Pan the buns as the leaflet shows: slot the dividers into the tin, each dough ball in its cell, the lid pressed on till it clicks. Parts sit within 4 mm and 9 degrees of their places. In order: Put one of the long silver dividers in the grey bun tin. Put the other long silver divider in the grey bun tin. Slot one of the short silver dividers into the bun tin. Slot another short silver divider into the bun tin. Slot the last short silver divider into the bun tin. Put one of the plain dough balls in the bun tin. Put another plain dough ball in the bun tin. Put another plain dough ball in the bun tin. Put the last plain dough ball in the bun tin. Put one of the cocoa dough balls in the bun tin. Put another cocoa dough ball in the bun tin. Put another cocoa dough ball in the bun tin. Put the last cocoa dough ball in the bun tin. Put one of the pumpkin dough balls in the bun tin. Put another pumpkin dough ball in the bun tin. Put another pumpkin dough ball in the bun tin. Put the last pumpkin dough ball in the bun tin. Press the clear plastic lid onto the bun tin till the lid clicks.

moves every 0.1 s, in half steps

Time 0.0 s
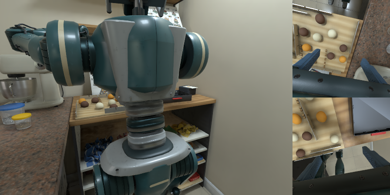C515 R511522498501600500592500539110e574500474 L410516468500600500408500462110e378480403

hold
R500494500 L500494500
R500482500e500482500 L500482500e500482500
R500466500e500466500 L500468500e500466500
R500462500e502460499 L500462500e500460500
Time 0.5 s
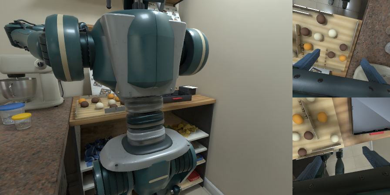C515 R511517498500600500592500539110e574496474 L410512468500600500408500462110e378476403

R500472500e502470499 L500472500e500470500
R500486500 L500486500
hold
hold
B500499499
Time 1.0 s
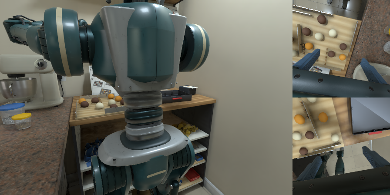C515 R511514498501600500592500539110e574492474 L410509468500600500408500462110e378472403

R500500500 B500495496
B499489493
B498483489
B498477485
B498473482
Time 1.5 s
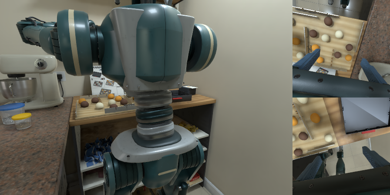C515 R523514500501600500593499536110e584492474 L422509474500600500406500465110e385472408

B497469479
B496467477
B496464476
B496464476
B497464476
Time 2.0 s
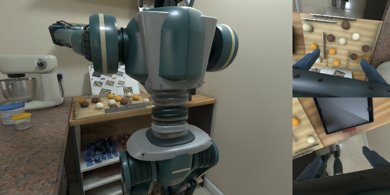C515 R553515502500600500596500527110e610492471 L449509485500600499404500474110e406472422

B497465476
B497467477
B497470479
B497474482
B498477485
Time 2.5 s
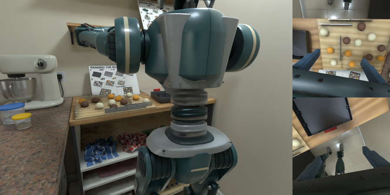C515 R578515502500600500598500520110e634492466 L474509493500600499402500481110e427472434

B498483488
B499489492
B499495496
hold
hold
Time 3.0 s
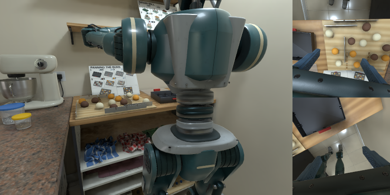C515 R585515501500600500598500518110e642492464 L480509494500600500401500483110e434472438

hold
hold
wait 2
R497504500
R494512499
R492520499e494520502
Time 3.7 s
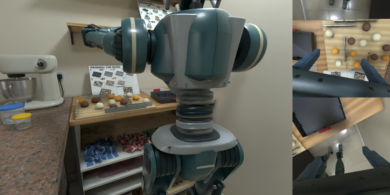C515 R584516501500600500598500518110e641493464 L480509494500600500401500483110e434472438

R488528497498500501500e494526502
R485534494e496528501
R482540493500500503500e493536500
R480546493498500504500e493540498
R477554490498500504500e488550497
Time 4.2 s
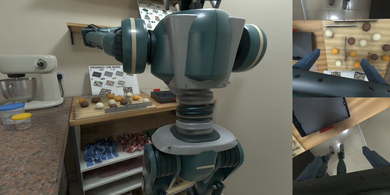C515 R580525500499600499598502518110e639501465 L480509494500600500401500483110e434472438

R475558487499502506500e490554493
R472562483498502507500e492558489
R471564479498504507500e489562486
R472568473496506508500e487570480
R471570469497506510500e489572473
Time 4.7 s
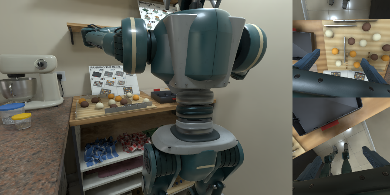C515 R573542495493600497599508515110e636517461 L480509494500600500401500483110e434472438

R472572466497508510500e489574466
R472572463496510511500e489576458
R477570460496512511500e490574450
R479568456496514511500e492572443
R482566453494518512500e492572433
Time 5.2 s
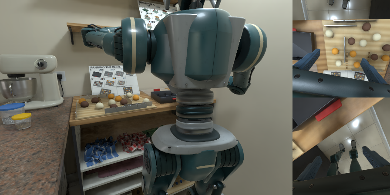C515 R566561485483598494598517505110e634537450 L480509495500600500401500483110e434472438

R485564451494520512500e493568428
R491562449493522510500e494562419
R497558450493524508500e493556415
R502556446493526508500e494550409
R507554447494528505500e497542407
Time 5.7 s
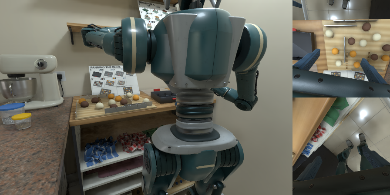C515 R564577471472596493595526483110e632553428 L480509494500600500401500483110e434472438

R514550446494528502500e496532405
R520546447493530500500e496526402
R526542448493530500500e497518404
R528540448493528498500e497510407
R533538447494528495500e498502408
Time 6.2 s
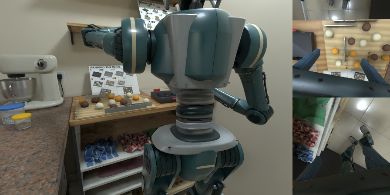C515 R570590457470595495587525457110e631559403 L480509494500600499401500483110e434472438

R536534448494526492500e497496414
R538528451494524492500e497492420
R539524453494524492500e497488424
R539522455496522491500e498486431
R536518458494520489500e497486440
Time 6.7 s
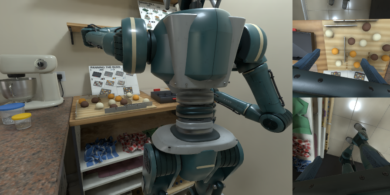C515 R580597444476597496576517437110e630556381 L480509494500600499401500483110e434472438

R534514462496518491500e498484448
R532512466496514491500e499482456
R528508471497512492500e498484461
R523506477498510494500e498488471
R517506482498506494500e499490478
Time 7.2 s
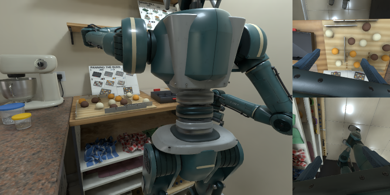C515 R588600435482598496568509427110e630552370 L480509494500600500401500483110e434472438

R510502490499504496500e499494488
R505500494e500496493
hold
hold
hold
B500496500
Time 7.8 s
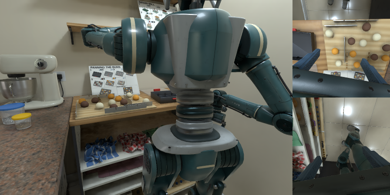C515 R589600434484599496566507426110e630551368 L480509494500600500401500483110e434472438

B501488499
B502479497
B502474496
B502472497
R500500500 B502475497
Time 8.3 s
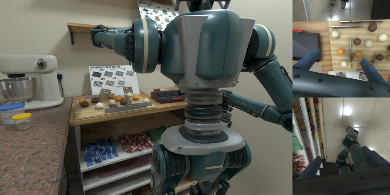C515 R600600436484599496566507425110e640551370 L491509498500600500401500484110e445472441

B502481498
B501491499
hold
hold
hold
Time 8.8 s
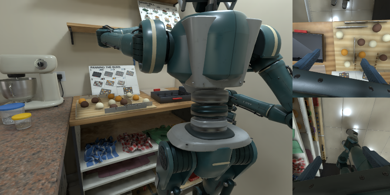C515 R605600437484599496566507425110e645551371 L496509499500600500401500484110e450472443

hold
hold
hold
L497516490500482500495
L497532480500466500485
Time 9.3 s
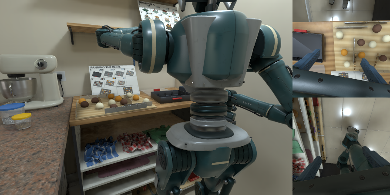C515 R605600437484599496566507425110e645551371 L496510498500600500402500480110e449473442

L497542472500454500500
L494546469500450500486
L494548469500448500500
L494548469500448500490
L496548468500448500500
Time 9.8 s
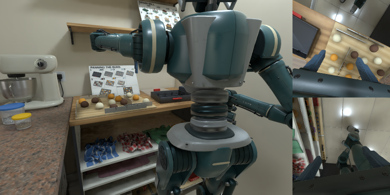C515 R605600437484599496566507425110e645551371 L495522491500600500421500439078e443478437

L496548468502448499489
L496546468502448499500
L494546469499448498490
L494548469499448498500e485512481
L494548469500448500490
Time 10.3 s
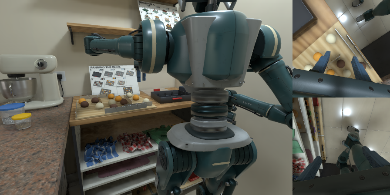C515 R605600437484599496566507425110e645552371 L494535482500600500458500409058e437483432

L497546470500448500500
L497546470500448500490
L496548468500448500500
L494548469500448500496
L494548469500448500500
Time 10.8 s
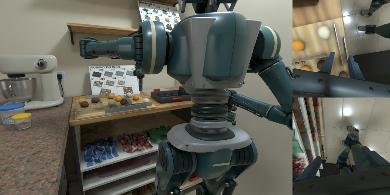C515 R605600437484599496566507425110e645552371 L492547474500600500505500400036e434488427

L495548474500448500500
L497546477500454500500
L497538482500462500500
L498522491500476500500
hold
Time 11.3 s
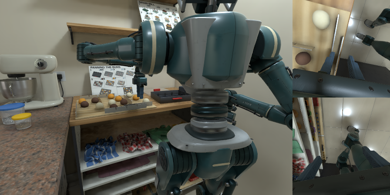C515 R605600437484599496566507425110e645552371 L492558468500600500541500409036e432493424

hold
L500500500
L500500500500502500483
hold
hold
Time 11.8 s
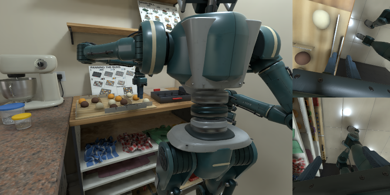C515 R605600437484599496566507425110e645552371 L492558469500600500541500409021e432493424

hold
L500504500
L496520501e499500498
L491538502500502500500
L491550502
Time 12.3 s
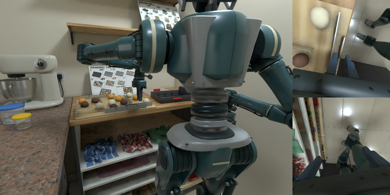C515 R605600437484599496566507425110e645551371 L490563469500600500540500408019e432493424

L496552501500502497500
L498546501
L500538500
L502522499
L500508500
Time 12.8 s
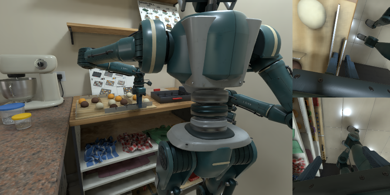C515 R605600437484599496566507425110e645551371 L490573469501600500539500408019e432498424

hold
L500500500500500500481
hold
hold
hold
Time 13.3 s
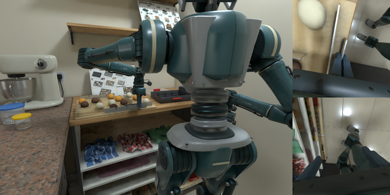C515 R605600437484599496566507425110e645551371 L490573469501600500539500408003e432498424

hold
hold
L500478500
L500456500500498500500
L501444502500488503500
L502444503498476501500
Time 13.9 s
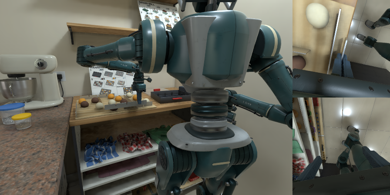C515 R605600437484599496566507425110e645551371 L490566469500600500543500409003e432495423

L510450513500462500500
L516458521500450500500e510484520
L523470527498446501500e517484532
Re500500500 L527478535498446501500
L528486537498446501500
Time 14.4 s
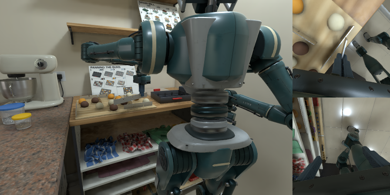C515 R605600437484599496565507425110e645552371 L495556475500600499577500436003e435491429

L531490537500446500500
L531496537500446500500
L532496539500444500500
L532498539500444500500
L532500539500444500500
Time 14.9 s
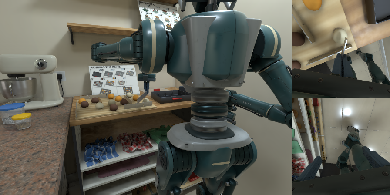C515 R605600437484599496566507425110e645551371 L503554485500600499598500482003e444491439

L530500540500446500500
L530500540500446500500
L532500539500446500500
L532500539500446500500
L532498539500446500500
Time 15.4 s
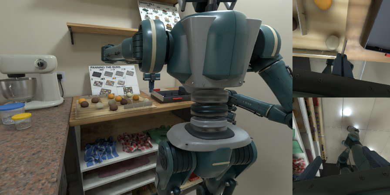C515 R605600437484599496566507425110e645551371 L511554495500600498595500531003e453493448

L532498539500444500500
L531500537499444498500
L531500537499446498500
L530500540502446499500
L530500540502446499500
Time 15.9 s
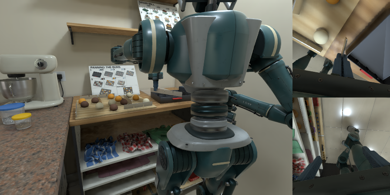C515 R605600437484599496566507425110e645551371 L520554506502600498567500574003e464494454

L532500539500444500500
L533500540499444498500
L533498540500446497500
L532500539502446499500
L532500539502446499500
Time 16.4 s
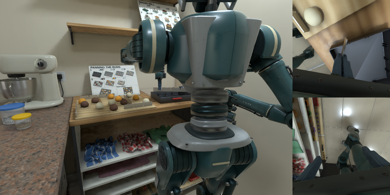C515 R605600437484599496566507425110e645551371 L528554516503600499523500597003e477494460

L530502540500446500500
L530502540500446500500
L531506537502448499500
L523518527502458499500
L512526516502474499500
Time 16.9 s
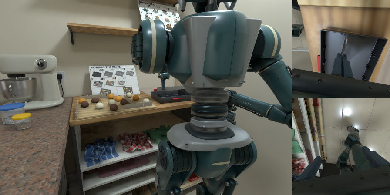C515 R605600437484599496566507425110e645551371 L536556525503600501476500597003e492496462

L503518508502488499500
L501506504
hold
hold
L498510494500500500500
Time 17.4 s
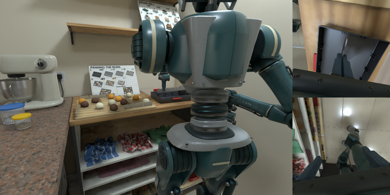C515 R605600437484599496566507425110e645551371 L537559527504600502471500596003e494497462

L494518489499498498500
L496516491
hold
hold
hold
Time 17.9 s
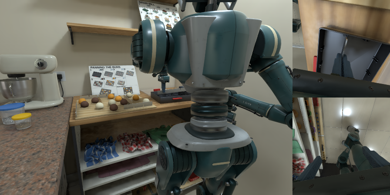C515 R605600437484599496566507425110e645551371 L536561525504600501470500595003e492498462

L498508501
L497516500
L496516498
L494508499501500502500
L497508500500500503500
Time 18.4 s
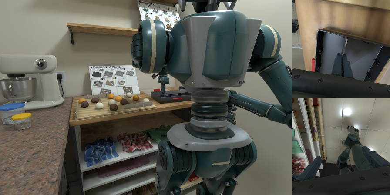C515 R605600437484599496566507425110e645551371 L535564525504600501470500595003e492500462

L500510500498500504500
L502512499499500506500
L501510502499498506500
hold
hold
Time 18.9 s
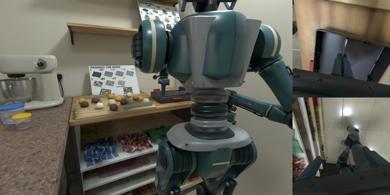C515 R605600437484599496566507425110e645551371 L535567525500600500469500595003e495500462

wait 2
L500502500
L502506499500502500500
L502510499
L500510500
L500510500
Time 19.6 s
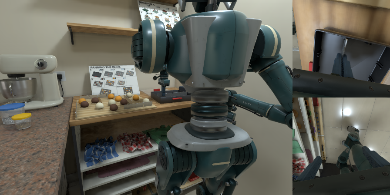C515 R605600437484599496566507425110e645551371 L535568525500600500470500595003e496501462

L500512500
L500512500
L500512500
L500510500
L500512500
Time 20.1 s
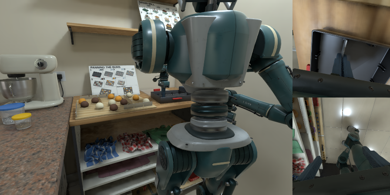C515 R605600437484599496566507425110e645551371 L535571525500600500470500595003e497503462

L500512500
L500512500
L500510500
L500510500
L500512500
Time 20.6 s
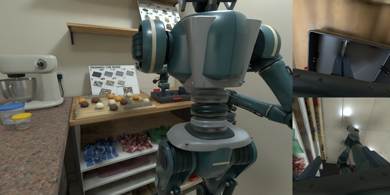C515 R605600437484599496566507425110e645551371 L535574525500600500470500595003e497505461

L500512500
L500514500
L500518500
L500500500
hold
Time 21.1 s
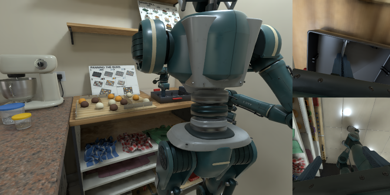C515 R605600437484599496566508425110e645551371 L535575525500600500470500595003e498505461

hold
hold
hold
hold
L500502500500500500515
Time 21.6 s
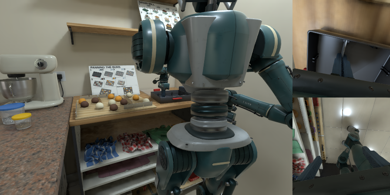C515 R605600437484599496566507425110e645551371 L535575525500600500470500595003e498505461

L500502500500500500511
hold
hold
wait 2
L500476500
L500450500
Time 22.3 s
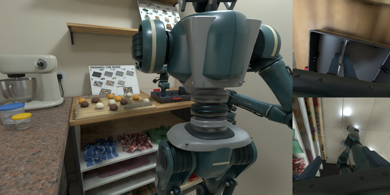C515 R605600437484599496566507425110e645551371 L535572525500600500470500595014e497504462

L500424500
L500414500
L500420500
L502442499
L500470500
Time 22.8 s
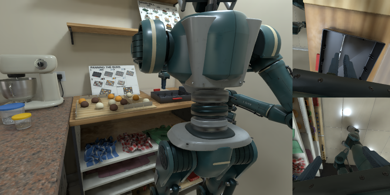C515 R605600437484599496566507425110e645551371 L535553525500600500470500595014e493494463

hold
L500500500
hold
B500500499
L500500500 B504500491
B512500476
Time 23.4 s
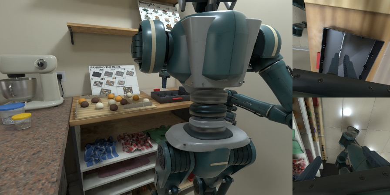C515 R606600437484599496564508424110e644551370 L538553526500600500472500596014e494493464

B520499458
B526498444
B530498435
B531498433
B530498435
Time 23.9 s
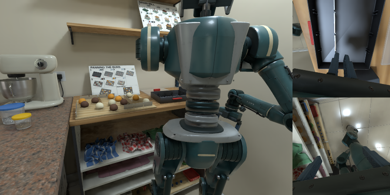C515 R616600440484599500546507412110e640551367 L569553542500600500493500600014e511493488

B527498443
B521498455
B513499472
hold
hold
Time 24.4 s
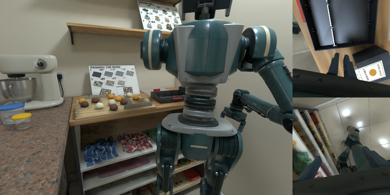C515 R622600441484599502536507407110e636551365 L587553547499600500505500600014e526493504

hold
hold
hold
L479500499500510500500
L454500500500522500505
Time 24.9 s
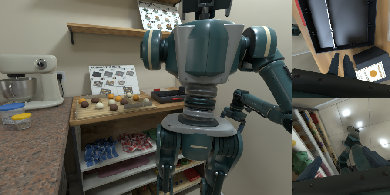C515 R622600441484599502536507407110e636551365 L583553547499600500509500600015e523493504

L424502500500534500500
L406502499500544500500
L393502498500550500500
L389502499498552501500
L386502499498552501500
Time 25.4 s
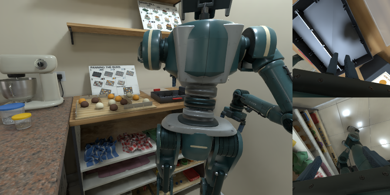C515 R622600441484599502536508407110e636551365 L557553547500600501549499587019e497493506

L388504498498552501503
L386504496498554501500
L386502496498554501500
L388502498500552500500
L386502499500554500504
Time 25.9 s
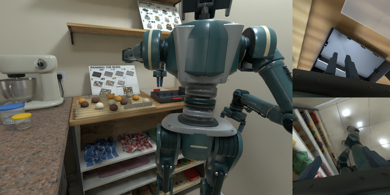C515 R622600441484599502536507407110e636551365 L527554546500600501585499553025e471493499

L389502499498554501500
L389502499498552501500
L388502498500552500500
L385502497500554500504
L385502497500554503500
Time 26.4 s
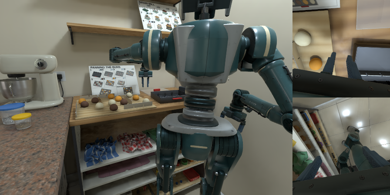C515 R622600441484599502536507407110e636551365 L497555546501600500600499507030e453493487

L388502498500554503500
L389502499500554500500
L388502498500554500504e463490458
L385502497498554501500
L386502499500554500500
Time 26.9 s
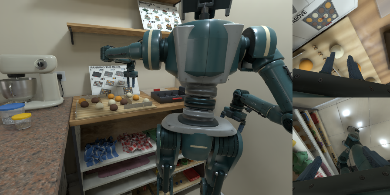C515 R622600441484599502536508407110e636551365 L467555545500600500591500460034e443491476

L389504499500554500500
L388502498501554502503
L388502498500554503500
L386502499498554501500
L393506498500552500500
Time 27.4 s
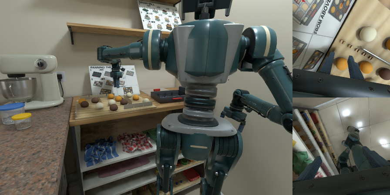C515 R622600441484599502536507407110e636551365 L437556545501600500562499422037e439492471

L400508498500548500500
L423512498501538502500
L452514499501528502500
L477510500
L493504500
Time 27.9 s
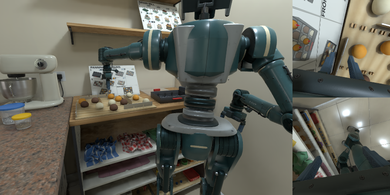C515 R622600441484599502536507407110e636551365 L422559545500600500540500408037e441493472

hold
hold
L500500500500502500483
hold
hold
hold
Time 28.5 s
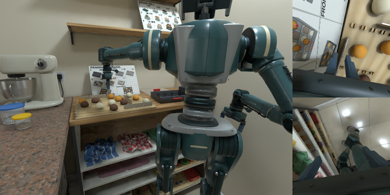C515 R622600441484599502536507407110e636551365 L422559545500600500540500408020e441493472

hold
hold
L499510496
L499526488498504501500
L498540487498508501500
L498548491500508500500
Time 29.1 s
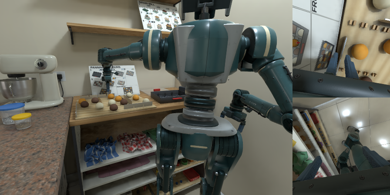C515 R622600441484599502536507407110e636551365 L422565543500600500536500407020e440495471

L499550496500504500500
L502544499
L500530500
L500514500
L500504500
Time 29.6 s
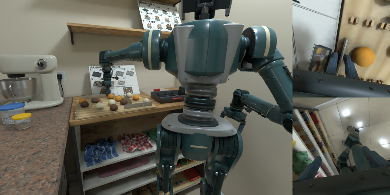C515 R622600441484599502536507407110e636551365 L422573542500600500535500406020e441498472

hold
L500498500500500500481
hold
hold
hold
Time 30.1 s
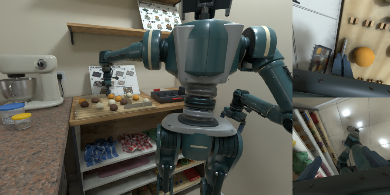C515 R622600441484599502536507407110e636551365 L422573542500600500535500406003e441498472

hold
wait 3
L500478500
L503452500
L521424501
L545416503
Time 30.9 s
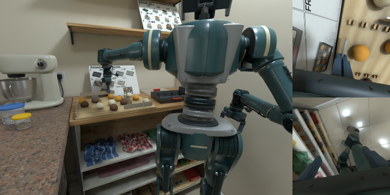C515 R622600441484599502536507407110e636551365 L424564543500600500535500406003e439495470

L583434507498502501500e492472489
L614466508
L631488511498502501500
L634498511
L634500511500502500500
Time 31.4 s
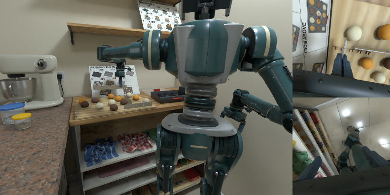C515 R622600441484599502536507407110e636551365 L452554545498600499534500406003e440491471

L634500511
L634500511
L634500511498502501500e544500552
L634500511e551498554
L634500511e558496556
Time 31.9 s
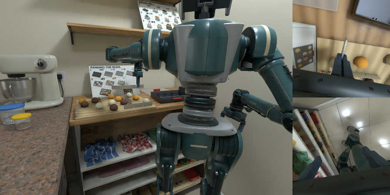C515 R622600441484599502536507407110e636551365 L488554547498600499533500406003e450492484

L634500511e565500556
Re500500500 L632498512500502500500
L631498511
L631500511501502502500
L633502509
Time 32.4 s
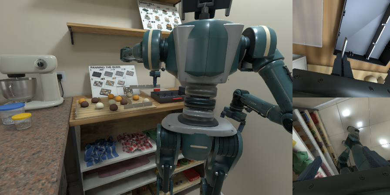C515 R622600441484599502536507407110e636551365 L523555550497600499532500405003e471492499

L634500511500502500500
L633500509498502501500
L633500509
L626504510
L610512509
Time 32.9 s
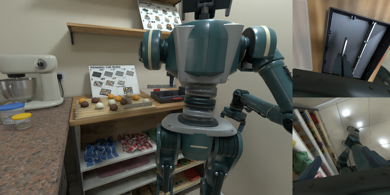C515 R622600441484599502536507407110e636551365 L558555553496600498531499405003e503493506

L573524507
L538532504501502502500
L510524503
hold
L498500501
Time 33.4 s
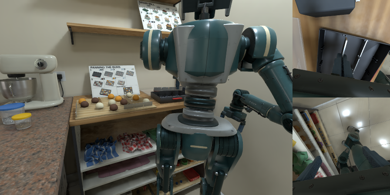C515 R622600441484599502536507407110e636551365 L569560554495600498530500405003e515496505

hold
hold
L500510500
L500518500502500499500
L503518500
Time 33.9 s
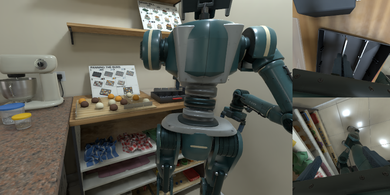C515 R622600441484599502536507407110e636551365 L569562553496600499530500405003e515497505

L504510502
L504510502499500498500
L502510499500500497500
L500510500502500493500
L500510500
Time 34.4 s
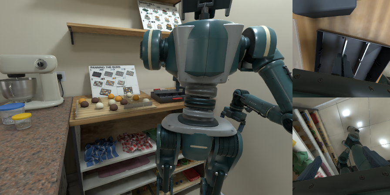C515 R622600441484599502536507407110e636551365 L569565554498600500530500405003e514499505

L500506500500500497500
hold
hold
L500500500
L500504500
L500508500
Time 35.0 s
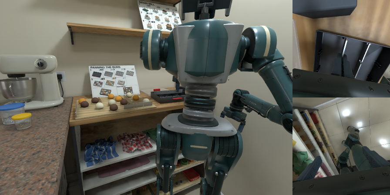C515 R622600441484599502536507407110e636551365 L569566554500600500530500405003e513500505

L500510500
L500512500
L499512498
L499512498
L500512500
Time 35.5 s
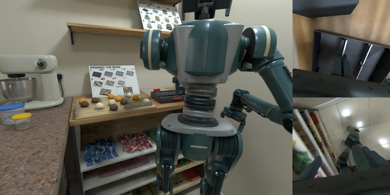C515 R622600441484599502536507407110e636551365 L569569554500600500530500405003e514501505

L500512500
L500510500
L500510500
L500512500
L500512500
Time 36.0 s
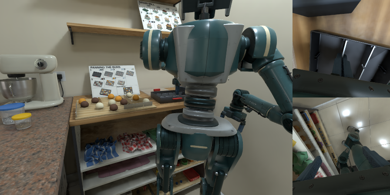C515 R622600441484599502536507407110e636551365 L569572554500600500530500405003e514503504

L500510500
L500510500
L500512500
L500512500
L500514500
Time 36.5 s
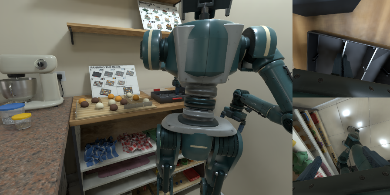C515 R622600441484599502536508407110e636551365 L569575554500600500530500405003e515504504

L500516500
L500500500
hold
hold
hold
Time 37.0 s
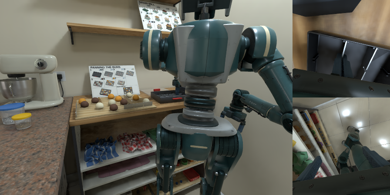C515 R622600441484599502536507407110e636551365 L569575554500600500530500405003e515504504

hold
hold
L500502500500500500514
L499502498500500500511
hold
hold
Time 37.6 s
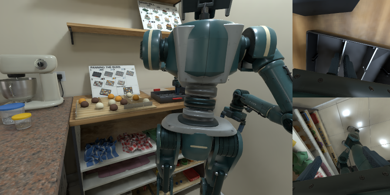C515 R622600441484599502536507407110e636551365 L569575553500600500530500405014e515504504

hold
hold
L500478500
L498454501500498500504
L488428497500488500500
L471416492500476500500
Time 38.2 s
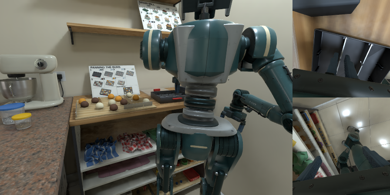C515 R622600441484599502536507407110e636551365 L568566553500600500533500406018e512500505

L434434482500462500500
L401462472499452498503
L379484466499448498500
L376496466500448500504
L376502466500448500500
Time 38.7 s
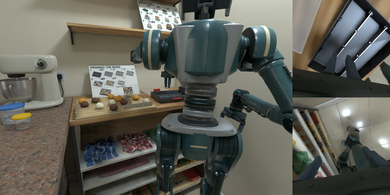C515 R622600441484599502536507407110e636551365 L543556547500600501569500427025e482494503

L378502465497448500503
L375502464497446500500
L376502466498446501503
L376502466498448501500
L378502465500448500503
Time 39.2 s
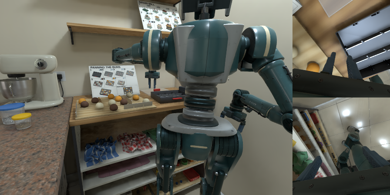C515 R622600441484599502536507407110e636551365 L511556538500600500595500468031e454493488

L378502465500448500500
L377500468500448500503
L380500468498448501500
L379502466498448501500
L387504468500452500500
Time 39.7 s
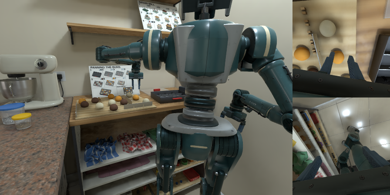C515 R622600441484599502536507407110e636551365 L478556529500600500599500516037e437492466

L397506470500456500500
L424510480500466500500
L450514488500476500500
L475510494498488501500
hold
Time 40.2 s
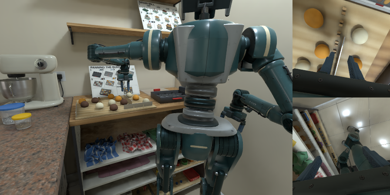C515 R622600441484599502536507407110e636551365 L460559524500600500591500542037e432491455

hold
hold
L503518500500502500483
L504536499
L504548499
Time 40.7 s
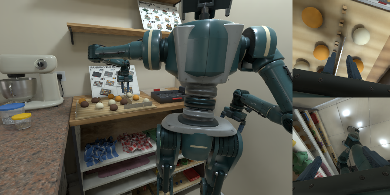C515 R622600441484599502536507407110e636551365 L461563524500600500591500542024e432492456

L503550500
L500546500
L500536500
L500520500
L500508500
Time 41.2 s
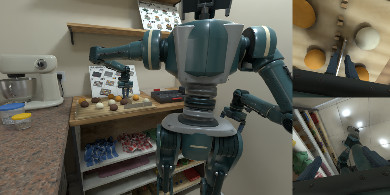C515 R622600441484599502536507407110e636551365 L461573524500600500591500542020e433494458

hold
L500500500500502500481
hold
hold
hold
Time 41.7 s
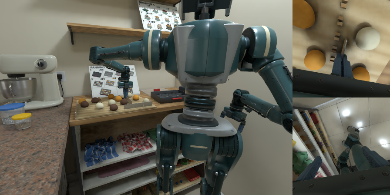C515 R622600441484599502536507407110e636551365 L461573524500600500591500541003e433494458

hold
hold
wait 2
L500478500
L503454500
L512430503
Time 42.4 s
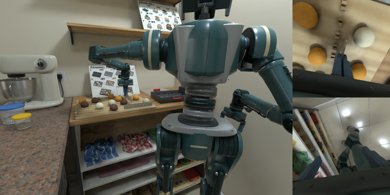C515 R622600441484599502536507407110e636551365 L462567524500600500591500541003e433493457

L532420509e502484509
L567434522497502500500e515490539
L600460532497504500500e531498567
L616484537497504500500e542506579
L619494538499504498500e551502584
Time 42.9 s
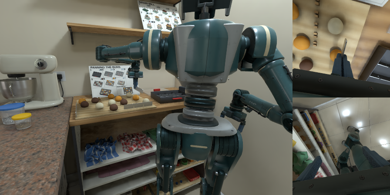C515 R622600441484599502536507407110e636551365 L484554531500600499592500539003e438491468

L619500538499504498500
L619500538499504498500
L622500538499504498500
L622500538499504498500
L619500538
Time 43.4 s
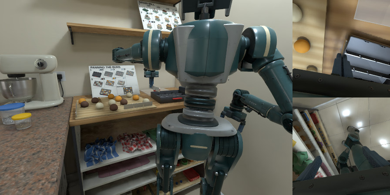C515 R622600441484599502536507407110e636551365 L515554541501600497594500535003e457493490

L619500538499504498500
L619500538
L619500538500504500500
L620500539500504500500
L616500537499504498500
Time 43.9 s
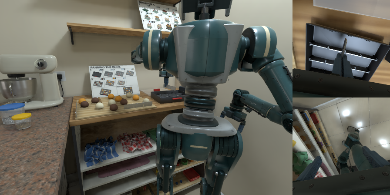C515 R622600441484599502536507407110e636551365 L547555551501600495595501532003e486495504

L609506535
L594514531502504499500
L561526521
L528532511
L506524505
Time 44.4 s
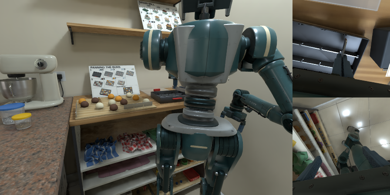C515 R622600441484599502536507407110e636551365 L565560556501600495595500530003e511497506

L500508503500500500500
hold
hold
L497504500
L497510502
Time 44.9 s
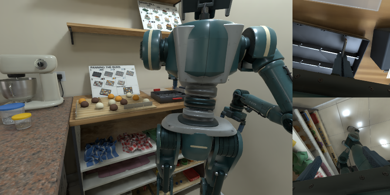C515 R622600441484599502536507407110e636551365 L565561556501600495595500530003e511498505

L497514502499500498500
L498514501
L500510503
L499508506
L500508503504500502500
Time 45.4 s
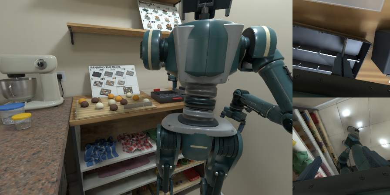C515 R622600441484599502536507407110e636551365 L564564557502600495595500530003e512500505

L500510500
L499512498507500502500
L502510499507500502500
hold
L500502500
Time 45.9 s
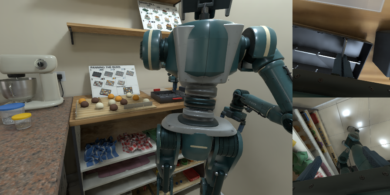C515 R622600441484599502536507407110e636551365 L564566557500600500595500530003e511500505

hold
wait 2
L499502498
L497506500
L497510500
L500510500
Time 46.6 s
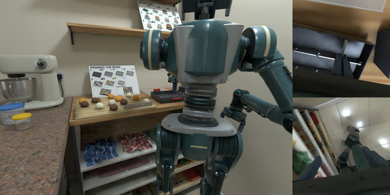C515 R622600441484599502536507407110e636551365 L564568557500600500595500530003e510501505

L500510500
L500510500
L500512500
L500512500
L500512500
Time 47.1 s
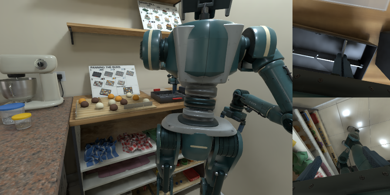C515 R622600441484599502536507407110e636551365 L564571557500600500595500530003e511502505

L500512500
L500512500
L500512500
L500510500
L500510500
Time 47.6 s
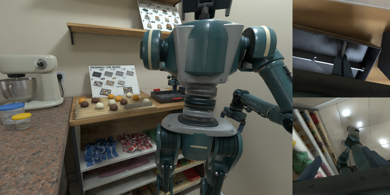C515 R622600441484599502536507407110e636551365 L564574557500600500595500530003e512504504

L500510500
L500512500
L500512500
L500516500
L501502502
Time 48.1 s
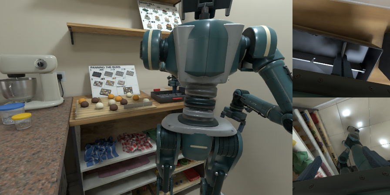C515 R622600441484599502536508407110e636551365 L564575557500600500595500530003e513505504

L500502500
hold
hold
hold
hold
L500502500500500500515
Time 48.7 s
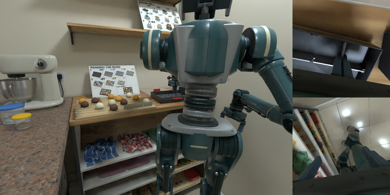C515 R622600441484599502536507407110e636551365 L564575557500600500595500530003e513505504

L499502498500500500511
hold
hold
hold
hold
L500478500
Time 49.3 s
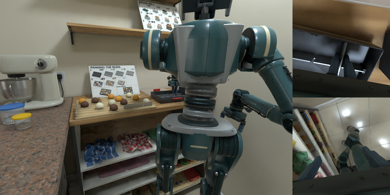C515 R622600441484599502536507407110e636551365 L564575557500600500595500530014e512505504

L499452498
L488424494500498500500
L473416485500498500505
L437432470500498500500
L405462451
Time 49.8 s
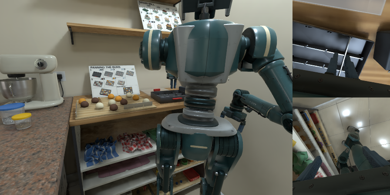C515 R622600441483599502536507407110e636551365 L558558554500600501595500531019e499496506

L385484442497498500500
L387496440497498500500
L387500440498496501500
L384502440498498501503
L384502440498498501500
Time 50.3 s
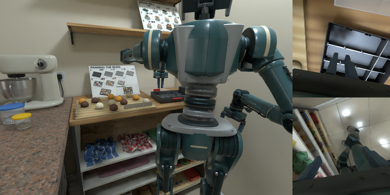C515 R622600441483599502536507407110e636551365 L528556538500600501594500533022e466494495

L384502440
L384502440500498500500
L384502440499498498504
L383502438497496500500
L384502440
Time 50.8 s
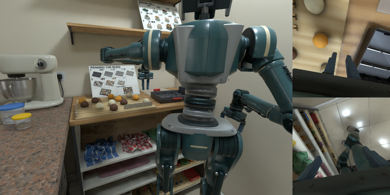C515 R622600441484599502536507407110e636551365 L497556522501600500594499535026e441493472

L387502440498498501500
L385502442498498501504
L384500440
L384500440498498501500
L387500440
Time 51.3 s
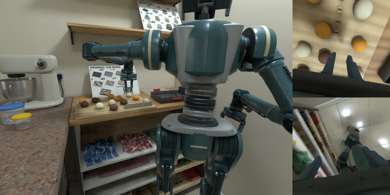C515 R622600441484599502536507407110e636551365 L466556507500600500593500537030e428489443

L387500440500498500503e488488396
L385500442500498500500e496492400
L385500442498496501500e502494410
L387500440e507490424
L387500440498498501504e509494430
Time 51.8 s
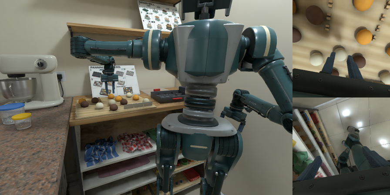C515 R622600441484599502536507407110e636551365 L436556491500600500592500539033e428486418

L388500442500498500500
L386500443
L384502440498498501500
L386502439e508502471
L395502444501498502500
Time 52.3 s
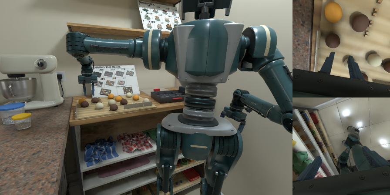C515 R622600441484599502536507407110e636551365 L406556476500600499591500541037e430485406

L405504451501498502500
L429510463
L453516475498498501500
L477510490
L493504498
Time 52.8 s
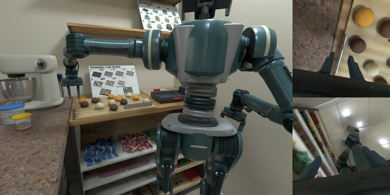C515 R622600441484599502536507407110e636551365 L389559467500600500591500542037e430486406

hold
hold
L500500500500500500483
hold
hold
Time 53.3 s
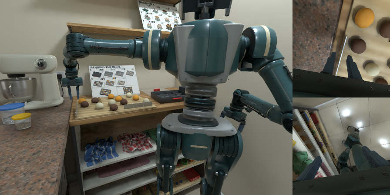C515 R622600441484599502536507407110e636551365 L389559467500600500591500542025e430486406

hold
hold
hold
L501508502
L504526505500502500500
L503542508e497512510
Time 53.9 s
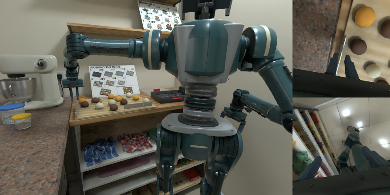C515 R622600441484599502536507407110e636551365 L390562468500600500591500541020e430486407

L502548506e496518511
L501546502
L501540502
L500528500
L500514500
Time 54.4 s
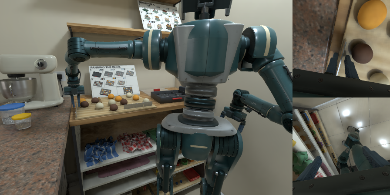C515 R622600441484599502536507407110e636551365 L390572468500600499591500541020e429489410

hold
hold
L500500500500502500481
hold
hold
hold
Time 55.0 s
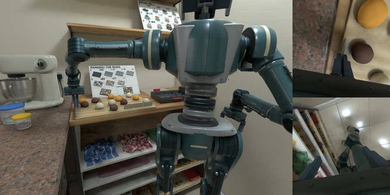C515 R622600441484599502536507407110e636551365 L390573468500600500591500541003e429489410

hold
hold
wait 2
L500478500
L503454500
L515428506
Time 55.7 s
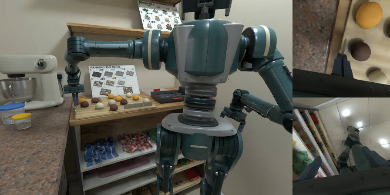C515 R622600441484599502536507407110e636551365 L390568468500600500591500541003e430488409

L533418517e505488481
L564436534
L593462550499502498500
L609486558
L612496561499502498500e492500529
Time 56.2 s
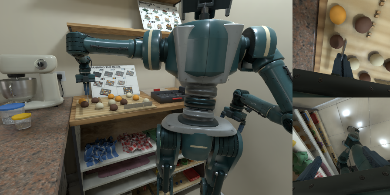C515 R622600441484599502536507407110e636551365 L408554478500600499592501540003e430484407

L614500561499504498500e491504537
L614500561e489508548
L614502561
L612498561502502499500
L613500560499504498500
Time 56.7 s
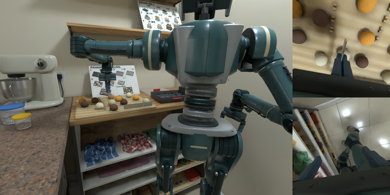C515 R622600441484599502536507407110e636552365 L439554494500600499593500538003e427486421

L613500560
L614500561499502498500
L613500560
L613500560499502498500
L613500560
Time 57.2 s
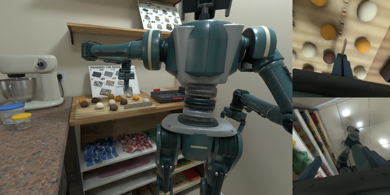C515 R622600441484599502536507407110e636552365 L469554509501600497593500536003e429490447

L612500561500502500500e536510611
L610500559500504500500
L612498561
L613500560499502498500
L613500560
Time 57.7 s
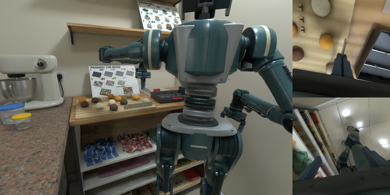C515 R622600441484599502536507407110e636551365 L498554525501600496594501534003e443493476

L613500560500502497500
L613500560e589500581
L612498558500502500500
L612498561500504500500
L612500561
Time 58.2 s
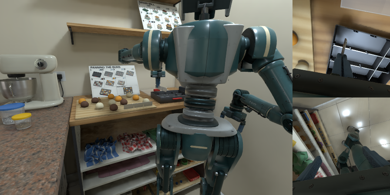C515 R622600441484599502536507407110e636552365 L528554541501600495595501532003e469494497

L605506556
L592514548502502499500
L559526531
L528534517
L505524506
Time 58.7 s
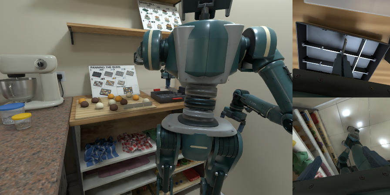C515 R622600441484599502536507407110e636552365 L548559551501600495595500531003e491497504

hold
hold
hold
L498512501497502500500
L498520501
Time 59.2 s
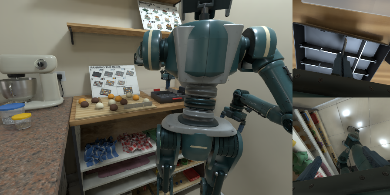C515 R622600441484599502536507407110e636551365 L548561551502600495595500530003e491498504

L498520504
L499510506
L498508504503500500500
L500510500506500501500
L500512500507500502500
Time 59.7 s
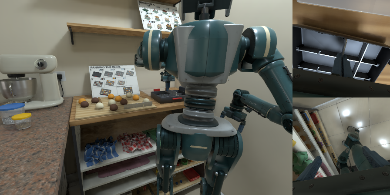C515 R622600441484599502536507407110e636551365 L548565552501600497595500530003e491500504

L502510499507500502500
hold
L499502498
hold
hold
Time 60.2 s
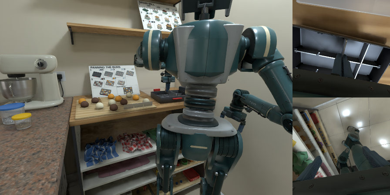C515 R622600441484599502536507407110e636552365 L548566552500600500595500530003e491500504

hold
L500502500
L500506500500498500500
L501510502
L501512502
L500512500
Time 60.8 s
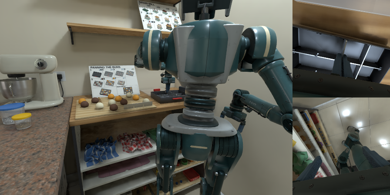C515 R622600441484599502536507407110e636552365 L548568552500600499595500531003e491501504

L500510500
L500510500
L500512500
L500512500
L500512500
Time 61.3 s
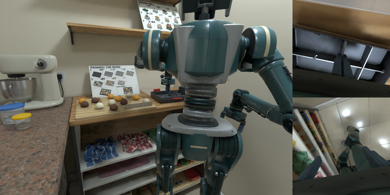C515 R622600441484599502536507407110e636552365 L548571552500600500595500531003e492502504

L500512500
L500512500
L500510500
L500510500
L500510500
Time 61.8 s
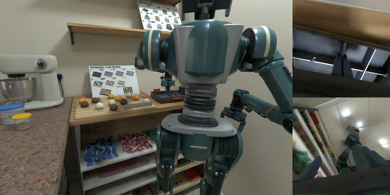C515 R622600441484599502536507407110e636552365 L548575552500600500595500531003e492504504

L500512500
L500514500
L500518500
L500500500
hold
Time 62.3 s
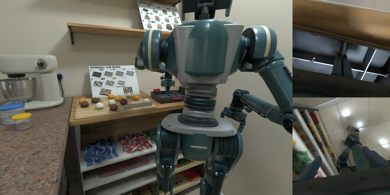C515 R622601441484599502536507407110e636551365 L548575552500600500595500531003e492504504

hold
hold
hold
hold
L500502500500500500514
L500502500500500500511
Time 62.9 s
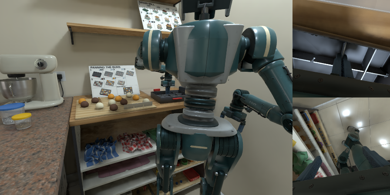C515 R622600441484599502536507407110e636552365 L548575552500600500595500531008e492504504

hold
hold
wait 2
L500476500
L500450500
L500424500
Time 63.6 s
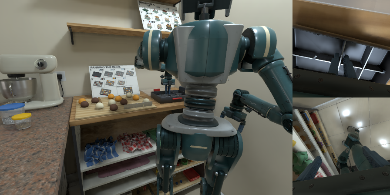C515 R622600441484599502536507407110e636552365 L548570552500600500595500531014e491502504

L500412500
L500420500
L500442500
L500472500
L500490500
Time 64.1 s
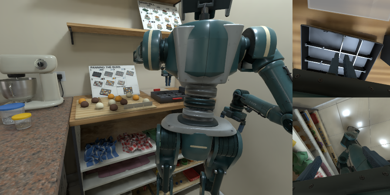C515 R622600441484599502536507407110e636552365 L548553552500600500595500531014e489494505

hold
hold
hold
B500496506
B501489515
B502481526
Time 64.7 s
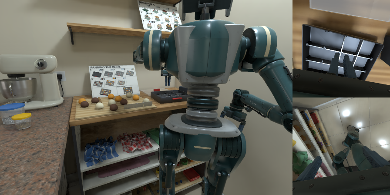C515 R623600442484599501538507408110e639552366 L547553551500600500595500533014e489494503

B503474534
B503470541
B503468544
B503468545
B503469543
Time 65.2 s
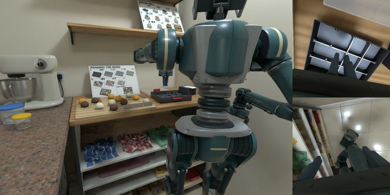C515 R632600450484599499551507414110e659552378 L541553547500600500589500546014e491494491

B503473537
B503479529
B502486520
hold
hold
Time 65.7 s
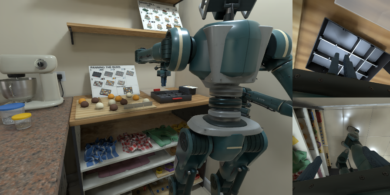C515 R638600456484599497559507419110e671552387 L538553545500600500584500554014e493494484

hold
hold
hold
L488500484500492500504
L472502466500482500500
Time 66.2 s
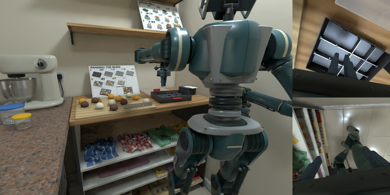C515 R637600456484599497558507419110e671552386 L537553544500600500583500556018e492494483

L452502444500470500500
L439504426500460500504
L429504413500452500500
L424504407499450498504
L422504404499448498500
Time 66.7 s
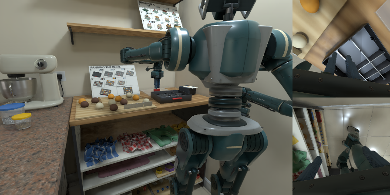C515 R637600456484599497558507419110e671551386 L521554524500600500558499582026e471494467

L420504402500448500503
L420504402498448501500
L422504404497448500504
L422506404497448500500
L420506402498448501504
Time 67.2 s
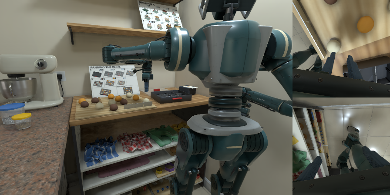C515 R637600456484599497558507419110e671552386 L500555499500600500514500599032e454493439

L420504402500448500500
L422504404499448498500
L427506410497452500500
L438510422498458501500
L454514442500468500500
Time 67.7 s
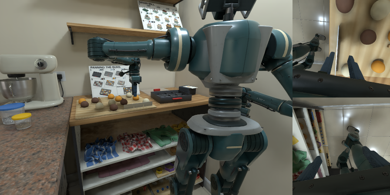C515 R637600456484599497558507419110e671552386 L481556475500600500469500595036e450489407

L468516461500478500500
L484510482498488501500
hold
hold
L502518503500502500483
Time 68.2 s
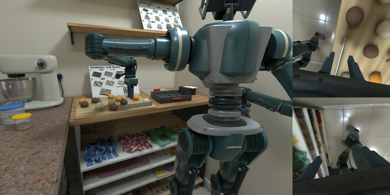C515 R637600456484599497558507419110e671552386 L476558470500600500459500591036e451487401

L504538505
L504550505
L502550503
L501546502
L500538500
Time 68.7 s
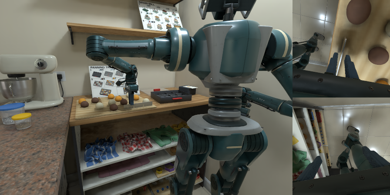C515 R637600456484599497558507419110e671552386 L477570471500600500460500592019e450488405

L500522500
hold
hold
L500498500500500500481
hold
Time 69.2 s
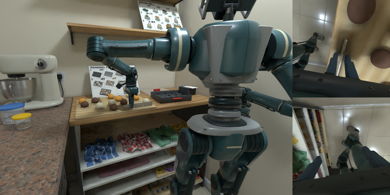C515 R637600456484599497558507419110e671552386 L477573471500600500460500592017e450489406

L500500500
hold
hold
hold
L500480500
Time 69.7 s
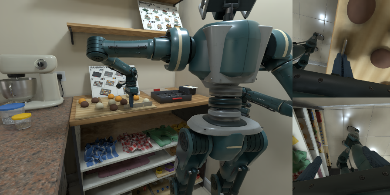C515 R637600456484599497558507419110e671551386 L477573471500600500460500592003e450489406

L501458502500502500500
L507432510500514500500
L516422521499526498500
L534436547499540498500
L552460571499548498500
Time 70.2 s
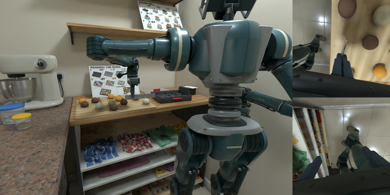C515 R637600456484599497558508419110e671552386 L481557476500600500477500597003e450489408

L561480584499552498500
L563492586500552497500e508514610
L563498586502552499500e517508608
L562500588502550499500e525504609
L564502587500550497500e533508603
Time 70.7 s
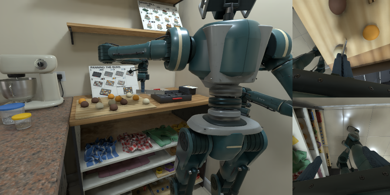C515 R637601456484599497559507419110e671552386 L497555498501600499524501597003e454492437

L563498586500552497500
L563500586500552497500
L561500587502552499500
L564500587502552499500
L564500587500550500500
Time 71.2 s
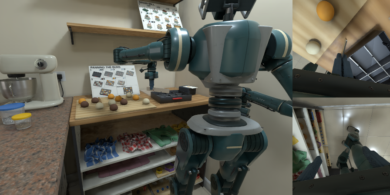C515 R637600456484599497558507419110e671552386 L514555521502600497566501575003e467495463

L562500588499552498500
L561500587499552498500
L557506582502550499500
L554514574502546499500
L536526551500532500500
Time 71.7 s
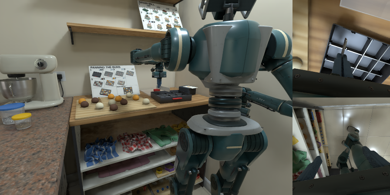C515 R637600456484599497558507419110e671552386 L530556543502600495593500537003e489496482

L517532525500518500500
L502524509
hold
hold
hold
L499510498
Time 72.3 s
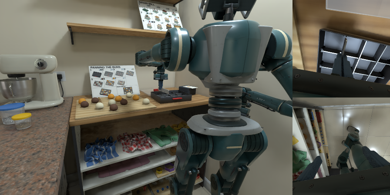C515 R637600456484599497558507419110e671552386 L532560546501600495595500530003e494498484

L500520500
L500520503
L499512506
L498508504503500500500
L500510500506500501500
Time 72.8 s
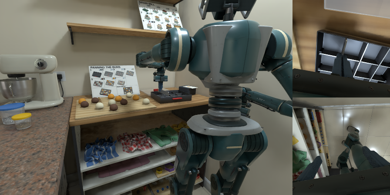C515 R637600456484599497558507419110e671552386 L532564547501600495595500530003e495500484

L499512498507498502500
L499512498507500502500
L502506499
hold
hold
hold
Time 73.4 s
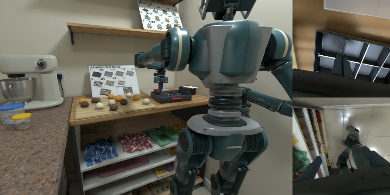C515 R637600456484599497558507419110e671552386 L532566547500600500595500530003e493501483

L500502500
L500504500500498500500
L500508500
L500510500
L500512500
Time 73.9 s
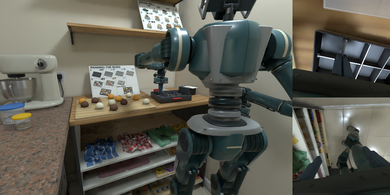C515 R637600456484599497558507419110e671552386 L532568546500600500595500531003e493501483

L500512500
L500512500
L500512500
L500512500
L500512500
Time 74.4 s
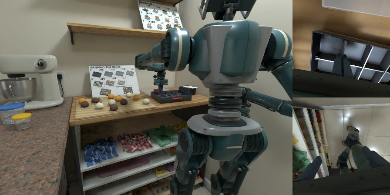C515 R637600456484599497558507419110e671552386 L532571547500600500595500531003e494503483

L500512500
L500510500
L500510500
L500512500
L500512500
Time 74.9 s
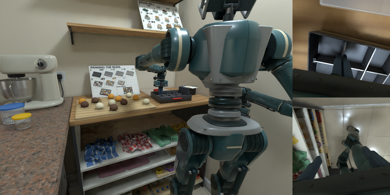C515 R637600456484599497558507419110e671552386 L532575547500600500595500531003e494504483

L500512500
L500512500
L500516500
L498502501
L500502500
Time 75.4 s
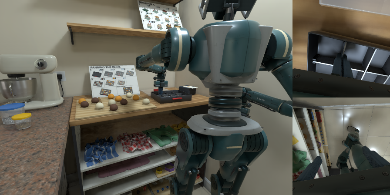C515 R637601456484599497558507419110e671552386 L532575547500600500595500531003e495505483

hold
hold
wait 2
L500502500500500500514
L500502500500500500511
hold
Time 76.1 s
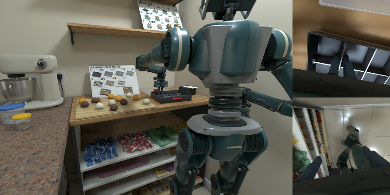C515 R637600456484599497558507419110e671552386 L532575547500600500595500531014e495505483

hold
hold
hold
L500478500
L498452497500502500505
L493424488500510500500
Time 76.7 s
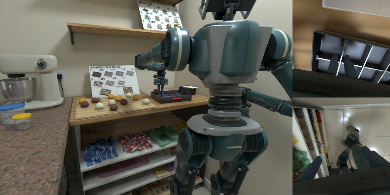C515 R637600456484599497558507419110e671552387 L532569546500600500596500529019e493503483

L485414471500520500514
L466430438500532500500
L446464406500540500517
L435486388498546501500
L436496386498546501517
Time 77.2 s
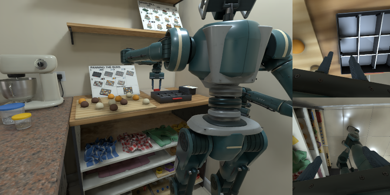C515 R637600456484599497558507419110e671552387 L520556526499600501600501497048e474495470

L437500384497546500500
L436504386497546500509
L440508392497542500500
L447514404497538500500
L461522429498530501500
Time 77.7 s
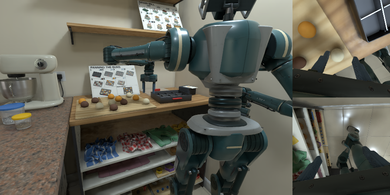C515 R637600456484599497558507419110e671552386 L505557498500600501592500460062e456494444

L474526457498522501500
L490518480
hold
L499502498
L498502501500500500500
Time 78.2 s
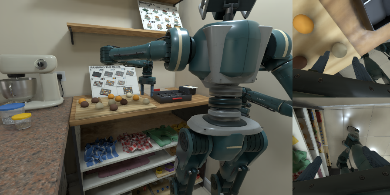C515 R637600456484599497558507419110e671552386 L503561494500600500589500454062e454494438

hold
L500502500
L497512500499500498500
L493526500499500498496
L492534503
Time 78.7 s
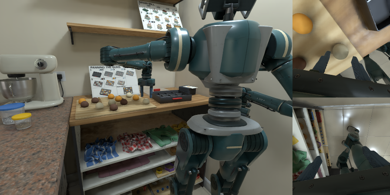C515 R637600456484599497558507419110e671552386 L502564494500600500589500454058e454495438

L497536502
L498532501
L500522500
L500512500
L500502500500500500503
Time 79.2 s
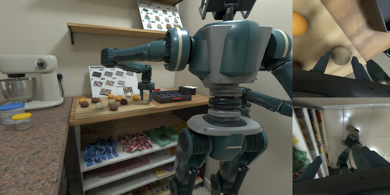C515 R637600456484599497558507419110e671552386 L501570495500600500589500454058e454497438

hold
L500498500500500500495
L500500500
hold
L500500500500500500495
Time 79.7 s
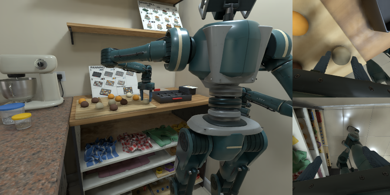C515 R637600456484599497558507419110e671552386 L501570495500600500589500454051e454497438

Le501490504
L500500500500500500495
hold
L500500500500500500495
L500500500
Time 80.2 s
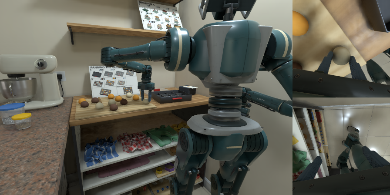C515 R637600456484599497558507419110e671552386 L501570495500600500589500454044e454496439

L500500500500500500495
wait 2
L500478500
L504454502
L520430510
L543420520
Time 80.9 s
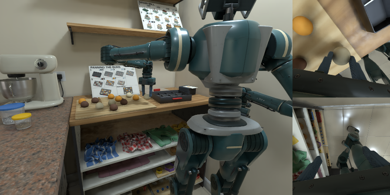C515 R637600456484599497558507419110e671552386 L504559496500600500589500454044e454494439

L577438535
L601466546
L616488553
L620496555502500499500
L618500553e581504597
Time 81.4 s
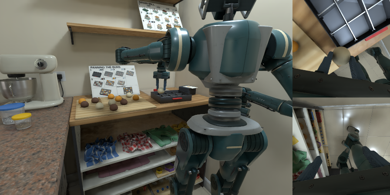C515 R637600456484599497558507419110e671552387 L532553508500600500589500454044e468494463

L617500554e592500591
L618500556
L617500554
L620500555
L616502553
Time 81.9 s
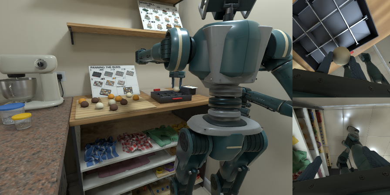C515 R637600456484599497558507419110e671552387 L563553523500600499589500454044e494495484

L609510550
L594520544
L564530532
L535534519
L512524509
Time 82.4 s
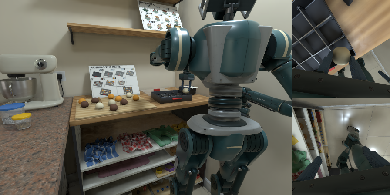C515 R637600456484599497558507419110e671552387 L582559531500600500589500454044e517498491

hold
hold
hold
hold
L498516501498498501504
L498532501
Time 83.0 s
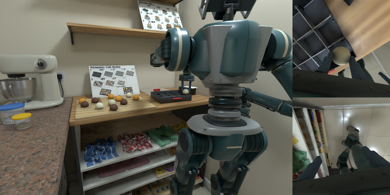C515 R637600456484599497558507419110e671552387 L581562531500600499589500454044e518499491

L500542500
L500542500
L500540500
L500532500
L500522500
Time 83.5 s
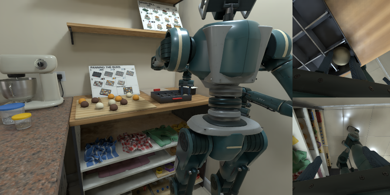C515 R637600456484599497558507419110e671552386 L581572531500600499589500454044e519504490

L500512500500500500514
L500506500500500500504
hold
hold
hold
hold
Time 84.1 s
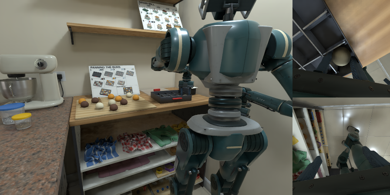C515 R637600456484599497558507419110e671552387 L581573531500600500589500454048e520505490

hold
hold
L500478500
L497452500500500500504
L480430503
L454424505500500500503
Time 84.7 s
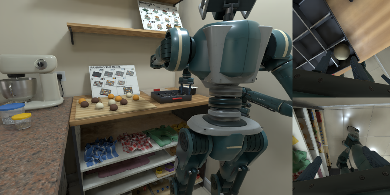C515 R637600456484599497558507419110e671552386 L580564531500600500589500454052e517501490

L416444509
L387470510
L373492511
L371498513500500500503
L373500511
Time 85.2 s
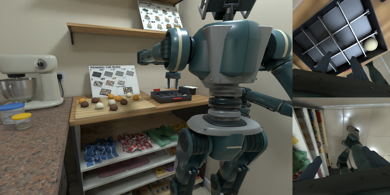C515 R637600456484599497558507419110e671552386 L551556534500600500589500454054e495496484

L373500511
L370500511
L373500511498500501504
L373500511
L371500513
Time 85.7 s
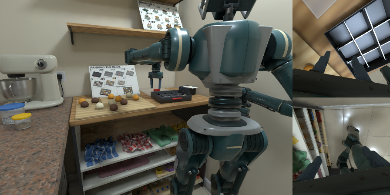C515 R637600456484599497558507419110e671552386 L518556537500600500589500454058e478496474

L371500513
L373500511500502500503
L371500513
L373502511
L382506510
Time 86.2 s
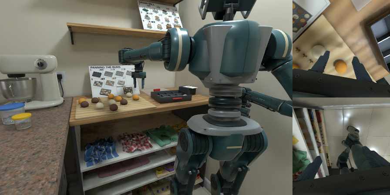C515 R637600456484599497558507419110e671552386 L483556541501600499588499453061e471495467

L393512508
L423520508
L454524505
L481516505
L494506502
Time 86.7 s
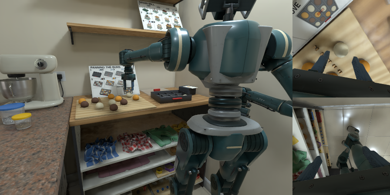C515 R637600456484599497558507419110e671552386 L465560542501600500589499453061e472497468

hold
hold
L501514502
L501526502500500500496
L500536500
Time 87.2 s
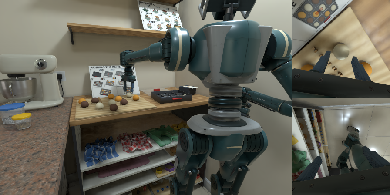C515 R637600456484599497558507419110e671552386 L466564543500600500588500453057e473498469

L500536500
L500530500
L500522500
L500512500
L500504500500500500503
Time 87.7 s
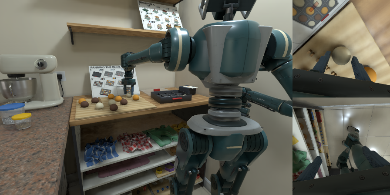C515 R637600456484599497558507419110e671552386 L465570543500600500588500453057e474502469

hold
L500500500500500500479
hold
hold
hold
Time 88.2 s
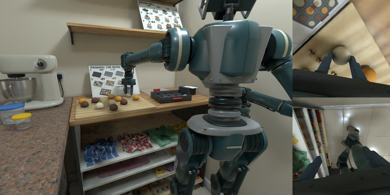C515 R637600456484599497558507419110e671552386 L465570543500600500588500453045e474502469

hold
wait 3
L500480500
L503456500
L518432501
L540422500e487460492
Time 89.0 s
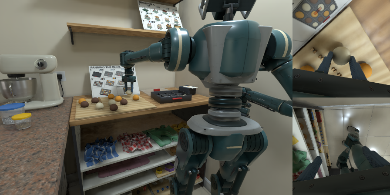C515 R637600456484599497558507419110e671552387 L467562543500600500588500453045e472498468

L573436500e493466498
L603460500500498500500e502480506
L621484501
L623496500
L623498500
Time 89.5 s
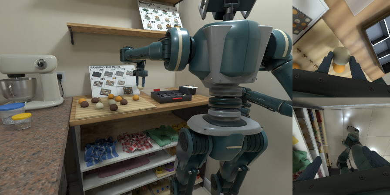C515 R637600456484599497559507419110e671552387 L493553543500600500589500454044e473493470

L623500500
L623500500
L624500501
L624500501
L621500501
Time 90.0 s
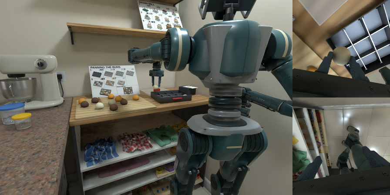C515 R637600456484599497558507419110e671551387 L526553542500600500589500454044e485494479

L621500501
L621502501
L613512500
L594522499
L564530499
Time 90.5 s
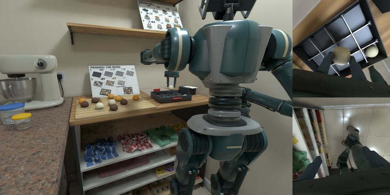C515 R637600456484599497558507419110e671551386 L556555542500600499589500454044e504496488

L534532502
L513522500
hold
L500500500
hold
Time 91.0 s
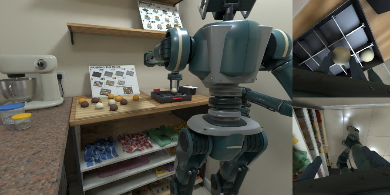C515 R637600456484599497558507419110e671551386 L560560542500600500589500454044e507498489

L500502500
L500514500
L499528498
L500538500
L498542501
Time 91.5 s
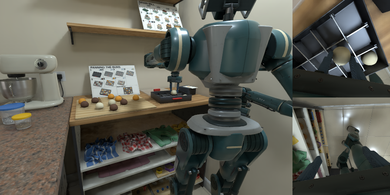C515 R637600456484599497558507419110e671551386 L560566542500600500589500454044e508501489

L500538500
L500530500
L500520500
L500514500500500500514
L500506500500500500504
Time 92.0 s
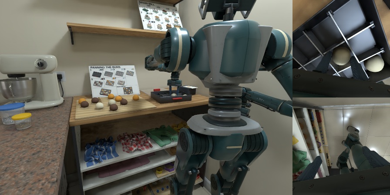C515 R637600456484599497558507419110e671551386 L560572542500600500589500454053e509504488

hold
hold
hold
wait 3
L500478500
L496454498500500500504
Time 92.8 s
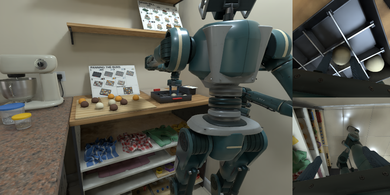C515 R637600456484599497558507419110e671551386 L560571542500600500589500454048e509504488

L478430491
L457424480500500500503
L423442465e413464471
L398472452
L385492444
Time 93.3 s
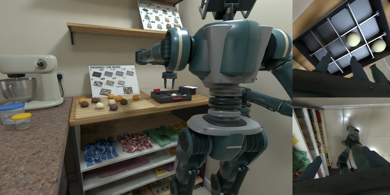C515 R637600456484599497558507419110e671551386 L545556535500600500589500454051e491496483

L382500444500500500503
L382502444
L382502444
L382502444
L383502446497500500503
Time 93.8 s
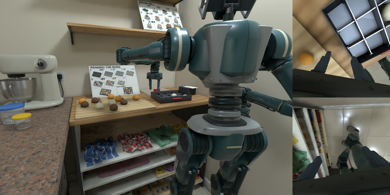C515 R637600456484599497558507419110e671551386 L514556521500600501589500454054e467495462

L382500444
L382500444498500501500
L383500446
L384500447498500501503
L382500444
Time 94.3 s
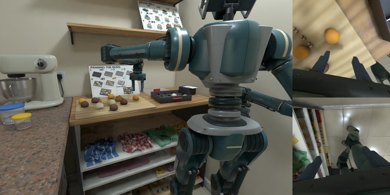C515 R637600456484599497558507419110e671551386 L483556506500600500589500454060e453493437

L385502444
L382502444
L383500446
L391504450
L405512454500500500504
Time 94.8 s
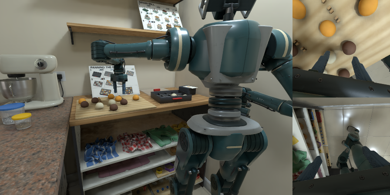C515 R637600456484599497558507419110e671551386 L452556492500600500589500454060e450490417

L430520468
L457524480498502501497
L481518492
L493506498
hold
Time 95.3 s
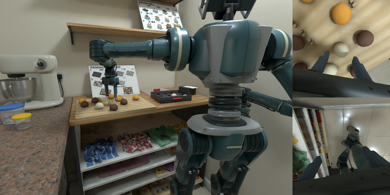C515 R637600456484599497558507419110e671551386 L442561487500600500588499453062e450490414

hold
hold
hold
L503514500500498500503
L504528502501498502496
L501536502
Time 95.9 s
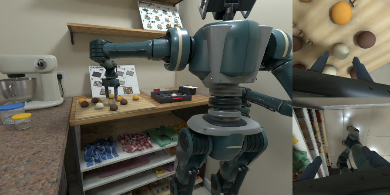C515 R637600456484599497558507419110e671551386 L442564487500600500589500454060e450490414

L500536500500500500491
L500530500
L501522502
L500512500
hold
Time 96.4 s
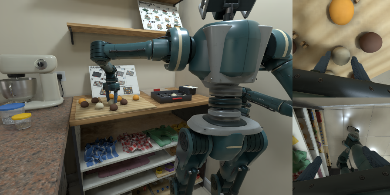C515 R637600456484599497558507419110e671551386 L442570487500600500589500454055e450492416

hold
L500500500500500500484
hold
hold
hold
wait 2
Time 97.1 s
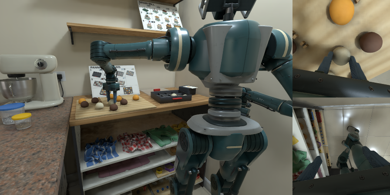C515 R637600456484599497558507419110e671551386 L442570487500600500589500454044e450492416

L500478500
L504452502
L518428514
L541420527
L569440548
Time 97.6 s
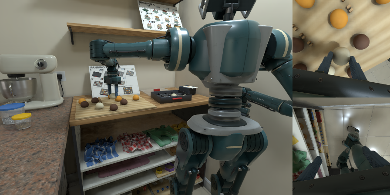C515 R637600456484599497558507419110e671551386 L446557490500600500589500454044e450490416

Re502500499 L595468566e504502562
L607488574e508502580
L608494576
L609500573
L607500574502500499500
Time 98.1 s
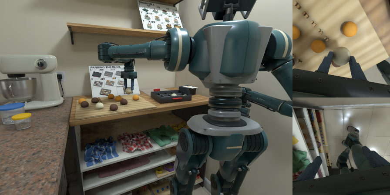C515 R637600456484599497558507419110e671552387 L473553509499600499589500454044e453492436

L607502574
L610500575
L610500575
L609500573e562500591
L609500573
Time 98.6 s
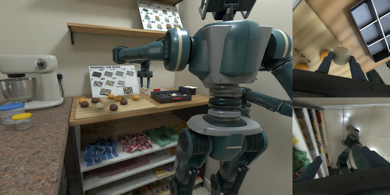C515 R637600456484599497558507419110e671552387 L502553528500600499589500454044e466493462

L607498574
L607500574
L606500573
L600508569
L589518561
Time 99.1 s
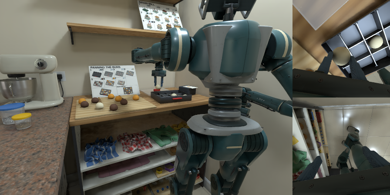C515 R637600456484599497558507419110e671552387 L530553547500600499589500454044e491494483

L560530542
L531534524502498499500
L510524510
hold
hold
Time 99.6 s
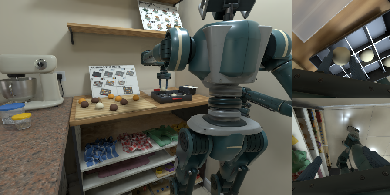C515 R637600456484599497558507419110e671552387 L539559553500600500589500455044e503497487

hold
L500514500
L500530500500502500500
L500542500
L500544500
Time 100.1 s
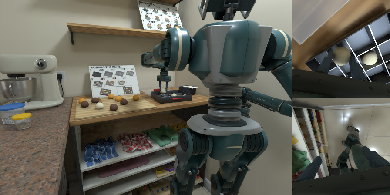C515 R637600456484599497558507419110e671552387 L539566553500600500589500454044e504500487

L500538500
L500530500
L500520500
L500514500500500500514
L500506500500500500504
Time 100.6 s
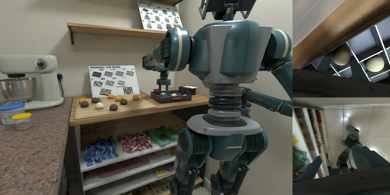C515 R637600456484599497558507419110e671552387 L539572553500600500589500454052e505504487

hold
hold
hold
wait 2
L500478500
L496456498500500500504
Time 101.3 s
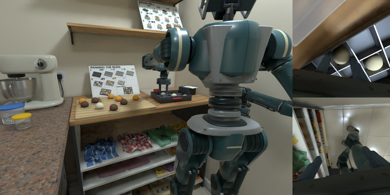C515 R637600456484599497558507419110e671552387 L539569553500600500589500454049e505503487

L483434488
L465426474
L436444453
L412470434
L397490425
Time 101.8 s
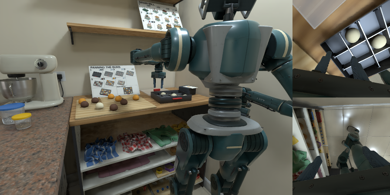C515 R637600456484599497558507419110e671552387 L524556542500600500589500454052e487496480

L396496423500500500505
L398500422
L399502424
L396502423e428488409
L397502425
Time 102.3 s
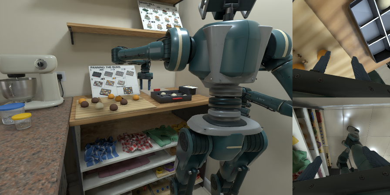C515 R637600456484599497558507419110e671551387 L497556522500600501589500454057e463494457

L400500425
L399502424
L398500422498500501504
L398500422
L400500425
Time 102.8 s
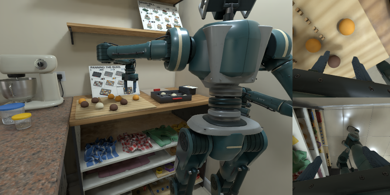C515 R637600456484599497558507419110e671551387 L470556502500600501589500454061e452492431

L400502425
L399500424
L399500424
L399500426
L400502425
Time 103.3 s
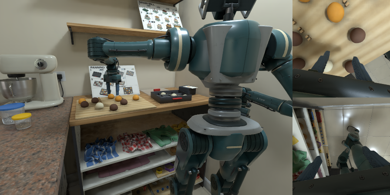C515 R637600456484599497558507419110e671551387 L443556482500600501589500454061e450489409

L405506429
L417512437498502501500e505500461
L440520455
L462524473
L484516489
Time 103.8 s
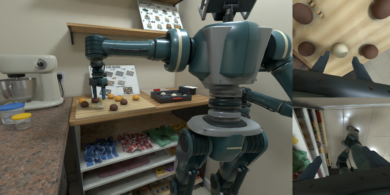C515 R637600456484599497558507419110e671552387 L427560470500600500588500453061e451488400

hold
L500500500
hold
L500502500
L500512500
L498526501500498500496
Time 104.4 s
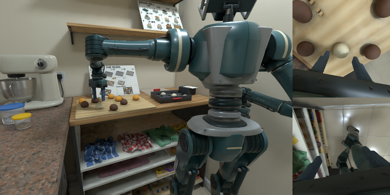C515 R637600456484599497558507419110e671552387 L426562470499600500588501453061e451488400

L498534501
L500536500500500500494
L500530500
L500522500
L500512500
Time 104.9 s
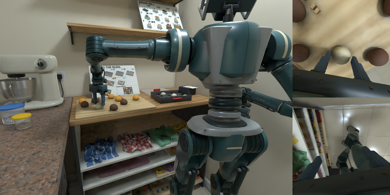C515 R637600456484599497558507419110e671552387 L426570470500600500589500454055e451489403

L500504500
hold
L500500500500500500484
hold
hold
hold
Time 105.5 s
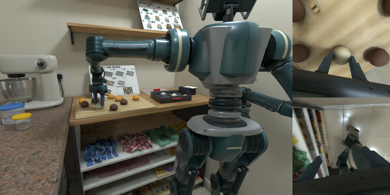C515 R637600456484599497558507419110e671552387 L426570470500600500589500454044e451489403

hold
hold
L500478500
L504452502
L522428509
L545420519
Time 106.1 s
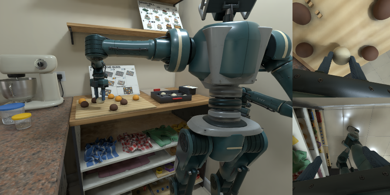C515 R637600456484599497558507419110e671552387 L429559471499600500589501454044e451488401

L575440533
L602468545
L617488552
L620496552
L619500550
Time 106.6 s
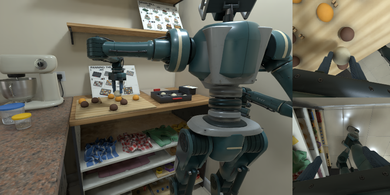C515 R637600456484599497558507419110e671552387 L457553483499600500589501454044e450489407

L618500553e496510568
L621500554500500497500e501506580
Re499496498 L621500554e507504588
L620502552
L618498553
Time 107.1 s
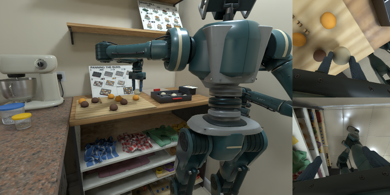C515 R637600456484599497558507419110e671552386 L489553497500600500589500454044e451491429

L620500552
L620500552
L620500552
L617502552502498499500e556502600
L612508548e564502594
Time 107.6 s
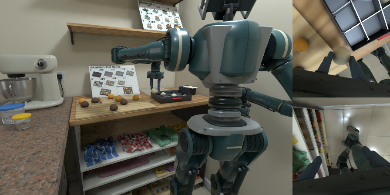C515 R637601456484599497558507419110e671552386 L521553510500600500589500454044e463494457

L597516542
L566528528
L537534515
L513522508
hold
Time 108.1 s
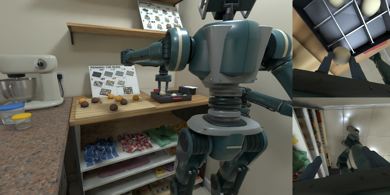C515 R637600456484599497559507419110e671551387 L533559516500600500589500455044e474497470

L500500500
hold
L500502500
L500514500
L499528498500502500500
L499540498
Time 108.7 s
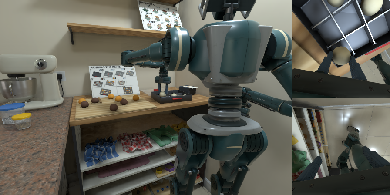C515 R637600456484599497558507419110e671551386 L533563516500600500589500454044e474498470

L500544500
L500538500
L500530500
L500520500
L500514500500500500514
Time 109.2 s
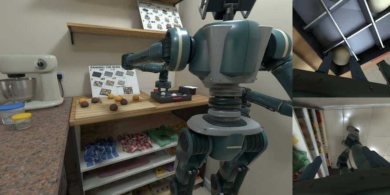C515 R637600456484599497558507419110e671551386 L533571516500600500589500454044e475502470

L498506501500500500504
hold
hold
L500500500
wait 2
L500478500
L496454498500500500505
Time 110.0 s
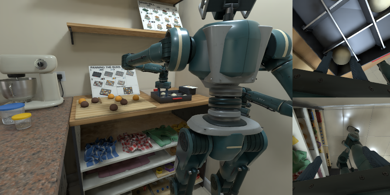C515 R637600456484599497558507419110e671552386 L533571516500600500589500454048e475502470

L480432493
L455428484
L421446472
L395472464498500501503
L381490460
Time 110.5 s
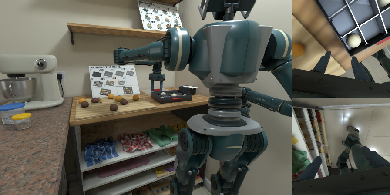C515 R637600456484599497558507419110e671551386 L518556510500600500589500454056e464495458

L379498459
L377500458
L377500458500500500505
L381502460
L380502461
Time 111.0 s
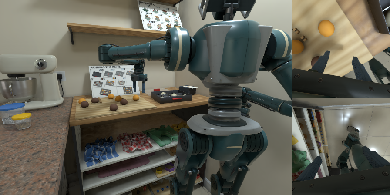C515 R637600456484599497558507419110e671551386 L486556500501600500589500454061e452493432

L387506463
L398510465
L428520475
L456524486
L480518493
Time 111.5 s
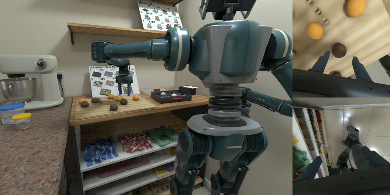C515 R637600456484599497558507419110e671551386 L463560492501600500589499454061e450491419

hold
hold
hold
hold
L501514502
L501528502498502501496
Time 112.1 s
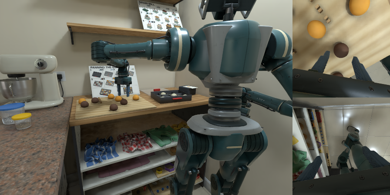C515 R637600456484599497558507419110e671551386 L462561492500600500589500454061e450491419

L500536500
L499536498500500500495
L499532498
L500524500
L501512502
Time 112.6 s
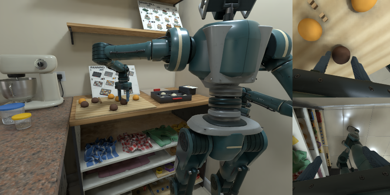C515 R637600456484599497558507419110e671551386 L462570492500600500588500453056e450493421

hold
hold
L500500500501500502484
hold
L500500500500500500500
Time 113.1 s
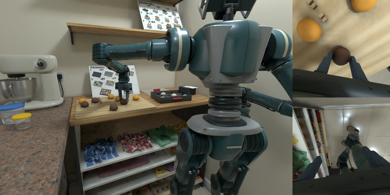C515 R637600456484599497558507419110e671551386 L462570492499600500588501453045e450493421

hold
hold
hold
L500478500500500500495
L503454500
L519430508
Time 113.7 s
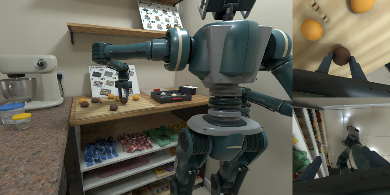C515 R637600456484599497558507419110e671551386 L462566492500600500588500453045e450492420

L540422520
L571438537e503494543
L598464549e509498571
L612486555e517502588
L615496556
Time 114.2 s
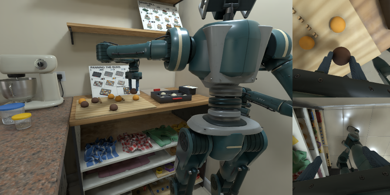C515 R637601456484599497559507419110e671552386 L482553502499600500588500453044e452492433

L615500556
L615500556
L614500557
L615500558
L616500557e567502592
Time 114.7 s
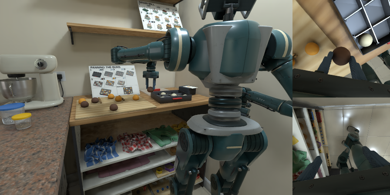C515 R637600456484599497558507419110e671552387 L513553517499600499588500453044e465494459

L615500556e578500589
L612498555e581498579
Re500502500 L612500555502500499500
L615498556
L616498557
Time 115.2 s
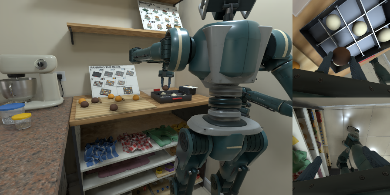C515 R637600456484599497558507419110e671551387 L543552532499600499589500454044e488493481

L615502556
L612502555
L606510550
L592520545
L561530531
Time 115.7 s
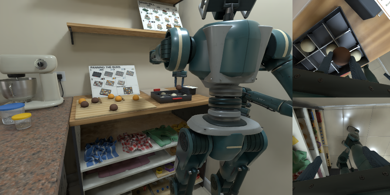C515 R637600456484599497558507419110e671551386 L572555545499600499589500454044e520495491

L535534519
L512524509
hold
hold
hold
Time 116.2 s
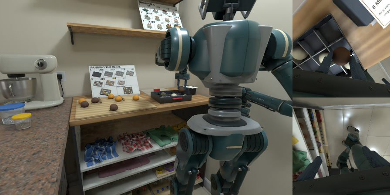C515 R637600456484599497558507419110e671551386 L577559547500600500589500453044e527497491

L498514501
L498532501500498500500
L497544500
L499544498
L500538500
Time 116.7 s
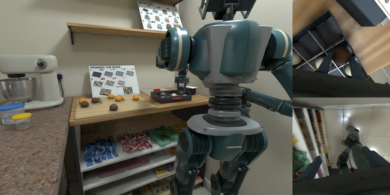C515 R637600456484599497558507419110e671551386 L576568547500600500589500454044e527501491

L500534500
L498522501
L498514501500500500514
L500506500500500500505
hold
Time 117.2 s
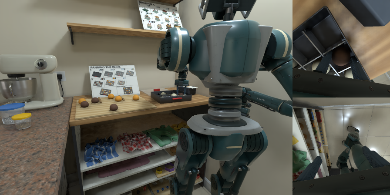C515 R637600456484599497558507419110e671551386 L576573547500600500589500454049e529504490

hold
hold
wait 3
L500478500
L499454498
L486432491
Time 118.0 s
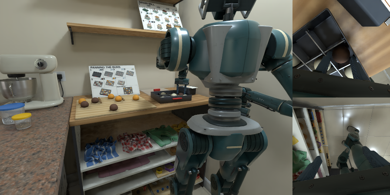C515 R637600456484599497558507419110e671551386 L576568547500600500589500454049e528502491

L466426478500500500505
L436442458
L411466439
L398488429
L394498427
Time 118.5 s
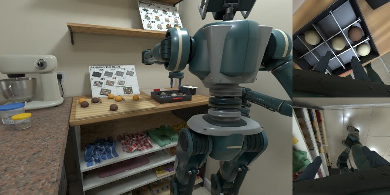C515 R637600456484599497558507419110e671551386 L559556536500600501589501454054e501495487

L394502427
L395502429
L397502428
L397504428497500500505
L395504429
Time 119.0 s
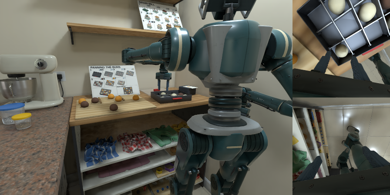C515 R637600456484599497558507419110e671551386 L531556517500600501589500454056e473495469

L393502428
L394500427
L395502429
L397502430
L395502429
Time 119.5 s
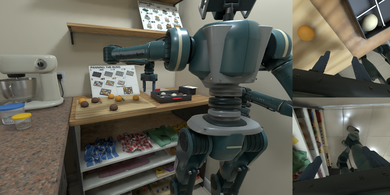C515 R637600456484599497558507419110e671551386 L504556498500600500589500454059e455493441

L395500429
L395500429498502501505
L395502429
L398502429
L397500428500500500497
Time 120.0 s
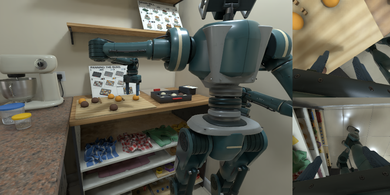C515 R637600456484599497558507419110e671551386 L476556480500600500588500453064e450489410

L398500429e512488400
L403506435e517494419
L416512443
L437520457
L462524473498500501500
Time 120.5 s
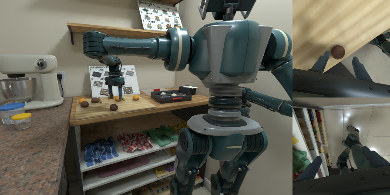C515 R637600456484599497558507419110e671551386 L453558464501600501588500453061e454486390

L483516488
hold
L500500500
hold
L501502502
L500514503
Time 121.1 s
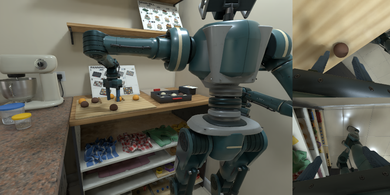C515 R637600456484599497558507419110e671551386 L451560462500600500588500453061e454486389

L498526501500498500496
L500536500
L500536500500500500500
L500530500
L500522500
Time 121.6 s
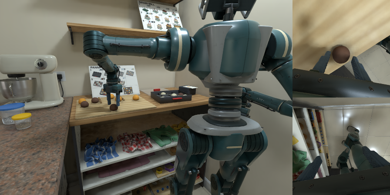C515 R637600456484599497558507419110e671551386 L451569462500600500589500454057e453486392

L500512500
L500504500500500500503
hold
L500500500500500500478
hold
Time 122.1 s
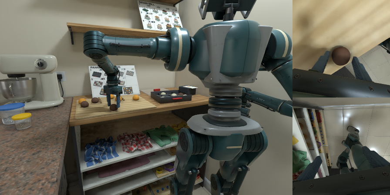C515 R637600456484599497558507419110e671551386 L451570462500600500589500454057e453486393

hold
hold
hold
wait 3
L500478500
L501454502
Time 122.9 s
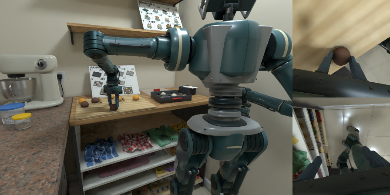C515 R637600456484599497558507419110e671551386 L451569462500600500589500454044e453486392

L518430511e503504485
L541420524e500508503
L570438542e490510530
L595468556
L608488566500500500500
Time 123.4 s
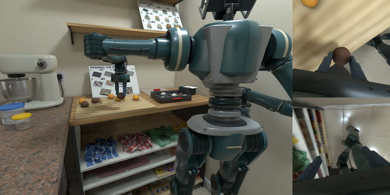C515 R637600456484599497558507419110e671551386 L464553471500600500589500454044e452488397

L611498566
L612500568
L612500568
L611500566
L611500566
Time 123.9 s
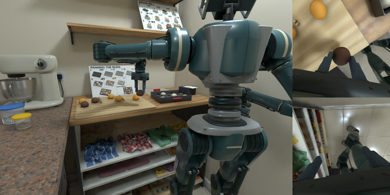C515 R637600456484599497558507419110e671551386 L494553488500600500589500454044e451492427

L610500565e534508625
L611500566
L611498566
L611498566
L611500566
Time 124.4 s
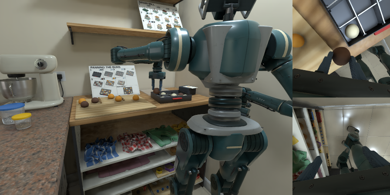C515 R637600456484599497558507419110e671552386 L523553506499600499589500454044e464494459

L610502565
L602510561502498499500e583504580
L588520553
L561530537
L533534520
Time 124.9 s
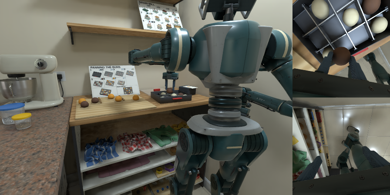C515 R637600456484599497558507419110e671552387 L548557520500600499589500455044e485497479

L509524508
L501510502
hold
hold
L498514501
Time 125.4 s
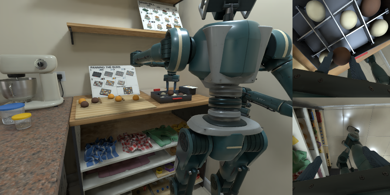C515 R637600456484599497558507419110e671552387 L549560521500600500589500455044e487499480

L498528501500502500500
L500540500
L500542500
L502538499
L500530500
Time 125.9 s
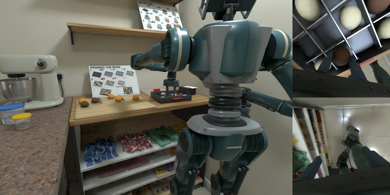C515 R637600456484599497558507419110e671552387 L549570521500600500589500454044e487503479

L500520500
L500512500500500500514
L500506500500500500504
hold
L500500500
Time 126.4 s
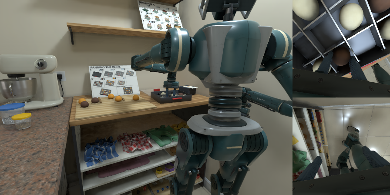C515 R637600456484599497558507419110e671552387 L549572521500600500589500454044e488504479

hold
hold
hold
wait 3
L500478500
L497454500500500500504
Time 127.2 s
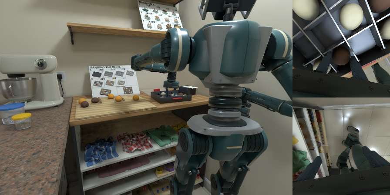C515 R637600456484599497558507419110e671552387 L549571521500600500589500454048e488504479

L481432495
L455426487
L419444476
L393472468
L378490465
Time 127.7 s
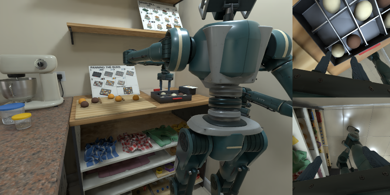C515 R637600456484599497558507419110e671552387 L534556517500600500589500454052e474497470

L376498466
L378500465498500501504e433486412
L378500465e442484411
L378500465
L378502465
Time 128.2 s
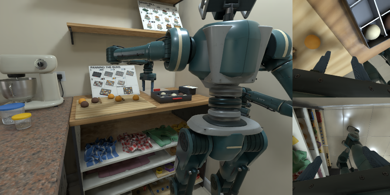C515 R637600456484599497558508419110e671552387 L501556508500600500589500454056e457494447

L375500464
L375500464
L376500466500500500504
L378500465
L377500463
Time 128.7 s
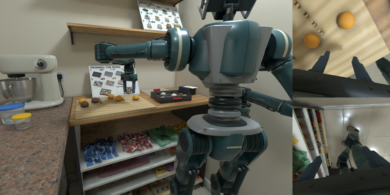C515 R637600456484599497558507419110e671552387 L468556498501600500589499454060e451492425

L378500465
L378500465
L378500465
L378500465
L378500465500500503504
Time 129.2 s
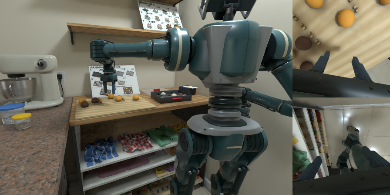C515 R637600456484599497558507419110e671552386 L436556489501600500589499454060e450490416

L378500465
L379502466
L387506470500500500497
L399512474
L426520479
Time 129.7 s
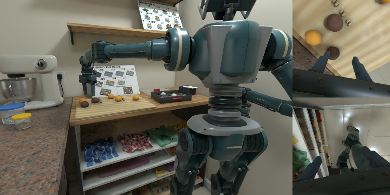C515 R637600456484599497558507419110e671552386 L405557480501600500589499454061e450492421

L456524488e501504532
L479516496
hold
hold
L501502502
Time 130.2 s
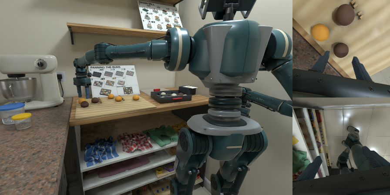C515 R637600456484599497558507419110e671551386 L399560479500600500589500454061e451493426

L501504502
L500514503
L498526501500502500496
L499534498
L500536500
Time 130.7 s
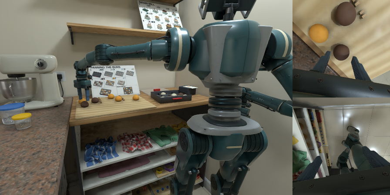C515 R637600456484599497558507419110e671551386 L399565479500600500588500453057e451494427

L500532500
L500524500
L500512500
L500504500500500500503
hold
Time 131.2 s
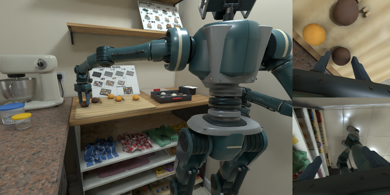C515 R637600456484599497558507419110e671551386 L399570479500600500588500453058e452496429

L500498500500500500481
hold
hold
hold
hold
L500500500
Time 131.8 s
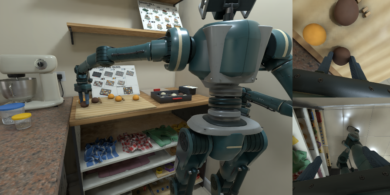C515 R637600456484599497558507419110e671551386 L399570479500600500588500453044e452496429

hold
hold
L500478500
L503454500
L518432507500512500500
L541422517500526500500
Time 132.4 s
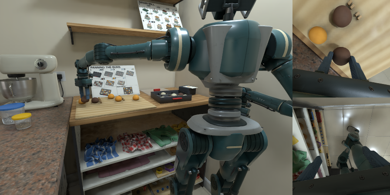C515 R637600456484599497558507419110e671551386 L401560480500600500585500448044e451493425

L573438530500534500500
L601464541500536500500
L615486548499538498500
L619496550499538498500
L619502550499538498500
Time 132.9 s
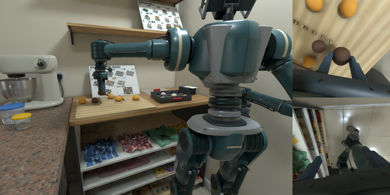C515 R637600456484599497558507419110e671551386 L429553491499600500563500422044e450490419

L619502550500538500500
L618500549500538500500
L620502549499540498500
L618502549500538497500e506500551
L618500549500538497500e509496558
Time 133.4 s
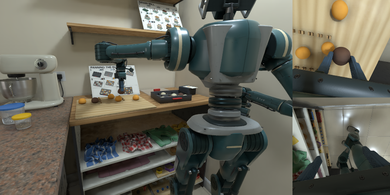C515 R637600456484599497558507419110e671551386 L460553504500600500532500405044e451491428

L618498549500538500500
L619500550500538500500
L619500550500538500500
L618500549500538500500
L616500547500538500500
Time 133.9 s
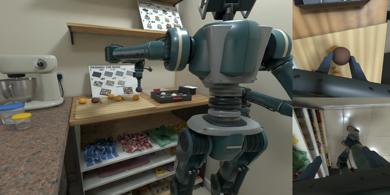C515 R637600456484599497558507419110e671551386 L491553517499600500497500400044e457493447

L618500549502538499500
L618500549502538499500
L615502548500538500500e562498581
L607510544500536500500
L593518540500532500500
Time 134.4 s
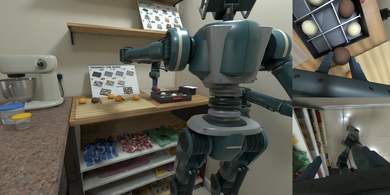C515 R637600456484599497558507419110e671552386 L521554529499600500464500407044e473494469

L565528526502524499500
L537532515502516499500
L514522505
L504508502500504500500
hold
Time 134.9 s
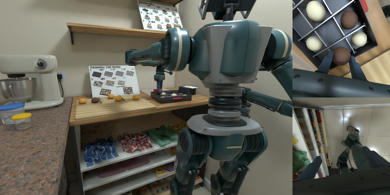C515 R637600456484599497558507419110e671552387 L529559532500600500454500411044e480497475

hold
L499514498
L499530498
L499542498499500498500
L500542500
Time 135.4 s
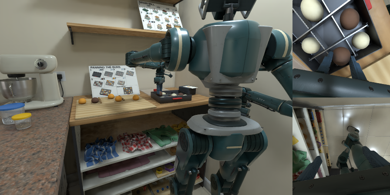C515 R637600456484599497558507419110e671552387 L528566532500600500454500411044e480499475

L499538498
L500530500
L500520500
L500514500500500500514
L500506500500500500504
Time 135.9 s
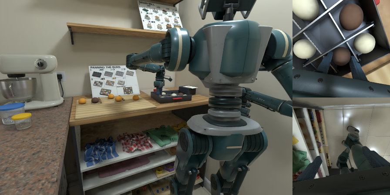C515 R637600456484599497558507419110e671552387 L528572532500600500454500411051e481502475

hold
hold
hold
hold
L500478500
L500456500
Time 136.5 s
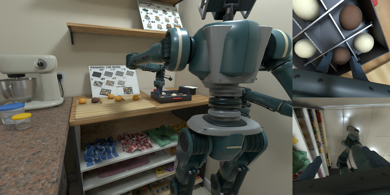C515 R637600456484599497558507419110e671552387 L528569532500600500454500411048e481502475

L498432501
L499422498
L500430500
L500450500
L500472500
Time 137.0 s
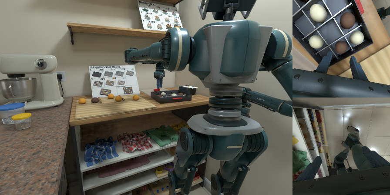C515 R637600456484599497558507419110e671552387 L528553532500600500454500411048e479495475

hold
hold
hold
B500502496
B502508483
B504517465
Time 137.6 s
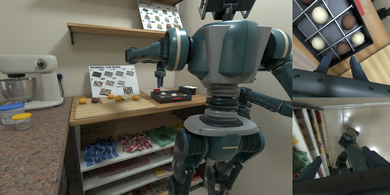C515 R637600455484599498556508417110e669552385 L531552534500600500451500413048e479494477

B505524450
B506528442
B507529440
B506527445
B504521457
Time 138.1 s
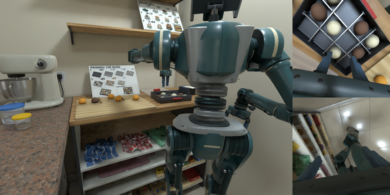C515 R631600446484599501538507408110e650552372 L543553545500600499434500425048e481494499

B503513473
hold
hold
hold
hold
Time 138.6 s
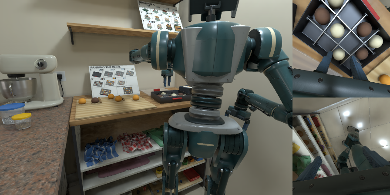C515 R631600445484599502535507407110e645552369 L545553547500600500432500427048e483494505

hold
hold
hold
L480500493
L453502485500498500505
L423502475500496500500
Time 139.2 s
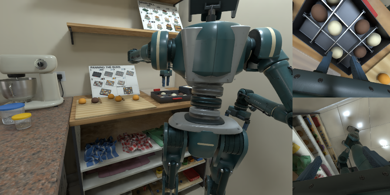C515 R631600445484599502535507407110e645552369 L541553545500600500432500426051e478494503

L403502468500494500500
L387502463500494500500
L377504460500492500500
L376504459498492501500
L377504460498494501500
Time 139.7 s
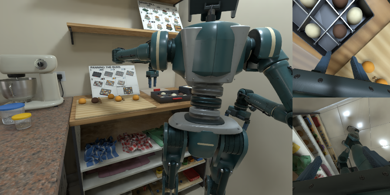C515 R631600445484599502535507407110e645552369 L511553536500600500437500422053e455493485

L377502460498494501505
L376502459500492500503
L377502460500492500500
L377504460498494501500
L377504460498494501500
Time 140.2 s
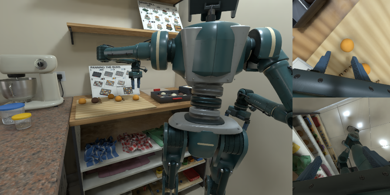C515 R631600445484599502535507407110e645552369 L478554525500600500442500419056e441491460

L377504460500494500503
L376502459500492500500
L376502459498492501500
L376504459498494501500e491494439
L376504459500494500503e493500448
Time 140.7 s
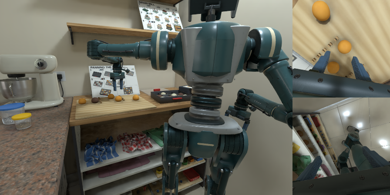C515 R631600445484599502535507407110e645552369 L445555515500600500447500415059e436488441

L376502459500492500500
L377504460501492502500
L385510462500494503500
L397514468498494501500
L427520477
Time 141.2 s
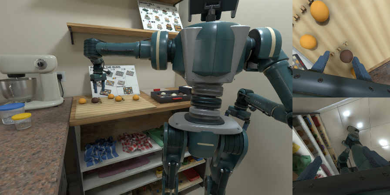C515 R631600445484599502535508407110e645552369 L414557505501600500453500412062e436487434

L455524487501498502500
L480518493
hold
hold
hold
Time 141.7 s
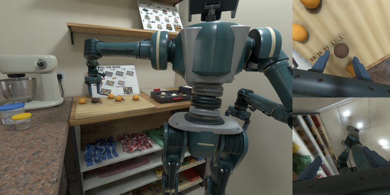C515 R631600445484599502535507407110e645552369 L408560503500600500453500412062e436487435

L498512501498498501503
L498526501498498501495
L498536501
L500536500500500500492
L500532500
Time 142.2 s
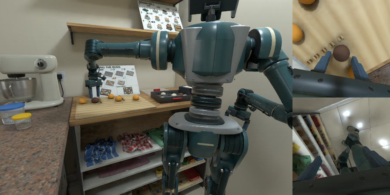C515 R631600445484599502535507407110e645552369 L408567503500600499454499411055e436487437

L500522500
L500512500
hold
hold
L500500500500500500484
hold
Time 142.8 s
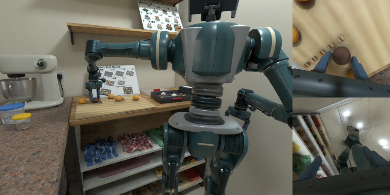C515 R631600445484599502535507407110e645552369 L408570503499600500454499411055e436488439

hold
hold
hold
hold
L500478500
L504452502e498500481
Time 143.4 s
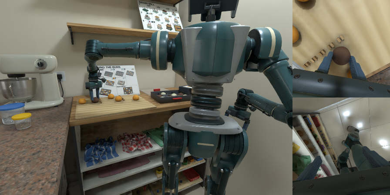C515 R631600445484599502535507407110e645552369 L408569503499600499454499411044e436487438

L522428509e499502476
L545422516
L577440529
L604466541
L619488548
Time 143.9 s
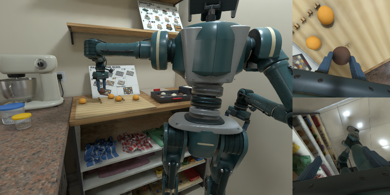C515 R631600445484599502535507407110e645551369 L423553509499600500454499411044e436487435

L622498548
L621500546
L624500547
L622500545
L621500546
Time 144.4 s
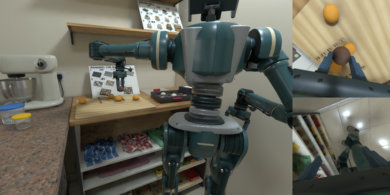C515 R631600445484599502535507407110e645551369 L456553521499600499454499411044e437489449

L621500546
L624500547
L621500546502500499500e533508586
L621498546e542504589
L621498546
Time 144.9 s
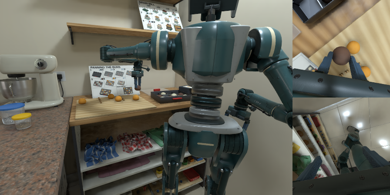C515 R631600445484599502535507407110e645551369 L488553533499600500454499411044e446492471

L621500546
L621500546
L622500545
L622500545
L621498546
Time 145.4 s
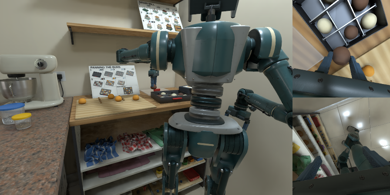C515 R631600445484599502535507407110e645552369 L520553545499600499454499411044e465494494

L621498546e600498565
L621502546
L611510544502500499500
L599520538
L568530526
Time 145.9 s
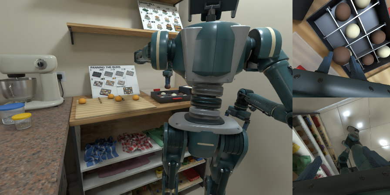C515 R631600445484599502535507407110e645551369 L551555556500600499454499411044e493496508

L535534513
L510524507
hold
hold
hold
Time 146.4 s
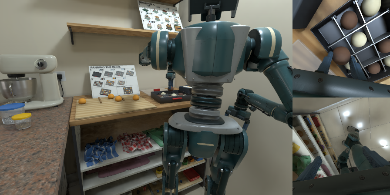C515 R631600445484599502535507407110e645551369 L555559558500600500454500411044e499498509

L499514498
L497530500
L497542500
L500544500
L500540500
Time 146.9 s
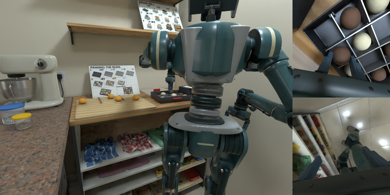C515 R631600445484599502535507407110e645551369 L555568558500600500454500411044e499502509

L500530500
L500520500
L500512500500500500514
L500506500500500500504
hold
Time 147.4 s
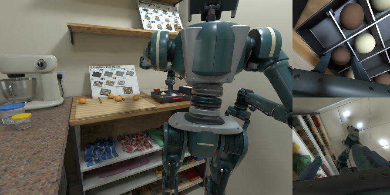C515 R631600445484599502535507407110e645551369 L555572558500600500454500411050e500504509

hold
hold
hold
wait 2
L498480501
L496458498500500500504
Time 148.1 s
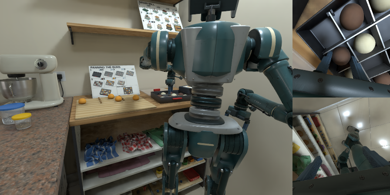C515 R631600445484599502535507407110e645551369 L555571558500600500454500411048e500503509

L486434491
L469426483
L436440468
L408466455
L393488446
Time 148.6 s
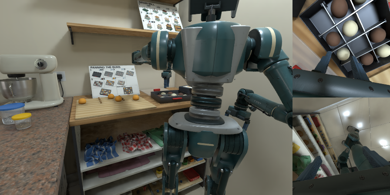C515 R631600445484599502535507407110e645551369 L543556552500600500454500411052e484496505

L389498444500500500504
L392502444
L392502444497500500503
L389502444
L389502444
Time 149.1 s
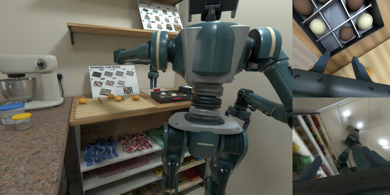C515 R631600445484599502535507407110e645551369 L513556537500600500454500411060e457495487

L392502444
L392502444
L401506450
L412512457498502501505
L437520470
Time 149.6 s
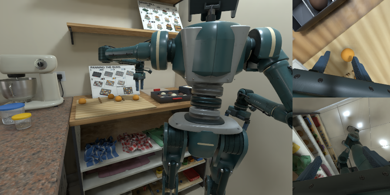C515 R631600445484599502535507407110e645551369 L487557524501600500454500411062e442492464

L463524481
L484518492501500502497
hold
L500500500
hold
hold
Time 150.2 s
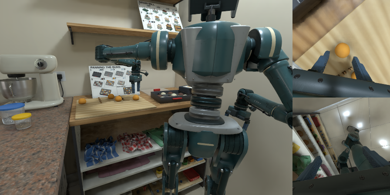C515 R631600445484599502535507407110e645551369 L482560521500600500453500412062e440492459

hold
L499512498
L498526494499498498496
L498536494
L499538498500500500496
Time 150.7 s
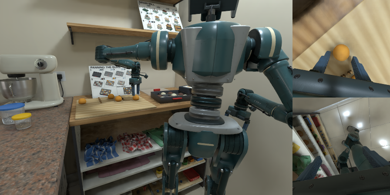C515 R631600445484599502535507407110e645551369 L481566520500600500454500411055e440492459

L500532500
L500524500
L500512500
hold
hold
L499500498500500500484
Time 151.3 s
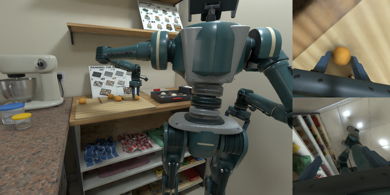C515 R631600445484599502535507407110e645551369 L481570520500600500454500411055e441493461

hold
L500500500
hold
hold
hold
L500478500
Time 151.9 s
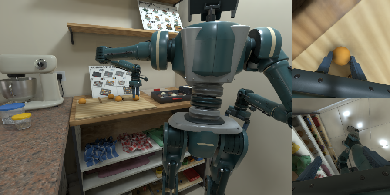C515 R631600445484599502535507407110e645551369 L481570520500600500454500411045e441493461

L503454500
L519430508
L540422520
L572438535e524498562
L599464548e543500590
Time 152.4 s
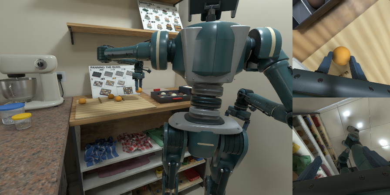C515 R631600445484599502535507407110e645551369 L490555524500600500454500411045e443492466

L612484555
L615496556
L615500556
L615500556
L615500556
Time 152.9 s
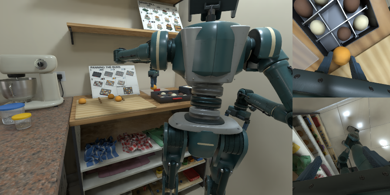C515 R631600445484599502535507407110e645551369 L520553539500600499454499411045e462494491

L615500556
L615500556e604496564
L615498556e610496555
L616498557
L615504556
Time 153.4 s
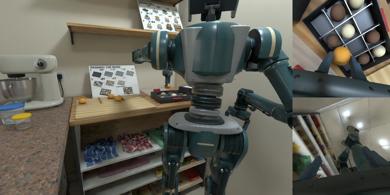C515 R631600445484599502535507407110e645551369 L550553553500600499454499411045e491495508

L606512553
L590520545502498499500
L561530531
L532536519
L510524510
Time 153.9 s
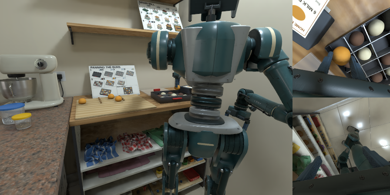C515 R631600445484599502535507407110e645551369 L571558563500600499455499411045e517497511

hold
L498500501
hold
L498504501
L498516501
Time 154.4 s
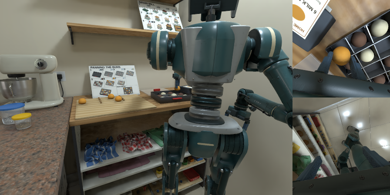C515 R631600445484599502535507407110e645551369 L571560563500600500455500411045e517498511

L498530501
L498538501
L500542500
L500540500
L500532500501502502500
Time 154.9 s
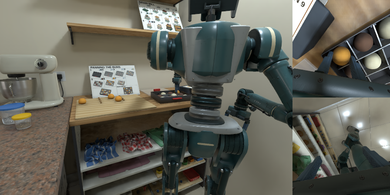C515 R631600445484599502535507407110e645551369 L571570563500600500455500411045e519503510

L500520500
L500512500500500500514
L500504500500500500504
L500500500500500500500
hold
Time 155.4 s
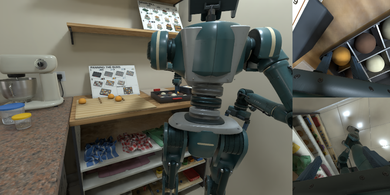C515 R631600445484599502535507407110e645551369 L571572563500600500454500411049e520504510

hold
hold
L500478500
L496454498
L478430491500500500504
L453426481500500500503
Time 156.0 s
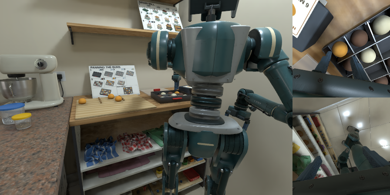C515 R631600445484599502535507407110e645551369 L568562562500600500454500411052e516500511

L420444468
L393472456
L380492448
L380498448497500500503
L380502448
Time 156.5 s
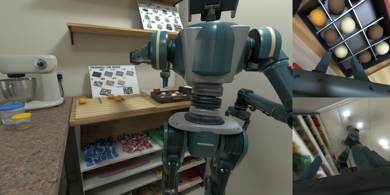C515 R631600445484599502535507407110e645551369 L540556550500600500454500411055e483496505

L377502448498500501504
L376502446
L377502448
L377502448
L378502449497500500503
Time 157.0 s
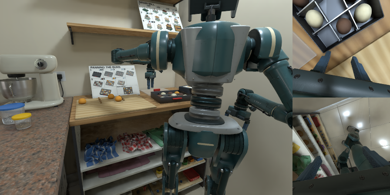C515 R631600445484599502535507407110e645551369 L507556537500600500454500411059e456495486

L378502449
L378502449
L380500448
L380500448500500500503
L378500449
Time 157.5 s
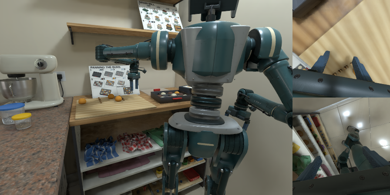C515 R631600445484599502535507407110e645551369 L475556523501600500454500411062e441491460

L380500451
L386506453498500501500
L399512456e487490437
L426520469e493498458
L455524481
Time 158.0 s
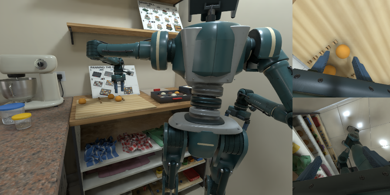C515 R631600445484599502535507407110e645552369 L450559513501600500454500411062e436488441

L481516492
L493506498
hold
hold
L501514502501502502503
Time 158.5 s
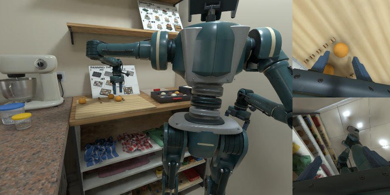C515 R631600445484599502535507407110e645552369 L448561512500600500454500411062e436488440

L503526500501502502495
L503536500
L501536502500500500493
L500530500
L500522500
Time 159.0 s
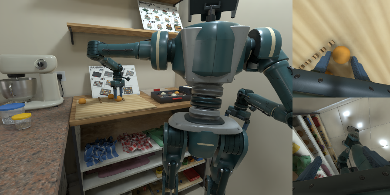C515 R631600445484599502535507407110e645552369 L449569513500600500453500412055e436488443

L500512500
hold
hold
L500500500500500500484
hold
hold
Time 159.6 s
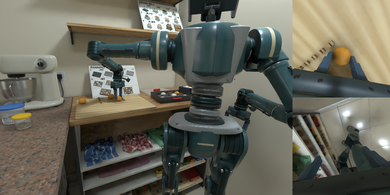C515 R631600445484599502535507407110e645552369 L449570513500600500453500412045e437488443

hold
hold
hold
L500478500
L503452500
L522428503
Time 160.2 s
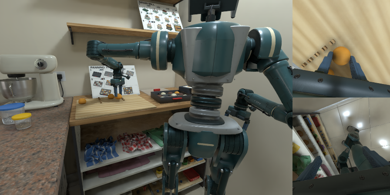C515 R631600445484599502535507407110e645552369 L449564513500600500453500412045e436488442

L549420505
L586440510
L615468513
L629488515
L631496516
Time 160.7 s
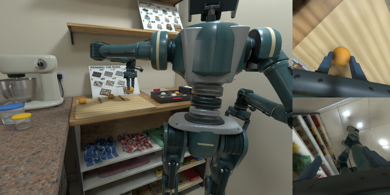C515 R631600445484599502535507407110e645552369 L476553516499600500453499412045e437489449

L631500516
L631500516500498497500e532512591
L629500515e540506595
L632500515e555510602
L632500515e566514603
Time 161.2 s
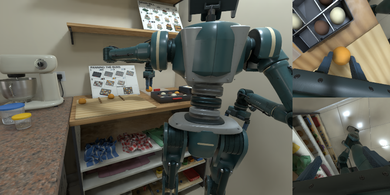C515 R631600445484599502535507407110e645552369 L510553520500600500454500411045e447492474

L629500515
L631500516
L632500515
L629500515
L629500515
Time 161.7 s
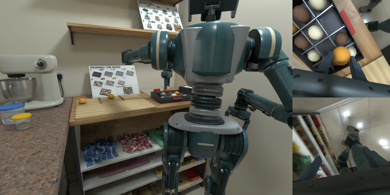C515 R631600445484599502535507407110e645552369 L545553523499600499454499411045e471496498

L621508514e605506556
L607518512e597506542
L573530510
L539534505
L515524503
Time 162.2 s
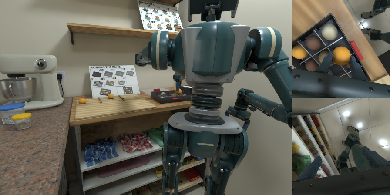C515 R631600445484599502535507407110e645551369 L565559525500600500454499411045e492499508

hold
hold
hold
L497514500
L496530501
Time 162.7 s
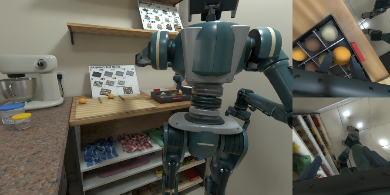C515 R631600445484599502535507407110e645551369 L565562526500600500454500411045e492500508

L496542501
L498542501
L500540500
L500532500
L500522500
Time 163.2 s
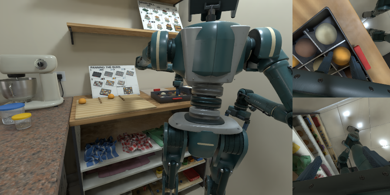C515 R631600445484599502535507407110e645551369 L565571526500600500454500411045e493505507

L500512500500500500514
L500504500500500500505
hold
hold
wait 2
L500478500
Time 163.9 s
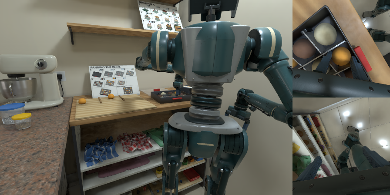C515 R631600445484599502535507407110e645551369 L565572526500600500454500411050e493506507

L497452500
L476430501
L448426502500500500505
L412444504
L382472504
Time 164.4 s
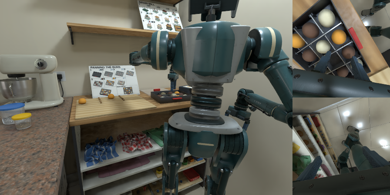C515 R631600445484599502535508407110e645551369 L551557526500600500454500411055e482498504

L368492505
L368498505
L367500503
L367502503
L365502505500500503505
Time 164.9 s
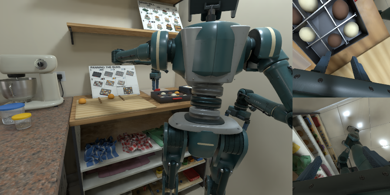C515 R631600445484599502535507407110e645551369 L516556528500600500454500411055e457495486

L366500506500500503503
L368500505
L368500505
L368500505
L366500506500500500503
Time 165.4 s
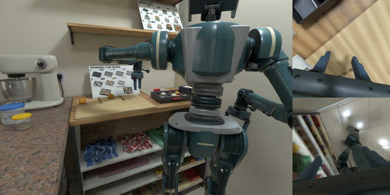C515 R631600445484599502535507407110e645551369 L481556529500600500454500411058e443493466

L368500505
L368500505
L366500506
L371500505
L377506503
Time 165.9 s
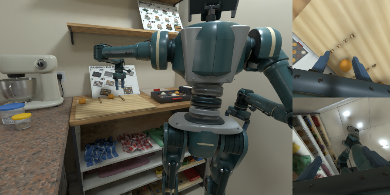C515 R631600445484599502535507407110e645551369 L446556531501600500454500411061e439491457

L390510504500500503504
L418520505
L450526503
L478518501500500500497
hold
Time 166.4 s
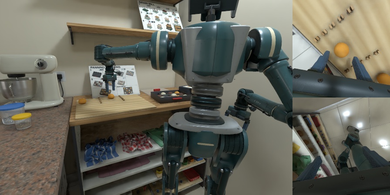C515 R631600445484599502535507407110e645551369 L430561531500600500454500411061e440491458

hold
hold
L500500500
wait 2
L499514498
L499528498500500500496
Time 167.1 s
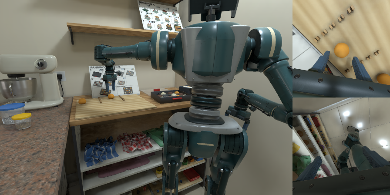C515 R631600445484599502535507407110e645551369 L430561531500600500454500411062e440492458

L499536498
L500536500
L500530500
L500522500
L500512500
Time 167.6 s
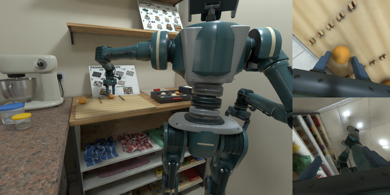C515 R631600445484599502535507407110e645551369 L430570531500600500454500411058e440493460

L500504500500500500503
hold
L500500500500500500481
hold
hold
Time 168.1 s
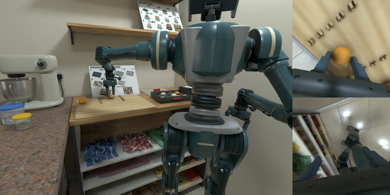C515 R631600445484599502535507407110e645551369 L430570531500600500454500411050e441493460

hold
hold
hold
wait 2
L500478500
L506454501
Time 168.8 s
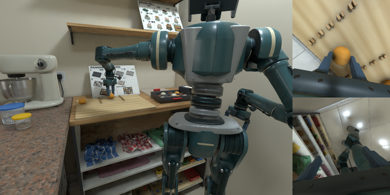C515 R631600445484599502535507407110e645551369 L430567531500600500454500411045e440493459

L521430501
L544420502
L581438504
L609466505
L626486507
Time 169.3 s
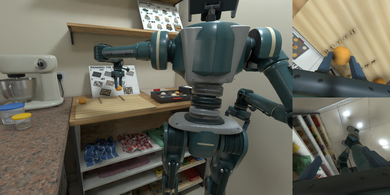C515 R631600445484599502535507407110e645551369 L450553532500600500454500411045e440491457

L626496507500500500500
L629500507
L629502507
L626500507e524508555
L629500507
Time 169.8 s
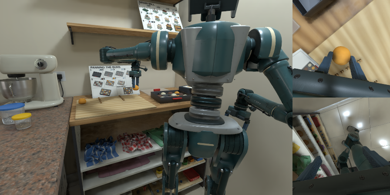C515 R631600445484599502535507407110e645552369 L483553534499600500454499411045e444493468

L629498507
L629502507
L626500507
L626500507
L629500507
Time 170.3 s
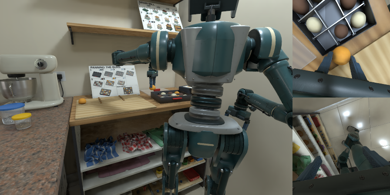C515 R631600445484599502535507407110e645552369 L517553535499600500454499411045e457498486

L626502507e576510567
L618510506e579508561
L602520505
L571530504
L540532503
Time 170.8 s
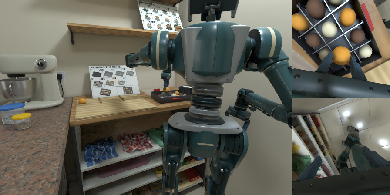C515 R631600445484599502535507407110e645551369 L543558537499600499454499411045e476501501

L513522500
L502510499
hold
hold
L500514500
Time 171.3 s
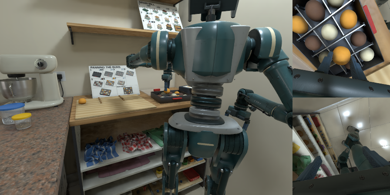C515 R631600445484599502535507407110e645551369 L544560537499600500454500411045e478502501

L498530501502498499500
L498540501
L498542501
L500538500
L502532499
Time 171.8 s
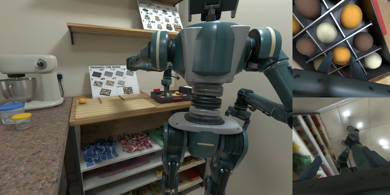C515 R631600445484599502535507407110e645551369 L544570537500600500455500411045e478506500

L500520500
L500514500500500500515
L500506500500500500504
hold
hold
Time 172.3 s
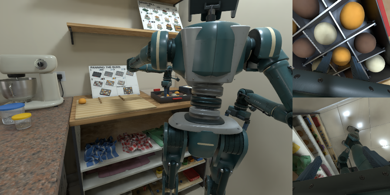C515 R631600445484599502535507407110e645551369 L544573537500600500455500411049e478508500

hold
hold
L500478500
L496452498
L478430494499490498504
L452424486499480498500
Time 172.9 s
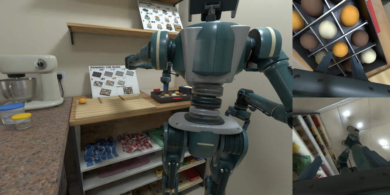C515 R631600445484599502535507407110e645551369 L541562536501600500459500409052e476504500

L416444479500470500500
L387472470500466500500
L372492467498464501500
L372498467498466501500
L372500467498464501500
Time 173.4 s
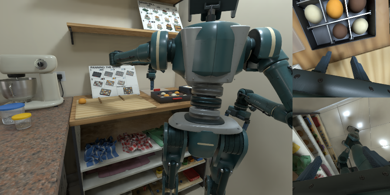C515 R631600445484599502535507407110e645551369 L510556528500600500489500401053e454498482

L373500466500464500505
L373500466500464500500
L372500467500466500500
L373500469498466501500
L375500467498466501500
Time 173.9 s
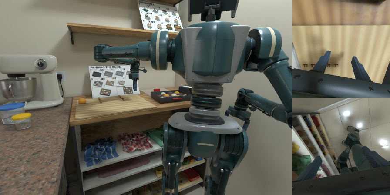C515 R631600445484599502535507407110e645551369 L476556520500600500521500402058e440491457

L372500467500464500500
L373500466500464500504
L372500467500464500500e490482434
L372500467498466501500e495490444
L373500469500466500500
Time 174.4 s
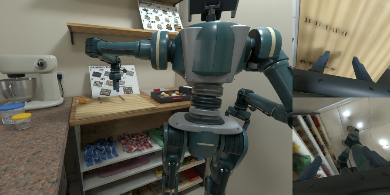C515 R631600445484599502535507407110e645551369 L442556511500600500551500414062e436485438

L373502466500466500500
L373500466500464500500
L375500467498464501500
L372500467500464503500
L375502467501466502500
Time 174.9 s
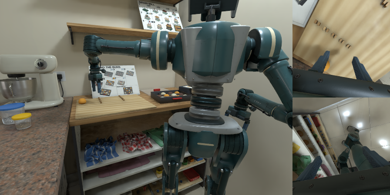C515 R631600445484599502535507407110e645551369 L408556502500600500576500435062e436483434

L380504468500468500500
L394510473498470501500
L423520481500476503500
L454526490501484502500
L479518496
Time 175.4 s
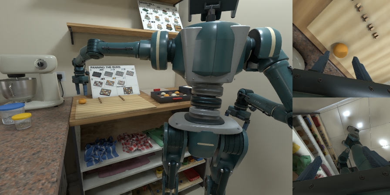C515 R631600445484599502535507407110e645551369 L387560496501600501589500454062e436486442

hold
L500500500498500501500
L500500500
hold
L500502500500500500503
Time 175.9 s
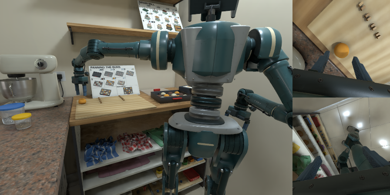C515 R631600445484599502535507407110e645551369 L387560497500600500589500454062e437487443

L500514500
L502526499500500500495
L503536500
L500538500500500500492
L500532500
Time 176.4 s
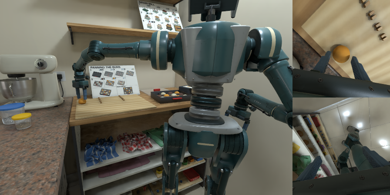C515 R631600445484599502535507407110e645551369 L387568496500600500589500454056e437488445

L500522500
L500512500
hold
hold
L500500500500500500484
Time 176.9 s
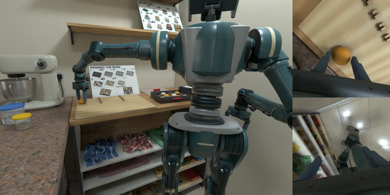C515 R631600445484599502535507407110e645551369 L387570496500600500589500454056e437489447

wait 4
L500500500500500500494
hold
hold
L500476500
L504452502500502500500
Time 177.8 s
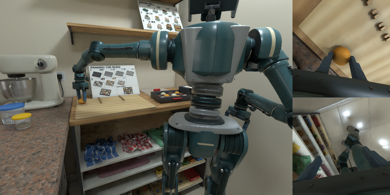C515 R631600445484599502535507407110e645551369 L387569496500600500589500454044e437488446

L523430507500514500500e494486459
L546420518500526500500
L579440531500532500500
L606468540500536500500
L619488548500538500500
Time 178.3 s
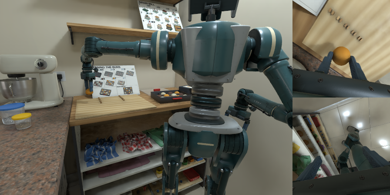C515 R631600445484599502535507407110e645551369 L403553502499600500576501435044e436484436

L622496548499538498500
L624502547499538498500
L624502547499538498500
L625500548502540499500
L625500548500540497500
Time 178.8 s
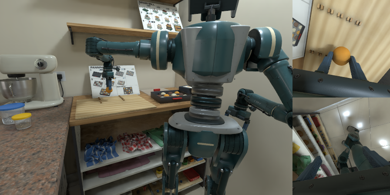C515 R631600445484599502535507407110e645551369 L435553515499600500548500412044e436485440

L624500547499538498500
L624500547500538500500
L621500546500536500500
L622500548500538500500
L625500548502538499500
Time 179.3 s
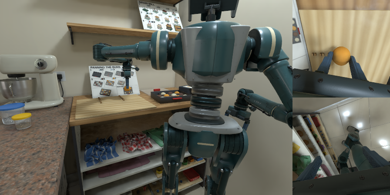C515 R631600445484599502535507407110e645551369 L468553527500600500515500401044e440491458

L621500546502538499500e535520586
L621500546499538498500e544518587
L622498548500538500500e553518590
L624502547500538500500e565520592
L621502546502538499500e572516588
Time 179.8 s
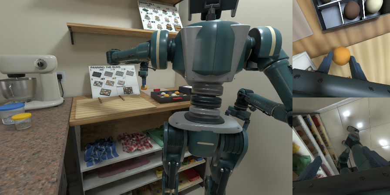C515 R631600445484599502535507407110e645551369 L501553539500600500480500402044e453497481

L613510542500536500500e570512575
L602518538500532500500
L568528526502524499500
L537534515502516499500
L514524505502508499500
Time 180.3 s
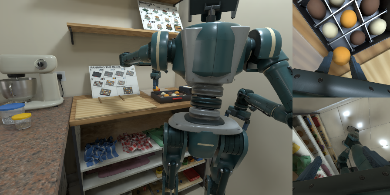C515 R631600445484599502535507407110e645552369 L522559548500600500456500410044e468500495

L504510502500504500500
L500500500
hold
hold
hold
L500514500
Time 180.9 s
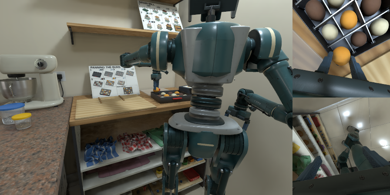C515 R631600445484599502535507407110e645552369 L523560548500600500454500411044e468501496

L500530500
L500542500
L500542500
L500538500
L499532498
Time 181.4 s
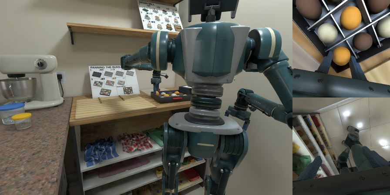C515 R631600445484599502535507407110e645552369 L523569548500600500454500411044e469505496

L498520501
L500512500500500500514
L500506500500500500504
hold
hold
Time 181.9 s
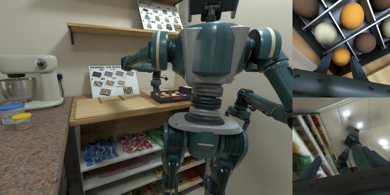C515 R631600445484599502535507407110e645552369 L523573548500600500454500411048e469506495

hold
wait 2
L500480500
L500456500
L500430500
L500420500
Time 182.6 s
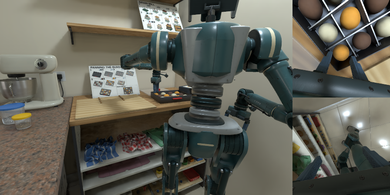C515 R631600445484599502535507407110e645552369 L523564548500600500454500411048e469503495

L500428500
L502448499
L500474500
hold
L500500500
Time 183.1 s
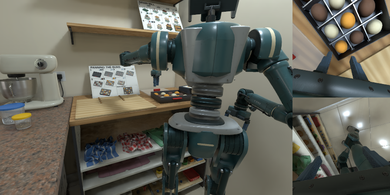C515 R631600445484599502535507407110e645552369 L523553548500600500454500411048e468499496

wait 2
L499500498
L496500498500498500500 B500500498
L490500497 B500500496
L489500496500498500500 B500499494
L486500495500498500500 B500499493
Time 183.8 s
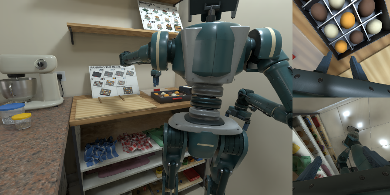C515 R631600445484599502534507406110e644552369 L523553548500600500454500411048e468499496

L484500495500496500500 B501500492
L480500493500496500500 B501500491
L476500491500496500500 B501500489
L474500489500494500500 B500499487
L473500491500494500500 B500499486
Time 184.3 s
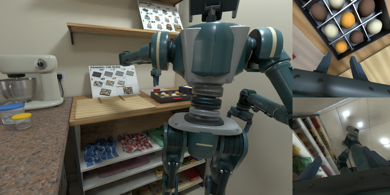C515 R633600443484599502531507405110e643552366 L522553548500600500455500411048e467498496

L469500489500494500500 B501499485
L466500488500494500500 B501500483
L463502488500492500500 B501499482
L463502485500492500500 B501499481
L461500485500492500500 B501499481
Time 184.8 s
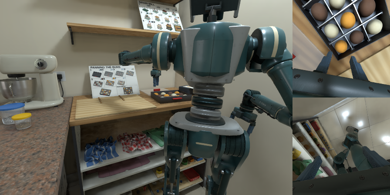C515 R635600439484599504525508403110e641552362 L522553548500600500455500411048e466498497

L458500484500492500500 B501499479
L455500484500492500500 B501499478
L457498483500492500500 B501499478
L455500484498490501500 B501499478
L453500481498490501500 B501499477
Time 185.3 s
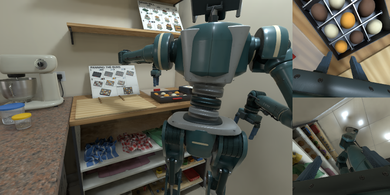C515 R638600434484599505517508402110e637552356 L522553548500600500455500411048e465496498

L453500481500490500500 B501499476
L451500482500490500500 B501499475
L448500482500490500500 B501499475
L450500480500490500500 B501499475
L450500480500490500500 B501499474
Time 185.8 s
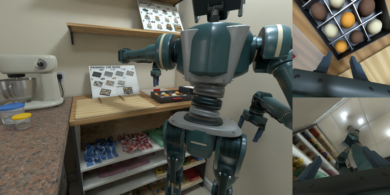C515 R640600428485599506508507401110e633552351 L522553547500600500455500411048e465493498

L450500480500490500500 B501499474
L448500482500490500500 B501499475
L450500480500490500500 B501499475
L450500480498490501500 B502499475
L451500479498490501500 B502499475
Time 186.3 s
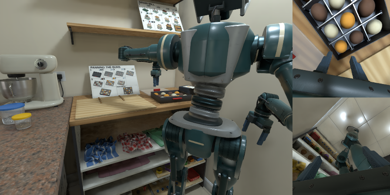C515 R642600421485599508499508400110e627552345 L522553547500600500455500411048e466490498

L452500484500490500500 B501499476
L454500482500490500500 B501499477
L454500482500492500500 B501499478
L455500484500492500500 B501499478
L458500484500492500500 B501499478
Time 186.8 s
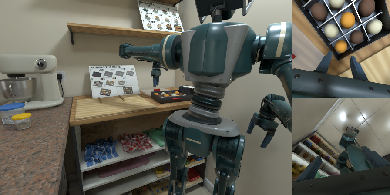C515 R643600415486599509490507401110e622552341 L522553548500600500455500411048e467485497

L459500483500492500500 B501499479
L462500486500492500500 B501500481
L465500487498492501500 B501500482
L465500487500494500500 B501499483
L469500489500494500500e485494471 B500499484
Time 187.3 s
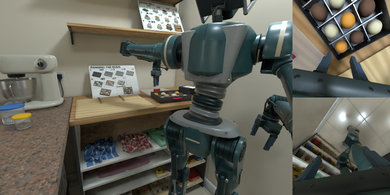C515 R644600410487599510483507402110e618552338 L522553548500600500455500411048e469482496

L472500489500494500500e485500474 B500499486
L473500491500494500500e487500477 B501500487
L477500493500496500500e490494480 B501500488
L478502491498496501500e495490484 B501500489
L482500493500496500500e493494485 B500499491
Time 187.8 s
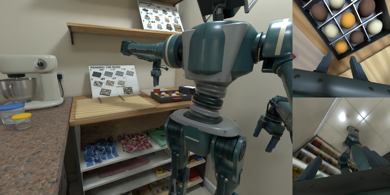C515 R644601407487599510478507403110e614551336 L522553548500600500455500411048e471480495

L485500494500496500500 B500499492
L489498496 B500500494
L490502497 B500500495
L494500499
L496500498500498500500 B500500498
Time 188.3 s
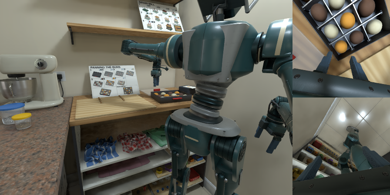C515 R644600405487599511476507403110e613551335 L522553548500600500454500411048e471480495

hold
hold
L501502522500490500500
L504502548500480500496
L508504580500468500500
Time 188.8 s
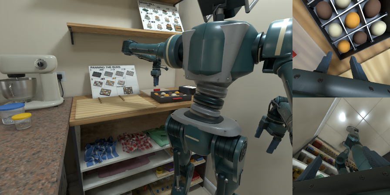C515 R644600405487599511476508403110e613551335 L523553552500600500461500408047e473481498

L510506603500460500494
L510506618500452500500
L510506626500448500497
L511508630500446500500
L511510627503448500500
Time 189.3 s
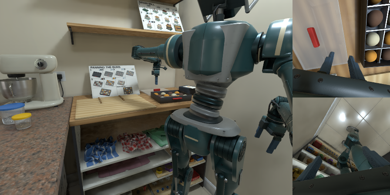C515 R644600405487599511476508403110e613551335 L525555583500600499503499400038e488488519

L511514617503452500500
L509520601503456500500
L507528575501464502500
L504534545501474502503
L501526522503486500500
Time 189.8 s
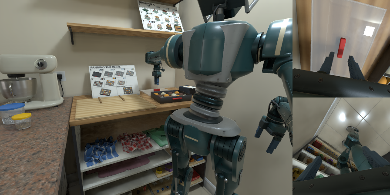C515 R644600405487599511476507403110e613551335 L528561605500600499538499408038e511496533

hold
L498500501501498502495
hold
hold
hold
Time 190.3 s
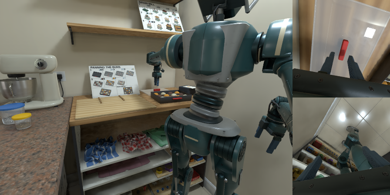C515 R644600405487599511476507403110e613551335 L528562606500600500541500409036e512497533

hold
L503514498502502499500
L506528495502504499503
L506540495500504500500
L506544498500502500494
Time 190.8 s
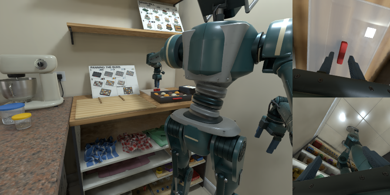C515 R644600405487599511476507403110e613551335 L529569605500600500539500408039e512499533

L504542499500502500500
L500532500
L500518500
hold
L500500500
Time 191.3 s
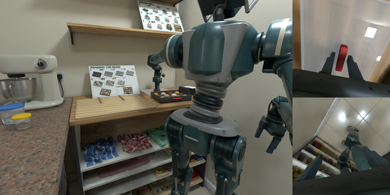C515 R644600405487599511476507403110e613551335 L529574605500600500538500408033e514501534

L497498500500500500467
hold
L500500500
hold
hold
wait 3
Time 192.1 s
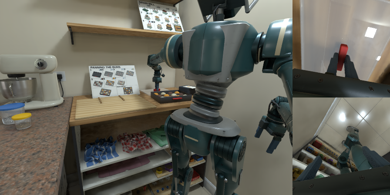C515 R644600405487599511476507403110e613551335 L529574605500600500539500408018e514501534

L500478500
L500452500
L500418500
L502396496
L509390478
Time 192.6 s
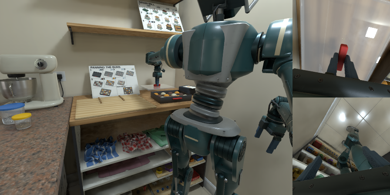C515 R644600405487599511476507403110e613551335 L529559605500600500538500408018e510496533

L516400455
L526430422497502500500
L537464397497504500500
L543490382497506500500
L544498376496506501500
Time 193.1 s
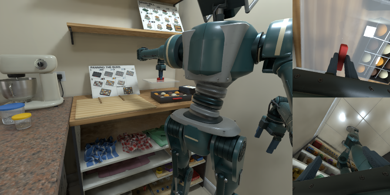C515 R644600405487599511476507403110e613551335 L537544584500600500536500407018e493489523

L546500375
L547500376494504499500
L546506375494506499500e471496472
L544512379e479500479
L539534393497504500500e486500488
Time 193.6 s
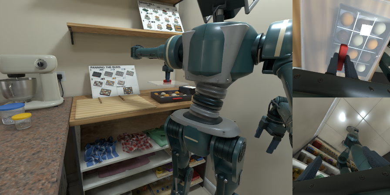C515 R644600405487599511476507403110e613552335 L548545552499600498532498405018e484487514

L531556416497504500500e496498498
L520564450496504501500e502502506
L507554480
L501532494
hold
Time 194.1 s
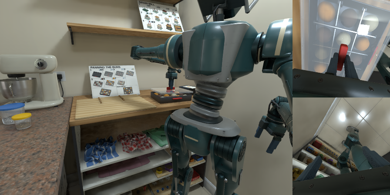C515 R644600405487599511476507403110e613551335 L552558540498600496530497405018e484487515

hold
hold
L500502500
L500506500
L500512500
L500512500
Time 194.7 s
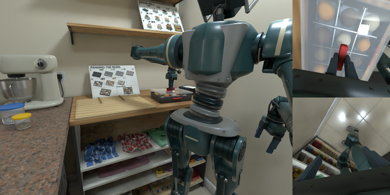C515 R644600405487599511476507403110e613551335 L552559540498600496530497405018e485487515

L498508497
L498506494
L498506494503500498500
L500508497505500496500
L499508498506500498500
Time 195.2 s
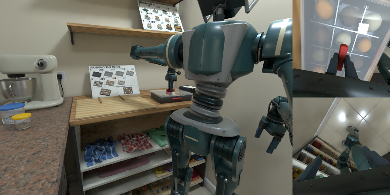C515 R644600405487599511476507403110e613551335 L552562539500600498530498405018e484487514

L500508500504500499500
hold
hold
hold
L500500500
L500502500
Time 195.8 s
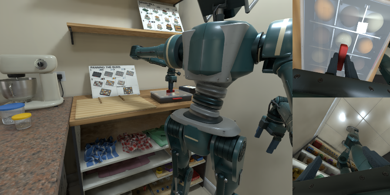C515 R644600405487599511476507403110e613551335 L552563539500600500530500405018e484487514

L500506500
L500506500
L500510500
L500512500
L500516500
L500518500
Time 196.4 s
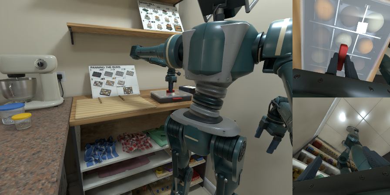C515 R644600405487599511476508403110e613551335 L552563539500600500530500405018e484487514

L500522500
L500522500
L500500503
L500500500
hold
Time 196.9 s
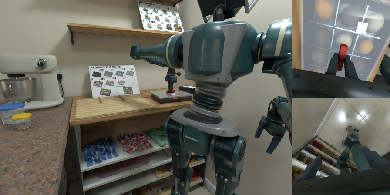C515 R644600405487599511476507403110e613551335 L552564539500600500530500405018e484487514

hold
hold
hold
L500502500500500500519
hold
hold
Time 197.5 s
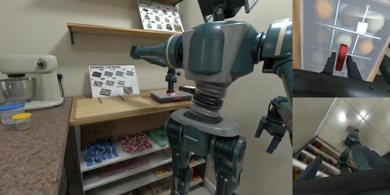C515 R644600405487599511476507403110e613551335 L552564539500600500530500405034e484487514

hold
hold
L500486500
L500468500500500500509
L500446500
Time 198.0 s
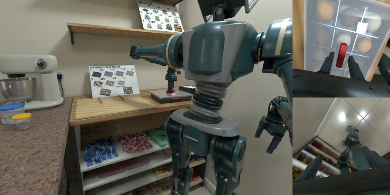C515 R644600405487599511476507403110e613551335 L552559539500600500530500405043e483487514

L499426498500500500522
L499414498
L500414500500500500512
L500430500
L500446500
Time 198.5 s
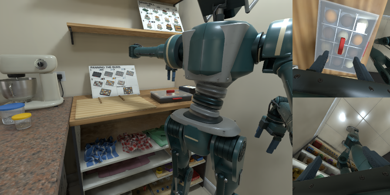C515 R644600405487599511476507403110e613551335 L552539539501600500530500405066e481486511

L500470500
hold
hold
hold
hold
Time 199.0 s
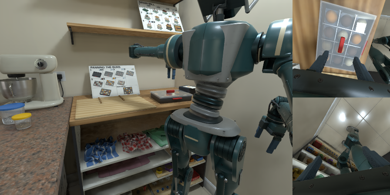C515 R644600405487599511476507403110e613551335 L552536539500600500530500405066e481486511

hold
hold
hold
hold
hold
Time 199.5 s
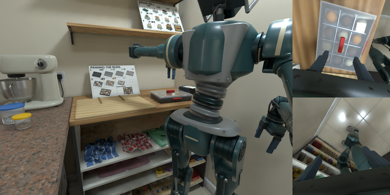C515 R644600405487599511476507403110e613551335 L552536539500600500530500405066e481486511

done
